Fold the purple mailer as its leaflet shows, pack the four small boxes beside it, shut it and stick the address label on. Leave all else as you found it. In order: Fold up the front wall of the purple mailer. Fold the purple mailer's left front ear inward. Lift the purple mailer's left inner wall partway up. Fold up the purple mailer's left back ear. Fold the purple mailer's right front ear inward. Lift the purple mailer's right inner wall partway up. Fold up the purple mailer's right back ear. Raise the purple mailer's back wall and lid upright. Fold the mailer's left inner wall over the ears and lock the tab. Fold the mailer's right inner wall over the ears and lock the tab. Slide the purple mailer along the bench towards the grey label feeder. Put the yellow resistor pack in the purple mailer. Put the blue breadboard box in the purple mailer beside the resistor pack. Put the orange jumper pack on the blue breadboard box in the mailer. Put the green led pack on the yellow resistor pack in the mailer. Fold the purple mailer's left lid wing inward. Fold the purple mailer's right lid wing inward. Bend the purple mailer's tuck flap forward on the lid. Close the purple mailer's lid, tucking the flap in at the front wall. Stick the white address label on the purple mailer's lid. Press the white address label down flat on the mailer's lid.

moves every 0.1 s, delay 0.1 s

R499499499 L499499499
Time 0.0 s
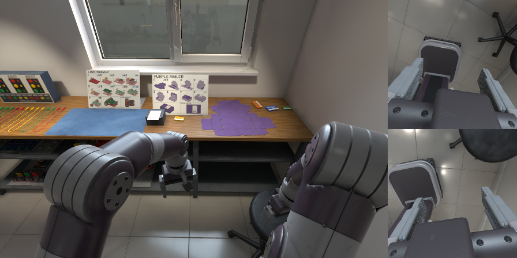C537 R569655326500600499596500526094e548542291 L483642347500600499597501526094e462552290 E485537

R499499499500489500500 L499499499500511500500
R499499499500472500500 L499499499500528500500
R499499499500462500500 L499499499500538500500
R499499499501460500500 L499499499501540500500
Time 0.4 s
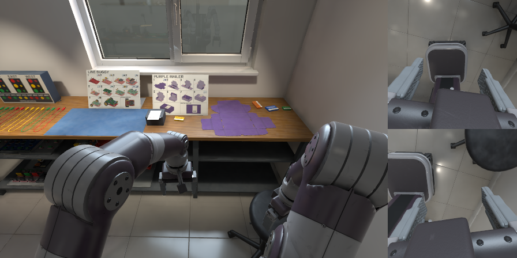C537 R569655326500600499585501552094e548542291 L483642347499600499600501498094e462552290 E485537

R500499499501460500500 L499499499501541500500
R500499499500460499500 L499499499500541500500
R499499499500459499500 L500499499500541500500
R499499499501459500500 L500500499500541500500
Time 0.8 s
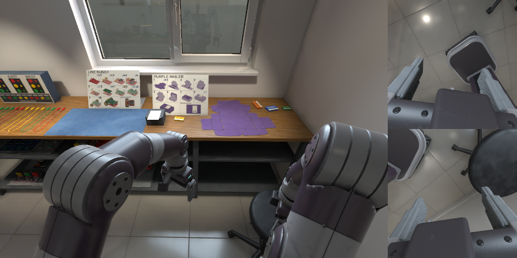C537 R569655326500600499539501592094e548542291 L483642347500600500580500440094e462552290 E485537

R499499499501460500500 L499500498500541500500
R499499499500460500500 L499499498500540500500
R499499499500470500500 L499499499500529500500
R500499499500487500500 L499499500500513500500
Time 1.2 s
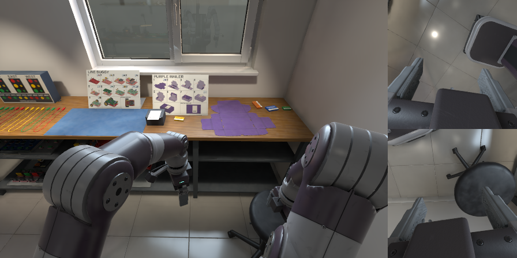C537 R569655326500600500480500598094e548542291 L483642347500600500532500405094e462552290 E485537

hold
hold
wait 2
R499498498 L499499498
R498498498
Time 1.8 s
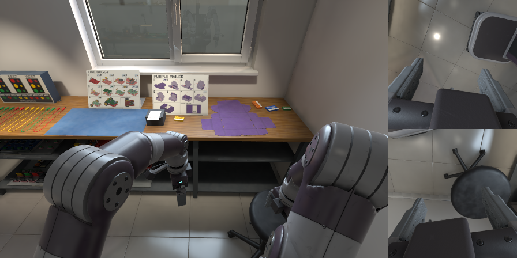C537 R569655326499600500475500597094e548542291 L483642347500600500526500403094e462552290 E485537

R498498498 L499498498
hold
hold
hold
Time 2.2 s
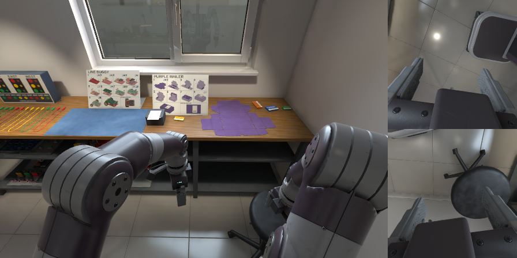C537 R569655326500600500475500597094e547542290 L483642347500600500526500403094e461552290 E485537

R499497499 L499497499
R499492499e500492500 L499492499e500491500
R499484499e501484501 L499485499e500483501
R500478499e501478501 L499479499e500478501
R500474499e499476499 L499475498e500476499
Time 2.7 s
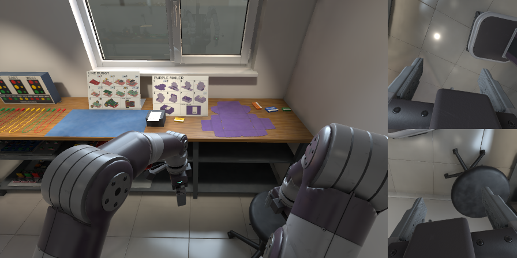C537 R569655326499600500475500597094e547542290 L483642347500600500526500403094e461551290 E485537

R499470499e497475496 L499470498e499475497
R499474499e498477497 L499473499e499477498
R499479499e500479501 L499479499e500479500
R500479499e501479501 L500480499e501479501
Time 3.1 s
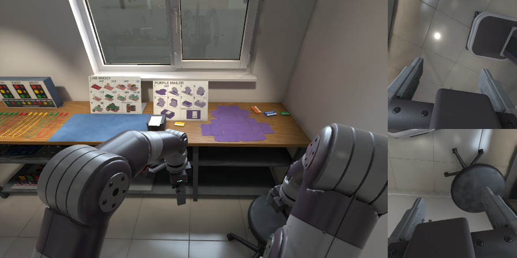C537 R569653326500600500475500597094e547541289 L483640347500600500526500403094e461551289 E485537

R500477499e500477499 L500477499e500478500
R499477499e500478500 L499477499e500478500
R499477498e500478500 L499477499e500478500
R499479499e501478502 L499480499e500478500
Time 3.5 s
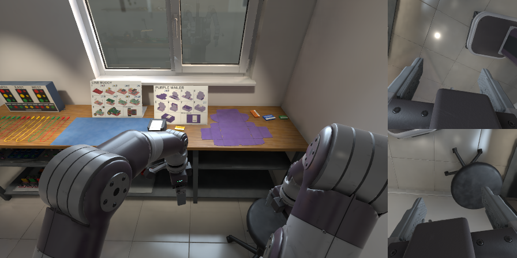C537 R569653326499600500475500597094e547541289 L483641347500600500526500403094e461551289 E485537

R499484499e503480505 L499485499e501480502
R499492499e502489504 L499492499e501488501
hold
hold
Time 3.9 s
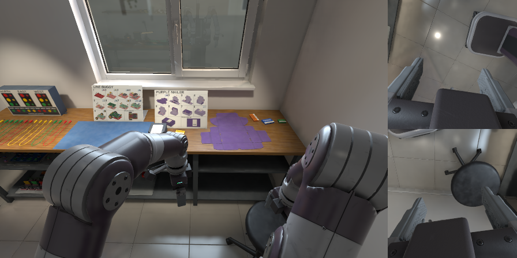C537 R569656326499600500475500597094e548542290 L483643347500600500526500403094e462551290 E485537

hold
hold
hold
B502500500
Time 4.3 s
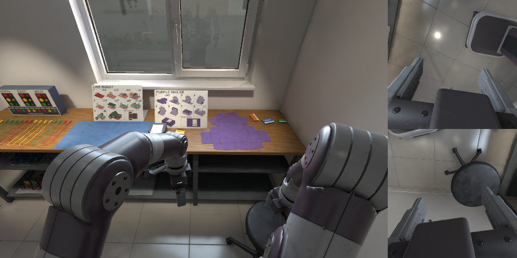C537 R569655326500600500475500597094e547542290 L483643347500600500526500403094e461551290 E485537

B507499498
B513497496
L499500501 B520496495
B526495494
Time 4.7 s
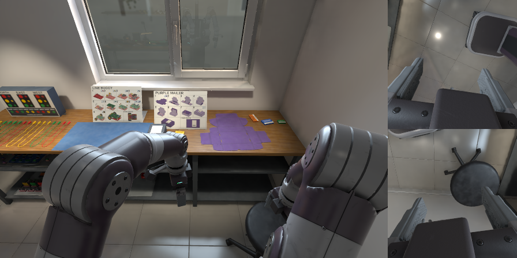C537 R569655327500600500475500597094e548542291 L483642347500600500526500403094e462551291 E485537

B533494492
B539493491
B544492490
B548490488
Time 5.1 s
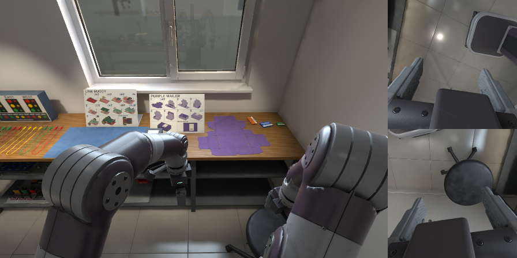C537 R569655326499600500475500597094e547542291 L483642347500600500526500403094e461551291 E485537

B553489487
B558489486
B561489485
B564488484
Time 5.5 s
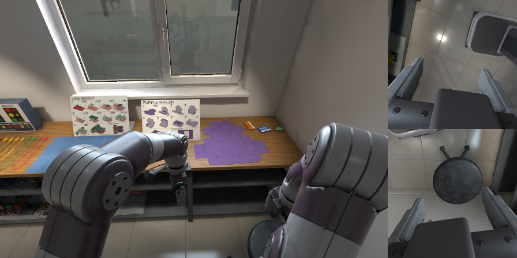C537 R569655326499600500475500597094e547542291 L483642347500600500526500403094e461551291 E485537

B566487484
B568486483
B569486483
B570486483
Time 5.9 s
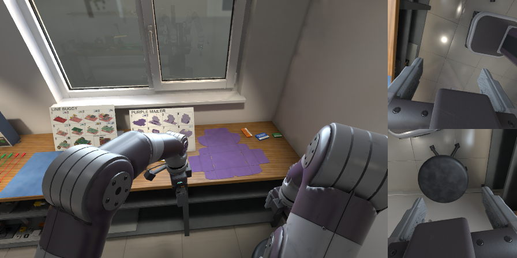C537 R569655326500600500475500597094e548542290 L483642347500600500526500403094e462551290 E485537

B570487483
B569487483
B567487483
B565487484
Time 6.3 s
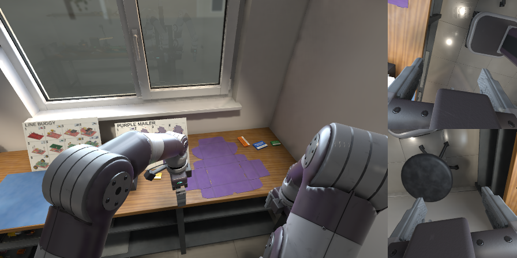C537 R569655326499600500475500597094e548542290 L483643346500600499526500403094e462551290 E485537

B563487485
B560488486
B556489486
B552490487
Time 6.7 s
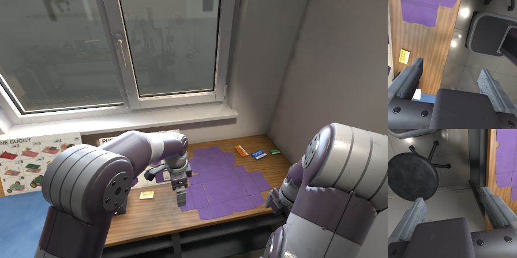C537 R569655326499600500475500597094e547542290 L483643346500600499526500403094e461551290 E485537

B547491489
B541492490
B536493491
B531495492
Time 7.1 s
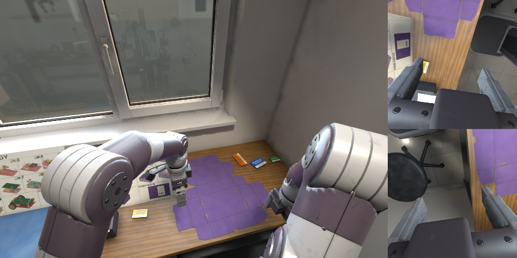C537 R569655325500600500475500597094e548542289 L483643346500600499526499403094e462551289 E485537

B524496494
B518497496
B511498497
B505499499
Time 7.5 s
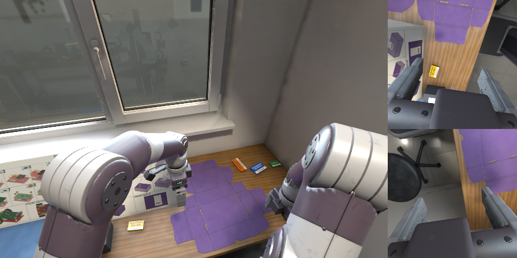C537 R569655325500600500475500597094e547542289 L483643346500600499526499403094e462551289 E485537

hold
hold
hold
hold
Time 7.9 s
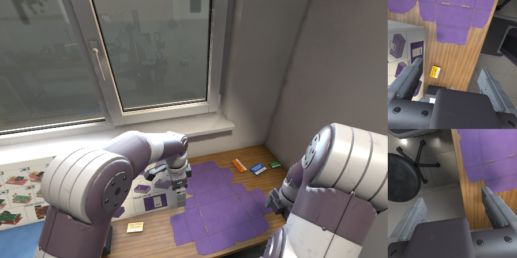C537 R569655326499600500475500597094e547542290 L483642346500600500526500403094e461551290 E485537

E500501
E495516
E487540
E481562
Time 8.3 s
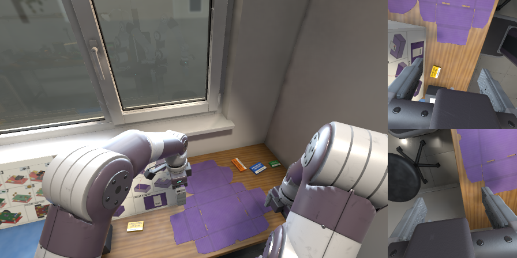C538 R569655326499600500474500597094e547542290 L482642347500600499527500404094e461551290 E485538

E480566
E485548
hold
hold
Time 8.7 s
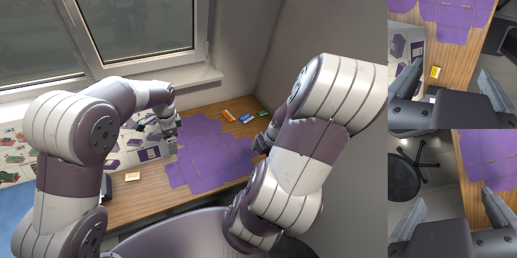C552 R561650335499600500467500594094e542537297 L473637348500600500534500406094e457546290 E481552

hold
hold
hold
hold
R492512513499499503500 L513515494501499500500
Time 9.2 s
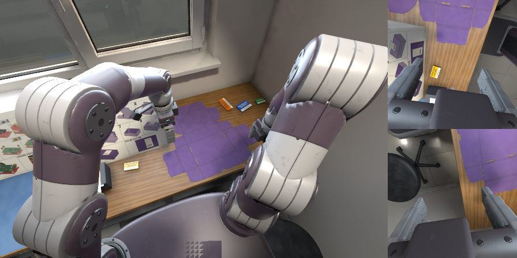C554 R560650336500600500466500594094e542536298 L472637349500600500535500406094e456546290 E480554

R484525528498499506500 L526531489
R482530534497499508500 L531538488501499500500
R482530534497498508500 L531538489501499500500
R481529533498498508500 L531537488502498500500
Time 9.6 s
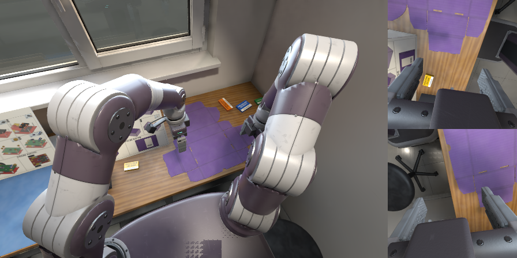C554 R554660348491599495464501593094e545543312 L483650345499600501537501407094e462549292 E480554

R481528533498499508500 L530536487
R481528533498499508500 L530536486502499500500
R481529533499498508500 L531537487502499500500
R482529534499498508500 L532537488
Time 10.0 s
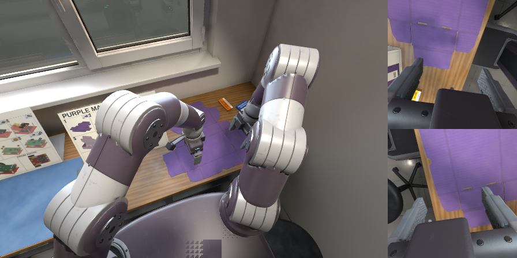C554 R546673363480597490462502592094e547557330 L496667340498600503539504408094e472558296 E480554

R482529534498499508500 L531537489501498499500
R482529533498499508500 L529538494
R481529532498499508500 L527541500
R482531530499499508500 L525542505501500500500
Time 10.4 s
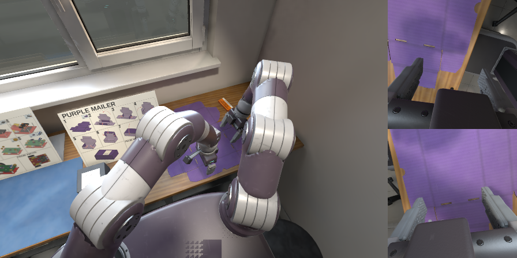C554 R538687377469594484459502591094e547574344 L510684337498600504540505409094e484570299 E480554

R483534525499499507500 L522543508
R486539513 L518544507
R489541502 L513543505
R492530497 L507530502
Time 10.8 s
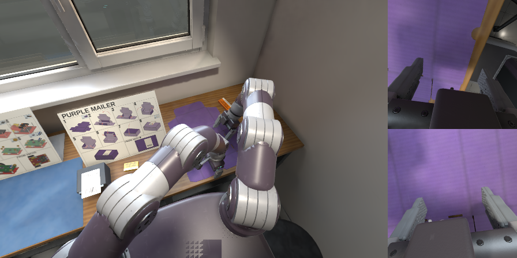C554 R531703385462590481458501591094e546595352 L518704340497600504541505409094e492590302 E480554

R495516497 L502515500
R497508498 L500506499
R497511498 L499507499
R497512498 L499508499
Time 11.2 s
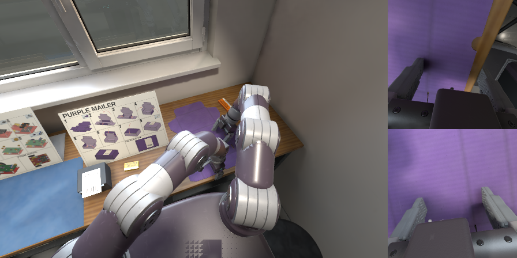C554 R531709386463591482458501591094e545602355 L520709342498600505540505409094e494598305 E480554

hold
hold
L499500500
L499493501
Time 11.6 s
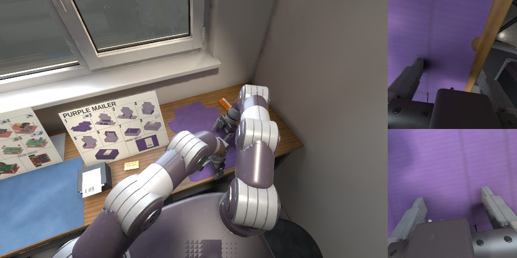C554 R531709387463591482458501591094e545602355 L520709342498600504540504409094e494599306 E480554

L498492505
L497496507
L498502505
L499504503
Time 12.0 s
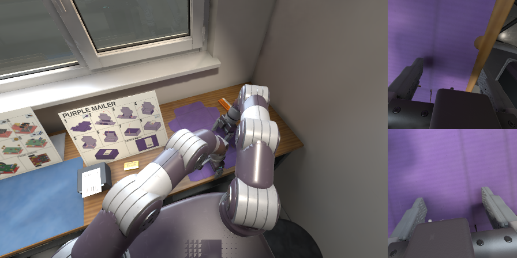C554 R531708387462591482458501591094e545602355 L519707343498600505540505409094e493597305 E480554

L499504501
L499503501
hold
hold
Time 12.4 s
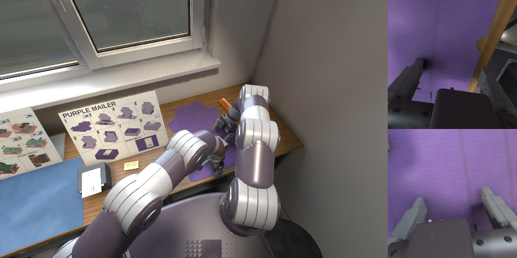C554 R531709387462591482458501591094e545602355 L519709343498600505540505409094e493599306 E480554

L498501504
R497513497 L497501507
R497513496 L496501510
R497513495 L496501510
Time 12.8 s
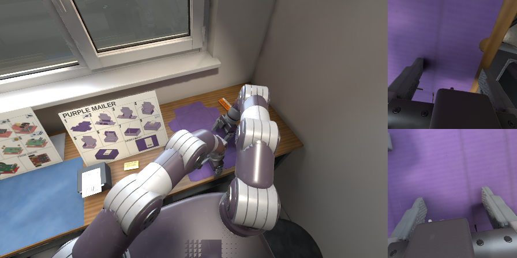C554 R531709387463591482458501591094e545602355 L519709345498600504541505409094e492599307 E480554

L497498507
R498513495 L499495504
L501495500
L503498496
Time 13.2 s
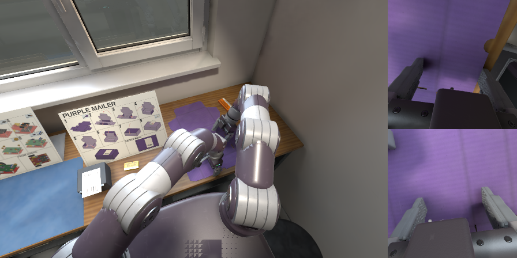C554 R531709386463591482459501591094e545602355 L518708346498600504541504409094e491599307 E480554

L502502496
L501505499
L498504505
L496500509
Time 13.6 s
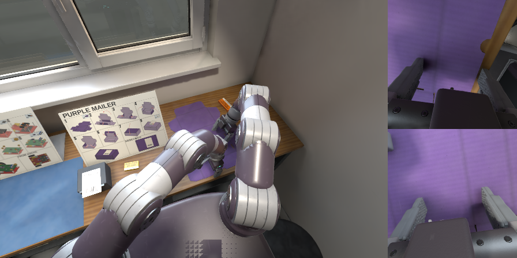C554 R531709386462591482459501591094e545602355 L519709345498600505540505409094e492599306 E480554

L496494508
L498487507
L498482509
L498482509
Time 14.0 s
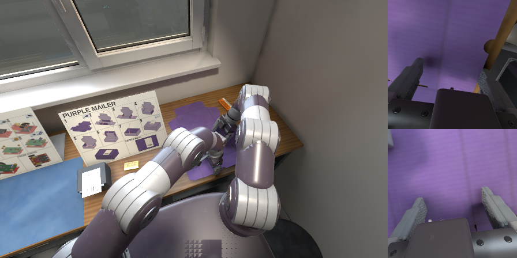C554 R531708387462591483459501591094e545602355 L518706346498600504540504409094e491598307 E480554

L502492500
L506505490
L505514489
L502516496
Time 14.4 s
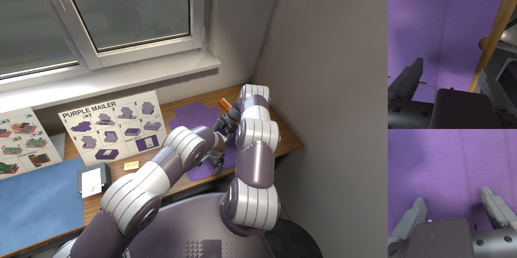C554 R531709386462591483459501591094e545602354 L519705344498600505540505409094e492595306 E480554

L498511504
L496505508
L496498507
L498493505
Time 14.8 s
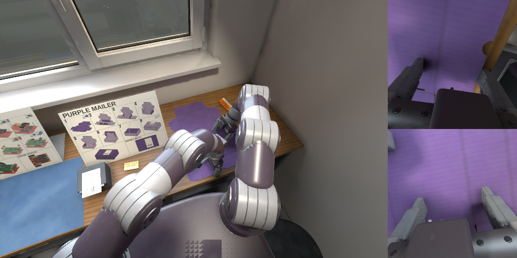C554 R531709386462591483459501591094e545602354 L518709346497600505540505409094e492600306 E480554

L499488505
L498484508
L496480512
L494479516
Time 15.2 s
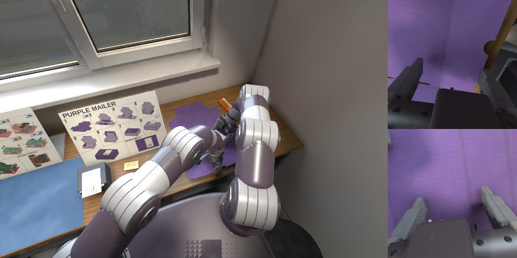C554 R531709387462591483459501591094e545602355 L517703347498600504540505409094e491596307 E480554

R497512496 L490481521
R497510497 L485484526
L479490528502500500500
L474496526502500501476
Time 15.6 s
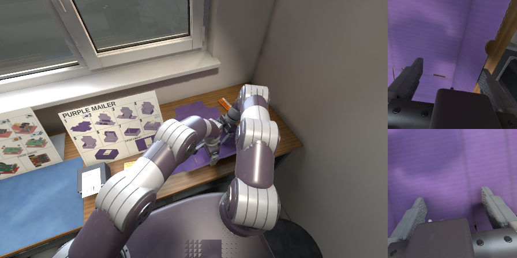C554 R530708387462591483459501591094e545602355 L513695355499600503540504408094e486592309 E480554

L475502518
L478507510501500501460
L483510503501500501475
L488510499501500501484
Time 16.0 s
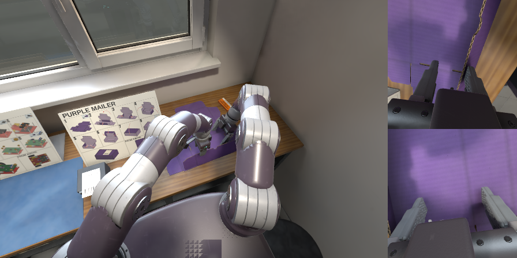C554 R530708386462591483460501591094e545602354 L503696361498600504540505409046e481593313 E480554

L494508495
L498503491500500500494
L501496483
L503490474500500501496
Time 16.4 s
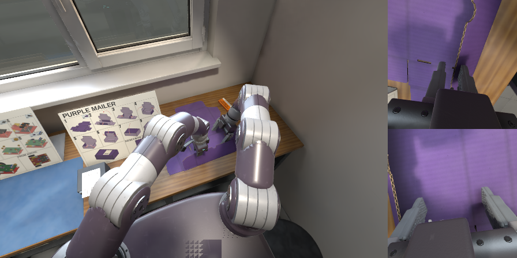C554 R530709386462591483460501591094e545602354 L502698358499600505540505409024e480592313 E480554

L502487464498500501500
L500483460498500499489
L495485457498500499500
L490491455497500500500
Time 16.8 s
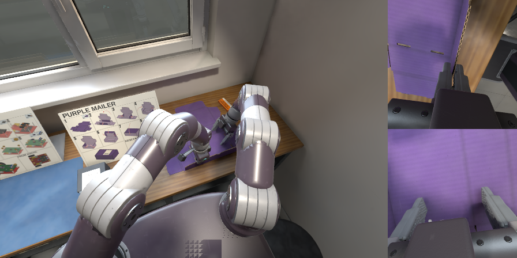C554 R530708386462591483460501591094e545602354 L502692343499600504540504408009e481580307 E480554

L489501457497500499500
L491511463497500499500
L493520478
L495523493498500500503
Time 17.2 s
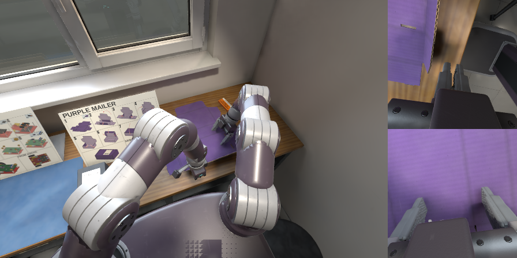C554 R531708387462591483460501591094e545602355 L499694326500600501540501408009e482573301 E480554

L497515499499500500503
L499505500500500500497
hold
hold
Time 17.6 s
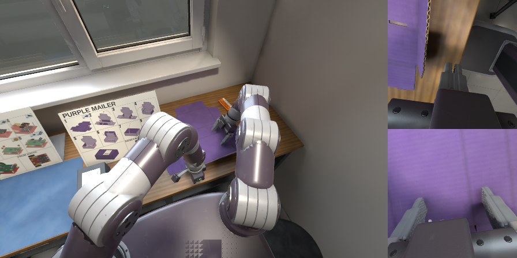C554 R530709386462591483460501591094e545602354 L498700325500600500540500408004e483578303 E480554

hold
hold
L499500500
hold
L499500501
L500500502
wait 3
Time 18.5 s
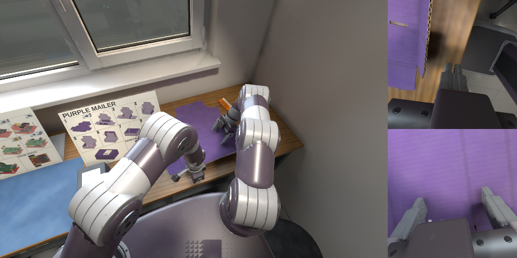C554 R530709386462591483460501591094e545602354 L498700326500600500540500408004e483578303 E480554

L488500514500502500532
L479500528500503500540
L484500530500502500540
L496500526500501500540
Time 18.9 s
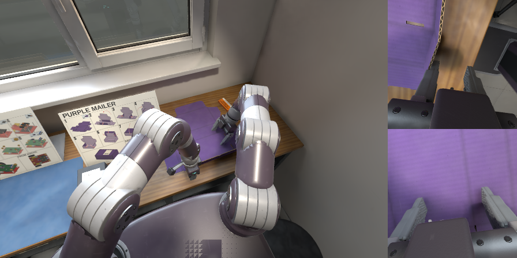C554 R530709386462591483460501591094e545602355 L492700333500600500538500407058e479579306 E480554

L509500524500500500524
L518500524501500500507
L526500522
L530500520501500500480
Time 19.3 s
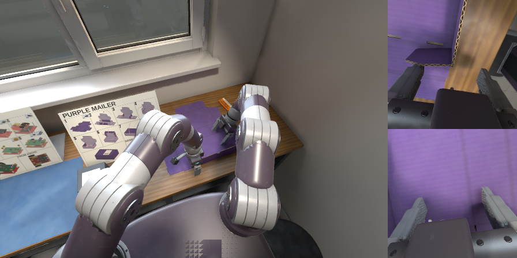C554 R531709386462591483460501591094e545602354 L497700344500600500537500407090e478584309 E480554

L531500515500500500500
L528500511500500500462
L520500505
L513502503501500499470
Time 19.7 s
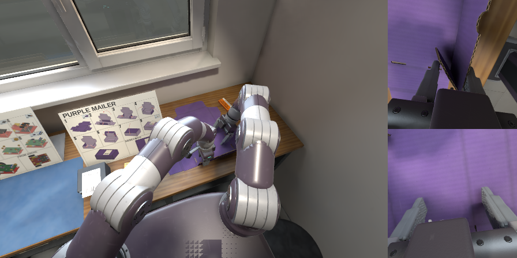C554 R531709387462591483459501591094e545602355 L510699350500600500537500407041e484591310 E480554

L505502502
L501504504
hold
hold
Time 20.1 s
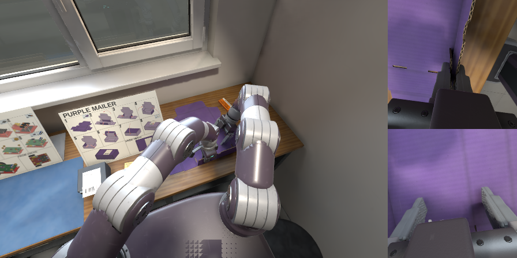C554 R531709387463591483459501591094e545602355 L511699350499600500537500407013e486592310 E480554

hold
L501504501500500499538
L501502499
L498497497500500500540
L489482497
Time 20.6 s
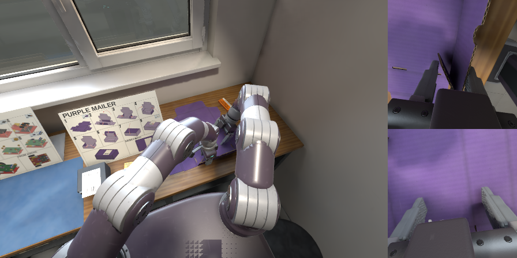C554 R530708386462591482459501591094e545602354 L512699350500600500537500407051e486592309 E480554

L480471498500500500510
L474469498500500500500
L470472499500497500505
L470484501499484499500
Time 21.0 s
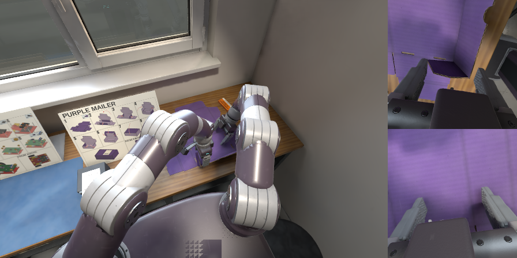C554 R530708386462591482459501591094e545602354 L504689349500600500537500407081e481581308 E480554

L471496502499470499505
L471501502499464499500
L472502503499464499504
L473503503499464499500
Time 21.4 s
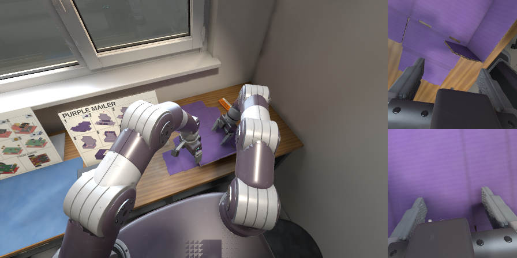C554 R531708386462591482459501591094e545602354 L492685349502600500569499428091e473575308 E480554

L474503503499463499500
L475505503499463499500
L476508504499464499500
L477509504499464499500
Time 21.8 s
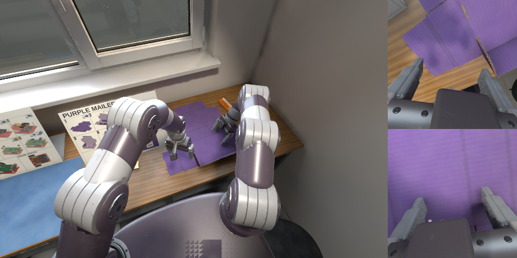C554 R531709386462591482459501591094e545602354 L480687351504600501597496476094e466574311 E480554

L478509504500465499500
L481516503500470499500
L486526503500478499500
L493536502500489500500
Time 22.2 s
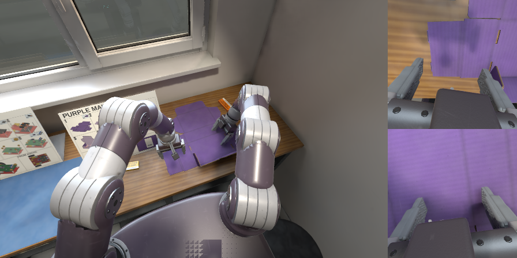C554 R531709386462591482459501591094e545602354 L471692352505600502596495528094e460577314 E480554

L498540500
L500530500
L500515500
L500507500
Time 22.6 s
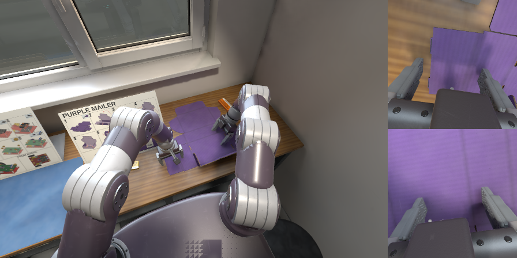C554 R531709386462591482459501591094e545602354 L469707352505600502593495537094e460590318 E480554

L500505500
L500503500500500500500
hold
hold
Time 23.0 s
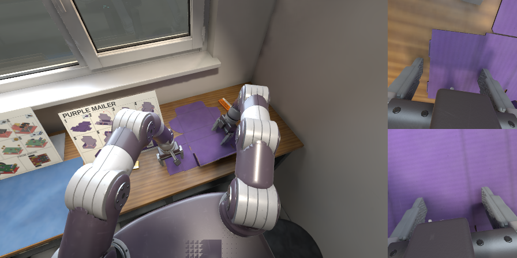C554 R531709386462591482459501591094e545602355 L469709353504600502593496537094e460591319 E480554

L505502500
L510501499501499499500
L512501501
L510501502
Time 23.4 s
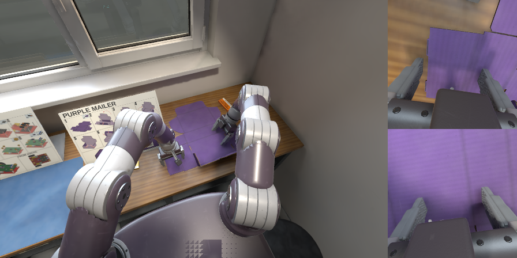C554 R531709386463591482459501591094e546602354 L471709352503600502592496538094e462591318 E480554

L507498502
L506494502
L507487503
R497510497 L508481504
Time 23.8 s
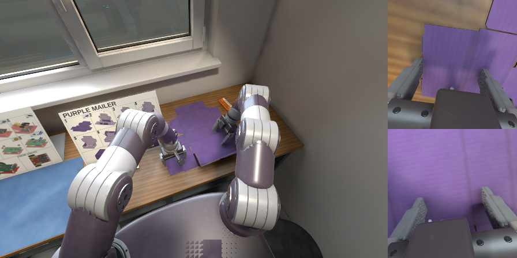C554 R531708386463591482459501591094e546602354 L473708352503600502592497538094e463591318 E480554

L510477505
L510480505
L500498501
L489517497
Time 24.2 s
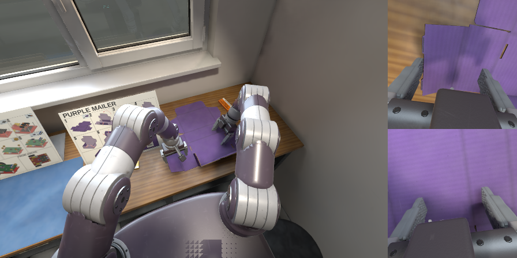C554 R531709387463591482458501591094e545602355 L475700353503600502592496539094e463584316 E480554

L490524497
L496521499
L501512500
L504503501
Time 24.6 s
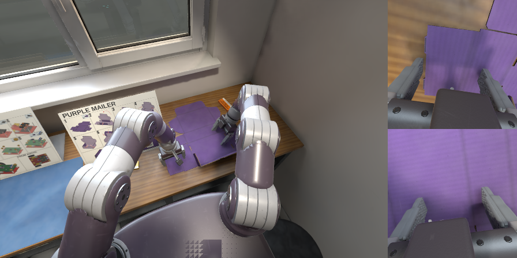C554 R531709386463591482458501591094e545602354 L471708352504600502592495538094e461591318 E480554

L506497502
L506492503
L507484504
L510477505
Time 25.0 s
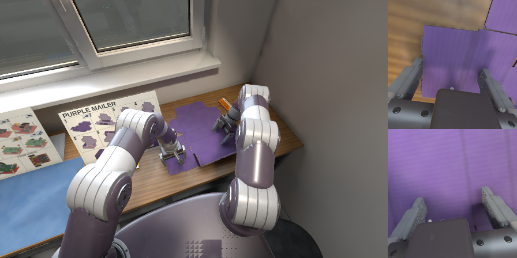C554 R531709386463591482458501591094e546602354 L473708352504600502592496538094e463590318 E480554

L514473506
L517471508
L520471509
L522470509500501498486
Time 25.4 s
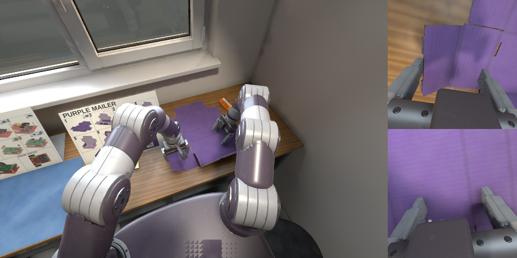C554 R531709387463591482458501591094e545602355 L477697354503600502592496539094e464583315 E480554

L523469509
L522470509501500499476
L525478511
L529487512500501500490
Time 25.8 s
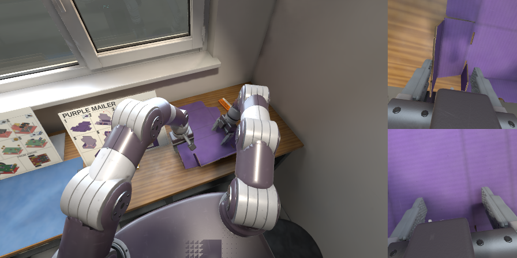C554 R531709386463591482458501591094e545602354 L486684358504600502592495538066e468576312 E480554

L532495513
L531499513500500499500
L519501508
L503500504501500499514
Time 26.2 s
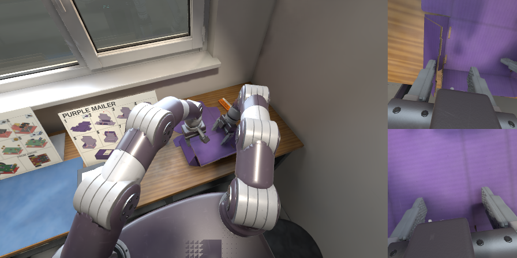C554 R531709386463591482458501591094e545602354 L499680364504600502592496538056e474581312 E480554

L481498506
L464496511501500498520
L459498519501500497500
L461503525500500498511
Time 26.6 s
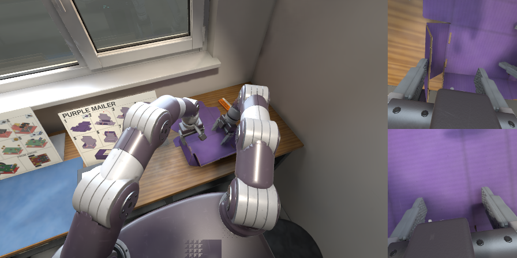C554 R530709386463591482458501591094e545602355 L493679367506600503592494538081e470580313 E480554

L469514528500500501500
L480526527500500502500
L491537519500500502500
L499544510500500502500
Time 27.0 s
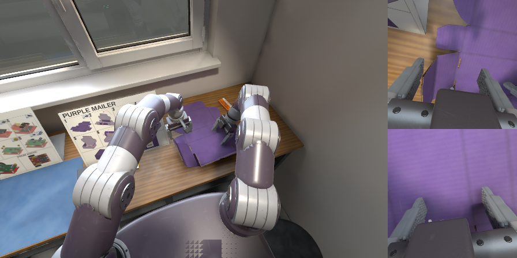C554 R531709386463591482458501591094e545602354 L479685378506600502592493538092e462591320 E480554

L503546503
L503545500
L502531500
L501517500
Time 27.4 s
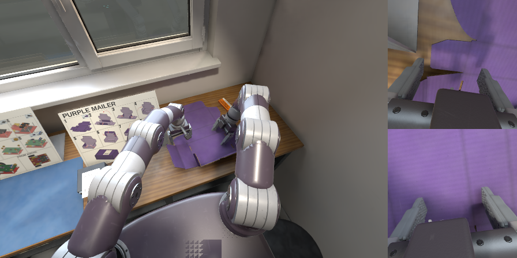C554 R531709386463591482458501591094e545602354 L479704380504600501592495538092e463611322 E480554

L501508500
L500505499
L500503500
hold
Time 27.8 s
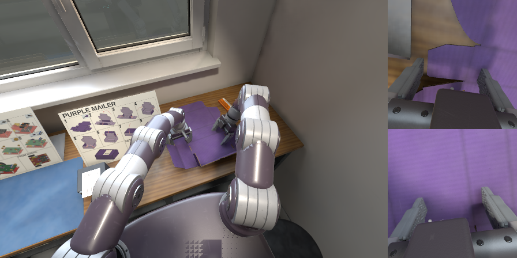C554 R531709386463591482458501591094e545602355 L480709380504600502592495538092e463615322 E480554

hold
L502502500
L505501500
L507501501
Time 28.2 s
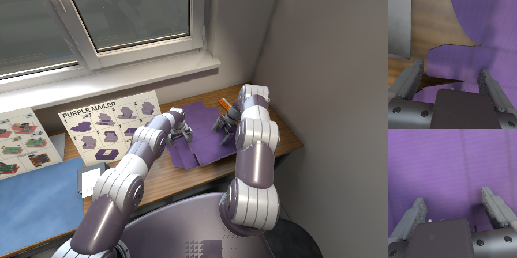C554 R531709386463591482458501591094e545602355 L480709380504600502592496538092e464616322 E480554

L508501502500499499500
L506499501
L505496501
L506492501501500498500
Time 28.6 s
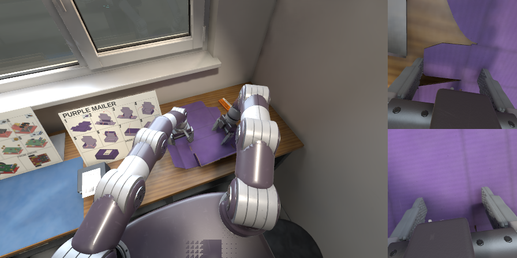C554 R531709386463591482458501591094e546602354 L482709381503600501592497539093e465617322 E480554

L507488501
L509485502
L511484503500500498497
L514484505501500497500
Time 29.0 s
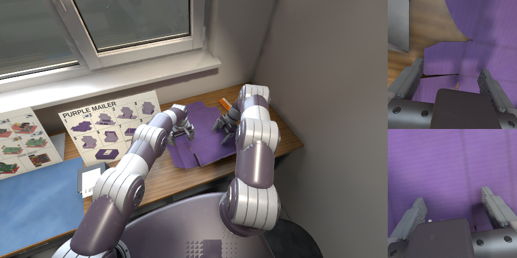C554 R531709386463591482458501591094e546602354 L483704381503600502592497538094e465613322 E480554

L518484506502500496488
L521486508502500495500
L521491508502500494485
L516490507502500494500
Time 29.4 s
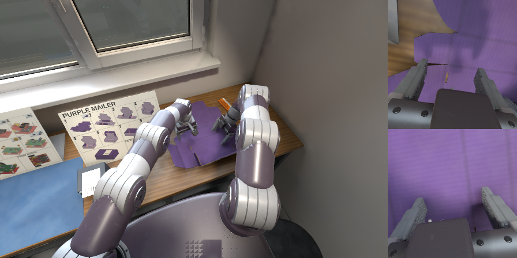C554 R530708386463591482458501591094e545602354 L489697383507600503592493538067e467611322 E480554

L510494503501499496500
L504498501
hold
hold
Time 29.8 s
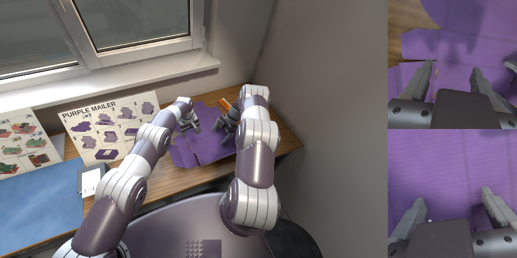C554 R531709386463591482458501591094e545602354 L493695385511599505591488539065e468611321 E480554

R496511497 L480504492499501502522
R496513497 L463511485499501504529
L468523487499501504500
L481534492498500503500e495518504
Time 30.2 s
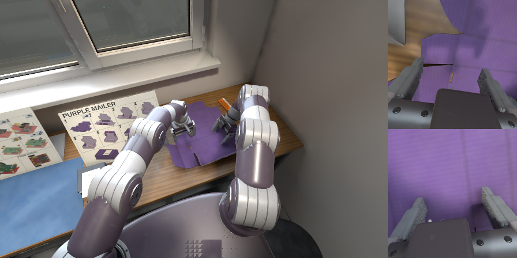C554 R531709387463591482458501591094e545602355 L483698381508600504592491538094e465605322 E480554

L492529496e499518503
L498515499500500501500
L500507500
L500505501
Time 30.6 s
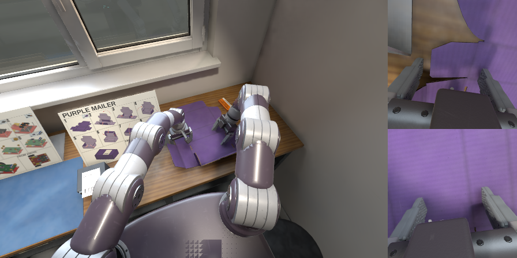C554 R531708387463591482458501591094e545602355 L480708379505600502592494538094e463611323 E480554

hold
hold
L503502503
L507502504
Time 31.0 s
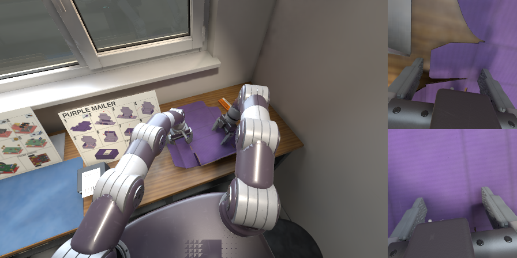C554 R531708387463591482458501591094e545602355 L480709380505600502592495538094e464612323 E480554

L508501505
L507501504
L505496504
L504491503500500499496
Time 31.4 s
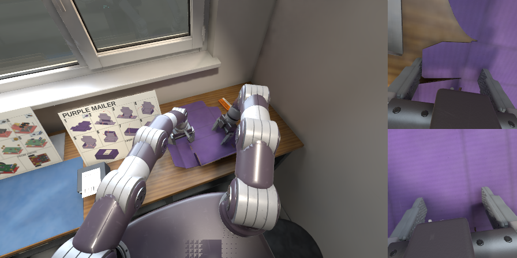C554 R531708387463591482458501591094e545602355 L483708381504600502592495538094e465616323 E480554

L504487503501500498500
L506484504502500497489
L507482504502500496500
L511482505502500494485
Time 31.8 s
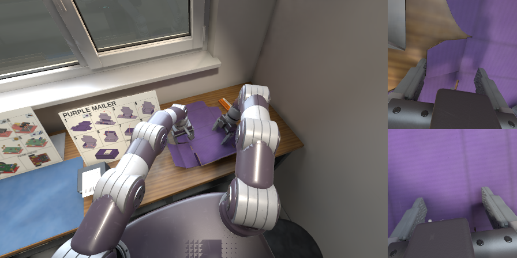C554 R531708387463591482458501591094e545602355 L484702381506600503592493538081e465610323 E480554

L513483506502500493500
L515484507503500493489
L517487508503500494500
L518492508502500495490
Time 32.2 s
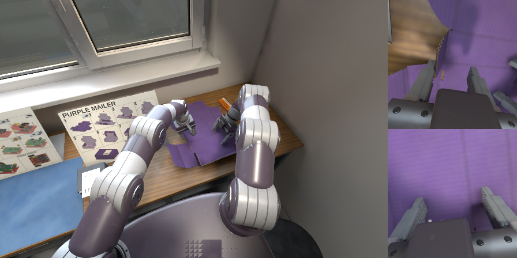C554 R531708387463591482458501591094e545602355 L490695384516598507591482538055e465604322 E480554

L519499509501500495500
L519507508501501495490
L517514507502500494500
L514518507503500494495
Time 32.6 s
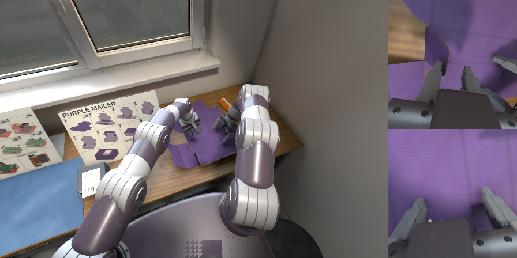C554 R531708387463591482458501591094e545602355 L498696387523597509590475537035e467609322 E480554

L509519505503500494500
L505518504503500493500
L502514502502500495500
L501508502502500497500
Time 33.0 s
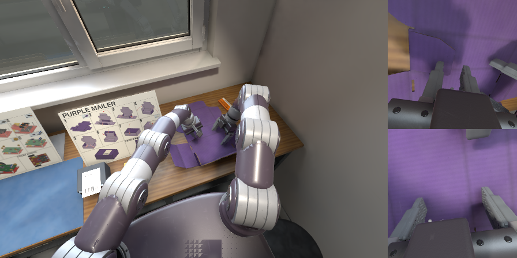C554 R531708387463591482458501591094e545602355 L502703389532594513587466536030e467619322 E480554

L500504501
L499499500500500500505
L495488499497500505500
L490478497495500510510
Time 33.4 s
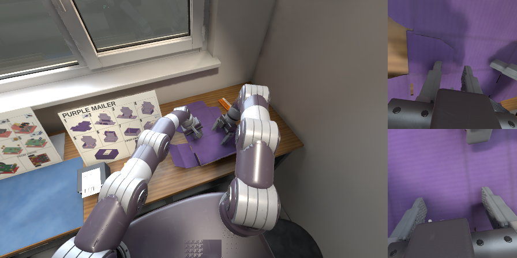C554 R531708387463591482458501591094e545602355 L502704389532594514587465536035e466619322 E480554

L483475494496500510500
L477477491497500508515
L474475489498500506500
L475474488498500505500
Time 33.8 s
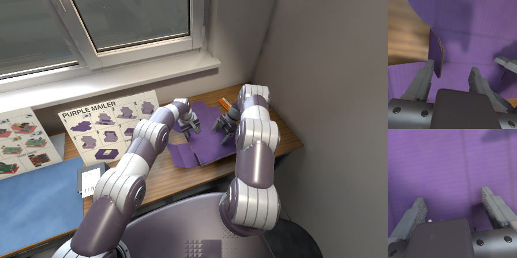C554 R531708387463591482458501591094e545602355 L494693386520598509590479537061e466607322 E480554

L484482492498500503500
hold
L498499500
L499500500
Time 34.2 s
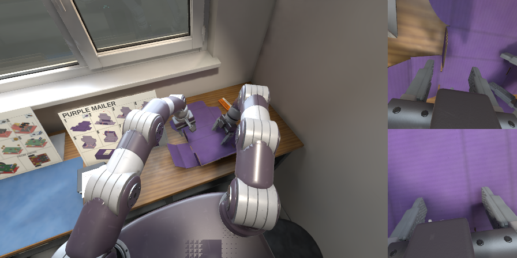C554 R531708387463591482458501591094e545602355 L489687383516598507591482537061e464595321 E480554

hold
R497511496501500500484 L501500499500503500500
R502502493503501495500 L507500493501517502500
R509491490506502489482 L514499485501531504500
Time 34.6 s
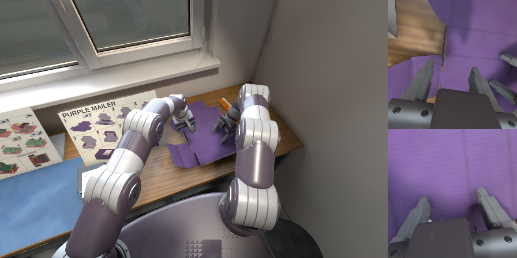C554 R531708386465592483458501591079e545601354 L490687382516598507593482532061e465595321 E480554

R515479488507502486500 L517497480501538505500
R516471489507502485484 L518495478502539505500
R515471489507501485500 L517498479502539504500
R516472490506501485483 L515502481502539504510
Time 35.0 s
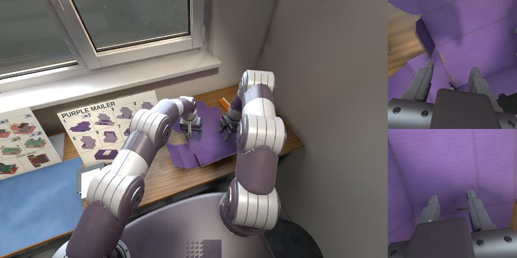C554 R537700381484599494461500592047e542585349 L497686373511599501597489476061e470592318 E480554

R521475487504501488500 L513511483502539504500
R527478482503501492487 L511519485502539505513
R533483476 L510522486502539505500
R536488472500500498493 L509523486502537504500
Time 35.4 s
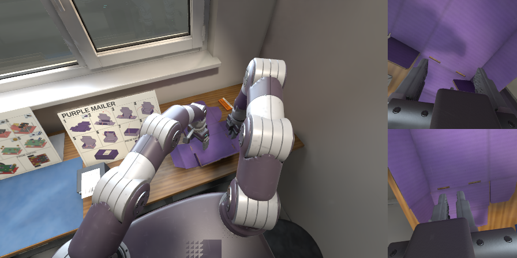C554 R548689375499600501462499593017e542572342 L503692367504600499566496425079e476595315 E480554

R537494469 L506532490501525502500
R537499469 L503539495501512501500
R535505468 L500530498501505500500
R532512469 L499516499501501500500
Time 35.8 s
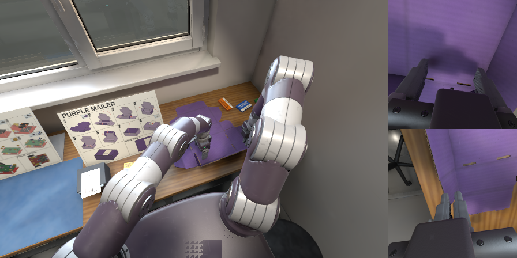C554 R563688362499600500462499593009e552567335 L505707363500600499538499408079e480605315 E480554

R521525479 L500507499
R510535490500500499503 L500506498500499500503
R504525497500500499503 L499507498500499500503
R501508499500500499503 L499507498500499500503
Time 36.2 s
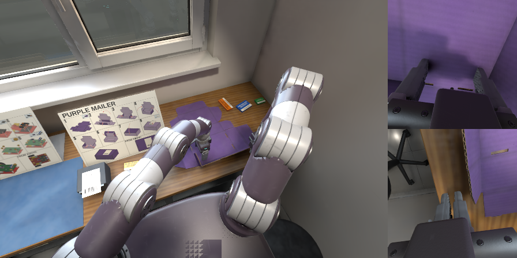C554 R571700355499600500462500593012e561574336 L505709364500600500538500407078e480609315 E480554

R500500499500500499495 L499507498500499499503
L499507498500499499503
L499507498500499500500
hold
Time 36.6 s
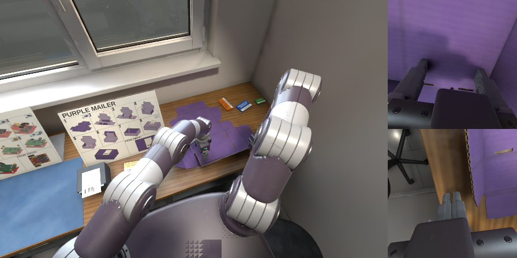C554 R571700355500600500462500592005e562576337 L506709364500600500538500407081e480609315 E480554

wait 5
R500500501
hold
hold
hold
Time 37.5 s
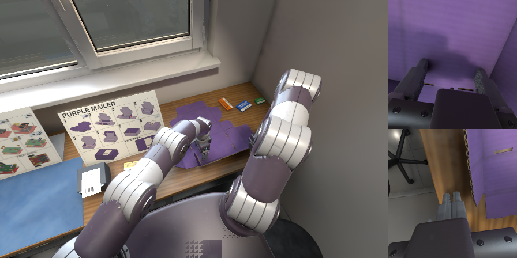C554 R571700355500600500462500593005e562576337 L505709364500600500538500407081e480609315 E480554

R497499513500500500531 L499509498
R494499525500500500540 L499512498
R488500524500500500540
R483500518500500500540
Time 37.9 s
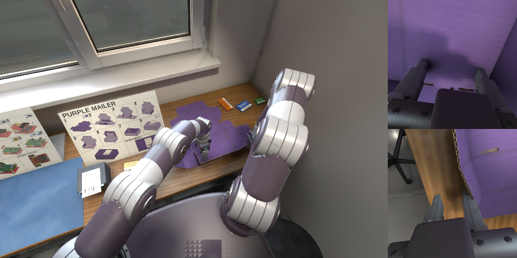C554 R570700363500600500462500593045e560577340 L506709365500600500538500407081e480610316 E480554

R477500511500500500540
R471500506501500500517
R466500498
R464500493500500501480
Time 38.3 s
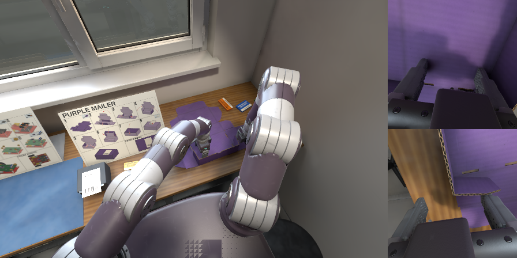C554 R559700366501600500462500593090e553578343 L506709365500600500538500407081e480610316 E480554

R467500491
R471500488499500500468
R481499490
R490500493500500501490
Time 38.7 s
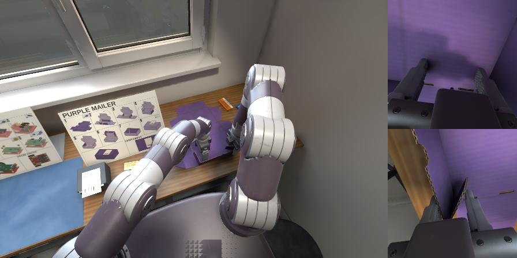C554 R546700362501600500462500593041e543576343 L506709365500600500538500407081e481610316 E480554

R496500498500500501471
R498500502e500499504 Le500508501
L499513498
hold
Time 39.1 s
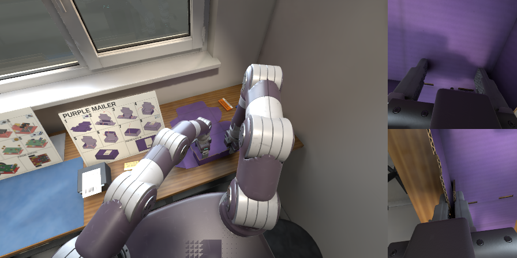C554 R544702361500600501463499593013e541577343 L506710365500600500538500407081e481611316 E480554

hold
R500500499499499500537
R501498498
R504493499499500500540
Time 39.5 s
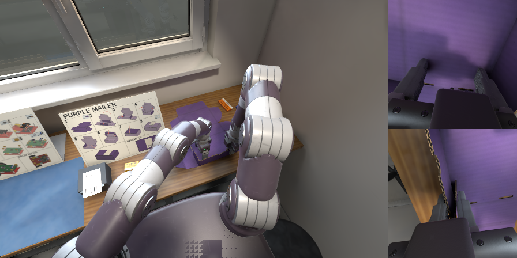C554 R544702361500600500462500593034e542576344 L506710365500600500538500407081e481611316 E480554

R510482505500500500521
R515472511500500500522
R519469517
R521473520499502500505
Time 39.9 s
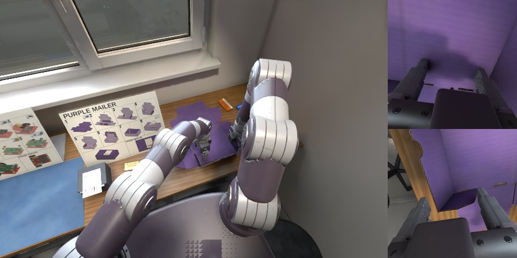C554 R549692364500600501462499593081e544571341 L506710365500600500538500407081e481611316 E480554

R520485521499516500500
R518496521499530500505
R518501521499536501500
R518502521499537501504
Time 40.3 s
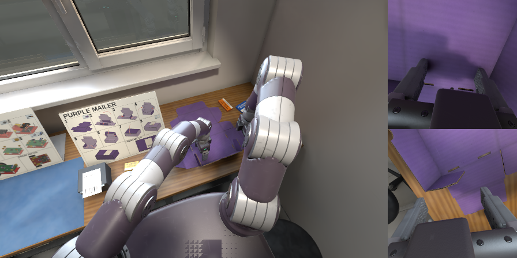C554 R558687373499600499492501600091e548568340 L506710365500600500538500407081e481611316 E480554

R517503521499536500500
R516504521499536500500
R514506520499537501500
R513507519499537501500
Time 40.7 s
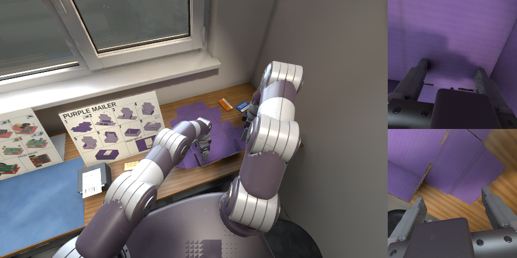C554 R565688382498600498547503588094e553574343 L506710365500600500538500407081e481611316 E480554

R514508519499536500500
R513510518499535500500
R510517515499530500500
R507526512500522500500
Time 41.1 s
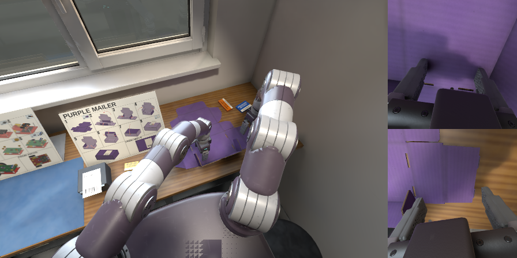C554 R571693390496600497586505551094e557583347 L506710365500600500538500407081e481611316 E480554

R504536507500511500500
R501540502500503500500
R500530500
R499516500
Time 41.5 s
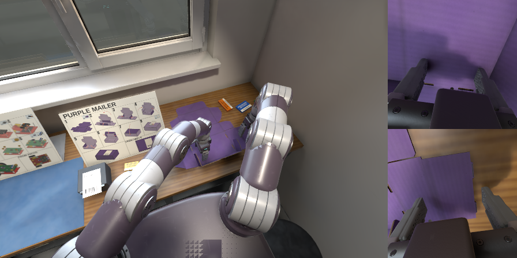C554 R573708392495600497593506537094e559598350 L506710365500600500538500407081e481611316 E480554

R499508500
R499505500
hold
R500503500
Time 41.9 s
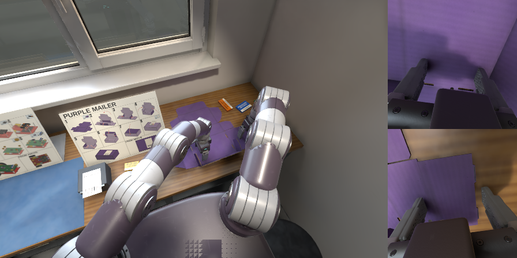C554 R573711392496600498593505538094e559601351 L506710365500600500538500407081e481611316 E480554

hold
hold
R496502498
R492501497
R490501496
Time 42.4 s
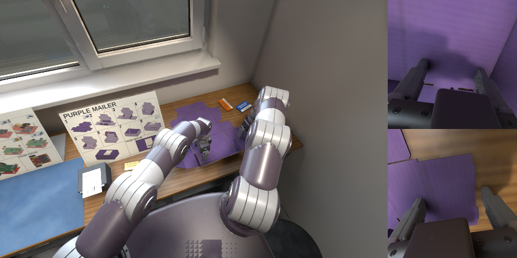C554 R573711392496600498593504538094e559601351 L506710365500600500538500407081e481611316 E480554

R490501496
R493498498500500501500
R494494498
R493488497
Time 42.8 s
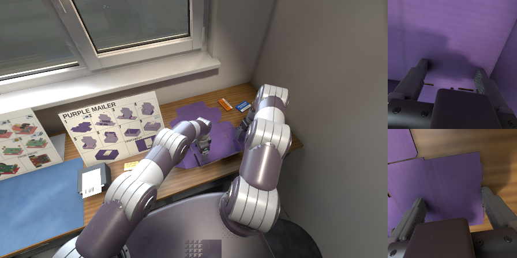C554 R570711391497600499593504537094e557599351 L505710365500600500538500407081e480611316 E480554

R492483497
R489480496
R490483496
R500500500
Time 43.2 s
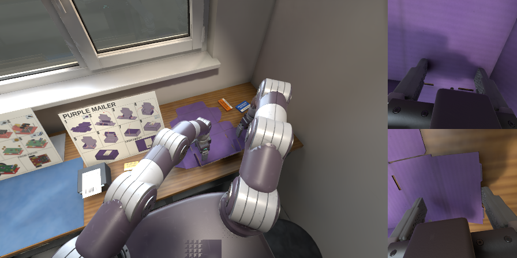C554 R568703391497600499593503537094e556592350 L505710365500600500538500407081e480611316 E480554

R510518504
R509525504
R503521502
R498512499
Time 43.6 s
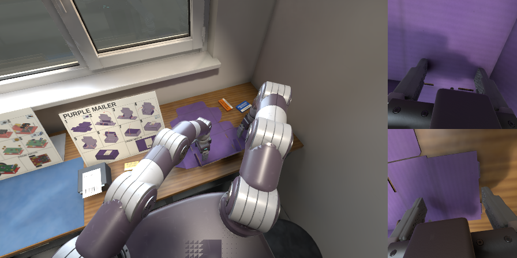C554 R571708391496600498593505538094e558598350 L506710365500600500538500407081e481611316 E480554

R496504498
R495497498
R494492498
R492485497
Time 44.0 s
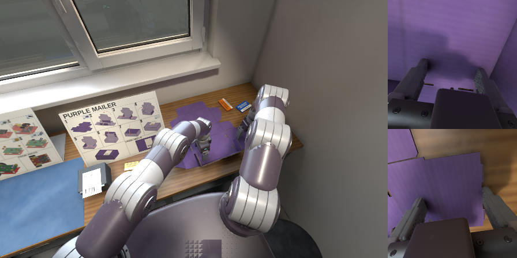C554 R570710391496600498593504538094e558599351 L506710365500600500538500407081e480611316 E480554

R489479496
R486475494
R483474493
R480472492
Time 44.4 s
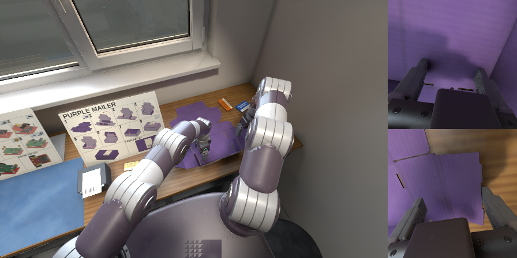C554 R567701390497600499593504537094e555590349 L505710365500600500538500407081e480611316 E480554

R478470491499500501486
R477469491
R478471491499499501479
R475479490
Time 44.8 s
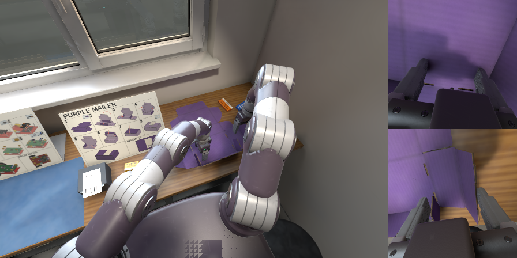C554 R559688386496600499593504537080e550577346 L506710365500600500538500407081e481611316 E480554

R470488489499500501490
R467495488
R468500488
R480501492
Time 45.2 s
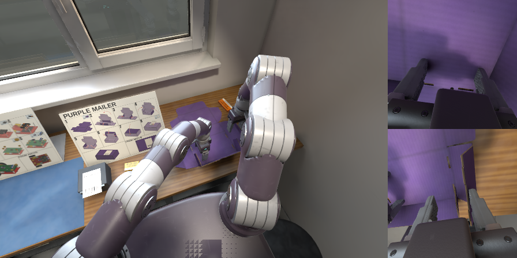C554 R547682382496600498593504538055e542568342 L506710365500600500538500407081e481611316 E480554

R495500501500500501515
R510498518500500502500
R519496535499500503527
R517498545
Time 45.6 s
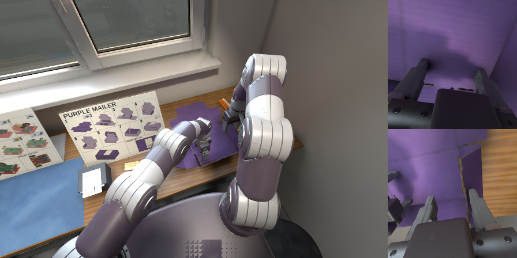C554 R544681383495600498592505538055e541569343 L506710365500600500538500407081e481611316 E480554

R509504547499500501537
R500514545500500500500
R492524539502500499515
R490535526502500498500
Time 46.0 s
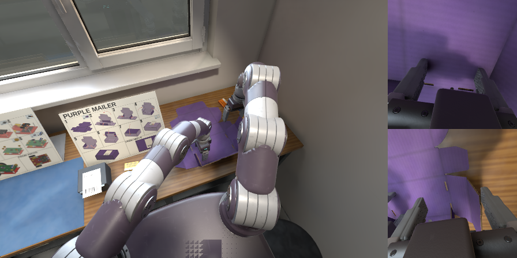C554 R548683402493600496592508538092e543583351 L506710365500600500538500407081e481611316 E480554

R491543513
R494548504
R496547500
R498533499
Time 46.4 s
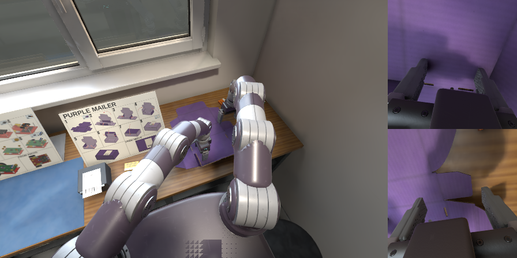C554 R545701409495600497592506538094e541602356 L506710365500600500538500407081e481611316 E480554

R499517499
R500508500501500499500
R500505501
hold
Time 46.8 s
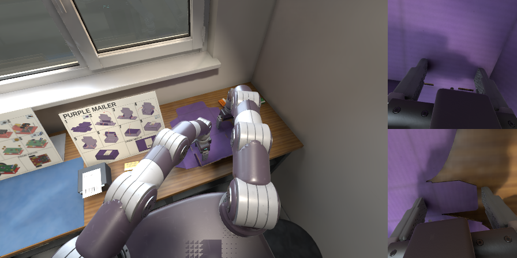C554 R544711409495600497592505538094e541610357 L506710365500600500538500407081e481611316 E480554

hold
R496502499
R493501498
R491501497
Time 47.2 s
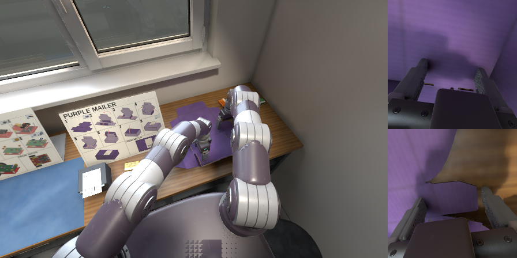C554 R544711409496600498593504537094e540610357 L506710365500600500538500407081e481611316 E480554

R492501497
R494499497
R494497497
R494493496
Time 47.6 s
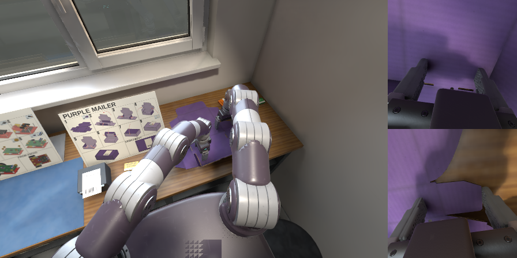C554 R542711408497600499592504538094e539608356 L505710365500600500538500408081e480611316 E480554

R493489495
R490486494
R490487494
R499498497
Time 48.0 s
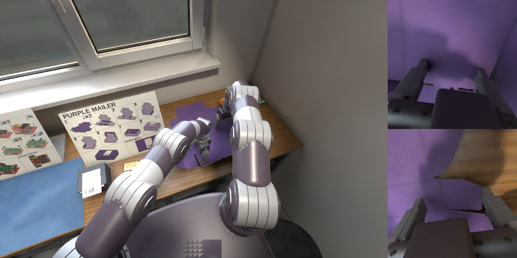C554 R541705408497600499592503538094e538603356 L505710365500600500538500408081e480611316 E480554

R509511501
R510518502
R504518502
R497512499
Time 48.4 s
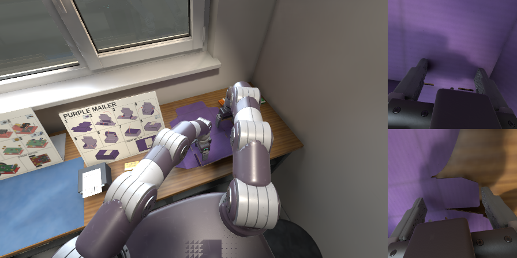C554 R543708408496600498592505538094e540607356 L506710365500600500538500408081e481611316 E480554

R492504497
R491494496
R490486496
R486480494
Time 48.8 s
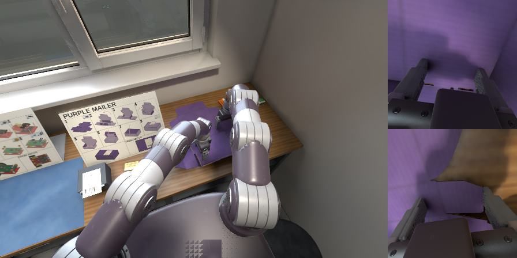C554 R542710408496600498592504538094e539607356 L505710365500600500539500408081e480611316 E480554

R481479492
R476481489
R474484489499500502481
R478487491498500504500
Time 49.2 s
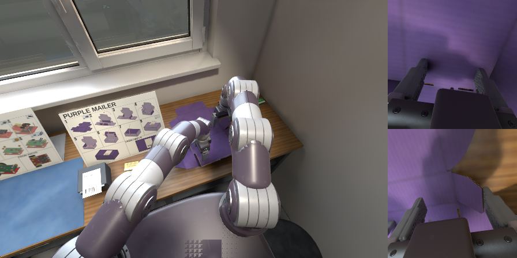C554 R535701405497600498593504538094e535596355 L506710365500600500539500408081e481611316 E480554

R483490493497500506460
R486498495497500508460
R488506495496500509460
R488513495496500510500
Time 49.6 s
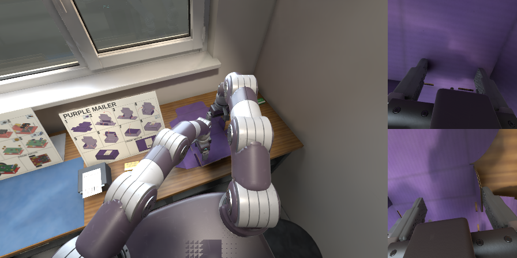C554 R527697402489599496592512538094e533592354 L506710365500600500539500408081e481611316 E480554

R489517496496500511460
R492518497496500510476
R495517498497500508500
R497512499498500506500
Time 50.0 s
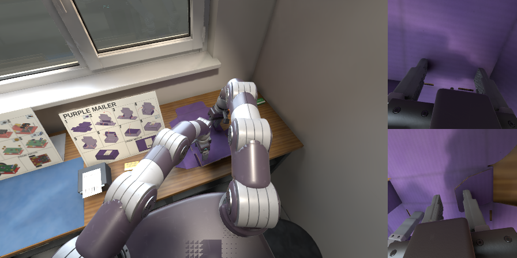C554 R522703400474596489589528536030e535601356 L506710365500600500539500408081e481611316 E480554

R498508500499500504500
R499504500
R501499500501500499505
R504488502503500493500
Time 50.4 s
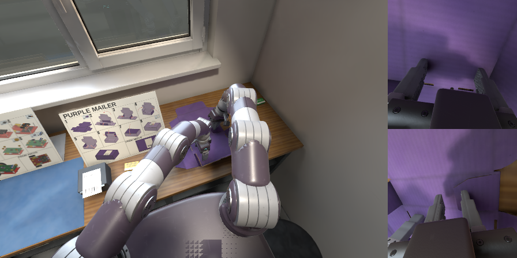C554 R522707399468594487587534536030e537606356 L506710365500600500539500408081e481611316 E480554

R509478504505500486518
R515476506506500484500
R520479508506500485520
R524478507505500487500
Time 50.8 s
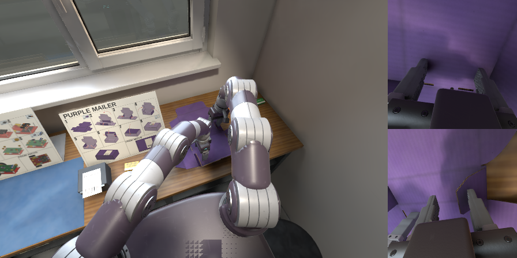C554 R526700401484599494591517537050e534595355 L506710365500600500539500408081e481611316 E480554

R524476505504500489500
R515484503502500493500
hold
R501500501500500499500
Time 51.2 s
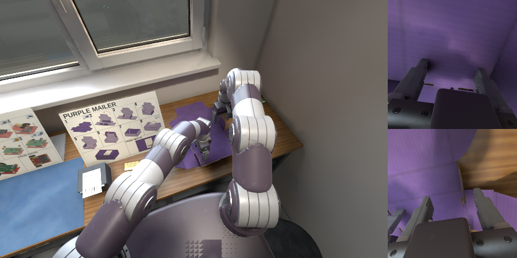C554 R534691403499600500592501538070e534587353 L506710365500600500539500408081e481611316 E480554

hold
hold
hold
R501499501500483500505
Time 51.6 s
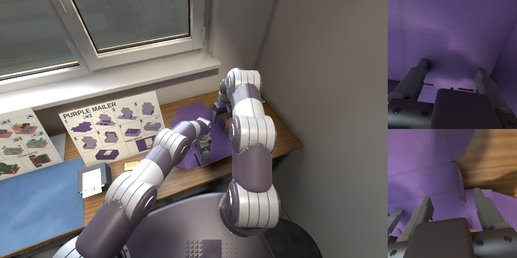C554 R535691403500600500592500538070e533587352 L506710365500600500539500408081e481611316 E480554

R502499503500465500510
R503500503500459499500
R503500503500459499505
R502499503500459500500
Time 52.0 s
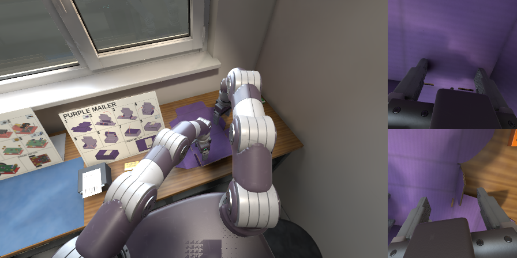C554 R535691404500600500569500573080e534587353 L506710365500600500539500408081e481611316 E480554

R502499503500459500505
R503499502501459500500
R503500502501459500504
R502502502500459499500
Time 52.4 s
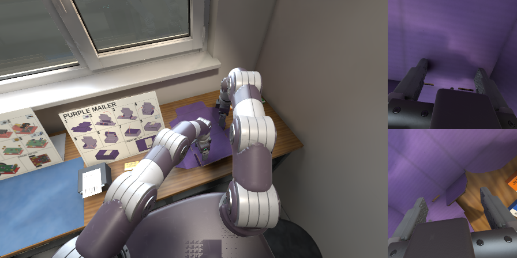C554 R537690405500600500513500599090e535588353 L506710365500600500539500408081e481611316 E480554

R502507502500462499500
R502525500500477500500
R503539498500492500500
R504531493
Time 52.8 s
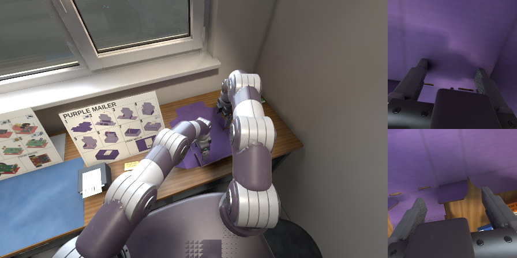C554 R537695406500600500462500593094e535592354 L506710365500600500539500408081e481611316 E480554

R504513489
R504498490
R503491492
R504487490498500499500
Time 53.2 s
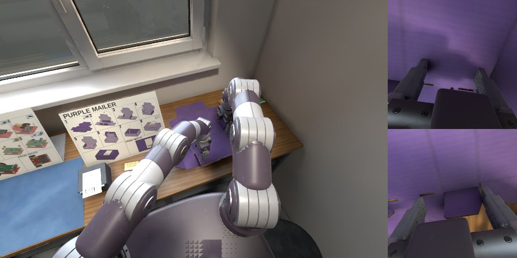C554 R539703402500600501461500592094e536595354 L506710365500600500539500408081e481611316 E480554

R505485487496500498500
R506485484494501498500
R507487481492501498500
R508491478491500497500
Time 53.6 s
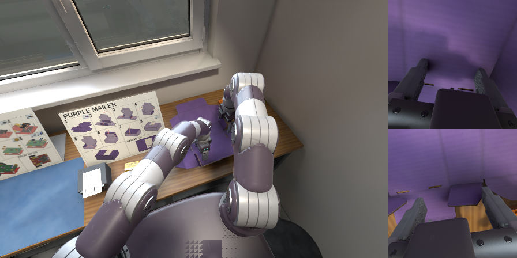C554 R541696399502600498461503592094e537588352 L506710365500600500538500407081e481611316 E480554

R508494477491500497500
R508497476492501497500
R508501476493501498500
R508504478494500499500
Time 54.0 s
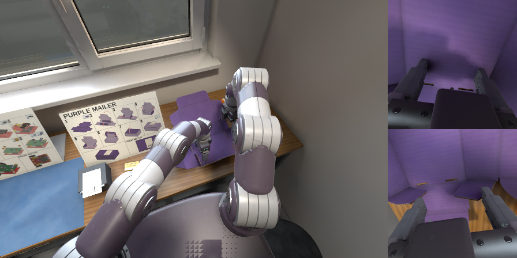C554 R544690391505599490461511592094e538582350 L506710365500600500538500407081e481611316 E480554

R508506478494500499500
R507508479
R507511481
R507513482
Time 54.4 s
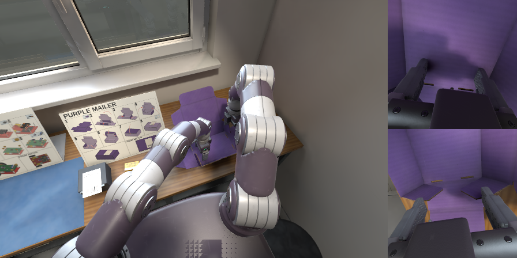C554 R547690384506599488461513591094e539579348 L506710365500600500538500407081e481611316 E480554

R506515484498501500494
R503515491500501501500
R500514498501500501481
R498512503502500501500
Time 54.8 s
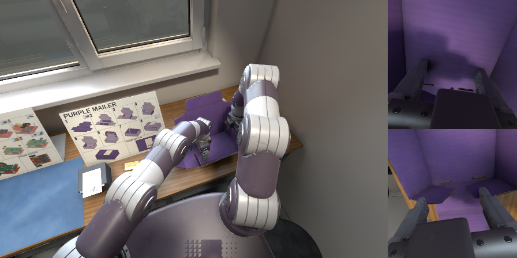C554 R549693379504599491461510592087e542578347 L506710366500600500538500407081e481612317 E480554

R497512503502500501484
R497514504502500502500
R497513505503500502487
R497514504503500502500
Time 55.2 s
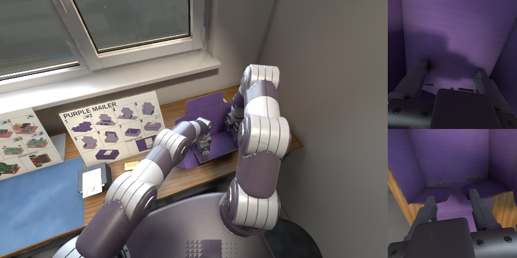C554 R549694381503600496461505592056e542578347 L506710366500600500538500407081e481612317 E480554

R498512504503500502490
hold
R499509502499501501493
R499509501
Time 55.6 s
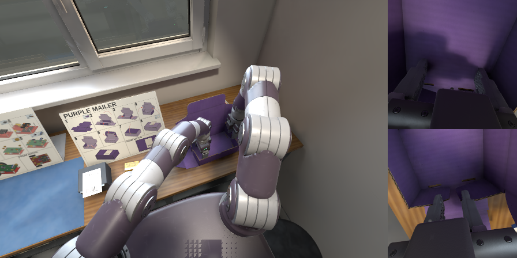C554 R548696383500600501461499592031e542579347 L506710366500600500538500407081e481612317 E480554

R499507500499500500500
hold
hold
L497490496500499500481
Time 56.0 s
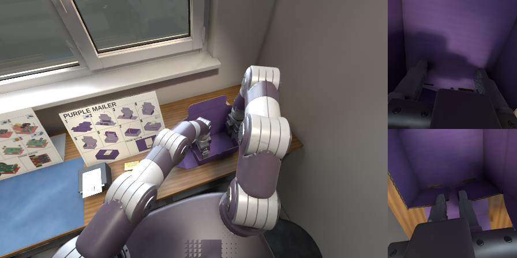C554 R548696382500600501461499592023e542579347 L506710365500600500538500407081e481611317 E480554

Re501502506 L495467495500499500462e500483499
L495448498
L490444493501498499488
L479454486500491500500
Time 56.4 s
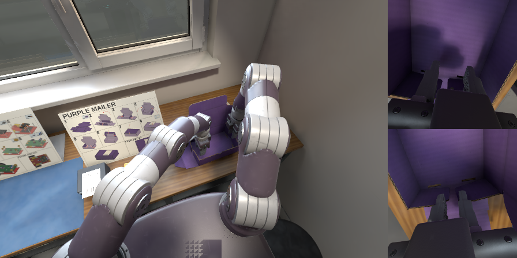C554 R548696382500600500461500592023e542578347 L504698363500600500538500407043e478600313 E480554

L468467479499483500489
L461474475499479500500
L460478473499475500494
L464486478499467500500
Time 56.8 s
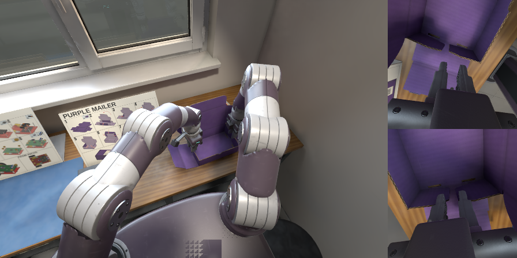C554 R548696382500600501461500592023e542578347 L492682355501600501556500417020e471579307 E480554

L469493485498460500495
L472496489498457500500
L473497490499457501500
L472499492499457501500
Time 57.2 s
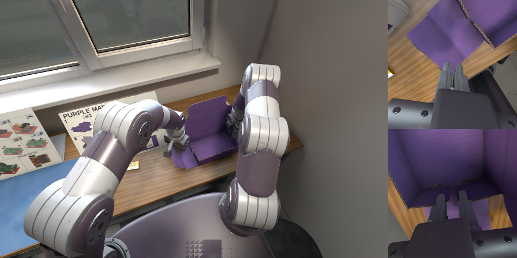C554 R548696382500600501461500592023e542578347 L479678348501600500592499460007e463569303 E480554

L471502495499458500500
L471509499500461500500
L472520503500466500503
L483535506500480500503
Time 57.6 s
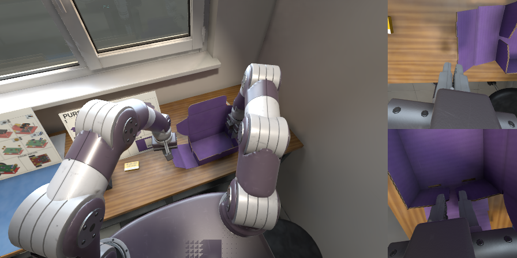C554 R548696382500600501461500592023e542578347 L466679345501600500598499522007e457568303 E480554

L496542506500494500497
L511522508
L522495510501500500516
L526480511
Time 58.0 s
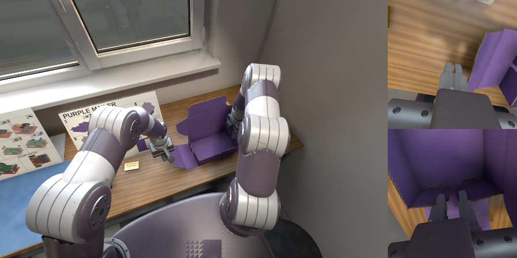C554 R548696382501600501461500592023e543578347 L464692348501600500592499539004e456578309 E480554

L525476511500501500535
L526479511
L528484511500500500520
L529490512
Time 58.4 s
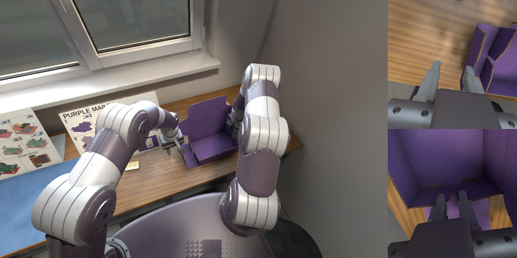C554 R548696382501600501461500592023e542578347 L475683353500600500592500539040e462575307 E480554

L528495513500500500515
L525500511
L522504510500500499505
L520509509
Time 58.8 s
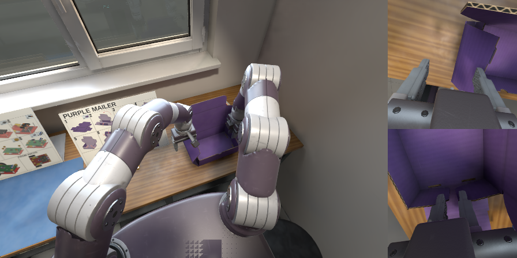C554 R548696382500600501461500592023e542578347 L487680358500600500592500539075e468578309 E480554

L518513508
L515518506
L512520505501500500495
L507521504505501502500
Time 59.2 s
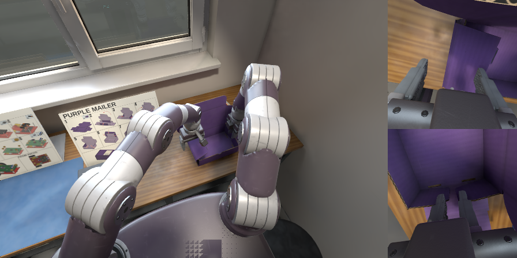C554 R548696382500600501461500592023e542578347 L495686361500600500592500540080e473586311 E480554

L504520504509501504487
L503519504512500505500
L502519505514500505488
L498520503514500506500
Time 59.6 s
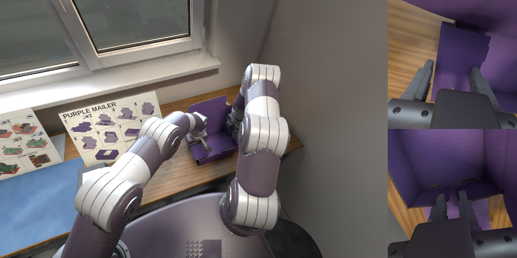C554 R548696382500600501461500592023e542578347 L498694364495599512592500540062e477592310 E480554

L495519502514501506489
L494517502514501506500
L492521501513500507493
L495513502514500506500
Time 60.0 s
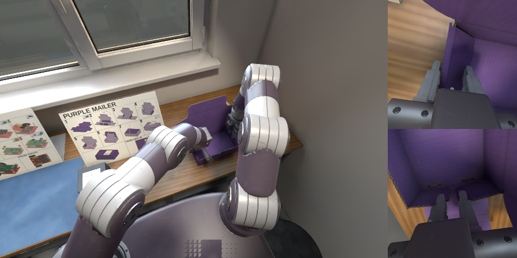C554 R548696382501600501461500592023e542578348 L497701366486593533592500539039e481597306 E480554

R498506499 L495508500514501507494
L493505499507501511500
L491505497498500514490
L489505496495499511490
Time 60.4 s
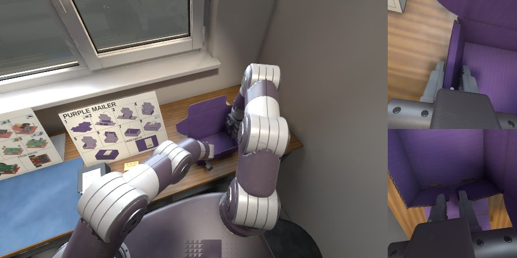C554 R548696382500600501461499592023e542578348 L496704367476584549592504539029e483604301 E480554

L491505497496499508490
L492505497
hold
L495504498499500504500
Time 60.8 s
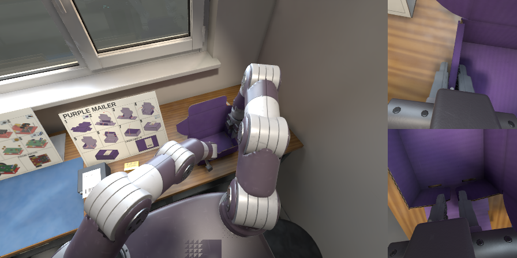C554 R548696382500600501461499592023e542578347 L494704366469583547591512539017e485605301 E480554

hold
L494504499501500506495
L494505499502500507500
L494506499504499506500
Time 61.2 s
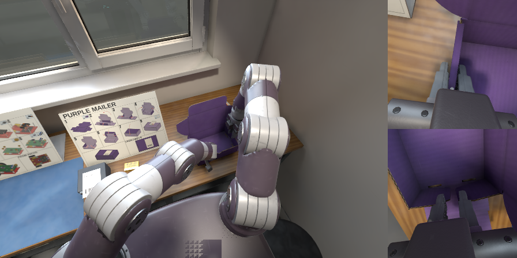C554 R548696382501600501461499592023e542578347 L494704366469582548592513538017e485605301 E480554

L494507499504499505500
L494508498503499504500
L494509498501499503490
L494510498500499502500
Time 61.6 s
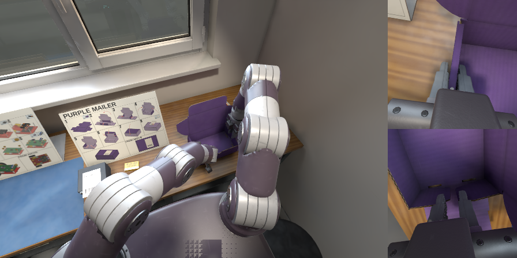C554 R548696383500600501461499592023e542578348 L494704366469579553592511538017e485607300 E480554

L494511498500499502500
L494513498500499502500
L493515497499499503500
L493516497
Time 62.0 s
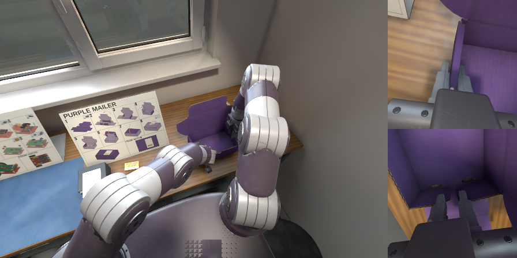C554 R548696383500600501461499592023e542579348 L494705367473579555592505538014e484606299 E480554

L493517497
hold
hold
L494513496494499502500
L494511496491499500500
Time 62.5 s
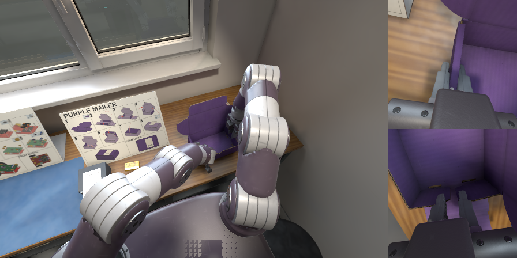C554 R548696383500600501461499592023e543579348 L495705367474579555592504538014e484606299 E480554

L494509496491499501500
hold
hold
L496505498494499504510
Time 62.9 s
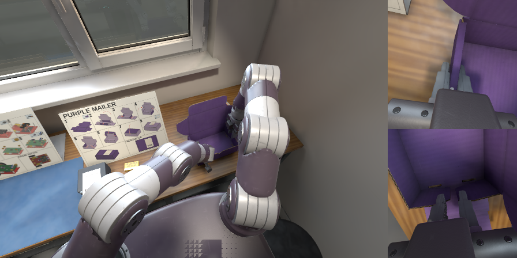C554 R548696383500600501461499592023e542578348 L494705366475582552592503539013e483605300 E480554

L497502499494499506508
L498498500495500506500
L498496499497500504500
L498497498
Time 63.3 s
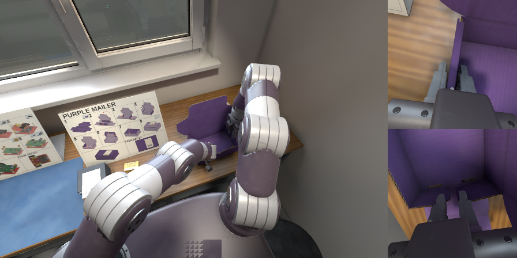C554 R548696382500600501461500592023e542578347 L494705365470583547592511539022e484605301 E480554

hold
hold
L498500499499500500488
hold
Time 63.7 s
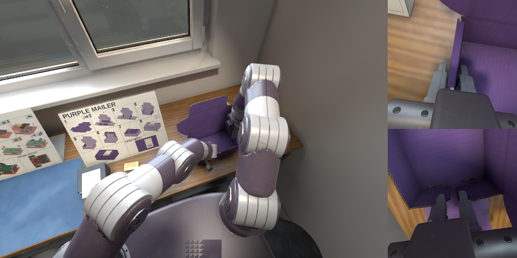C554 R548696382501600501461499592023e542578347 L494705365470583547591512539016e485605301 E480554

hold
hold
L498501498499500502495
L498501499500500503500
hold
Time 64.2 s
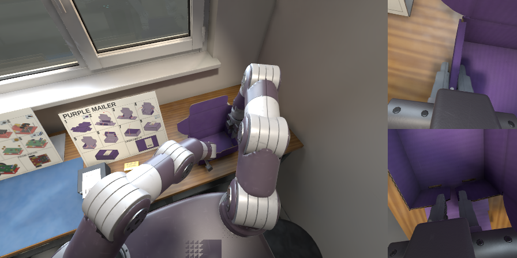C554 R548696382500600501461499592023e542578347 L494704366472583547592509539015e484604301 E480554

L497502499502500504500
L497503499504500505500
L497503500505500505500
L497503500505500504500
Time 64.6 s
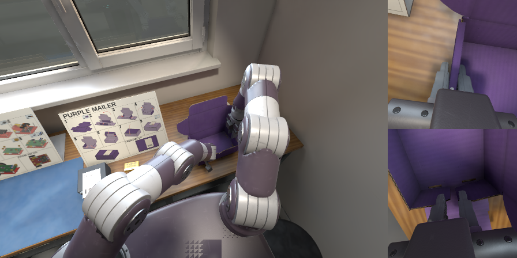C554 R548696382500600501461499592023e542578347 L494705366471582549592509538016e485605300 E480554

L498504500
L497504499
L497505499
hold
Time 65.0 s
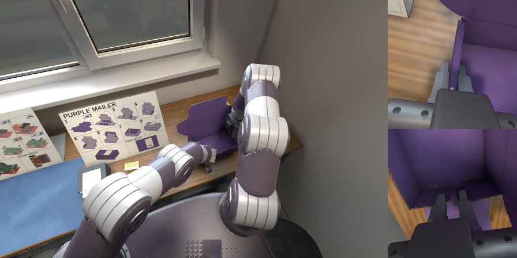C554 R548696382500600501461499592023e542578347 L494705366471580552592508538015e485606300 E480554

hold
L497504499502499503510
L497503499502499502504
hold
hold
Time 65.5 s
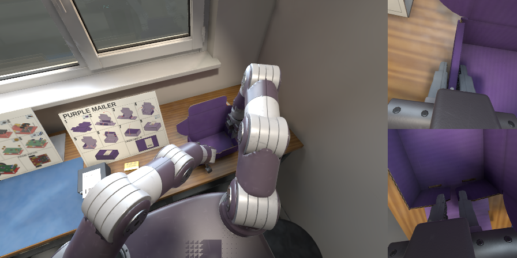C554 R548696382500600501461499592023e542578347 L494705366472580553592507539020e484606299 E480554

L497504499
L497505499
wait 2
L497502499500500505493
L496500499499500507500
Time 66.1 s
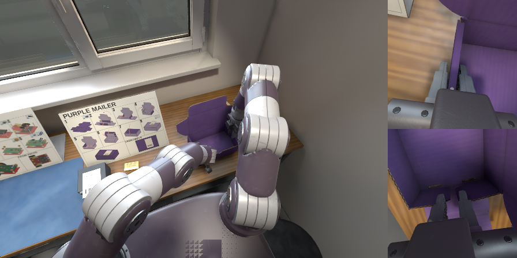C554 R548696382500600501461499592023e542578347 L494705366471580553592507539020e484607299 E480554

L496500499500499507500
L498500499500499506500
hold
L498501500501499504495
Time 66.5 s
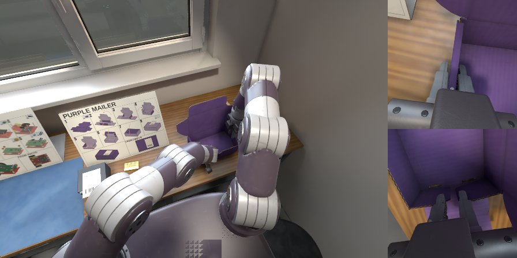C554 R548696382501600501461499592023e542578347 L494705366468579551592513538017e486607300 E480554

L498502500501499503500
L498504500501499502500
L498506500501500502500
L498508500501500502500
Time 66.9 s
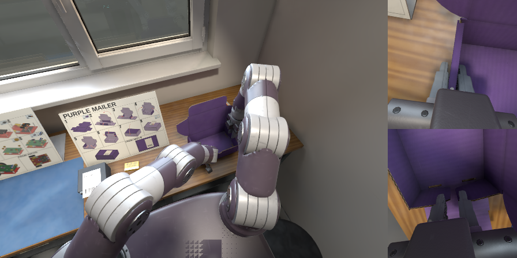C554 R548696382500600501461499592023e542578347 L494705366468579552592511539017e485607300 E480554

L498509500501500501500
L498510500502500501500
L498509500502500501500
L498509500501500501500
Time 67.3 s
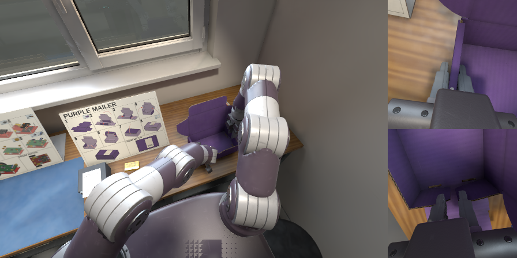C554 R548696383500600501461499592023e542579348 L494706366470579553592509539016e485607300 E480554

L498509500501500501500
L498509500501501500500
L499509500501501500500
hold
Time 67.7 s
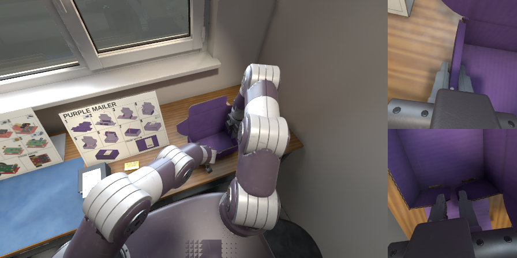C554 R548696383500600501461499592023e542579348 L494706366472580554592505540015e484607299 E480554

L498508500501501501500
hold
hold
L498508500501501502503
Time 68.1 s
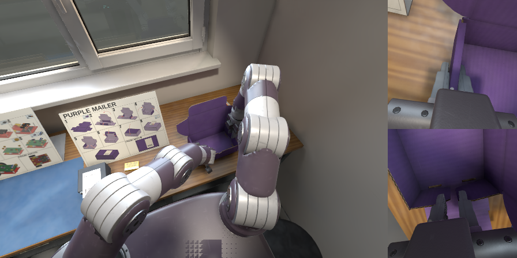C554 R548696383500600501461499592023e542578348 L494706366473580554592504539014e484607299 E480554

L498509500
L498510499
L498510500
L497510500
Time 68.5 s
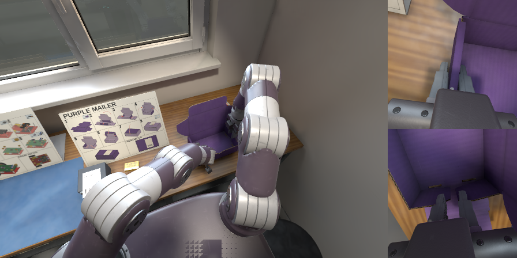C554 R548696383500600501461499592023e542578348 L494706366474580554592504539017e484607299 E480554

L497509500
L497507500501499502500
L498504499500499501500
L498503500501500501500
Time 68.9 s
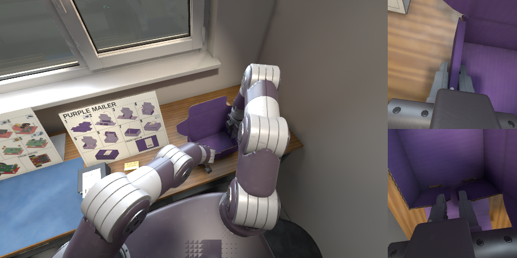C554 R548696382500600501461499592023e542578348 L494706366474581552592504539017e484607300 E480554

L499502501
hold
hold
R506485495499503501514 L499504500499500501495
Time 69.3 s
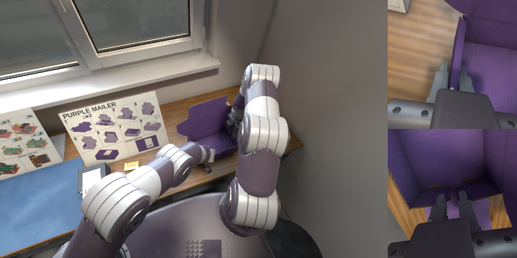C554 R548696382500600501461500592023e542578347 L494706366474582552592505539017e484606300 E480554

R516465492499508501497 L499505500497500501500
R529459496500519500500
R537466500500530500494 L497504498
R536479505500538500500
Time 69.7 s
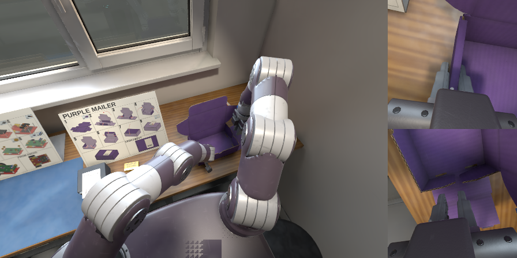C554 R555685380500600500475499597020e546569342 L494707366474583549592505539015e484606300 E480554

R530489508499542500495
R527494510499543500500
R525496511500542500500
R524498513500542500500
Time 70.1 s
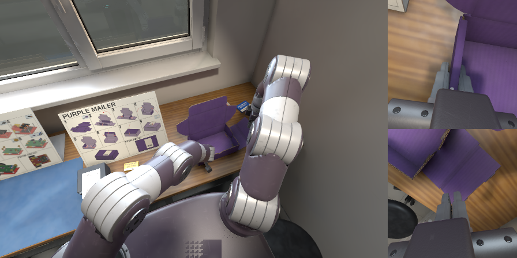C554 R569679383500600500535500594007e553569340 L494707365474583549592505539015e483606300 E480554

R524502515500542500500
R521509519500540499500
R516518521500534499503
R507534515501520500503
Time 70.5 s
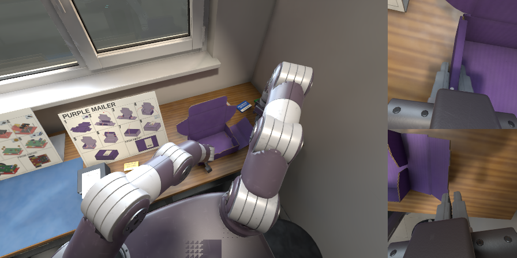C554 R579680391500600499584500554007e559576343 L494707365475583549592505539015e483606300 E480554

R498542507501507500497
R486522497
R476495491501499499517
R473479489
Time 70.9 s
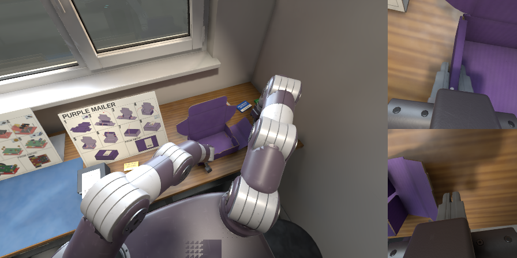C554 R579693394500600499593501538004e559588347 L494707365475583549592505539015e483605299 E480554

R473476488500499500537
R473479488
R472484488500500501520
R471490488
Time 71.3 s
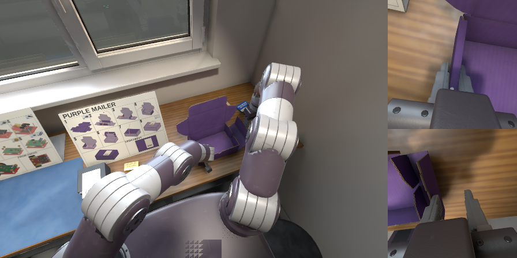C554 R568684390501600500592499539040e552575344 L494707366474583549592505539015e483606300 E480554

R471494488499500500515
R473499489
R476503490500500501505
R479508491
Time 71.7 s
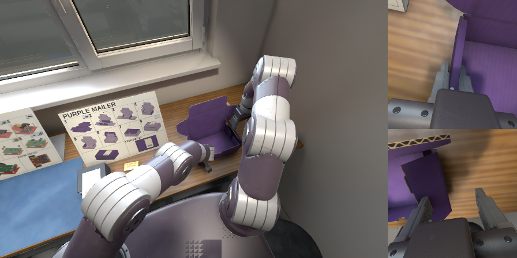C554 R556681385501600500592499539075e545569342 L494707365475583549592505539015e483606300 E480554

R482513492
R484517493
R487519494500500500495
R491520497504500499500
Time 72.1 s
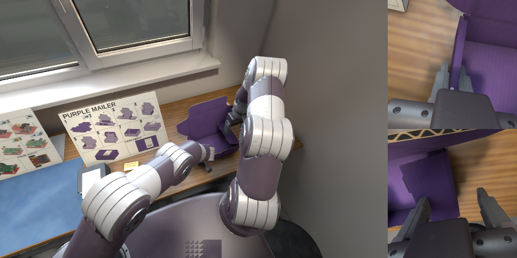C554 R548687381500600500592500538080e541571343 L494707365475583549592505539015e483606300 E480554

R494520499509499498487
R494519500513499498500
R494518501515500498488
R496517502516500498500
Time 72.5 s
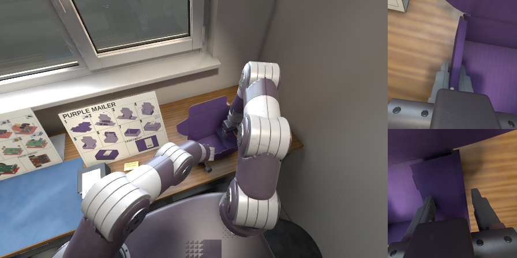C554 R544696381502599512592494539062e539575344 L494707365475583549592505539015e483606300 E480554

R500516504516500499489
R502515505516500502500
R500518505515499507490 L499504500500500502500
R501522505513497516490
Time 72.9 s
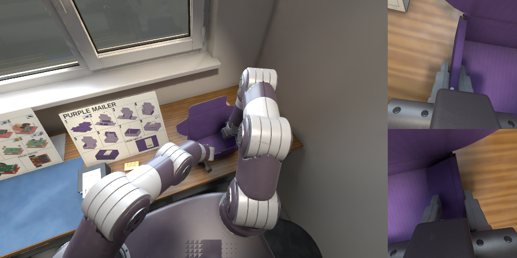C554 R544700384503593537592483536040e541580345 L495707366475583549592505539015e484606302 E480554

R501502502497500499500 L501501503500500500500
hold
hold
R499504502491502493500
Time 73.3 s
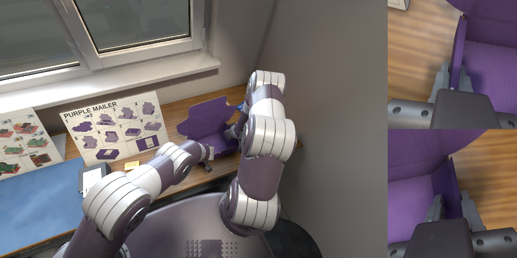C554 R545699386494587548592487536031e546581345 L495707367475584549592504539014e484606302 E480554

hold
R498503502
hold
R499502498501500499520
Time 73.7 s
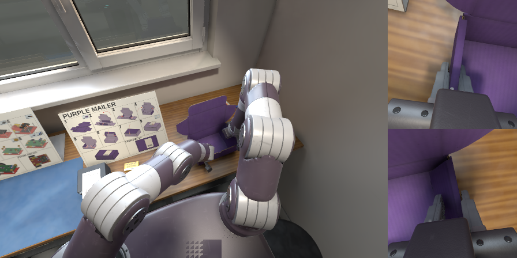C554 R545699385501591541592483535030e541579343 L494707366475584549592504539015e484605300 E480554

R500502497502500495500 L499503500500500503500
R501502496502500494500 L499504501500500505500
R502501498501499499500
R502503500500499506500
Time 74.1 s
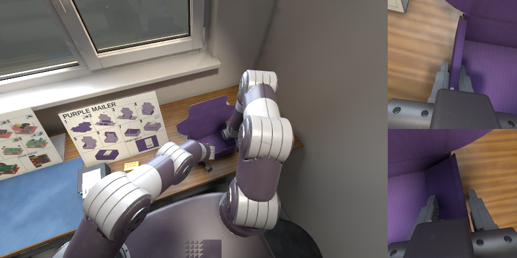C554 R545700384506590544591477535051e540580343 L495707366474583549592506539015e484606301 E480554

R502508501501499508500
R502512501502498507490
R502513502502498507500
R502511502502498506487
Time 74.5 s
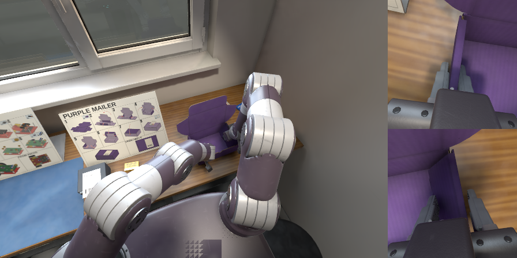C554 R545703384496589545592486537041e545584344 L495707366474583549592506539015e484606301 E480554

R503508502503498501500
R504510501503500494490
R506510502504501492490
R505510502505501493490
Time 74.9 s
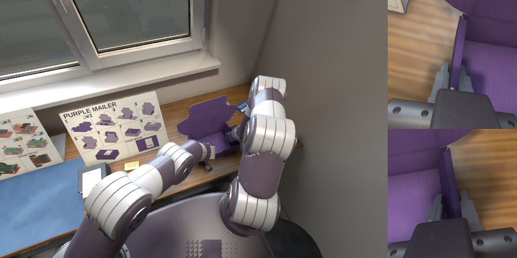C554 R547705386491587548591488539025e549586345 L495707367474583549592506539015e484607302 E480554

R503509502505501497490
R502508502506500499490
hold
hold
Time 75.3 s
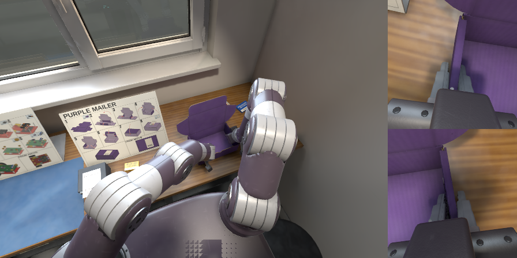C554 R548705387492585553591484539019e549588344 L495707367473583549592506539015e484607302 E480554

R501508501502502497492
hold
R501508501503502497504
hold
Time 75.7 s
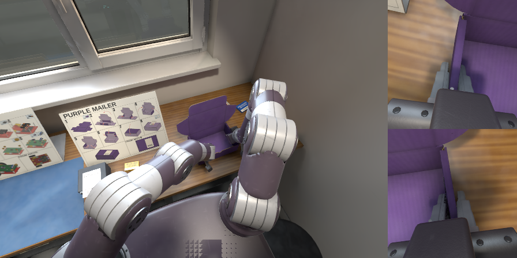C554 R548705387491584553591485539018e550588345 L495707367473583549592506539015e484607302 E480554

hold
R500507501502502497510
R499506500501502499509
R498497501501501502500
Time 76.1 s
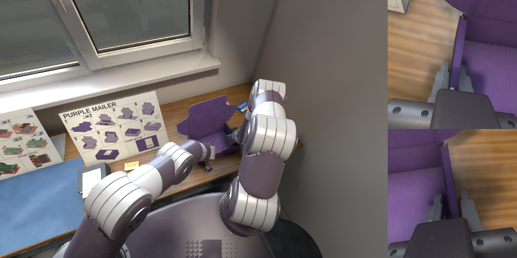C554 R547707386492585553591484539029e549590344 L495707366474583549592506539015e484606301 E480554

R498494499
R499495499
R499498499500500500500
hold
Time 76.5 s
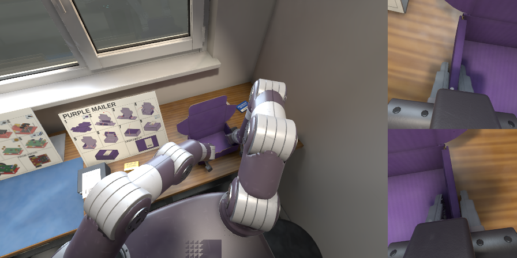C554 R547706386491584553591486538028e549589344 L494707366473583549592506539015e484606301 E480554

hold
R499498500502500504493
R497497500504499508490
R497500500505499508500
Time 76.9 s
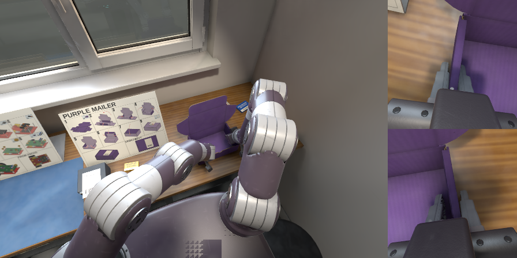C554 R546706386488583554592488538028e550589344 L495707366473583549592506539015e484606301 E480554

R497504498504500506500
R498507498503500503500
R498508498
R498509498
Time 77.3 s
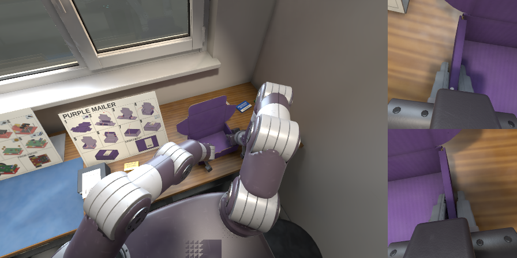C554 R546706387480579558592495539018e555592344 L494707366473583549592506539015e484606301 E480554

R498510498
R498509498
hold
R498505498500501500500
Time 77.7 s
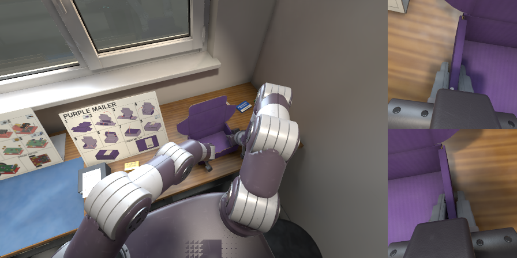C554 R547707387481580557592494539018e555593344 L495707367473583549592506539015e484607302 E480554

R498502498499501500500
R497500498
hold
R497501499501500500500
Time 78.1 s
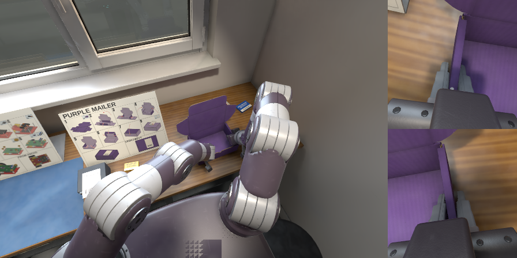C554 R546707386481581555592495539018e554591344 L494707366473583549592506539015e484606301 E480554

hold
R498501499
L499504500500500502515
hold
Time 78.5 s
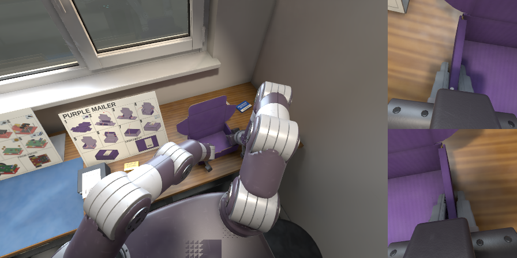C554 R546707386481581555592495539018e554591344 L494707366473583549592506539015e484606301 E480554

hold
L499504500501500502500
L499503500501500502505
L499499500501499500500
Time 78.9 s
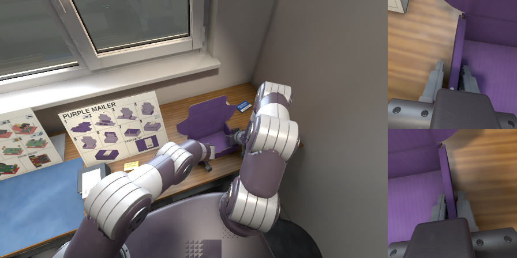C554 R546707386481581555592495539018e554591344 L494707366473583548592507539035e484607301 E480554

L500494500500499498510
L501483500497499495500
L502472500494499492510
L502468496489500492500
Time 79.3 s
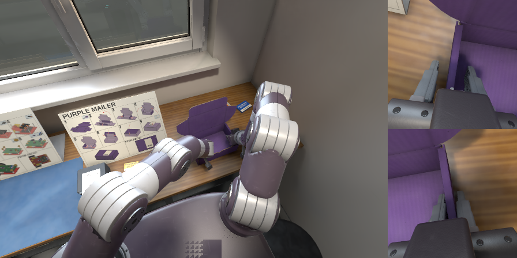C554 R546707386481581555592495539018e553591344 L494702366478587545592503539055e483602301 E480554

L502467494486500493515
L500467492484500493500
L495468490483500493517
L482472483483500493500
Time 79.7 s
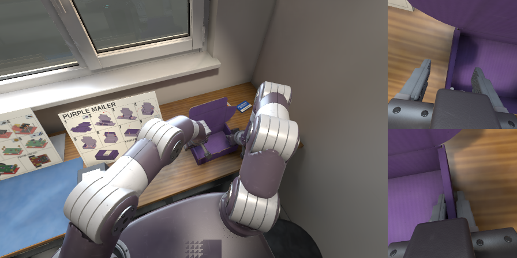C554 R546707386481581555592495539018e553591344 L495689363488596525592501539085e478586305 E480554

L467477476484500493506
L457485474487499494500
L453493475490500496500
L451501480494502498500
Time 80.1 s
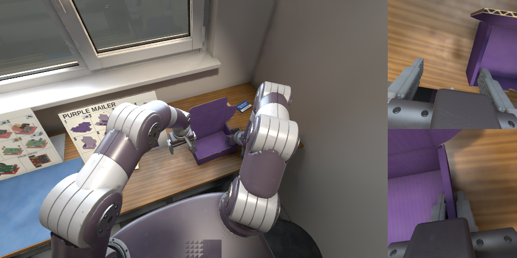C554 R546707386481581555592495539018e554591344 L480681353498600505592500539093e467574305 E480554

L449506486497503500500
L448508489498504501500
L448509490499505501500
L448510490500505501500
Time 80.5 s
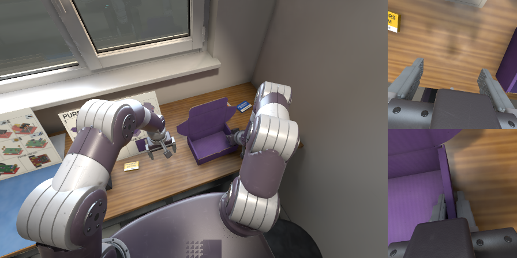C554 R546707386481581555592495539018e554591344 L459683347500600500594500534093e454570305 E480554

L448510491500505501500
L448510491500505501500
L448511490500505501500
L448511490500505501500
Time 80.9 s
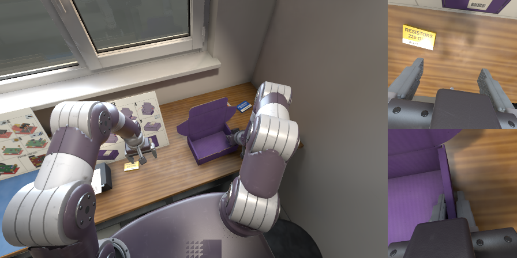C554 R546707386481581555592495539018e554591344 L437688343500600500596500526093e441572306 E480554

L451509492500505501500
L469505495
L489502497
hold
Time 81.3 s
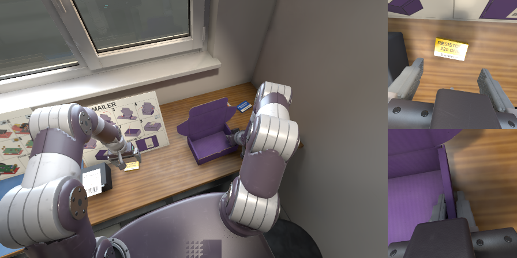C554 R546707385481581555592495539018e555591344 L421692341500600500598500521093e430574306 E480554

hold
hold
hold
hold
L500498499
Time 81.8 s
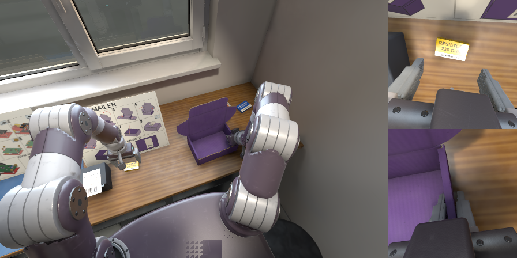C554 R546707386481581555592495539018e554591344 L421692341499600500598501521093e430574306 E480554

hold
hold
hold
L498519503501501499500
L496536507501502499500
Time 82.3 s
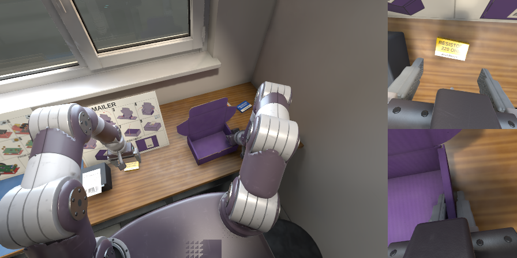C554 R546707386481581555592495539018e554591344 L421691340499600500598501521093e430574306 E480554

R499499499 L496535505
R499497499501501500496 L497527502500501500500
L499522500
R499498499501500500500 L500518499501500500475
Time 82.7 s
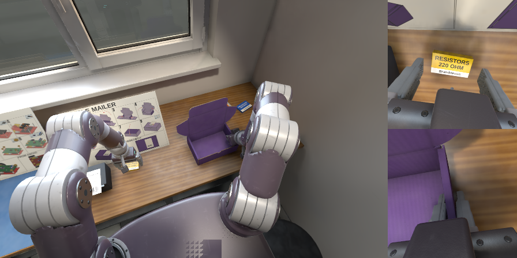C554 R546707385482581555592495538016e554591343 L419706343500600500598500519093e427587311 E480554

R491499496 L500510499
R482499492 L499500499
R472499488 L500487499
R464499485501501500500 L500474497
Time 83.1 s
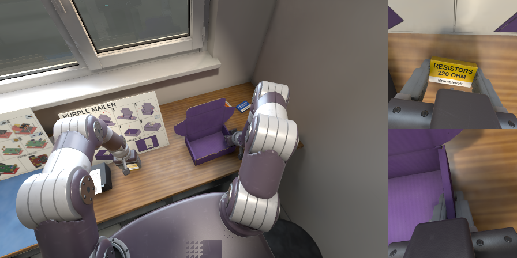C554 R542707383481581556592495538015e551591343 L419710343500600500598500519070e427591312 E480554

R459499482 L500468490500498500500
R456499480 L500467482500495500500
R454499479501501500500 L500468475500493499500
R454499479 L500470470500492499500
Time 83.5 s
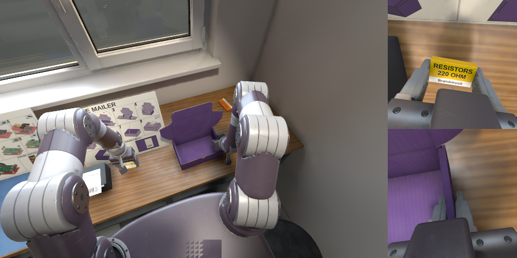C554 R525707376482581556593495537015e536590344 L419698339500600501597500522069e428578307 E480554

R454499480 L500471467499492500500
R454499480500500500500 L500472469499492500500
R454499480 L500483480499495500500
R454499480500501500500
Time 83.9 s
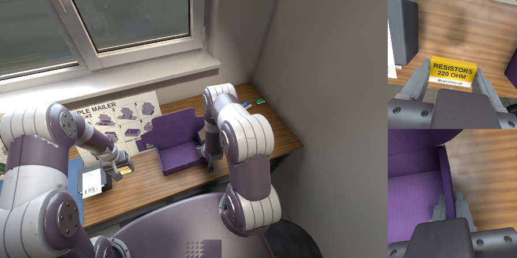C554 R505706368483581556593495535015e513591340 L420685326500600501594500534069e429564297 E480554

R457500481
R462500483
R471499487
R480499491
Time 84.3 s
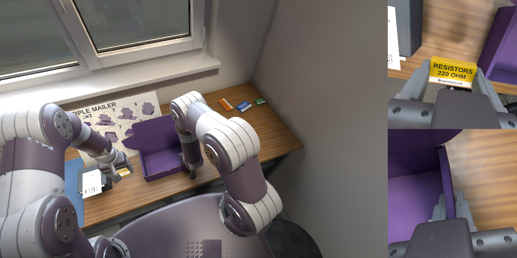C554 R487707360484581556594495534015e493590330 L420684325500600500594500535069e429563296 E480554

R490500495501500500500
R497500498 L501499499
hold
hold
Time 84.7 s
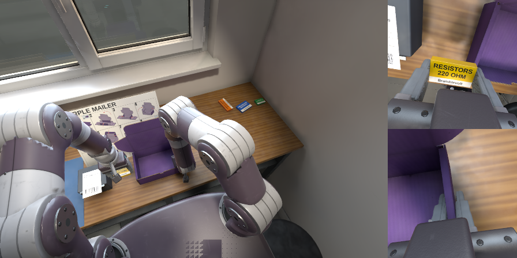C554 R481707357484581557594495534015e488591327 L420684325500600500594500535069e429563296 E480554

hold
hold
R502499500
L501499499
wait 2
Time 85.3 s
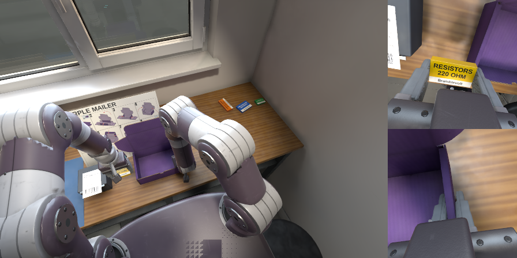C554 R481706357484581557594495534015e488591327 L420684324500600500594500535069e429563296 E480554

R501499499500500500515
hold
hold
hold
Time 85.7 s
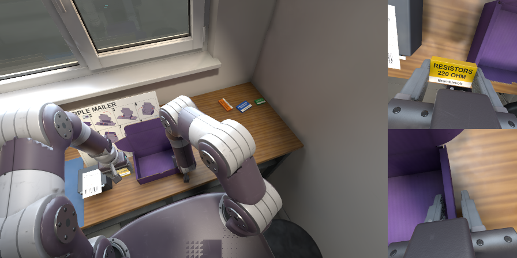C554 R481706357484581556594495534030e488590327 L420684324500600500594500535069e429563296 E480554

R500499500500500499505 L503499502
R499500502498501499500 L516499514
R498498504494502499510 L530500527500501500500
R498487503490500503500 L537502532
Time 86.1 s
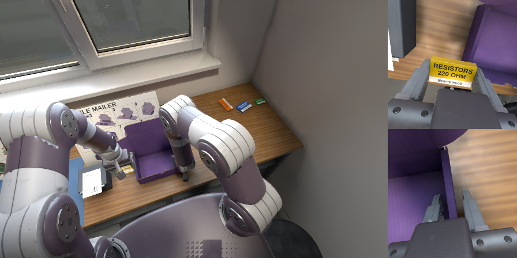C554 R481707358485582555594495533045e489590327 L425684329500600500594500535069e431564297 E480554

R499475499486499506510 L537505531500501499500
R502469495483499503500 L535516526501501499500
R503467492481499499515 L530528520
R505467492482499495500 L521539512
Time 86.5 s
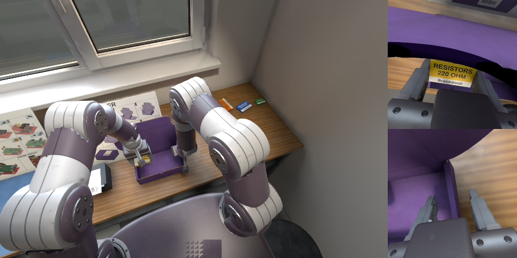C554 R480696357481592535594506534068e496576328 L439689342500600500594500534069e440570305 E480554

R510468494484500491516 L512543506
R523471498484500490500 L505534502
R537474503485500490504 L501523500
R546478509490500493500 L500516498
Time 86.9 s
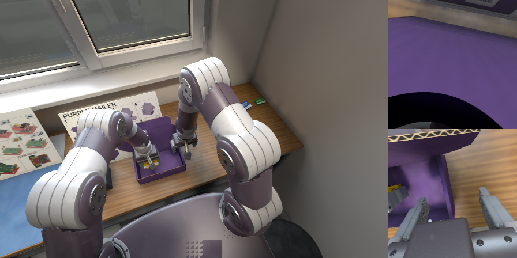C554 R488683356493599512594503533090e504562326 L444705345500600500594500534069e445585312 E480554

R548483513494500495504 L501513498500500500511
R547485516495500496500 L501507499
R544485519496501497500 L500498499
R540486526502508498500 L499478499
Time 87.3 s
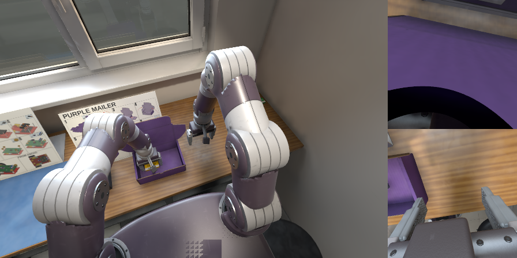C554 R508675362499600502594501533094e516557328 L444710344500600500594500534080e444590314 E480554

R536486533507516498500 L499460498
R533485538510519498500 L499452496
R532485539510520498500 L498451493
R532485540511520499500 L494453490501500500500
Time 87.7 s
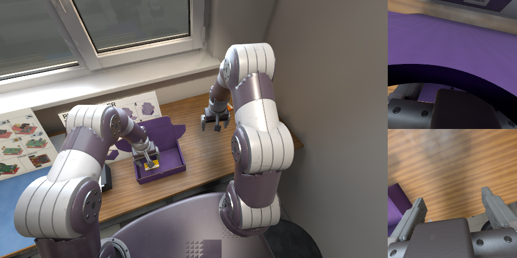C554 R523670378502599511599497511094e525555330 L444693343500600501594500533080e444577309 E480554

R532485540511519499500 L488456486501500501495
R531485540511519499500 L480461480502500501500
R531485540511520499500 L473466476504500502496
R532484539511520499500 L471468474504500502500
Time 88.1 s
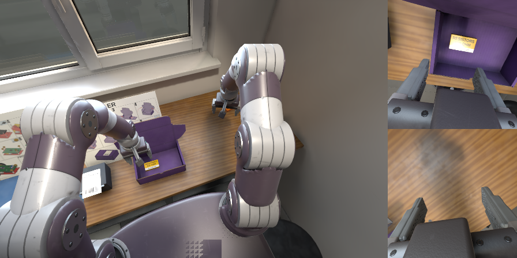C554 R537664395508597525598497481094e531557332 L437675337499600505594499533071e441561297 E480554

R532484539511520498500 L471469474504500502497
R532485539511519498500 L470469474504500502500
R533484539511519499500 L470469475504500502496
R532484539511520499500 L470469475504500502500
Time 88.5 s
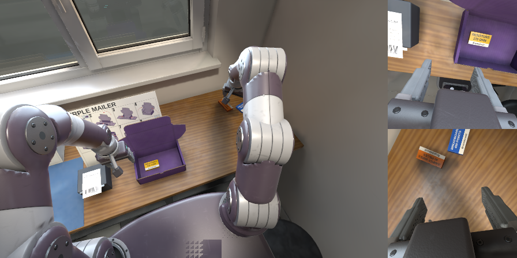C554 R551658413518592535588500453094e536561337 L425661326497599512594499533064e436549282 E480554

R532484538511520499500 L470469474504500502496
R532484538511519499500 L470469474504500503500
R531485535511518499500 L472471475503500503500
R520490522507511499500 L483482484
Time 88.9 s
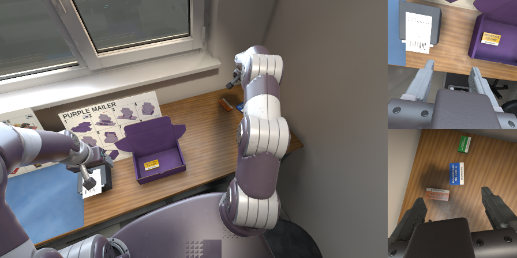C554 R565651430530586541571509430094e539569343 L413648315494598520595499533060e435540264 E480554

R506496508503504499500 L494493494500499501500
L498499498
L498500498500500500500
hold
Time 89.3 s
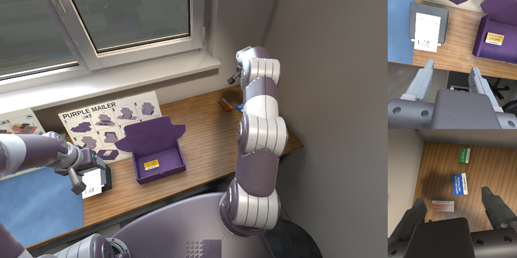C554 R568650434534584542566511425094e540574346 L410645313493598520594500533060e436538258 E480554

R500498498
L500499499
hold
hold
R499498498
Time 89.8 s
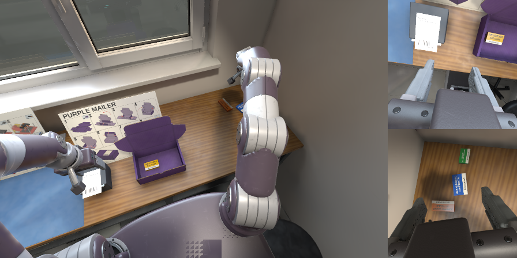C554 R568650434534584542566511425094e540573346 L410645313493598520594500533060e436538259 E480554

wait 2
R499499499
hold
R500500499 L500501499
R500504499e500506500 L500505499e500506501
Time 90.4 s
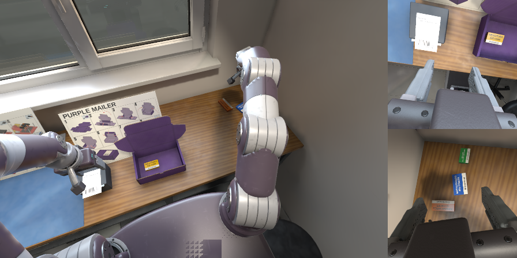C554 R568650434534584542566511425094e540573346 L410645313493598520594500533060e436538259 E480554

R500510499e500512500 L500511499e500512500
R500516499e500518500 L500516499e500518500
R500521499e500521500 L499521499e499520502
R499524499e500522501 L499524498e498522504
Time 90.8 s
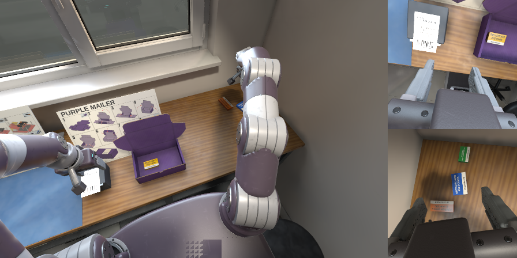C554 R568650434534584542566511425094e540573346 L410645313493598520594500533060e436539259 E480554

R499521499e500521500 L500522498e499520502
R500518499e500520499 L500519499e500520501
R500518498e500520499 L500519499e500520500
R500519498e500520500 L500519499e500521500
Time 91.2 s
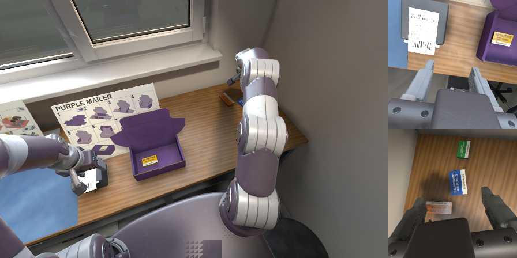C554 R568651434534584542566511425094e540574346 L410647312493598520594500533060e435539260 E480554

R499519499e500520500 L499519499e500520501
R499517499e500520500 L499518499e500519500
R500517499e500520500 L500519499e500520500
R500518499e500520500 L500519499e500520500
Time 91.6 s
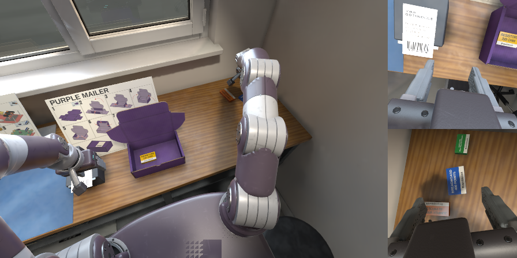C554 R568651434534584542566511425094e540574346 L410647313493598520594500533060e435539260 E480554

R500518499e500520500 L500518499e500520500
R499519499e500520500 L500519499e500520500
R500518499e500520500 L500519499e500520501
R500518499e500520500 L499519499e500519501
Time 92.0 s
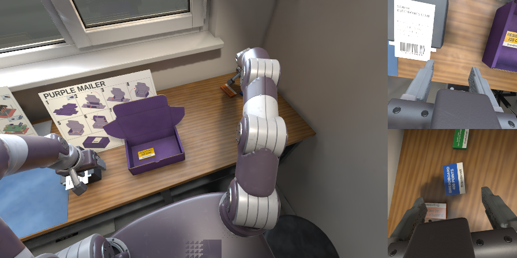C554 R568651434534584542566511425094e540574346 L410647313493598520594500533060e435539260 E480554

R500518499e500520500 L499519499e500519501
R499516499e500519499 L500516499e501519499
R499510499e500515498 L500511499e502517496
R500504499e500508499 L500505498e501510496
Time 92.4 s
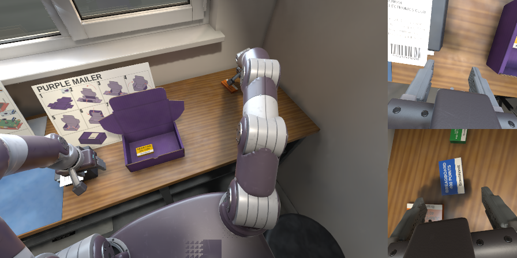C554 R568651434534584542566511425094e540574346 L410646313493598520594500533060e436539259 E480554

Re500502499
R500499499
hold
hold
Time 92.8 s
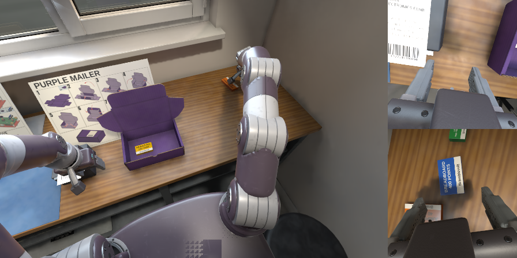C554 R568650434534584542566511425094e540573346 L410645313493598520594500533060e436539258 E480554

R506515509500501496490
R513530519500502493486
R513533520500502493500
R511526515500501495500 L500500500
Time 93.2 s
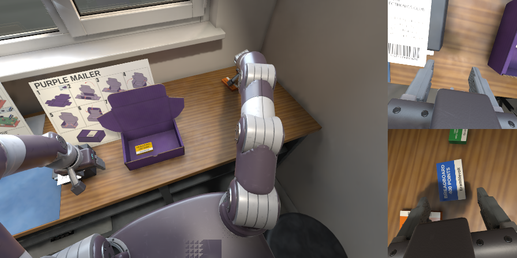C554 R571656438539582541565508424080e540582351 L410645313493598520594500533060e436539259 E480554

R510519509
R509514506
R505508504
hold
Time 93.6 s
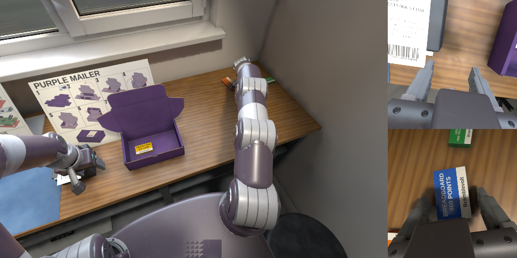C554 R575666443542581541564504424080e542596355 L410645313493598520594500533060e436539258 E480554

hold
R500499499500500500476
hold
hold
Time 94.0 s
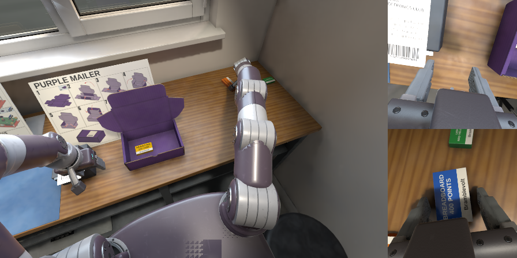C554 R575667444543581541565504424075e542598355 L410645313493598520594500533060e436539258 E480554

hold
R499497498
R499489496
R498478493
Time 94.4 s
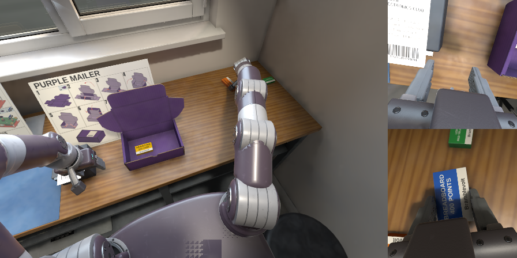C554 R575666443543581540564504424058e542597355 L410645312493598520594500533060e436539258 E480554

R496468484
R494465478
R496476483
hold
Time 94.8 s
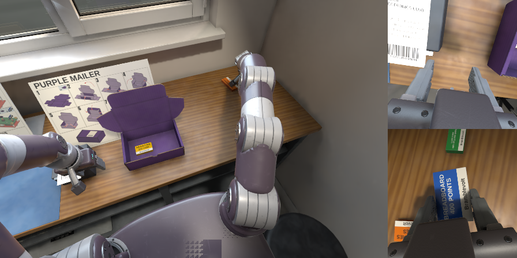C554 R574653437543580541565505424058e541582350 L410645313493598520594500533060e436539259 E480554

hold
hold
R485494481498493500500
R471490462496486500500
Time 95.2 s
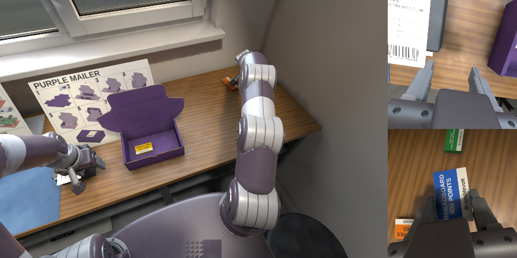C554 R573653435542581541566504425058e541580349 L410645312493598520594500533060e436539258 E480554

R466488454496483501500
R466491455495483501500
R467492456494483501500
R467492456494483501500
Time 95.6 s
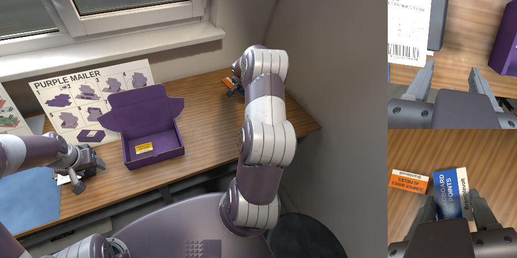C554 R559649417530584545583500444058e537562336 L410645313493598520594500533060e436539259 E480554

R467491455495483501500
R466491454495483501500
R466492454494483501500
R466492455494483501500
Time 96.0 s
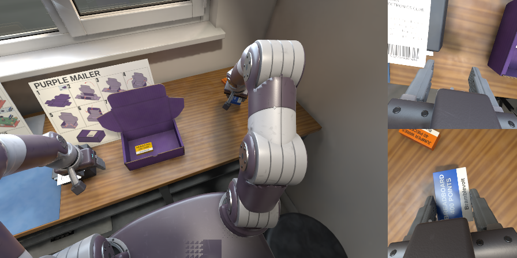C554 R544645398518587545594498467058e533549322 L410645313493598520594500533060e436539259 E480554

R466492455494483501500
R466492455494483501500
R466492454494482501500
R465492456495483501500
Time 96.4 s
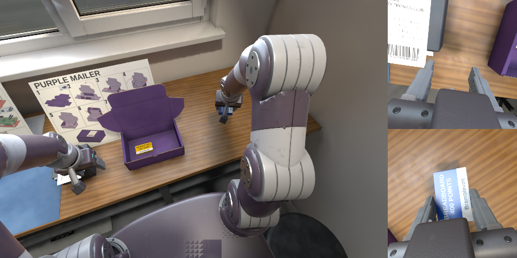C554 R530641378506591542600497492058e530540308 L410645313493598520594500533060e436539259 E480554

R460493462495485501500
R455495468495487501500
R450498474496489502500
R447499479497491502500
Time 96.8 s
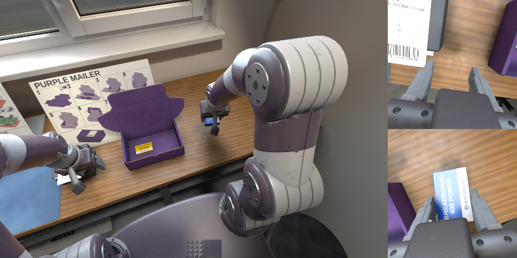C554 R512639363497593536599497514058e527535296 L410645313493598520594500533060e436539259 E480554

R446499481497492501500
R446499481497492501500
R446499481497491502500
R447501481497492502500
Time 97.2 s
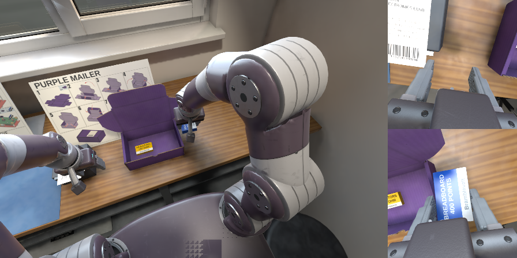C554 R489638355493594532597498526058e522535295 L410645313493598520594500533060e436539259 E480554

R450511484498494501500
R455524488
R467537494499498501500
R480544498
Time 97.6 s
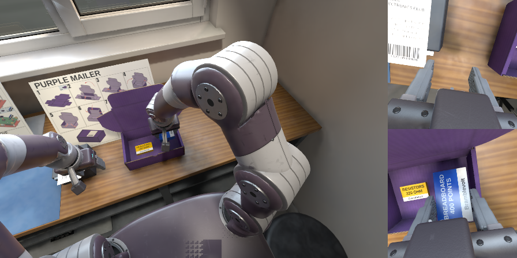C554 R469646349491595530595499533058e511539298 L410645313493598520594500533060e436539259 E480554

R491537500
R497526500500500502500
R500519499
R501515499
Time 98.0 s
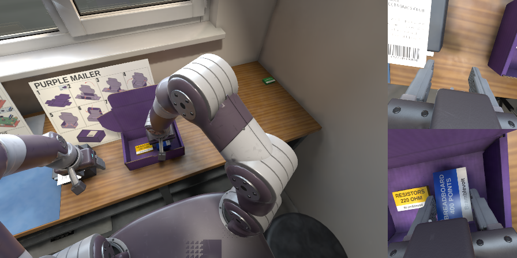C554 R465661349490595529594500533058e501548305 L410645313493598520594500533060e436539259 E480554

R501514500
R500513500500500500513
R500508500
hold
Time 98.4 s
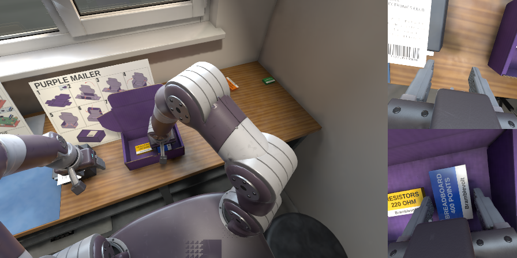C554 R465667349489595529594500533071e499553307 L410645313493598520594500533060e436539259 E480554

hold
R501495499
R501477499
R503457498
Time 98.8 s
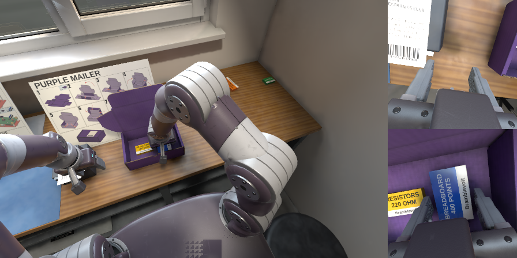C554 R465665349490595529594500533071e499553307 L410645313493598520594500533060e436539259 E480554

R508451498
R516455499500500500509
R531470505501499500500
R544486512501499500507
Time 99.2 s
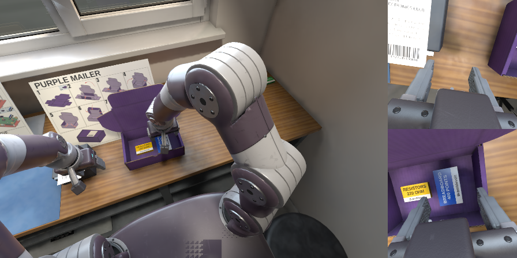C554 R470646349489595529594501533080e509540300 L410645313494598520594499533060e436539259 E480554

R550494516501500500500
R551495517501500500507
R551496518502499499500
R550496521502499499500
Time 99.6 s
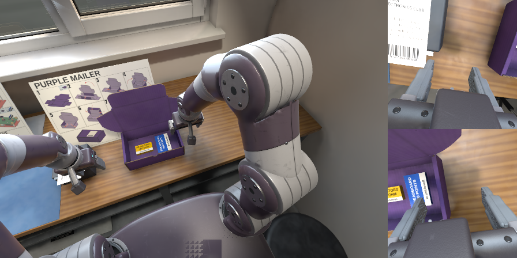C554 R491643356487594530594501535094e520536298 L410645313494598520594499533060e436539259 E480554

R542497530503499500500
R534500540505498501500
R529502546505497501500
R526501548505497500500
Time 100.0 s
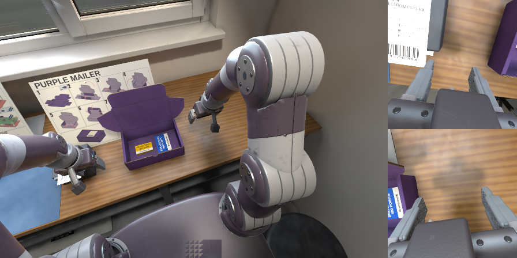C554 R508643371485593534593502538094e526537304 L410645313493598520594499533060e436539259 E480554

R525501549506497500500
R524501548506497501500
R524501548506497501500
R525502547506498501500
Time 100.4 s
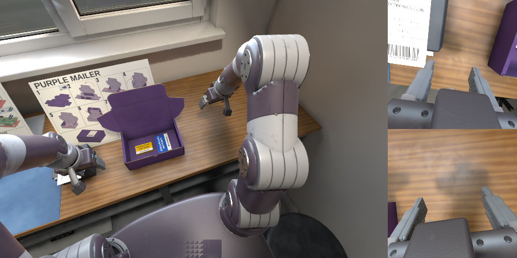C554 R518644392481590539591500543094e530544316 L410645313493598520594500533060e436539259 E480554

R529503544506498501500
R533504541506498501500
R536506539505498501500
R537507537505498501500
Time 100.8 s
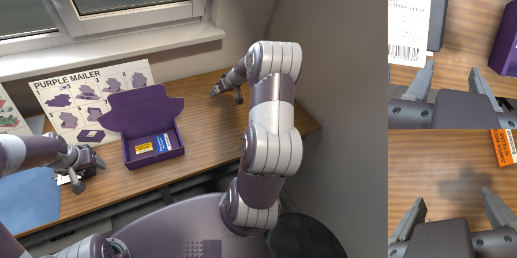C554 R531646411478587545589499546094e537553328 L410645313493598520594500533060e436539259 E480554

R538507536505498501500
R538507535505498501500
R538507536505498501500
R535506533504498501500
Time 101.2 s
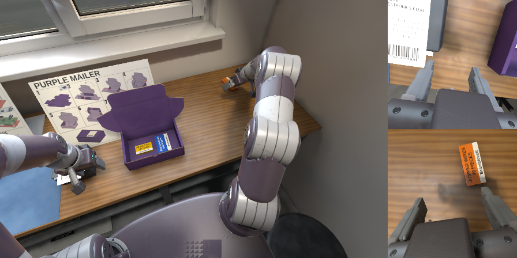C554 R547650427474584548587499549094e546566339 L410645313493598520594500533060e436539259 E480554

R522504520
hold
hold
hold
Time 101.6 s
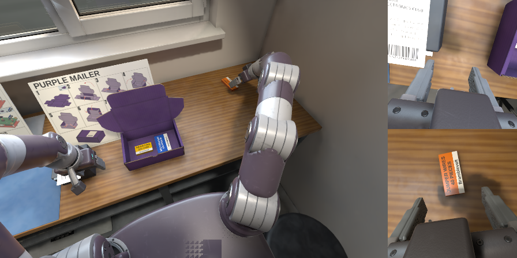C554 R555652434473582550586498550094e552576344 L410645313493598520594500533060e436539258 E480554

R493512513501500500480
R487526526501499500473
R487528525
R490522518
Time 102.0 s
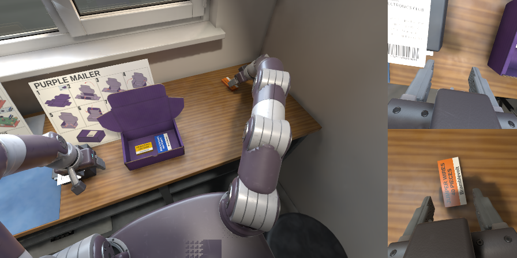C554 R551659441472582550586498551067e551584349 L410645313493598520594500533060e436539258 E480554

R492517513
R493514510
R496508505
hold
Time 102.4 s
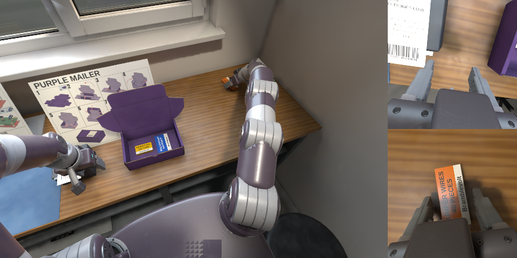C554 R548667447472582550586498551067e550597353 L410645313493598520594500533060e436539258 E480554

hold
R500498499500500500476
hold
R500499499
hold
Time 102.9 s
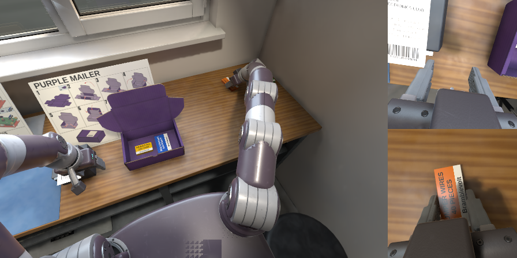C554 R548667447472582550586498551045e550598354 L410645313493598520594500533060e436539258 E480554

R500497498
R499488496
R499477493
R498468484
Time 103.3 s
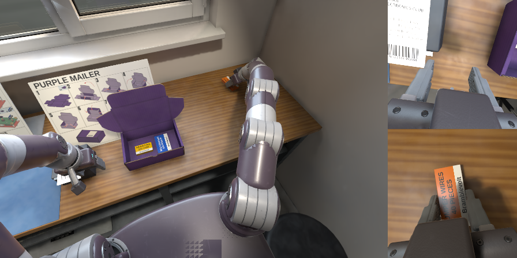C554 R548664446472582550586498551044e549595353 L410645312493598520594500533060e436539258 E480554

R497466477
R497477483
R499491493
hold
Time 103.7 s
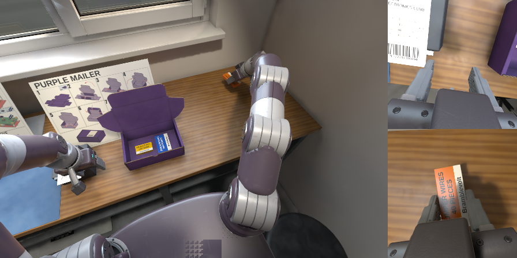C554 R547653440472582551586498551044e549580348 L410645313493598520594500533060e436539259 E480554

hold
R491494478498501499500e494474490 Le500501500
R483490456496503498500
R480488447496503498500
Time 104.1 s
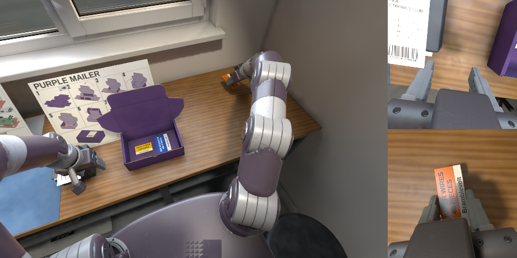C554 R545653433474583549587498550044e547576345 L410646312493598520594500533060e436539258 E480554

R479490448495503499500
R480491449494503499500
R480491448494503498500
R480490448495502498500
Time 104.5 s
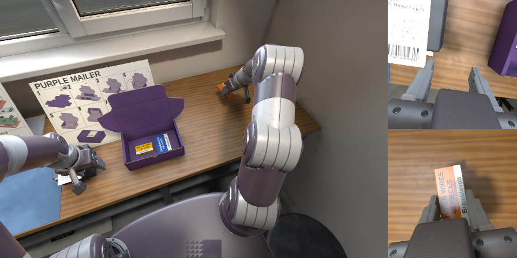C554 R537649411478587545589499545044e541558332 L410646313493598520594500533060e436539258 E480554

R480490448495502499500
R480490448494503499500
R480491448494503499500
R480491448495503499500
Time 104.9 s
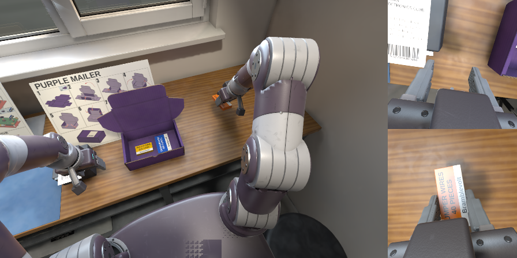C554 R528644389482590540591499541044e535546317 L410646313493598520594500533060e436539259 E480554

R479491449495502499500
R474491453495502499500
R468493458495502499500
R459496468495502499500
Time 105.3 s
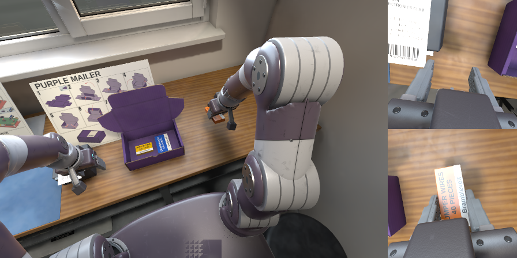C554 R518640368486592536593500537044e531537302 L410646313493598520594500533060e436539259 E480554

R451498477
R448498481497501500500
R447498481497501500500
R447498481497501500500
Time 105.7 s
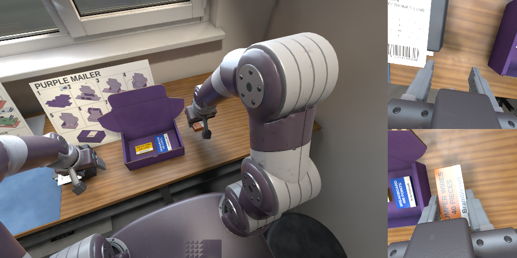C554 R497639358489594532594500535044e525535296 L410646313493598520594500533060e436539259 E480554

R447499481
R448504483498500501500
R450512485498500501500
R460527491
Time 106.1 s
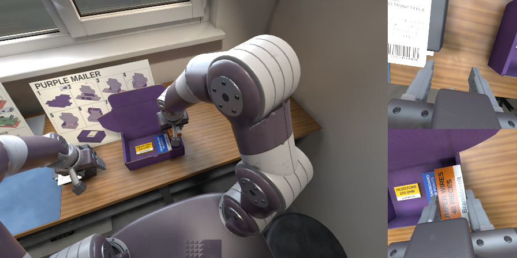C554 R475640351490595530594500533044e516536297 L410646313493598520594500533060e436539259 E480554

R473538496
R487536499500500501500
R496528499
R500521499
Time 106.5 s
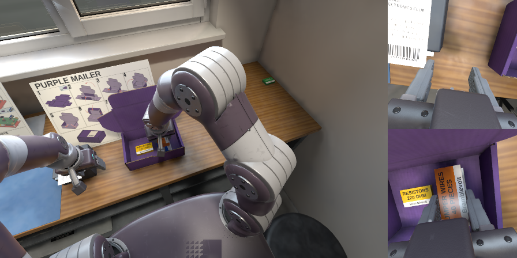C554 R465655350490595529594500533044e503544304 L410646313493598520594500533060e437539259 E480554

R500516500
R500514500
R501513500500500500512
R501509499
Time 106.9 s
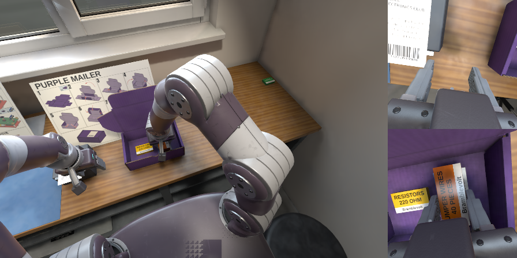C554 R465662350490595529594500533045e500549307 L410646313493598520594500533060e436539259 E480554

hold
hold
R501495499
R501477499
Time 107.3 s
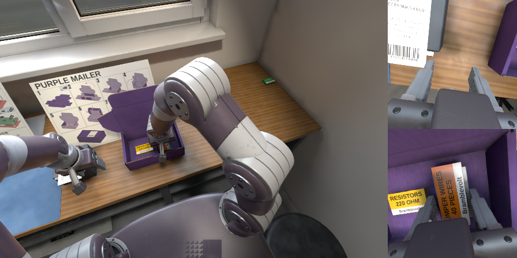C554 R465664350490595529594500533057e499551307 L410646313493598520594500533060e436539259 E480554

R503459499
R514456499500501500500
R526463503501502500500
R538478509502503500500
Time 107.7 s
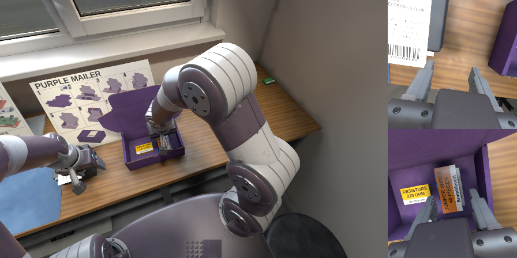C554 R469648350489595530595500532057e506542302 L410646313494598520594499533060e436539259 E480554

R546490514502504500500
R550495516502504499500
R551496516502504499500
R550496518502505499500
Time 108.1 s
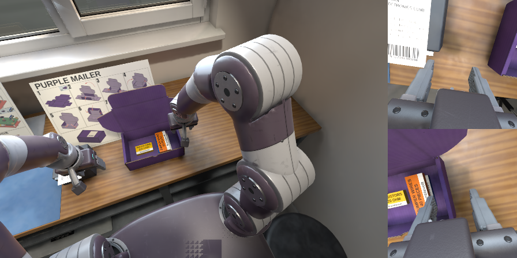C554 R488644356491594533596500528057e517537299 L410646313494598520594499533060e436539259 E480554

R549497521503505499497
R547499526503506499500
R544500531503507499497
R542501535504508499500
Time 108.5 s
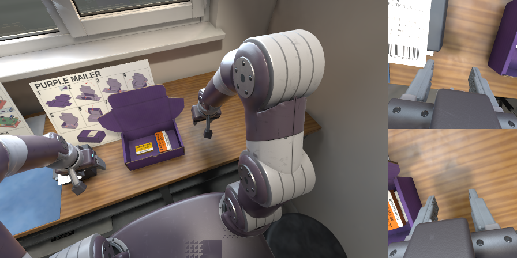C554 R508644366493593537598500520051e524536302 L410646313493598520594499533060e436539259 E480554

R542501536505508499496
R543501536505508499500
R543502535504507499497
R543502535504507499500
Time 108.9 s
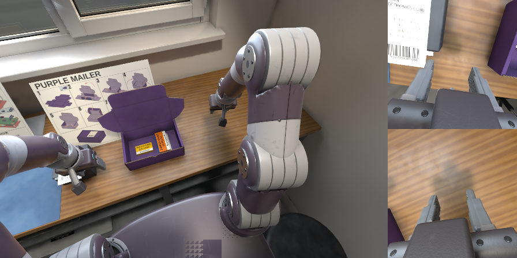C554 R526645382498591542600498509044e529539311 L410646313493598520594499533060e436539259 E480554

R543502535504508499497
R542502535504508499500
R542502534505508499496
R542502534505508499500
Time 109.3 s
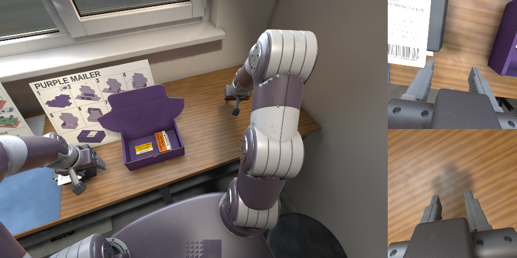C554 R543646397503589546600498497037e535544321 L410646313493598520594500533060e436539259 E480554

R542502534504507499497
R541501534504507499500
R541501534505507499497
R541502534505508500500
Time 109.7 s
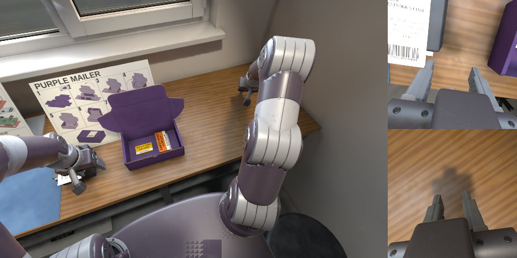C554 R561648413509586550599498487031e543552330 L410646313493598520594500533060e436539258 E480554

R540502534505508500496
R540502534504507499500
R540501534504507499497
R540501534505508499500
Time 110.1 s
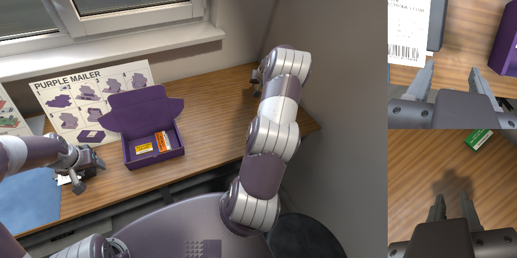C554 R578649428514583554597499476024e551563339 L410646313493598520594500533060e436539258 E480554

R540501534505508499497
R540501534505507499500
R537501532505506499500
R523500519503504500500
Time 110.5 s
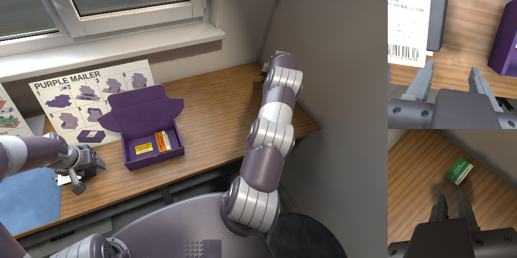C554 R595651443521580556594500466021e558582347 L410646313493598520594500533060e436539258 E480554

R508499505502502500500
hold
R499498499
hold
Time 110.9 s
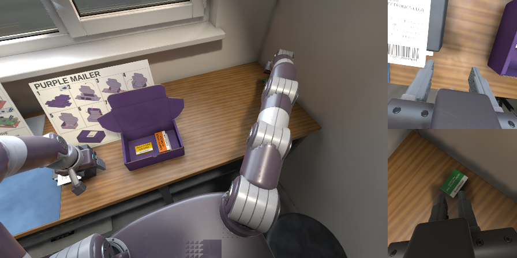C554 R599651446522579557593501463021e561592350 L410646313493598520594500533060e436539258 E480554

hold
R503508508506500497492
R506519516513500494489
R507526519515500494500
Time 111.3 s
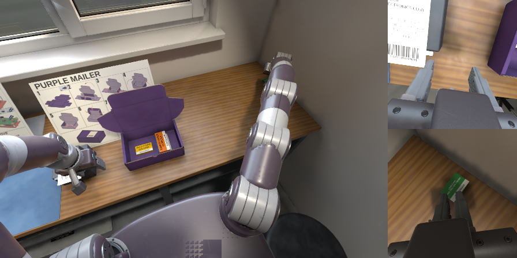C554 R600654449524574562593500463009e561594350 L410646313493598520594500533060e436539258 E480554

R507525517514500494500
R504518509509500496500
R501510502
R499505500
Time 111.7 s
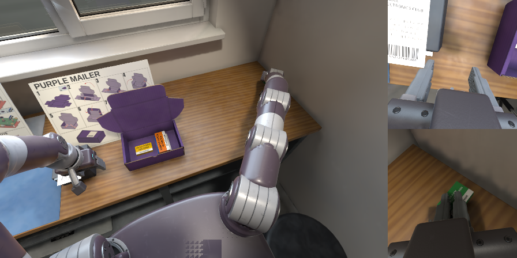C554 R602664455529562573593500463009e561605351 L410646312493598520594500533060e436539258 E480554

R499504499
R499505499500500500500
hold
hold
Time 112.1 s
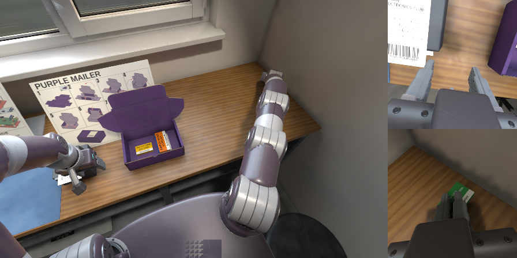C554 R603664456529561574593500463009e562607352 L410646313493598520594500533060e436539259 E480554

hold
R496504492497500501500
R491504486495500502500
R486504481492500503500
R483504477490500504500
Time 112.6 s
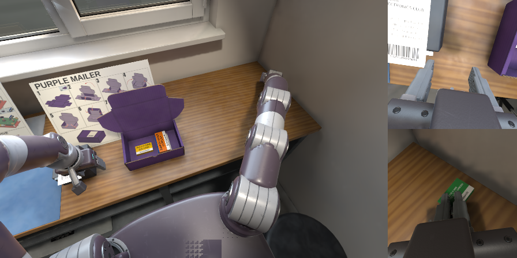C554 R601664453529563572593500463009e561602352 L410646313493598520594500533060e436539259 E480554

R481503474490500505500
R480499472490500505500
R479499472489500504500
R479499472489500504500
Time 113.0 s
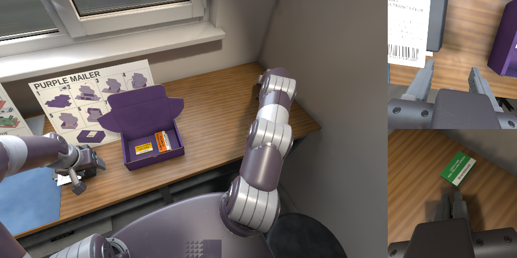C554 R593666442524574563593501463009e558589349 L410646313493598520594500533060e436539258 E480554

R479501473490500504500
R480500474490500504500
R482500476490500504500
R484499478492500504500
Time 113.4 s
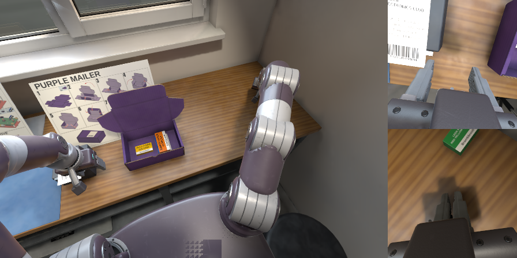C554 R585666431520584551593500463009e555579346 L410646313493598520594500533060e436539258 E480554

R486500482493500503500
R489499485494500502500
R493491491
R498483496498498501524
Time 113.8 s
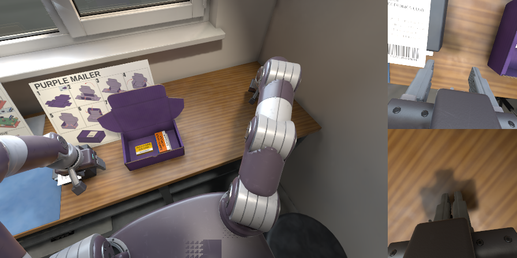C554 R579666424517589542593500463009e553574345 L410646313493598520594500533060e436539258 E480554

R503480495498487500500
R506480492497475500540
R508481490495468500531
R509483489495464500540
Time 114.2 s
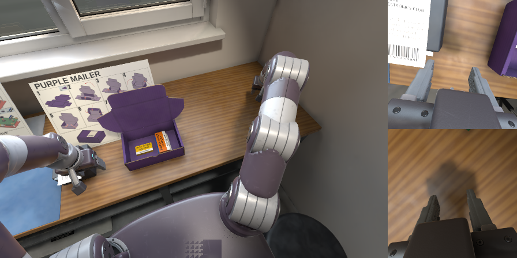C554 R580659421508591541598499481054e555570341 L410646313493598520594500533060e436539258 E480554

R509484488495463500500
R508485489496466500500
R505490492497479500500
R502496496499492500500
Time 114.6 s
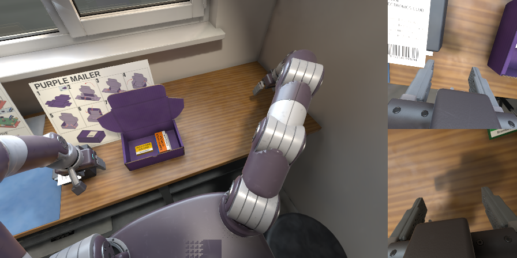C554 R584652417488594533594500534094e562572340 L410646313493598520594500533060e436539259 E480554

hold
hold
R509500515506516503483
R518502531513531506466
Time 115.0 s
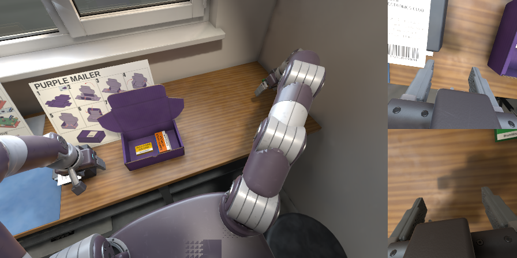C554 R584651416485594531591501541094e564572340 L410646313493598520594500533060e436539258 E480554

R522503536515536508500
R524502536516537508482
R524502535516538508500
R523502534516537507489
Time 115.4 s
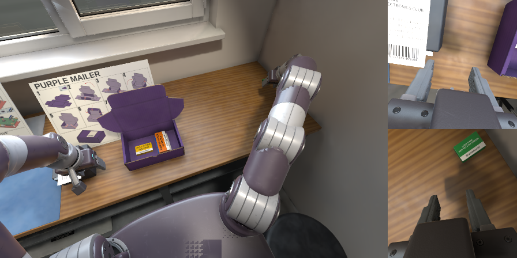C554 R593653431497584554599508492042e565579342 L410646313493598520594500533060e436539258 E480554

R522505534517532505500
R521509534517526502500
R517518531516517498500
R511523526514508494500
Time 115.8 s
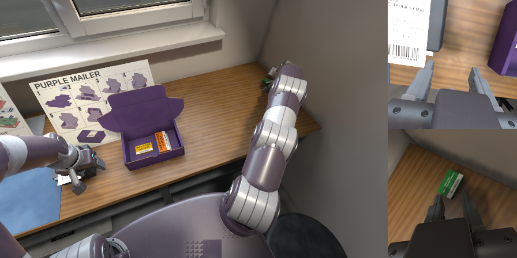C554 R603656446521571568584522451031e564591348 L410646313493598520594500533060e436539258 E480554

R506518515509503495500
R502509505
R499504500
R499504499501501499500
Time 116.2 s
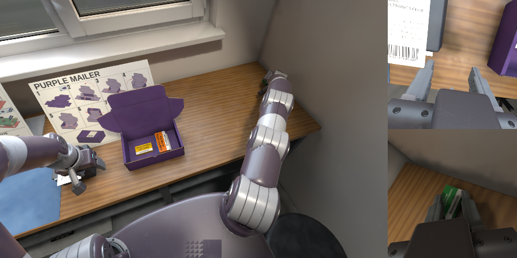C554 R606664454529560574582525448031e563605350 L410646312493598520594500533060e436539258 E480554

hold
hold
hold
R499501497499499500500
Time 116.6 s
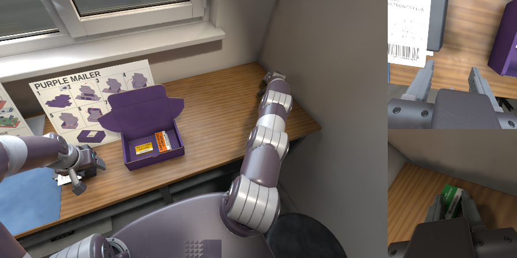C554 R607665454530559575581525447031e563606351 L410646313493598520594500533060e436539258 E480554

R498502495498499501500
R498502494497499502500
R497502493496499502500
R496502491496499502500
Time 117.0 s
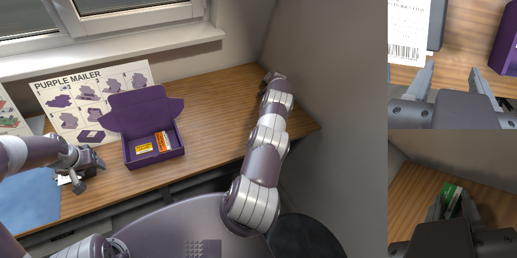C554 R606665453529561574582525448031e564605351 L410646313493598520594500533060e436539259 E480554

R496502489495499503500
R496502487494498504500
R496502487494498504500
R497502491
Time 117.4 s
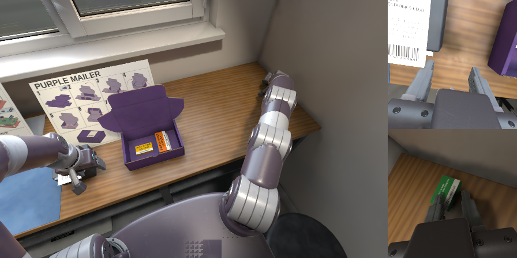C554 R605665449525567570582525448031e564600350 L410646313493598520594500533060e436539259 E480554

R498502496498500501500
hold
hold
hold
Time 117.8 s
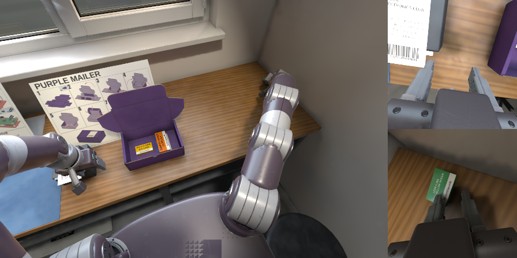C554 R604666448523569568581525447031e564598350 L410646313493598520594500533060e436539259 E480554

R500499500500500499500
R501498501
R501497501501500499500
R501496500
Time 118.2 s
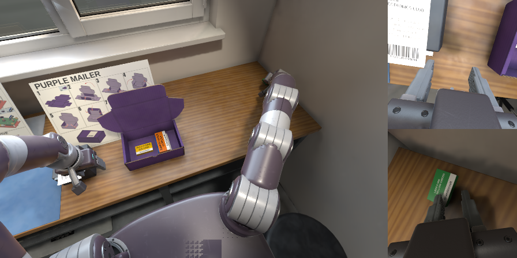C554 R604665448523569568582524448031e564599350 L410646313493598520594500533060e436539258 E480554

R500491500
R500487500501501499513
R498485501499501496500
R496485501497501494526
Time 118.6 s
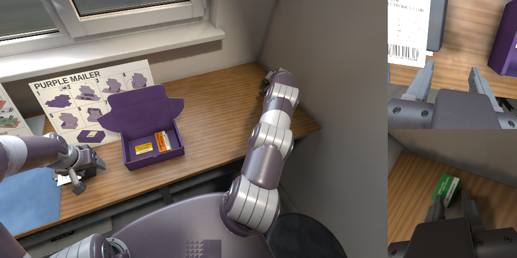C554 R604663448524568569582524447036e564597349 L410646313493598520594500533060e436539258 E480554

R495488501496502492500
R494492502495503490518
R494494503494503489500
R494495502495503490500
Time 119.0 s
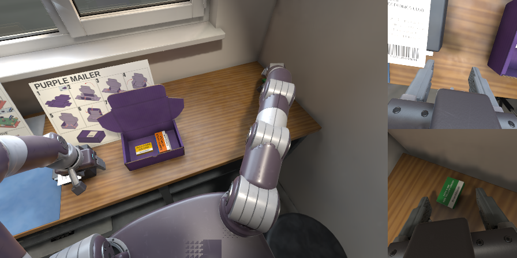C554 R602658450534569564582511444080e559595351 L410646313493598520594500533060e436539258 E480554

R497496501497502494500
hold
hold
hold
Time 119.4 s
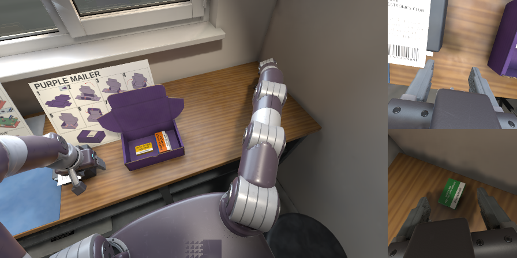C554 R601657451542568559581500442080e556598353 L410646313493598520594500533060e436539258 E480554

R503508504504500497500
R507516508507500494500
R506517507507500495500
R503513504
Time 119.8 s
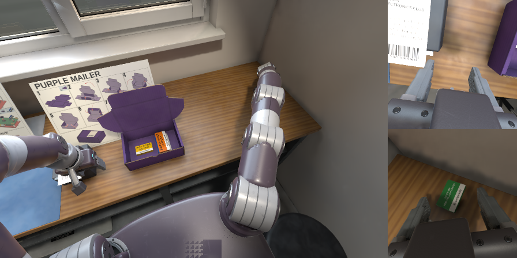C554 R603661453545563563581500442080e556603353 L410646313493598520594500533060e436539258 E480554

R501509502503500498500
R501507501
R500504501
hold
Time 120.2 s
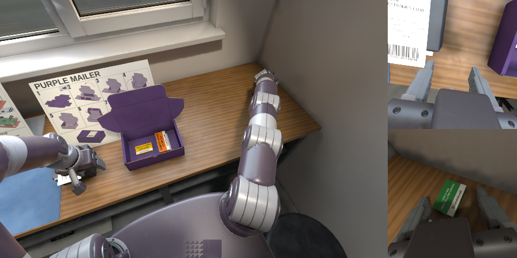C554 R604666454547559566581500442080e556610353 L410646313493598520594500533060e436539258 E480554

R500499499
hold
hold
R500498499501500499500
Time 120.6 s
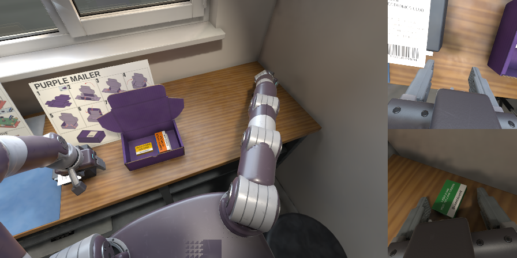C554 R604667454547559566581500442080e556612353 L410646313493598520594500533060e436539258 E480554

R500499500501500499490
R500499499
R501499497500500501490
R501498495499500501500
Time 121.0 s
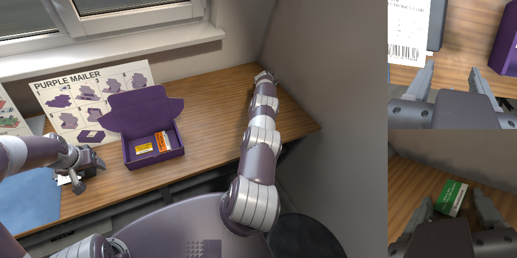C554 R604667455547558566581500442060e556613353 L410646313493598520594500533060e436539258 E480554

R500498493498500501490
R500498492498500502500
R500498492498500502493
R500499492497500502500
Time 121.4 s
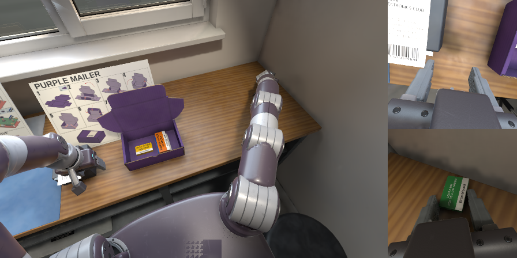C554 R605667452546561565581501442043e557609353 L410646313493598520594500533060e436539258 E480554

R499499493497500502495
R498499494497500502500
R497499494
R495499493497500502500
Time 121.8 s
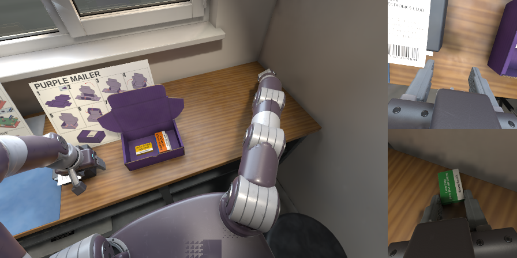C554 R604667450544565562581500442039e558605353 L410646313493598520594500533060e436539258 E480554

R493499492496500503500
R495499495
hold
hold
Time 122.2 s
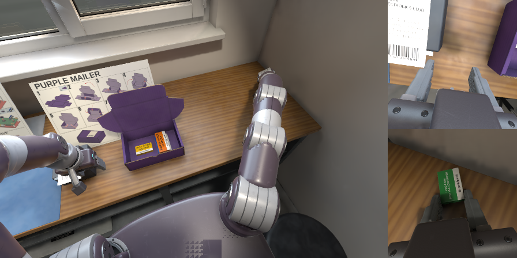C554 R603667448542568559581500442039e557601353 L410646313493598520594500533060e436539258 E480554

R499499498499500500519
hold
hold
hold
R500497500501500500500
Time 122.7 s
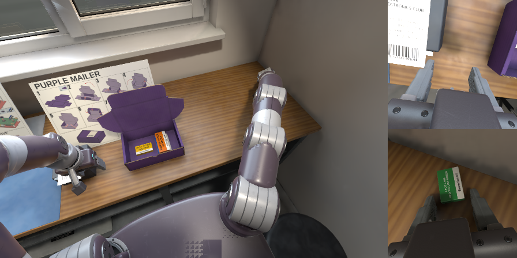C554 R602667447542569559581500442058e557601352 L410646313493598520594500533060e436539258 E480554

R504497504504500498500
R507498508506500496500
R507499509506500495500
R505498509506500495480
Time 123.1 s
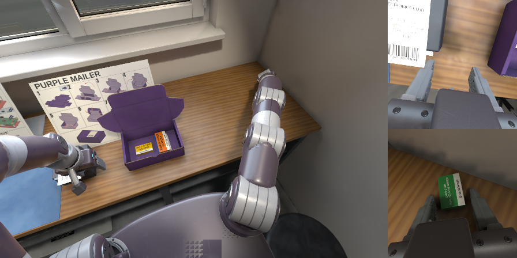C554 R604667450545564563581500442058e557604353 L410646313493598520594500533060e436539258 E480554

R503497505
hold
R500498499501500500497
R499499498
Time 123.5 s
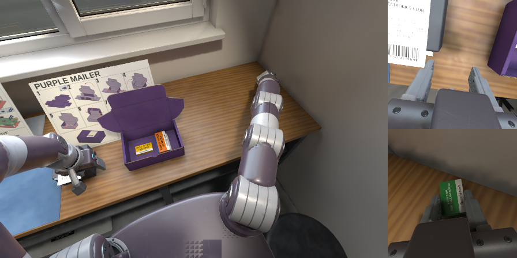C554 R606667452547560565581500442039e557609353 L410646313493598520594500533060e436539258 E480554

R495498493497498502500
R491499487493495504496
R488499480490493506509
R485500475488492508500
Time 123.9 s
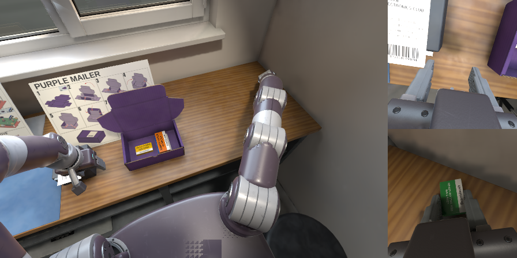C554 R603667449541566563584500446039e558603352 L410646313493598520594500533060e436539258 E480554

R482500472486491509500
R481500471484490508500
R480500470483489508500
R479500471484489508500
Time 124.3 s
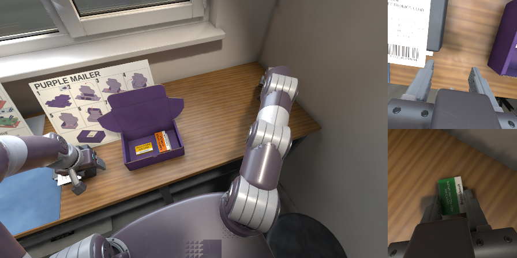C554 R596667437525582552591499458040e559589350 L410646313493598520594500533060e436539258 E480554

R479500471484489507500
R481498472484490506500
R484489475490494504500
R486478477496498502500
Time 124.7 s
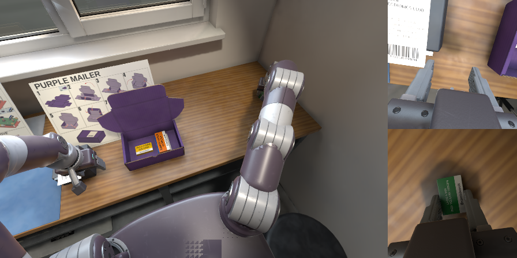C554 R588667425510593535596500472040e559583347 L410646313493598520594500533060e436539258 E480554

R485469476
R486466477
R491477485
hold
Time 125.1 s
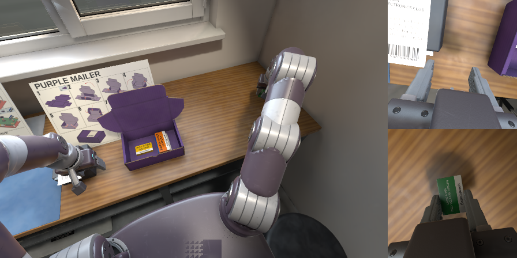C554 R583655416509594534596501472039e556567341 L410646313493598520594500533060e436539259 E480554

R499499499
hold
hold
R499495499e500496500 L499496498e500497500
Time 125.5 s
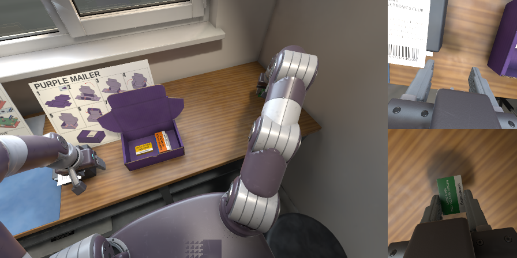C554 R582654415509594533596501472039e555566340 L410646313493598520594500533060e436539258 E480554

R500489499e500491500 L499491499e500491501
R500484499e500485500 L499485499e499485501
R500479499e500480500 L500480499e500480500
R499474499e500477500 L500475499e501477499
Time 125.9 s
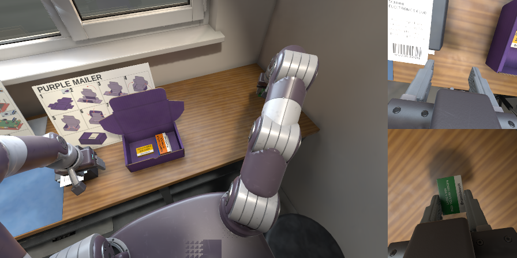C554 R582654415509594533596501472039e556567340 L410646313493598520594500533060e436541258 E480554

R499470499e499475499 L499471499e502476497
R499472499e499476499 L499473499e501476498
R500477499e500479500 L500477499e500478500
R500478499e500479500 L500479499e500479501
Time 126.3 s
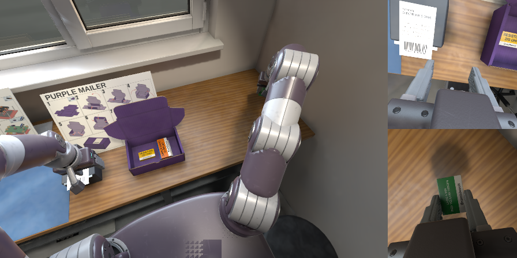C554 R582652416509594533596501472039e555566339 L410644313493598520594500533060e437540257 E480554

R500478499e500479500 L499479499e499479501
R499478499e500479500 L499480498e499479501
R499477499e500479500 L500479499e500479500
R499478499e500479500 L500479499e500479501
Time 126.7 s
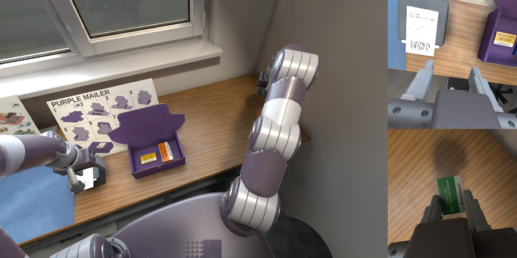C554 R582653416509594533596501472039e555566339 L410644313493598520594500533060e436540257 E480554

R500478499e500479500 L499479499e500479501
R500478499e500479500 L499479499e500479501
R500477498e500478500 L500477498e500478500
R499478498e500479500 L500479498e500478501
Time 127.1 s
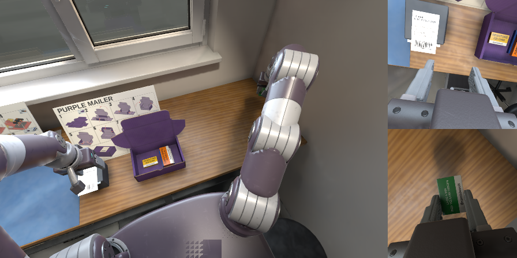C554 R582653416509594533596501472039e555566339 L410644313493598520594500533060e436540257 E480554

R499483499e500482501 L499484499e498481504
R499489499e500488502 L499490499e498487504
hold
hold
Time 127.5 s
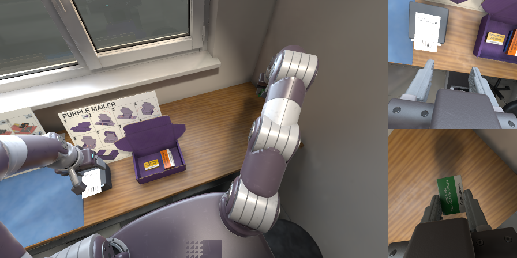C554 R582654416509594533596501472039e555566340 L410646313493598520594500533060e436540259 E480554

hold
hold
hold
B498500500
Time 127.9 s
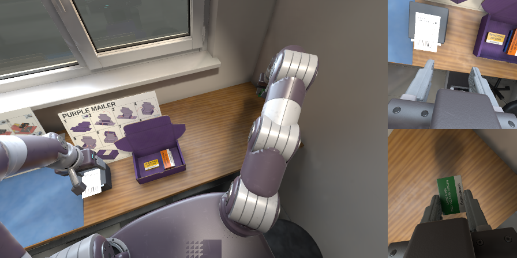C554 R582654415509594533596501472039e555565340 L410646313493598520594500533060e436539258 E480554

B489500500
B475501500
B467501500
B469501500
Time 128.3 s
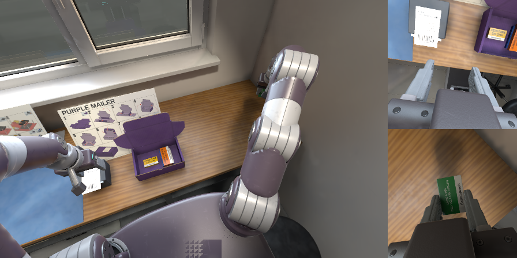C555 R583655414509594532596500472039e556565339 L410646311493598519594500533060e436539257 E480554

B482501500
hold
hold
hold
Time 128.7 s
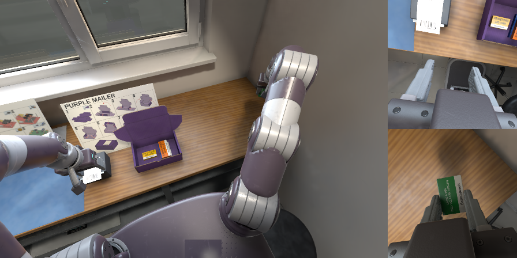C554 R582654416509594533596501472039e555565341 L409645314493598520594500533060e435539260 E480554

hold
hold
hold
hold
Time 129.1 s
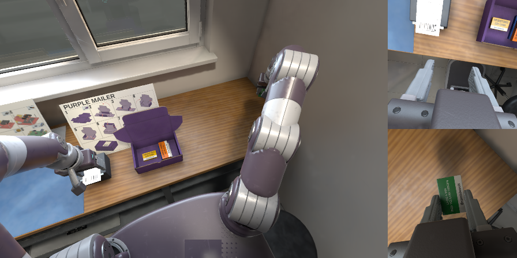C554 R582654415509594533596501472039e555565340 L410645313493598520594500533060e436539259 E480554

hold
hold
R480506488498496500500
R460514476495492500500
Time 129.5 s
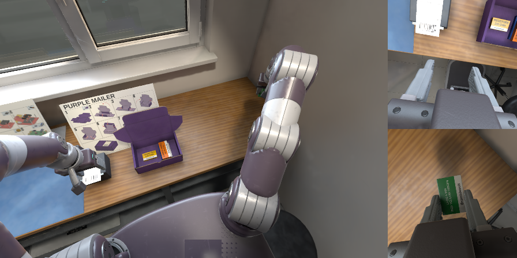C554 R581655415509594533596500473039e555565339 L410646313493598520594500533060e436539258 E480554

R453516472494491500500
R453517473494491500500
R454518473493490501500
R454518473493490501500
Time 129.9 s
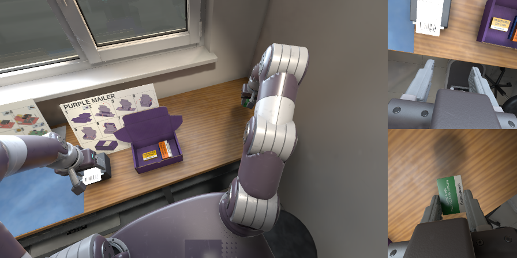C554 R561663404505597525599498487039e547561338 L410646313493598520594500533060e436539259 E480554

R454517473494491501500
R453516473494491501500
R453517473494490500500
R454517473494490500500
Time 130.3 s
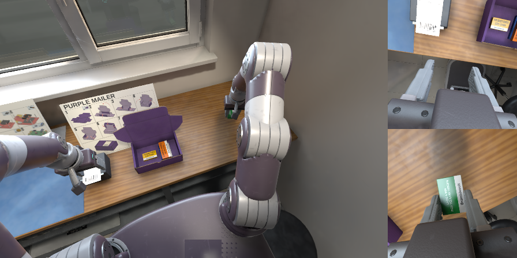C554 R541670392502599517600498501039e538559338 L410645313493598520594500533060e436539258 E480554

R454517474494490501500
R453517474494491501500
R452514474495492501500
R451511476497493501500
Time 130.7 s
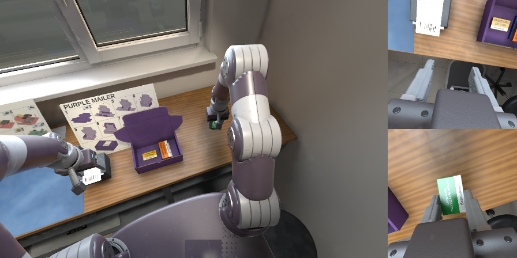C554 R521678381500600508599499515039e527561339 L410646313493598520594500533060e436539258 E480554

R450506479499494501500
R448502481500496501500
R447500482501497502500
R448499482501497502500
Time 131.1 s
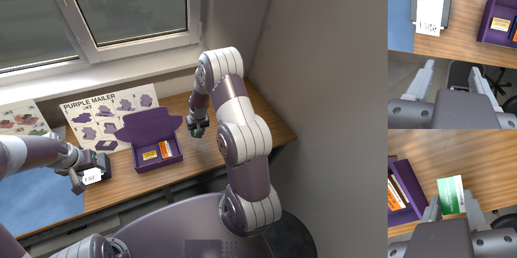C554 R499681372499600507597499523039e513562337 L410646313493598520594500533060e436539258 E480554

R448499482501496501500
R447500482502496501500
R447500481502497502500
R448500482501497502500
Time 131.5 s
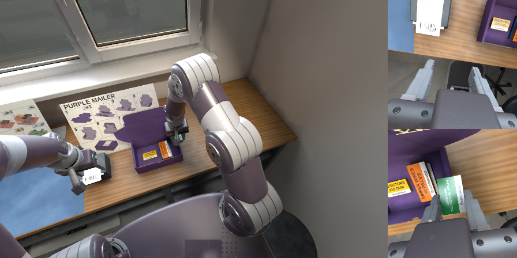C554 R476681365498599510596499528039e499563331 L410646313493598520594500533060e436539258 E480554

R448500482501497501500
R448502483502497501500
R450510485503498502500
R454521488504499503500
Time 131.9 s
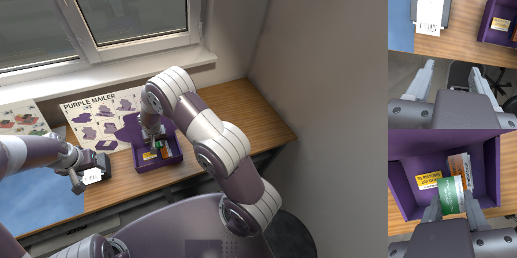C554 R454682357497599512595499532039e486566324 L410646313493598520594500533060e437539259 E480554

R468535494504499503500
R484543498
R494534501
R499521501
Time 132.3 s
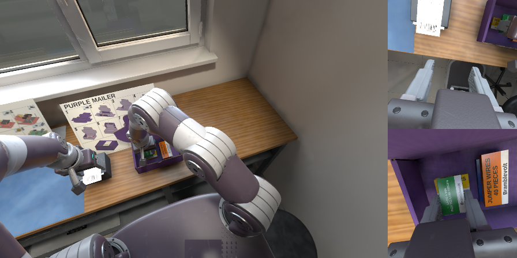C554 R442698355495599516594499533039e475580322 L410646313493598520594500533060e437539259 E480554

R501515500
R500513500501500500513
R500508500
hold
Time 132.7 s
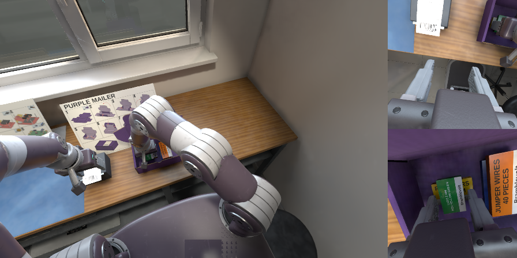C554 R442704355495598517594499533052e473587324 L410646313493598520594500533060e437539259 E480554

hold
R502495499
R502477498
R503458498498501500503 L501502502500502500505
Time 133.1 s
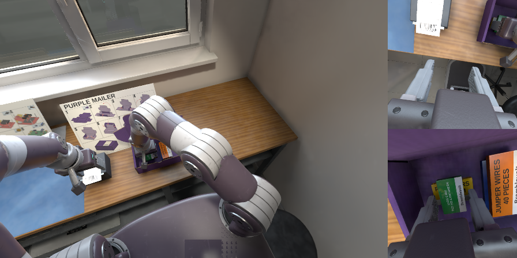C554 R442703355495598517594499533052e473587323 L410646313493598520594499533060e437539258 E480554

R509452496495506500500e506478497 L499515513502512499500e487505523
R517458496491513501512 L497529526504524499505e476514540
R528474499489524504500e522472510 L495536533504529499500e474526540
R537489502487535505511e524481517 L495538533504529498504e475535535
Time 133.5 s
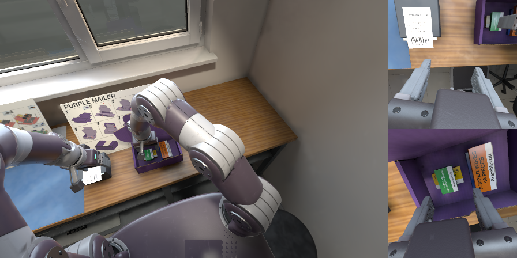C554 R447685354495599509598504519067e480573322 L409655321501597524600497509070e431542268 E480554

R541496504487540506500e527489519 L496537532505529498500e476538533
R541496505487541506500 L496536532506530498506
R537495508487540506500 L496535532506530498500
R534496511487540506500 L496534532506532498500
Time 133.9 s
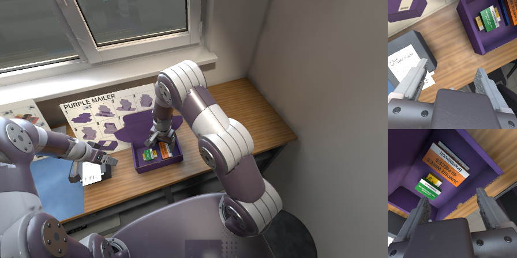C554 R464683356486599495590510459078e491566329 L406671335516595526593494464080e420558283 E480554

R532496514487540506500 L494526531507536498500
R530497516488539505503 L491518528508540497500
R524505517490533504500 L489512525508542497500
R518513516492526504500 L488508521507539497500
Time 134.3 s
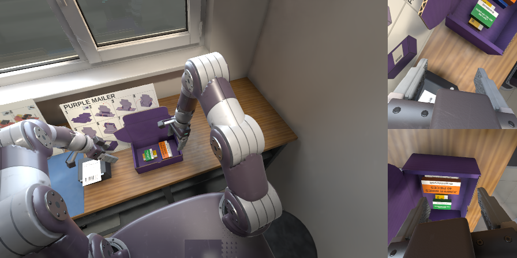C554 R477682362473596489550504414081e505565336 L403682348535592521559496419080e411577295 E480554

R510511510495515502500 L493505512504524498500
L498501504502508500500
R501499498501500500500
hold
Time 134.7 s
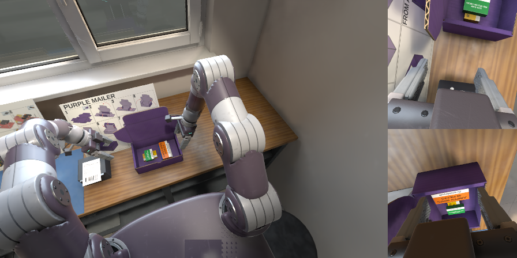C554 R480686366468594488533499405081e510570341 L400684352542590513532499405080e406588300 E480554

hold
hold
hold
hold
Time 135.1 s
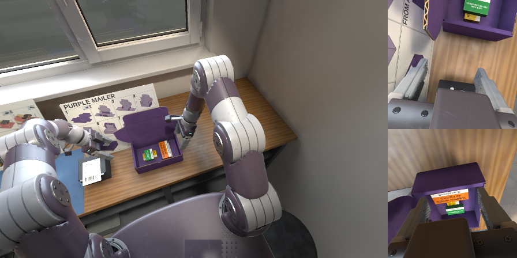C554 R480686366468594489533500406081e510570341 L400684353541590514533500405080e406587301 E480554

R499508497
R497518496 L503499500e499499502
R496518497e496511504 L512500505e503495508
R497513498e495513504 L523502509e509496510
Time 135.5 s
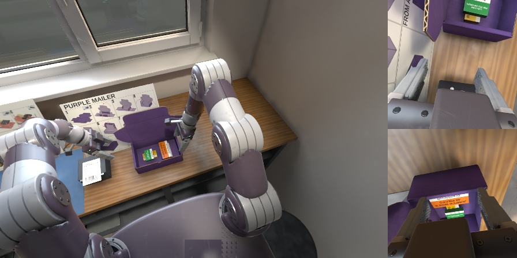C554 R479691365468594489533500406081e509573343 L401684353542590514533500406080e406587301 E480554

R498511498e496511503 L528502509e514499508
R499510498e497510503 L528501505e514498505
Re498509504 L521501492e510493499
R500510498e498507502 L514502482e505489493
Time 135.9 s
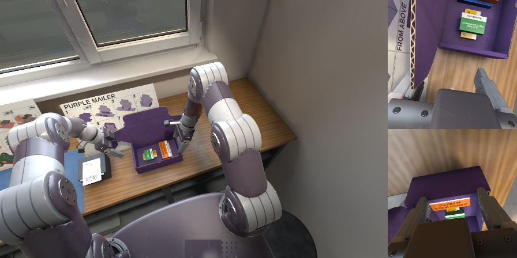C554 R478693366468594488533500406081e507576344 L412685357541590514533500405081e411585305 E480554

L513501481
L516501485
L519501490
L521501494
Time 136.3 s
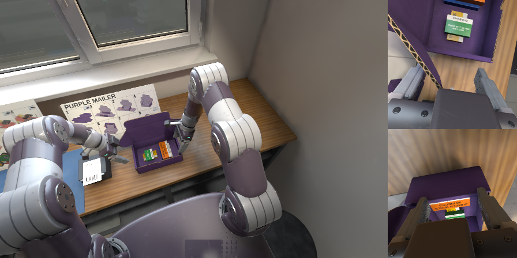C554 R478693366468594488533500406081e508577345 L418686350541590515533500406081e414581303 E480554

L521501498
L520502500
L517501502
L510500502
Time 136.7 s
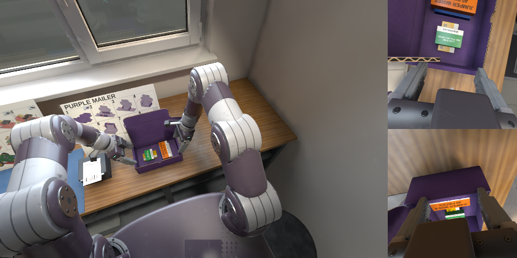C554 R478693366468594488533500406081e508577345 L426687349541590515533500406081e419580303 E480554

L488496496499501501500
L465491491499501502500
L457486492500500499500
L459482497502500496496
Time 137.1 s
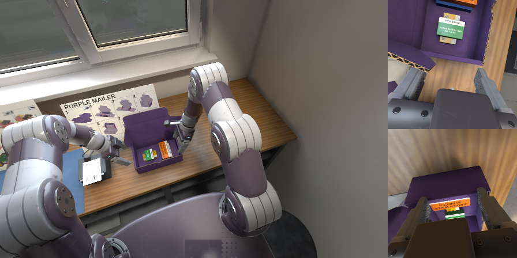C554 R478693366467594488533500406081e508577344 L418685347540591514533500406080e416579302 E480554

L467477513508500497500
L476473529513501499469
L484473539510500500500
L492477541503500501504
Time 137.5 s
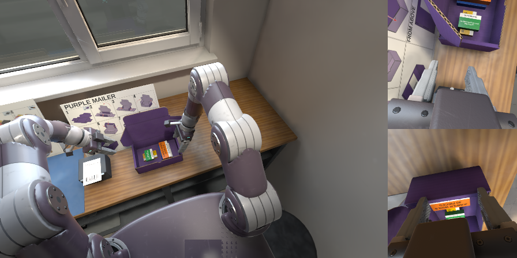C554 R478693366468594488533500406081e508577345 L405674354544586525532511406048e409577298 E480554

L507487529501500498500
L522495515502500495500
L526499507503501493500
Re497507501 L523500505503501493504e503501505
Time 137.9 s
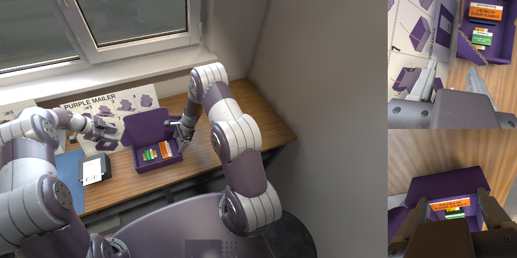C554 R478693366468594488533500406081e508576344 L410670365547584527532512406052e410579302 E480554

Re497507500 L520501505502500494500e502499506
L519501505502500495500
L518500504
L517499503500500499491
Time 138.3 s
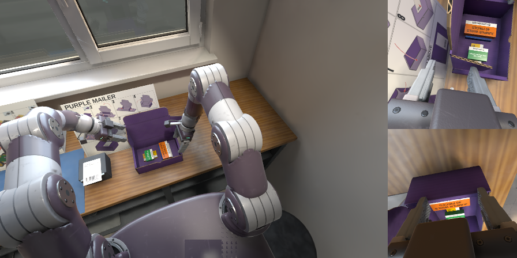C554 R478694366468594488533500406081e508577344 L418670367554579529533512406056e411580305 E480554

L514498503
L511498503500500499479
L507498503
L505499504500500500474
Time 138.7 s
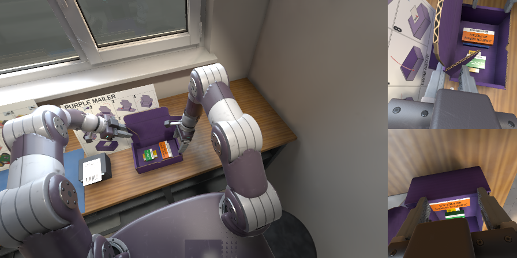C554 R478694366468594488533500406081e508577344 L423669369555578529533512406026e414579305 E480554

L504500503
L504501501
hold
hold
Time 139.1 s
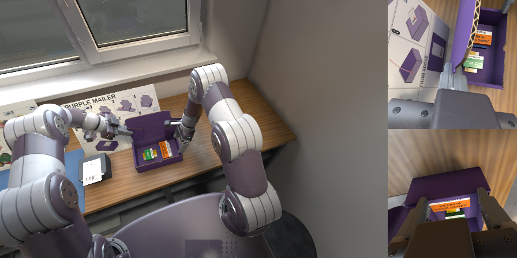C554 R479694366468594489532500405081e508577344 L424669368555579527531511406004e415579306 E480554

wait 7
L502502503
L501502499
L500503496501498500525
L494503493500498502500
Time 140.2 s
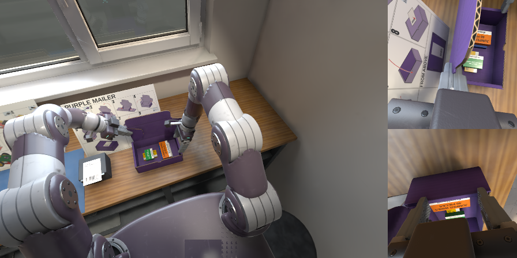C554 R478694366468594489532500405081e508577344 L424669368556578528531512406004e415579305 E480554

L487502490499497504540
L479501486498497507540
L475502483497497509540
L481512476493498507540
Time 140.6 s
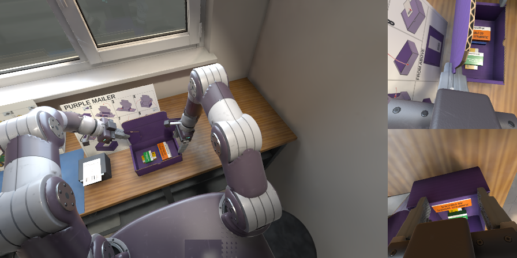C554 R478694366468594487533498405081e507577344 L419670363553580527532511406010e413577303 E480554

L493524472489499504534
L506530474490500503500
L515531479494500503506
L520530482497500503500
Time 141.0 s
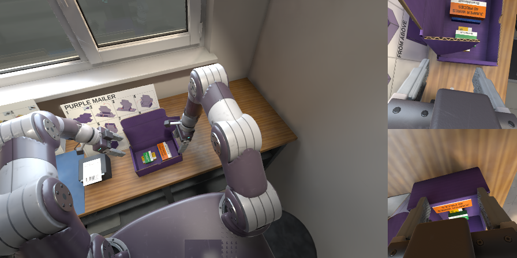C554 R478694366468594487533498406081e508577344 L416679352547586518533501405074e412578302 E480554

L521529484
L515524491
L508518498500500501500
R500509498 L505514501
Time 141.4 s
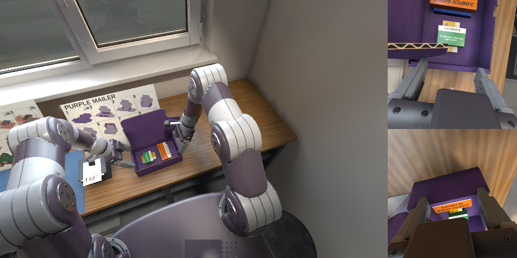C554 R478694366468594487533498405081e508578344 L424692347545588516533500406081e415583303 E480554

Re498506499 L505515500e500510509
L505515500
hold
hold
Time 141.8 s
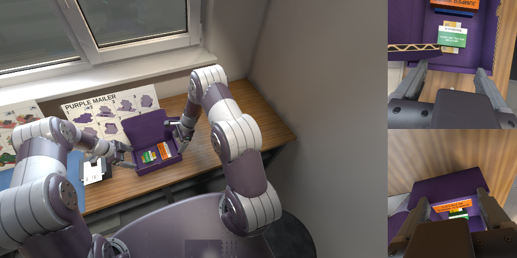C554 R478694367468594488532499405080e507578346 L424693348544588518533503406080e415584306 E480554

R511494506501496500500 L502505499
R523481514501492501500 L500498497496500500500
R531476524502494502500 L500498491497496500500
R534481526500498503500 L501501485498493500500
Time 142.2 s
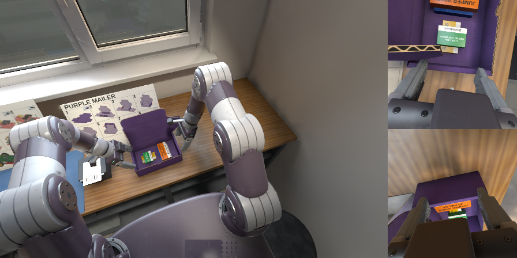C554 R483690368468594486538499407081e512575344 L424692346544588517533501406081e415582303 E480554

R519488532499500505500 L502504487499495500500
R499495536498500507500 L503507494
R487500523 L502511499
R482502505 L503515499
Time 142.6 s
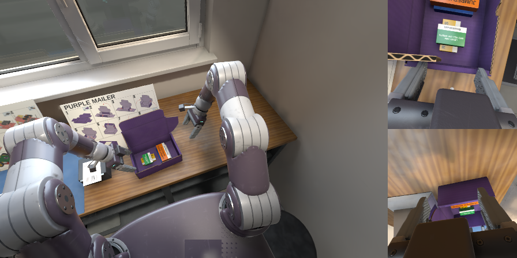C554 R490685382461591483540500408081e520579349 L424693343543588520540502408081e414581302 E480554

R478503492500500500500
R477504487
R488503483
R501502478
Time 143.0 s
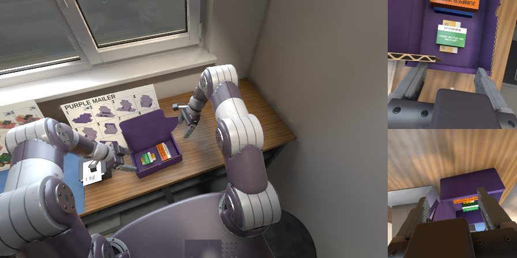C554 R481686382460590483540500408081e514581350 L424693344543588521540502408081e414582303 E480554

R502501477
R498502479
R492502481
R488503483
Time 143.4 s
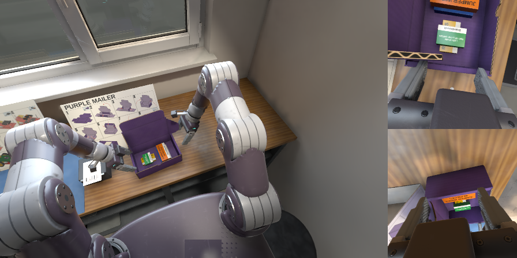C554 R481687372460590483539501408082e514576346 L424693344543588521539502408081e414582303 E480554

R486503486
R485503489
R485503492
R490501496
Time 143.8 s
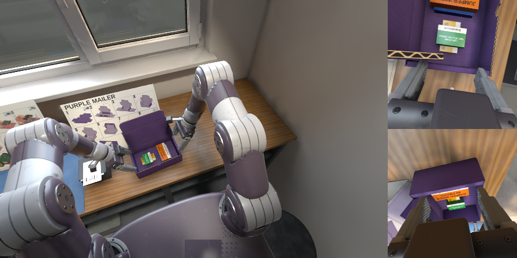C554 R476688365460590483539500408081e510575344 L424693344543588521539502408081e414582303 E480554

R511496507500500499500
R532492519501500498500
R538487525500499500500
R532483526499499504495
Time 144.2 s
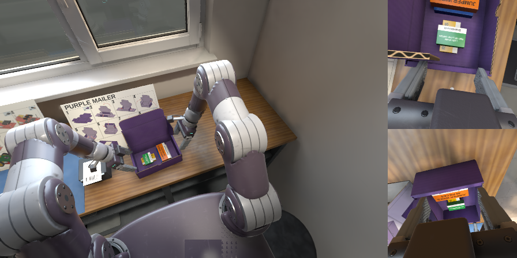C554 R481686368462591484539500408081e513574345 L424693344544587521539502408081e414582303 E480554

R516478533504500508500
R499474539508500510471
R486474541507500506500
R478478537503500501504
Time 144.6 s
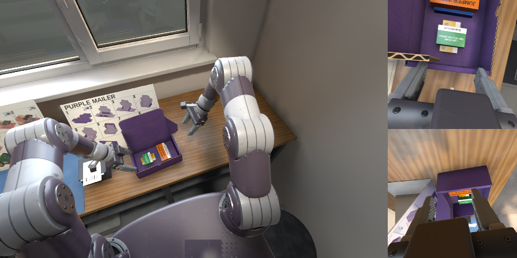C554 R488676381452587488539509409048e522572346 L424693344543588521539502408081e414582303 E480554

R474487517500500500500
R473495498499500502500
R476499490499500503500
R479501490499500502504
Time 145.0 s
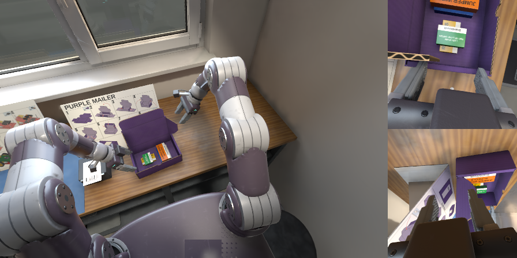C554 R478670389450586490539512409052e517573347 L424693344544588521539502408081e414582303 E480554

R481501491499500502500
R482501492
R483501493500500501500
R484500493500500501490
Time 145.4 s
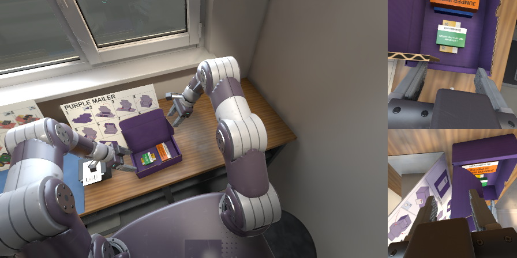C554 R470670385448585489539512409056e513572345 L424693344543588521539502408081e414582303 E480554

R487500494
R490499496500500500478
R492499499
R493500501499500500475
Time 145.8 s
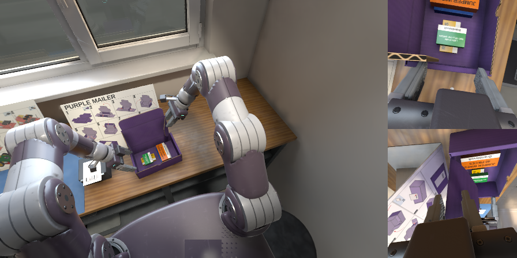C554 R465669382447584489539513409025e510571343 L424693344543588521539502408081e414582303 E480554

R496501501
R497502500
hold
hold
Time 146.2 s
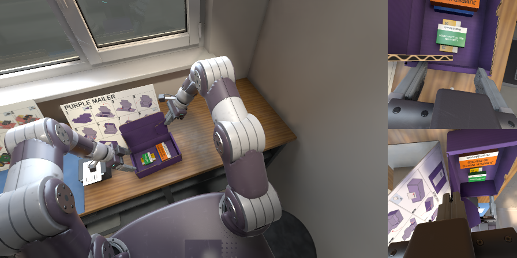C554 R464669381448584487540511409004e510571343 L423693344543588521540502408081e414582303 E480554

hold
hold
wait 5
R496502502
R498503500
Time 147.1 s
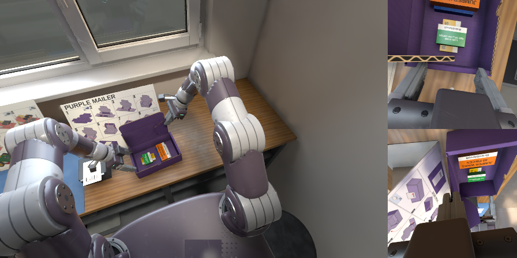C554 R464669381448585486541510409004e510571343 L423693344543588521540502408081e414582303 E480554

R502503498502502501526
R508504500501502500500
R515503503501502499532
R523501504501501498500 L503515498
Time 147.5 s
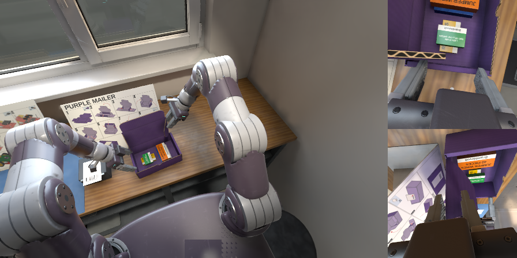C554 R467670380448584488540512409044e511570343 L424693344543588521540502408081e414582303 E480554

R527500504501501497516
R527496506503501490500
R524490508506502482504
R514485505509503478500
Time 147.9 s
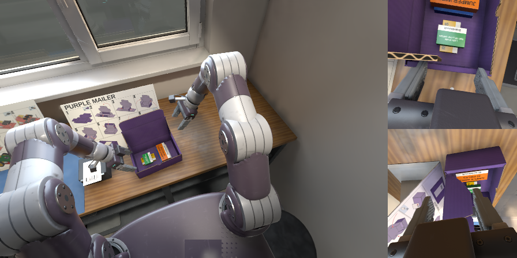C554 R479668382457590493539512409070e515567342 L424693344543588521540502408081e414582303 E480554

R504482502511503478505
R499480500511503479500
R498480500511503481500
R499487501507502488500
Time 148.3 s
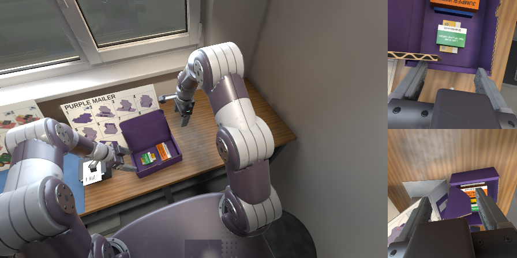C554 R482660382486599510539514409075e510557333 L424693344543588521540502408081e414582303 E480554

hold
hold
R499501502
hold
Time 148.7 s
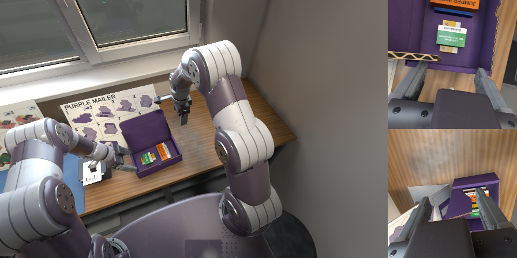C554 R482658382493599514539516409075e507554329 L424693344543588521540502408081e414582303 E480554

hold
R498501502
R498502503
R498502503
hold
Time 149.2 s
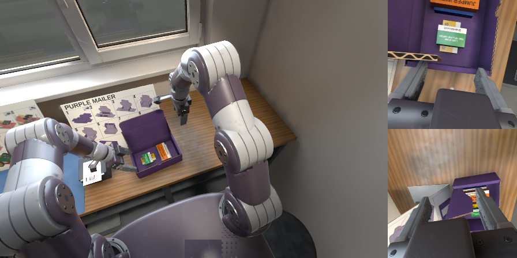C554 R481658383493599514539515409075e507554329 L424693344543588521540502408081e414582303 E480554

hold
L501507497
L499499496
L498493496
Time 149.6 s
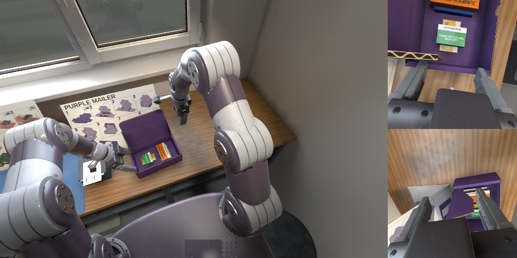C554 R481658383494599514539515409075e507554329 L424692343543588520540502408081e415582302 E480554

L497490495
L500494492499498500500
L503501491500495500500
L504507495
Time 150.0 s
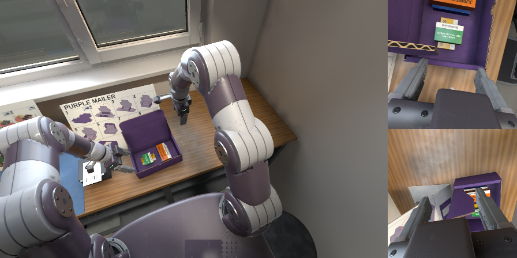C554 R482658382494599514539515409075e508554328 L424690340543588520542500409081e415579300 E480554

L503511499
L503512500
L503510501
L503511500
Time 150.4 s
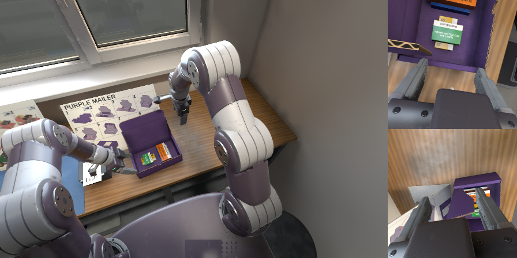C554 R482658383493599514539515409075e508554328 L425693340543588521544500410081e415581300 E480554

hold
L502511500499500501500
hold
hold
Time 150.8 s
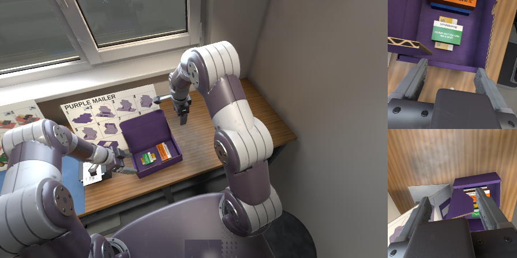C554 R481658383493599514539515409075e507555329 L425693341543588521543500410081e414581301 E480554

R491491504508498503500
R483482506515495507500
R479479504517496509500
R476481502517498510500
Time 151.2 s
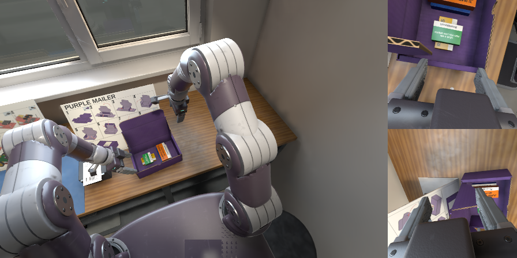C554 R477653384486595528542531415075e508551326 L425693341544587521543500410081e414582301 E480554

R472489497514498510500
R468497493510498510500
R466504493507498509500
R463514494505497507500
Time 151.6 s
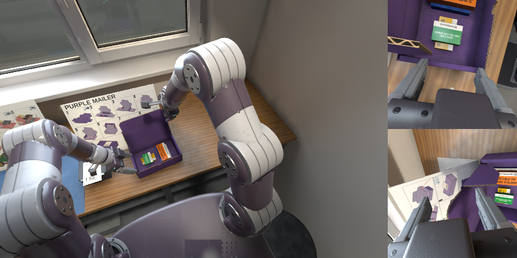C554 R464649383471585545537553424075e506548319 L425693341544587521544500410081e414582301 E480554

R465518494504497506470
R476511495504498505500
R488503496504499505460
R497500496506499505479
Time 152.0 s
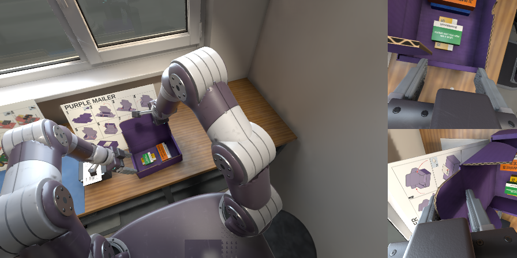C554 R452654380463579549535561429032e500553320 L425693341544587521544500410081e414582301 E480554

R501500495511498507490
R503502494517497511490
R503503493521497513490
R503506494524497514500
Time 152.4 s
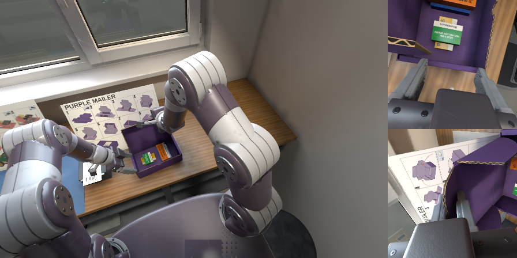C554 R453655376452562561528577443011e499554319 L425693341544587521544500410081e414582301 E480554

R503508496525497514496
R502510497524497513500
R501508498521498511500
R501506498512499506500
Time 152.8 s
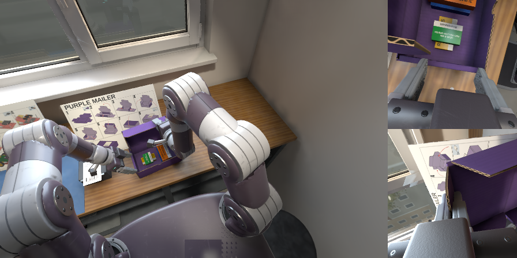C554 R454657374440527575512596475008e493571325 L425693341544587522544500410081e414582301 E480554

R499499501501500500523
R498488503487501494500
R499481500477502489534
R501483492474502486500
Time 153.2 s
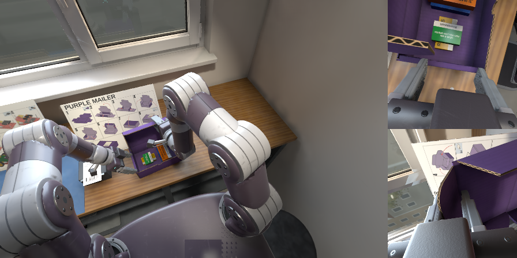C554 R454654374441534574515594469045e493570325 L425693341544587522544500410081e414582301 E480554

R502484485473501486510
R502482482474501486500
R501482485478502487515
R498486494485502491500
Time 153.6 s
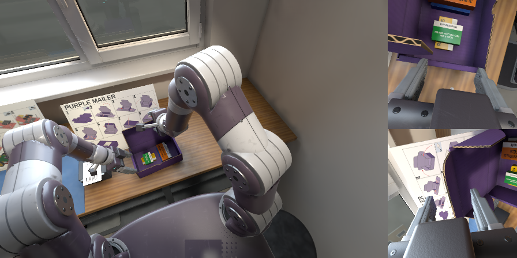C554 R455646367454569555531571437073e503547312 L425693341544587522544500410081e414582301 E480554

R495489502491501495500
R494490505493500496500
R494490506494501495500
R491491504493500497500
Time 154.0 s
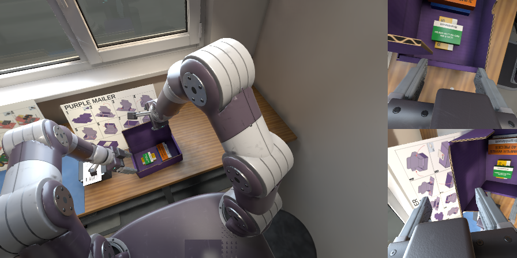C554 R454641367461580545536559427075e506542307 L425693341544587522544500410081e414582301 E480554

R490492502493500497519
R485493516493501494500
R475495535490502491500
R471506539489502491500
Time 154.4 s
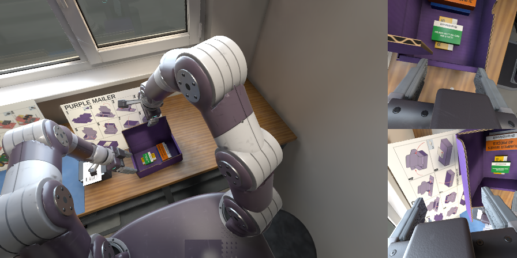C554 R448638373468587536539547421094e503543310 L425693342544587522544500410081e414582302 E480554

R474519532491501493500
R483518519495500496500
R494508507499500499500 L502511499
R499501501
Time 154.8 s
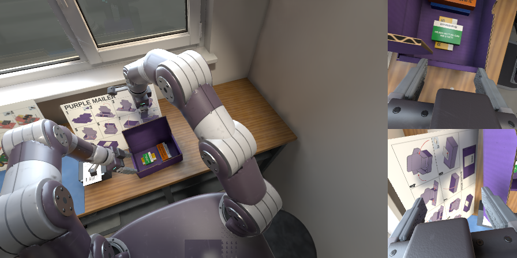C554 R439643384477594526542533415094e493556322 L425693341544587522544500410081e415581301 E480554

hold
hold
hold
R508506484498500499500
R517512466496500498500
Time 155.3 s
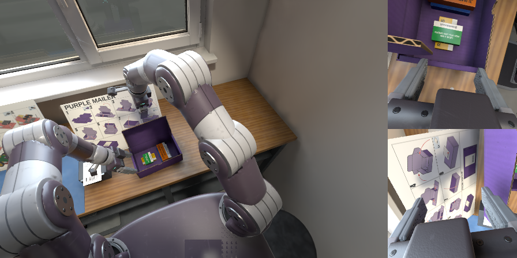C554 R439643384477594527541534416094e492556323 L425693341544587522544500410081e414582301 E480554

R520516460495500496500
R519519461493501494500
R519526462491501493500
R518532463490500492500
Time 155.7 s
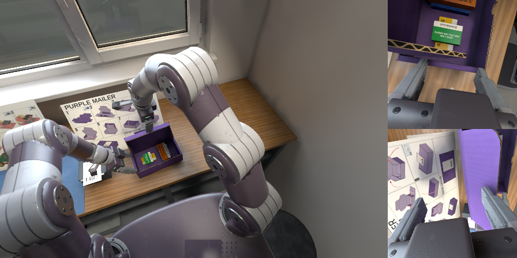C554 R447650368482596520542526413094e495551317 L425693341544587522544500410081e414582301 E480554

R517537466490500492500
R515542469491501492500
R511540477494500494500
R507535485497500497500
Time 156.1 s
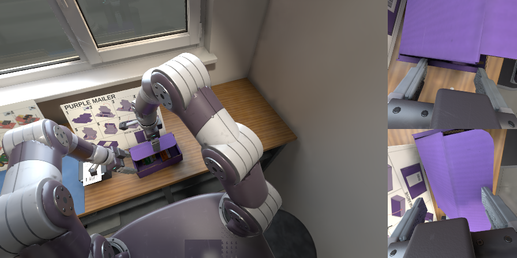C554 R454666352494600507544509410094e490555318 L425693341544587522544500410081e414582301 E480554

R503529493
R500524501499500500489
R497519507
R495515510501500500490
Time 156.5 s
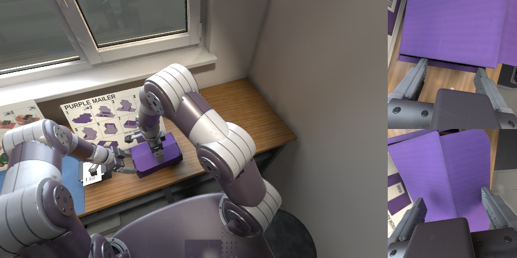C554 R456679348497600504544505410084e486563321 L425693341544587522544500410081e414582301 E480554

R494511512
R494508512501500502494
R495506510503500503500
R497505507504500504500
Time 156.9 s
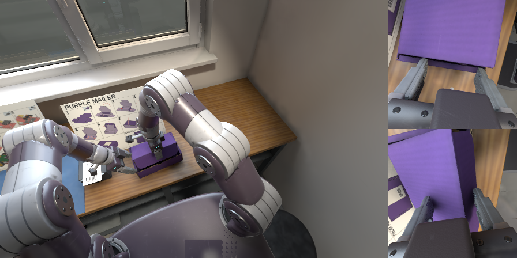C554 R454684352496600504544505410069e484568324 L425693341544587522544500410080e414582301 E480554

R498506504505499505500
R500508502507499507504
R501509501509500508500
R501508501509500508500
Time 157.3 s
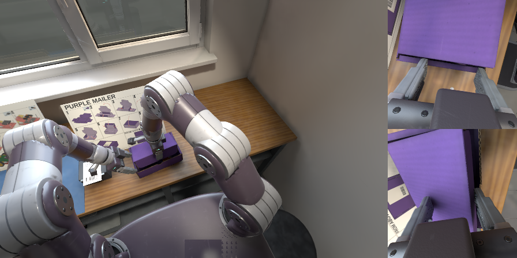C554 R454687353489599510544514411073e484569324 L425693341544587522544500410080e414582301 E480554

R499506500507499507500
R500505500506499506500
R501504500
R501502501501500501503
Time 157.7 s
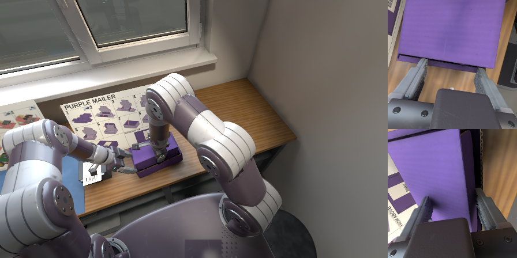C554 R454690352478595521542528414073e485570323 L425693341544587522544500410080e414582301 E480554

R500501501500500500500
Re513509488
Re513509488
Re514509488
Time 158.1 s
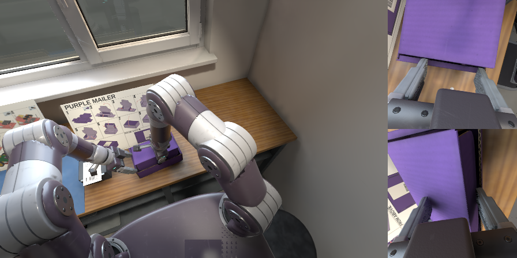C554 R455690352478595521542529414076e485570323 L425693341544587522544500410080e414582301 E480554

Re514509488
Re514509488
Re514509488
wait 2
R499501502495500495495
R499501502490501490497
R500503500491501490500
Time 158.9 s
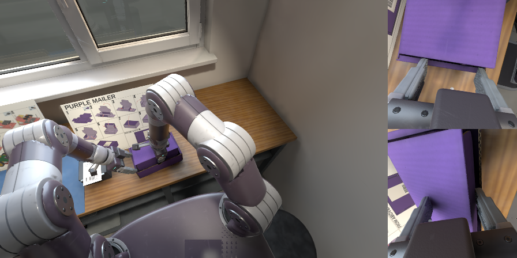C554 R455690352482597517543523413072e485570323 L425693342544587522544501410080e414582301 E480554

R501506497493500493521
R503508493495500496500
R505508490497500498500 L501509499
R504510491497500498500 L496498497498500504500
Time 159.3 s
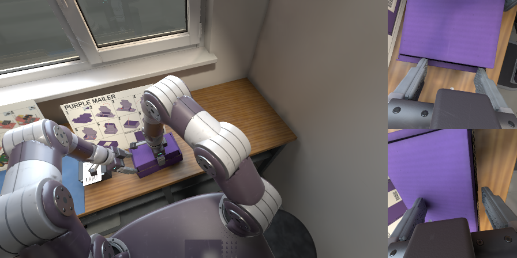C554 R455692350491599509543512411094e483572324 L425693341544587522544500410080e414582301 E480554

R503510494497500498500 L490486494497500506493
R502508496 L481482496496500511500
R502507496 L473486496494500517492
L470489497494500520500
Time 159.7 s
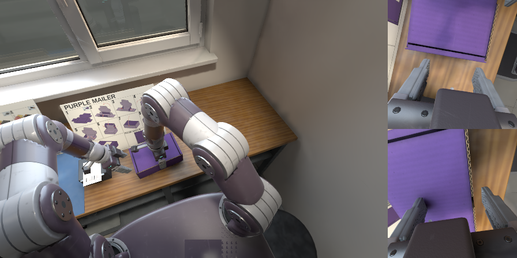C554 R457695348493600507544509410094e483574323 L419689339533593517544501410067e416575298 E480554

L469490498495500520493
R501497498 L469490499495499519500
R503490500498500499474 L472489498496499519500
R511480512498500498500 L486489492506499516500
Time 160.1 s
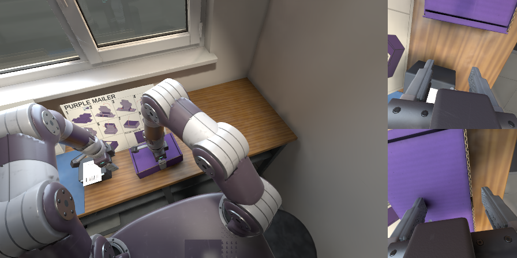C554 R457694347493600507544509411094e482574323 L405685337505600509544506410060e418568300 E480554

R522474523497500498464 L501489485518500513500
R526477530494500504500 L508488481522500511500
R526483533492499510489 L509488481523500510500
R525489535490499515500 L507490483523500510500
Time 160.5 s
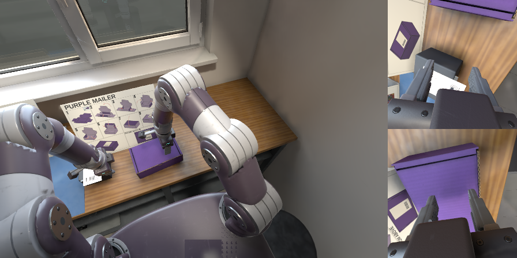C554 R466685358490600500543504410042e491568328 L405680331486593533541536416060e423561293 E480554

R524492536489499518489 L503490483522500511500
R524493536489499520500 L486491479516499512500
R523492533490499519500 L467493474510497513500
R514495520494499511500 L458494473507496514500
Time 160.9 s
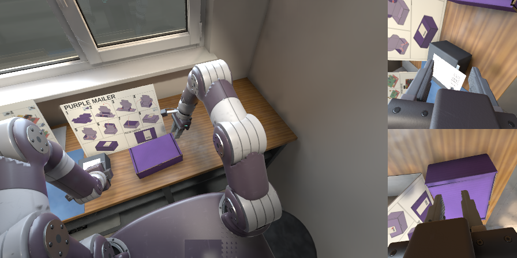C554 R476681374464592483543501410031e508573341 L402676322471577557533564430060e423562286 E480554

L457495473506497514500
R499499499500500500500 L462498473508499511500
L473504475511502508500
L495514483516508501500
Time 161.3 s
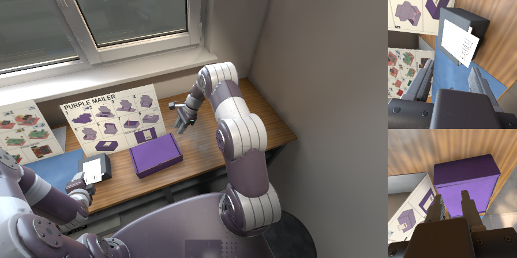C554 R478680377458588479544500410031e515577345 L386675311458563565522577440060e410568277 E480554

L514520490518512495500
L514514495512509496500
R501500499 L506504497
L502500499
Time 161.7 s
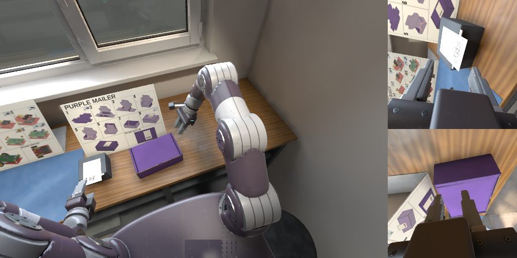C554 R478680378458589480544500410031e515577345 L389682307469550581518587453060e395585266 E480554

hold
hold
hold
R500499498
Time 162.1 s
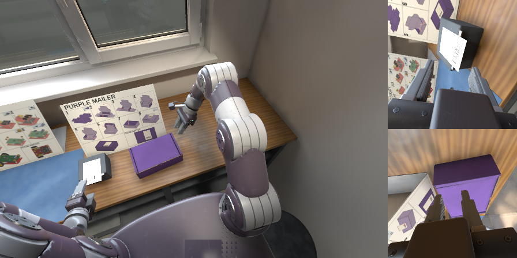C554 R478681377458588479544500410031e514577345 L389682307469550581518586453060e394585265 E480554

R501499497 L500500499
hold
hold
hold
L497514511504501501485
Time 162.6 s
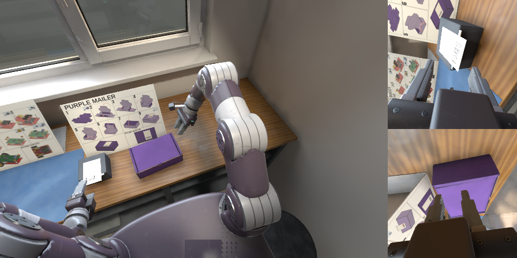C554 R478680377458589480544500410031e515576345 L389682307469550581518586453060e394585265 E480554

L493527522508501502480
R500499500 L493523521507501502500
L495512517504500502496
L496505514
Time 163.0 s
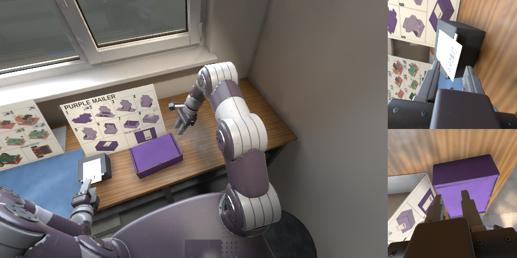C554 R478680377458589480544500410031e515576345 L386690314469543585515590460040e393598270 E480554

L497502512
L498501507
hold
hold
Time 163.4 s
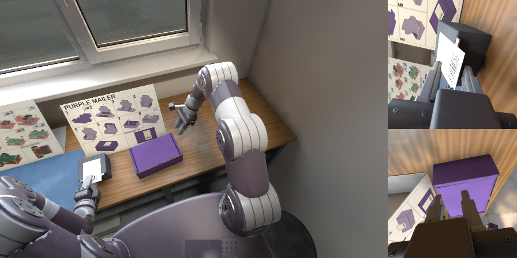C554 R478680377458588480544500410031e514576345 L384692320468541585514591461036e395600275 E480554

L501499499501500500464
hold
hold
hold
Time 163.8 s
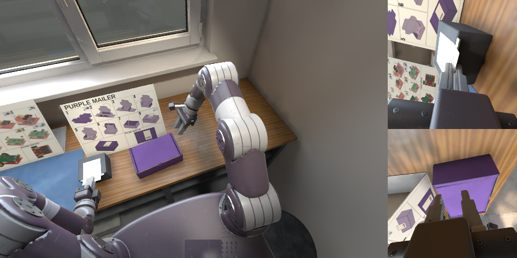C554 R478680377458588480544500410031e514576345 L384691320468539586513592463000e394600275 E480554

L501502498498500499500
L502494497
L502484495
L502472494
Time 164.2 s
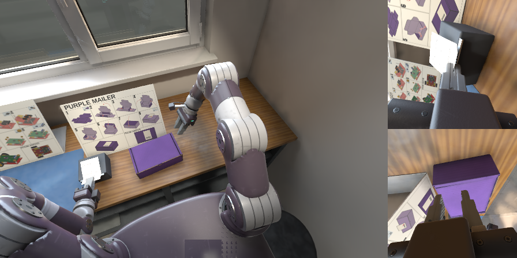C554 R478680377458588479544500410031e515576345 L385690320469540586514591462000e395599274 E480554

L505467493498500499500
L511464497496500499500
L519465506495499498500
L528474520494499497500
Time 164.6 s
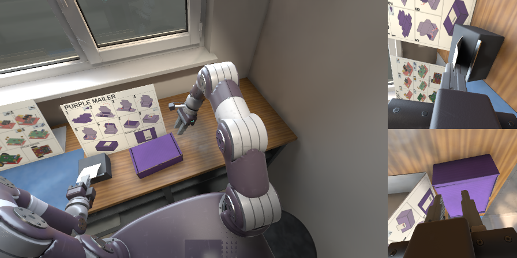C554 R478680377458589479544500410031e515576345 L387677318469544584515590459000e399583273 E480554

L535485530493499497500
L537491533493499498500
L538492532493499498500
L538491531493499497500
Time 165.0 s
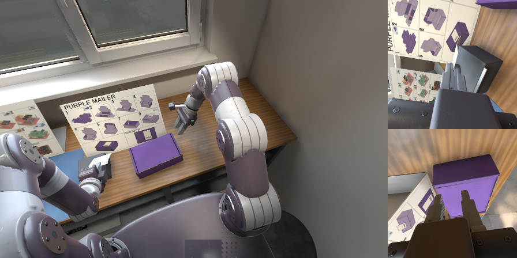C554 R478680377458588479544500410031e514576345 L401669329469554578520584450000e419569284 E480554

L540492531493498497500
L543495528
L546497525499499500500
L546499522500498500500
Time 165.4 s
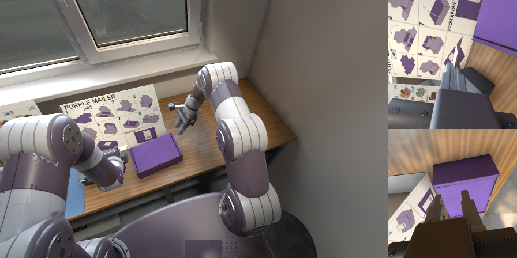C554 R478680377458588480544500410031e514576345 L418666343469562572524579443000e438562290 E480554

L546501519501498500500
L547506512505499502500
L548510504509499504500
L548512500510499504500
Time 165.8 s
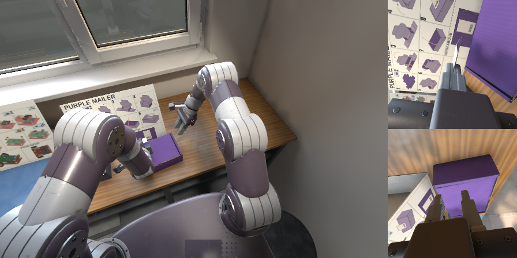C554 R478680377458588479544500410031e514576345 L439667352466559573525581446000e456566294 E480554

L544512499510499504500
L526508498
L508502499502500501500
hold
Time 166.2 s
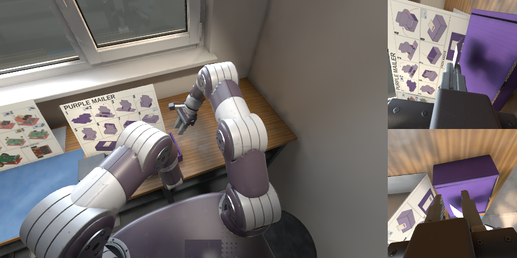C554 R478680377458588479544500410031e514576345 L456672352461548579521588457000e473577295 E480554

hold
hold
hold
L500499498
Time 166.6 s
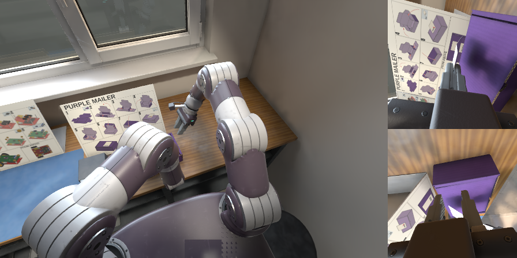C554 R478680377458588479544500410031e514576345 L457672352461547579520588458000e474577295 E480554

hold
hold
hold
L497506501
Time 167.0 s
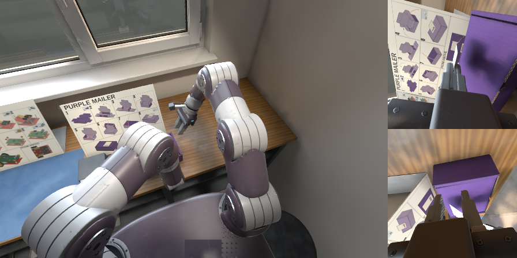C554 R478680377458588479544500410031e514576345 L457672352461547579520588458000e474577295 E480554

L495514502
L496514501
R497500498 L499512498
R486501492 L502514494
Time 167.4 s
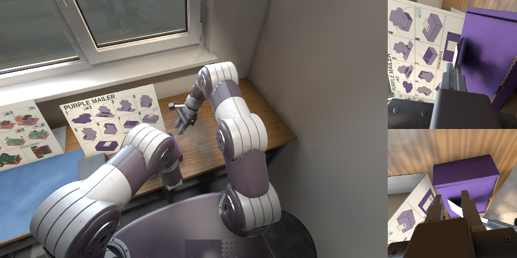C554 R478680377458588479544500410031e514576345 L456678353461547579520588458000e474582297 E480554

R474503486 L504516490
R469504483 L504517490
R469504483 L503518491
R470506483 L502516494
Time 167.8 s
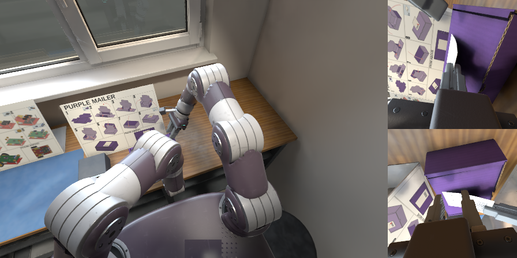C554 R467682371458589480544500410031e508577343 L457685350461547579520588458000e477589298 E480554

R470508482 L501513495
R471509481 L501510496
R474510482 L500507498
R484513488 L500503499
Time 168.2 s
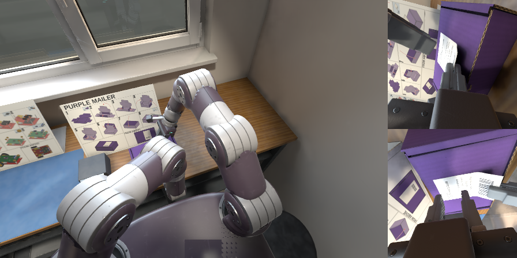C554 R454686363459589479544500410031e499579340 L458691348461547579520588458000e479595298 E480554

R495515495
R501514498499500500500
R501511499498500500500 L500499499500500500512
R500505500
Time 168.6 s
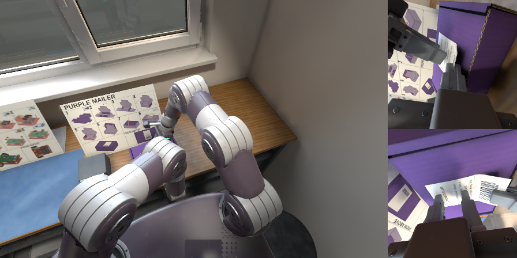C554 R452692361459588478544499410030e496584340 L458692348461547579520588458000e479596298 E480554

hold
hold
hold
hold
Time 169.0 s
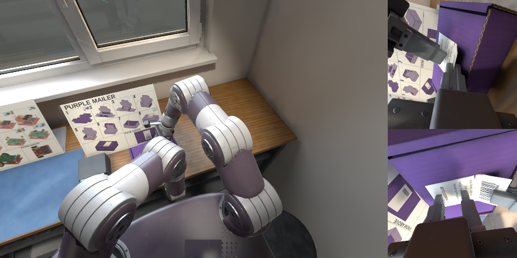C554 R452692362458588478544499410030e496584341 L458691349461546579521589458011e479596299 E480554

R500505499 L501501497498500499503
R500506499503500501500 L503498493494500497500
R500506499506500502500 L505495488489500495503
R500506499507500503500 L506494486487500494500
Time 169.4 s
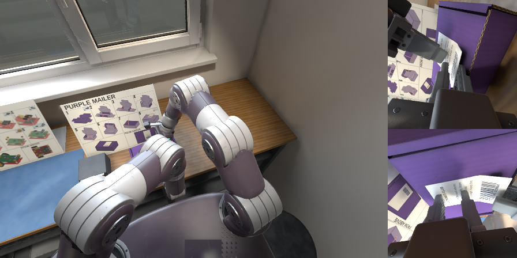C554 R451692362456588481544503410031e496584340 L459691347462552577523585453017e479593298 E480554

R501505498506500502500 L506494487487500494504
R501498498504500501500 L505492488487500494500
R502491496 L502488488488500494510
R505487489 L487482483491500495500
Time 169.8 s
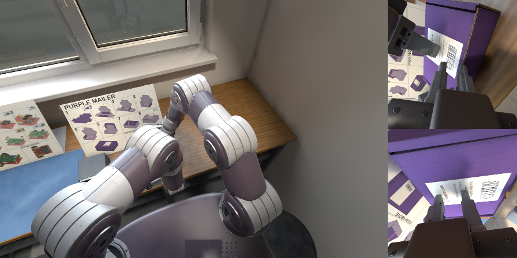C554 R452692361454588487544510411031e497582338 L461687341468569565530573438031e477581295 E480554

R509488481 L470480477494500497507
R509496479 L460484478
R508506482 L457489483499499499508
R506513489 L456491486499499500500
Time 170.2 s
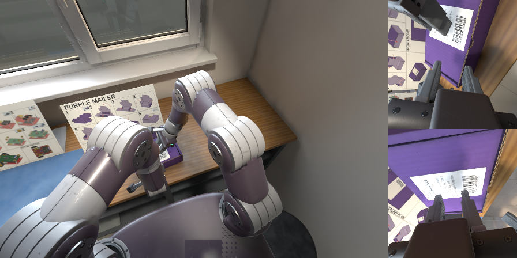C554 R455689354454588488544511411031e499576335 L448680333471575560533566433046e465569293 E480554

R503516495 L460492487499500500500
R501511497 L476495491
L492498497
hold
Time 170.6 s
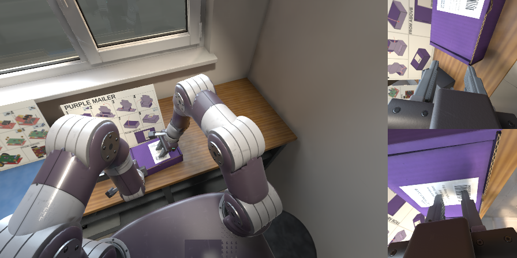C554 R457693353454588488544511411030e499579335 L435678329472576559533565432046e452565292 E480554

hold
hold
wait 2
L500500501
hold
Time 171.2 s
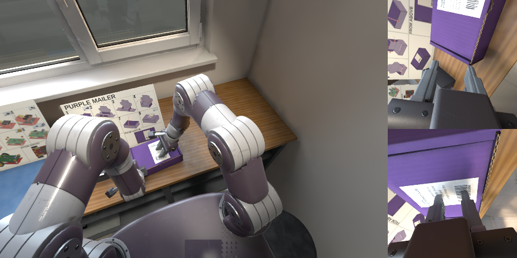C554 R457692353454588487544510411030e499579335 L435678329471575559533566432046e451565292 E480554

hold
hold
R503485503498500498521 L482496494499500500507
R508466508495500497527 L464492488499500500515
R520465517496500498500 L457491485499500499500e459490484
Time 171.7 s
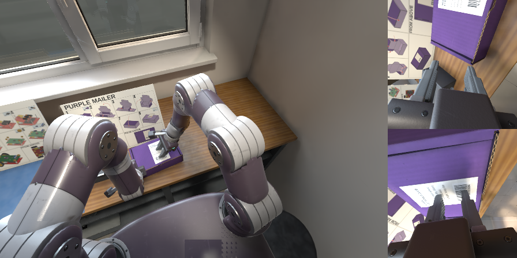C554 R457690353455588486544508411031e499577335 L431677328471576558533565432053e448565291 E480554

R535477522497500498507 L460492484
R543485526 L476494490
R545488528498500499506
R545489528498500499500
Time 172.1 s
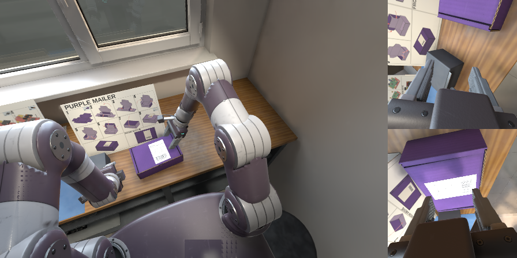C554 R471679362457588482544503410064e510570338 L416674322473577558534564431061e434561285 E480554

R542490525498500498500 L500500500
R526493515
R509497504
hold
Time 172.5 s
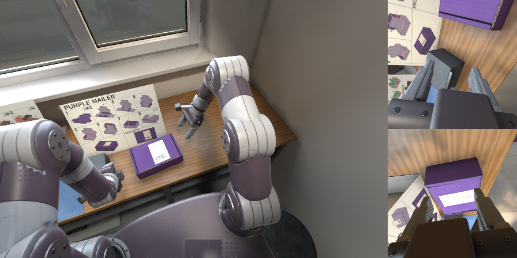C554 R486676372458588479544500410070e519570342 L415674322472577558533564431061e433561285 E480554

hold
hold
hold
hold
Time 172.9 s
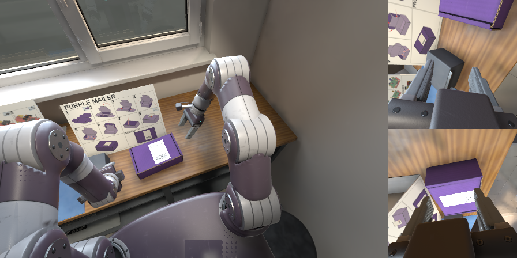C554 R486675372458589479544500410070e519570342 L415674322472577558533564431061e433561285 E480554

hold
hold
hold
hold
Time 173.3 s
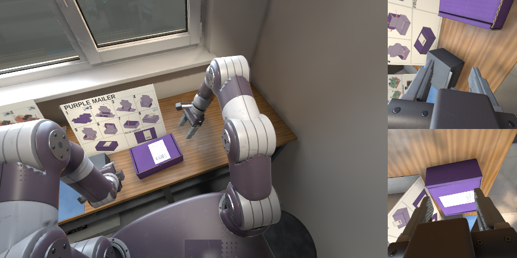C554 R486675372458589479544500410070e519570342 L415674322472577558533564431061e433561285 E480554

hold
hold
hold
hold
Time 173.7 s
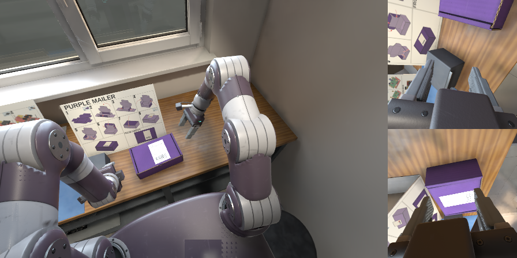C554 R486675372458589479544500410070e519570342 L415674322472577558533564431061e433561285 E480554

done
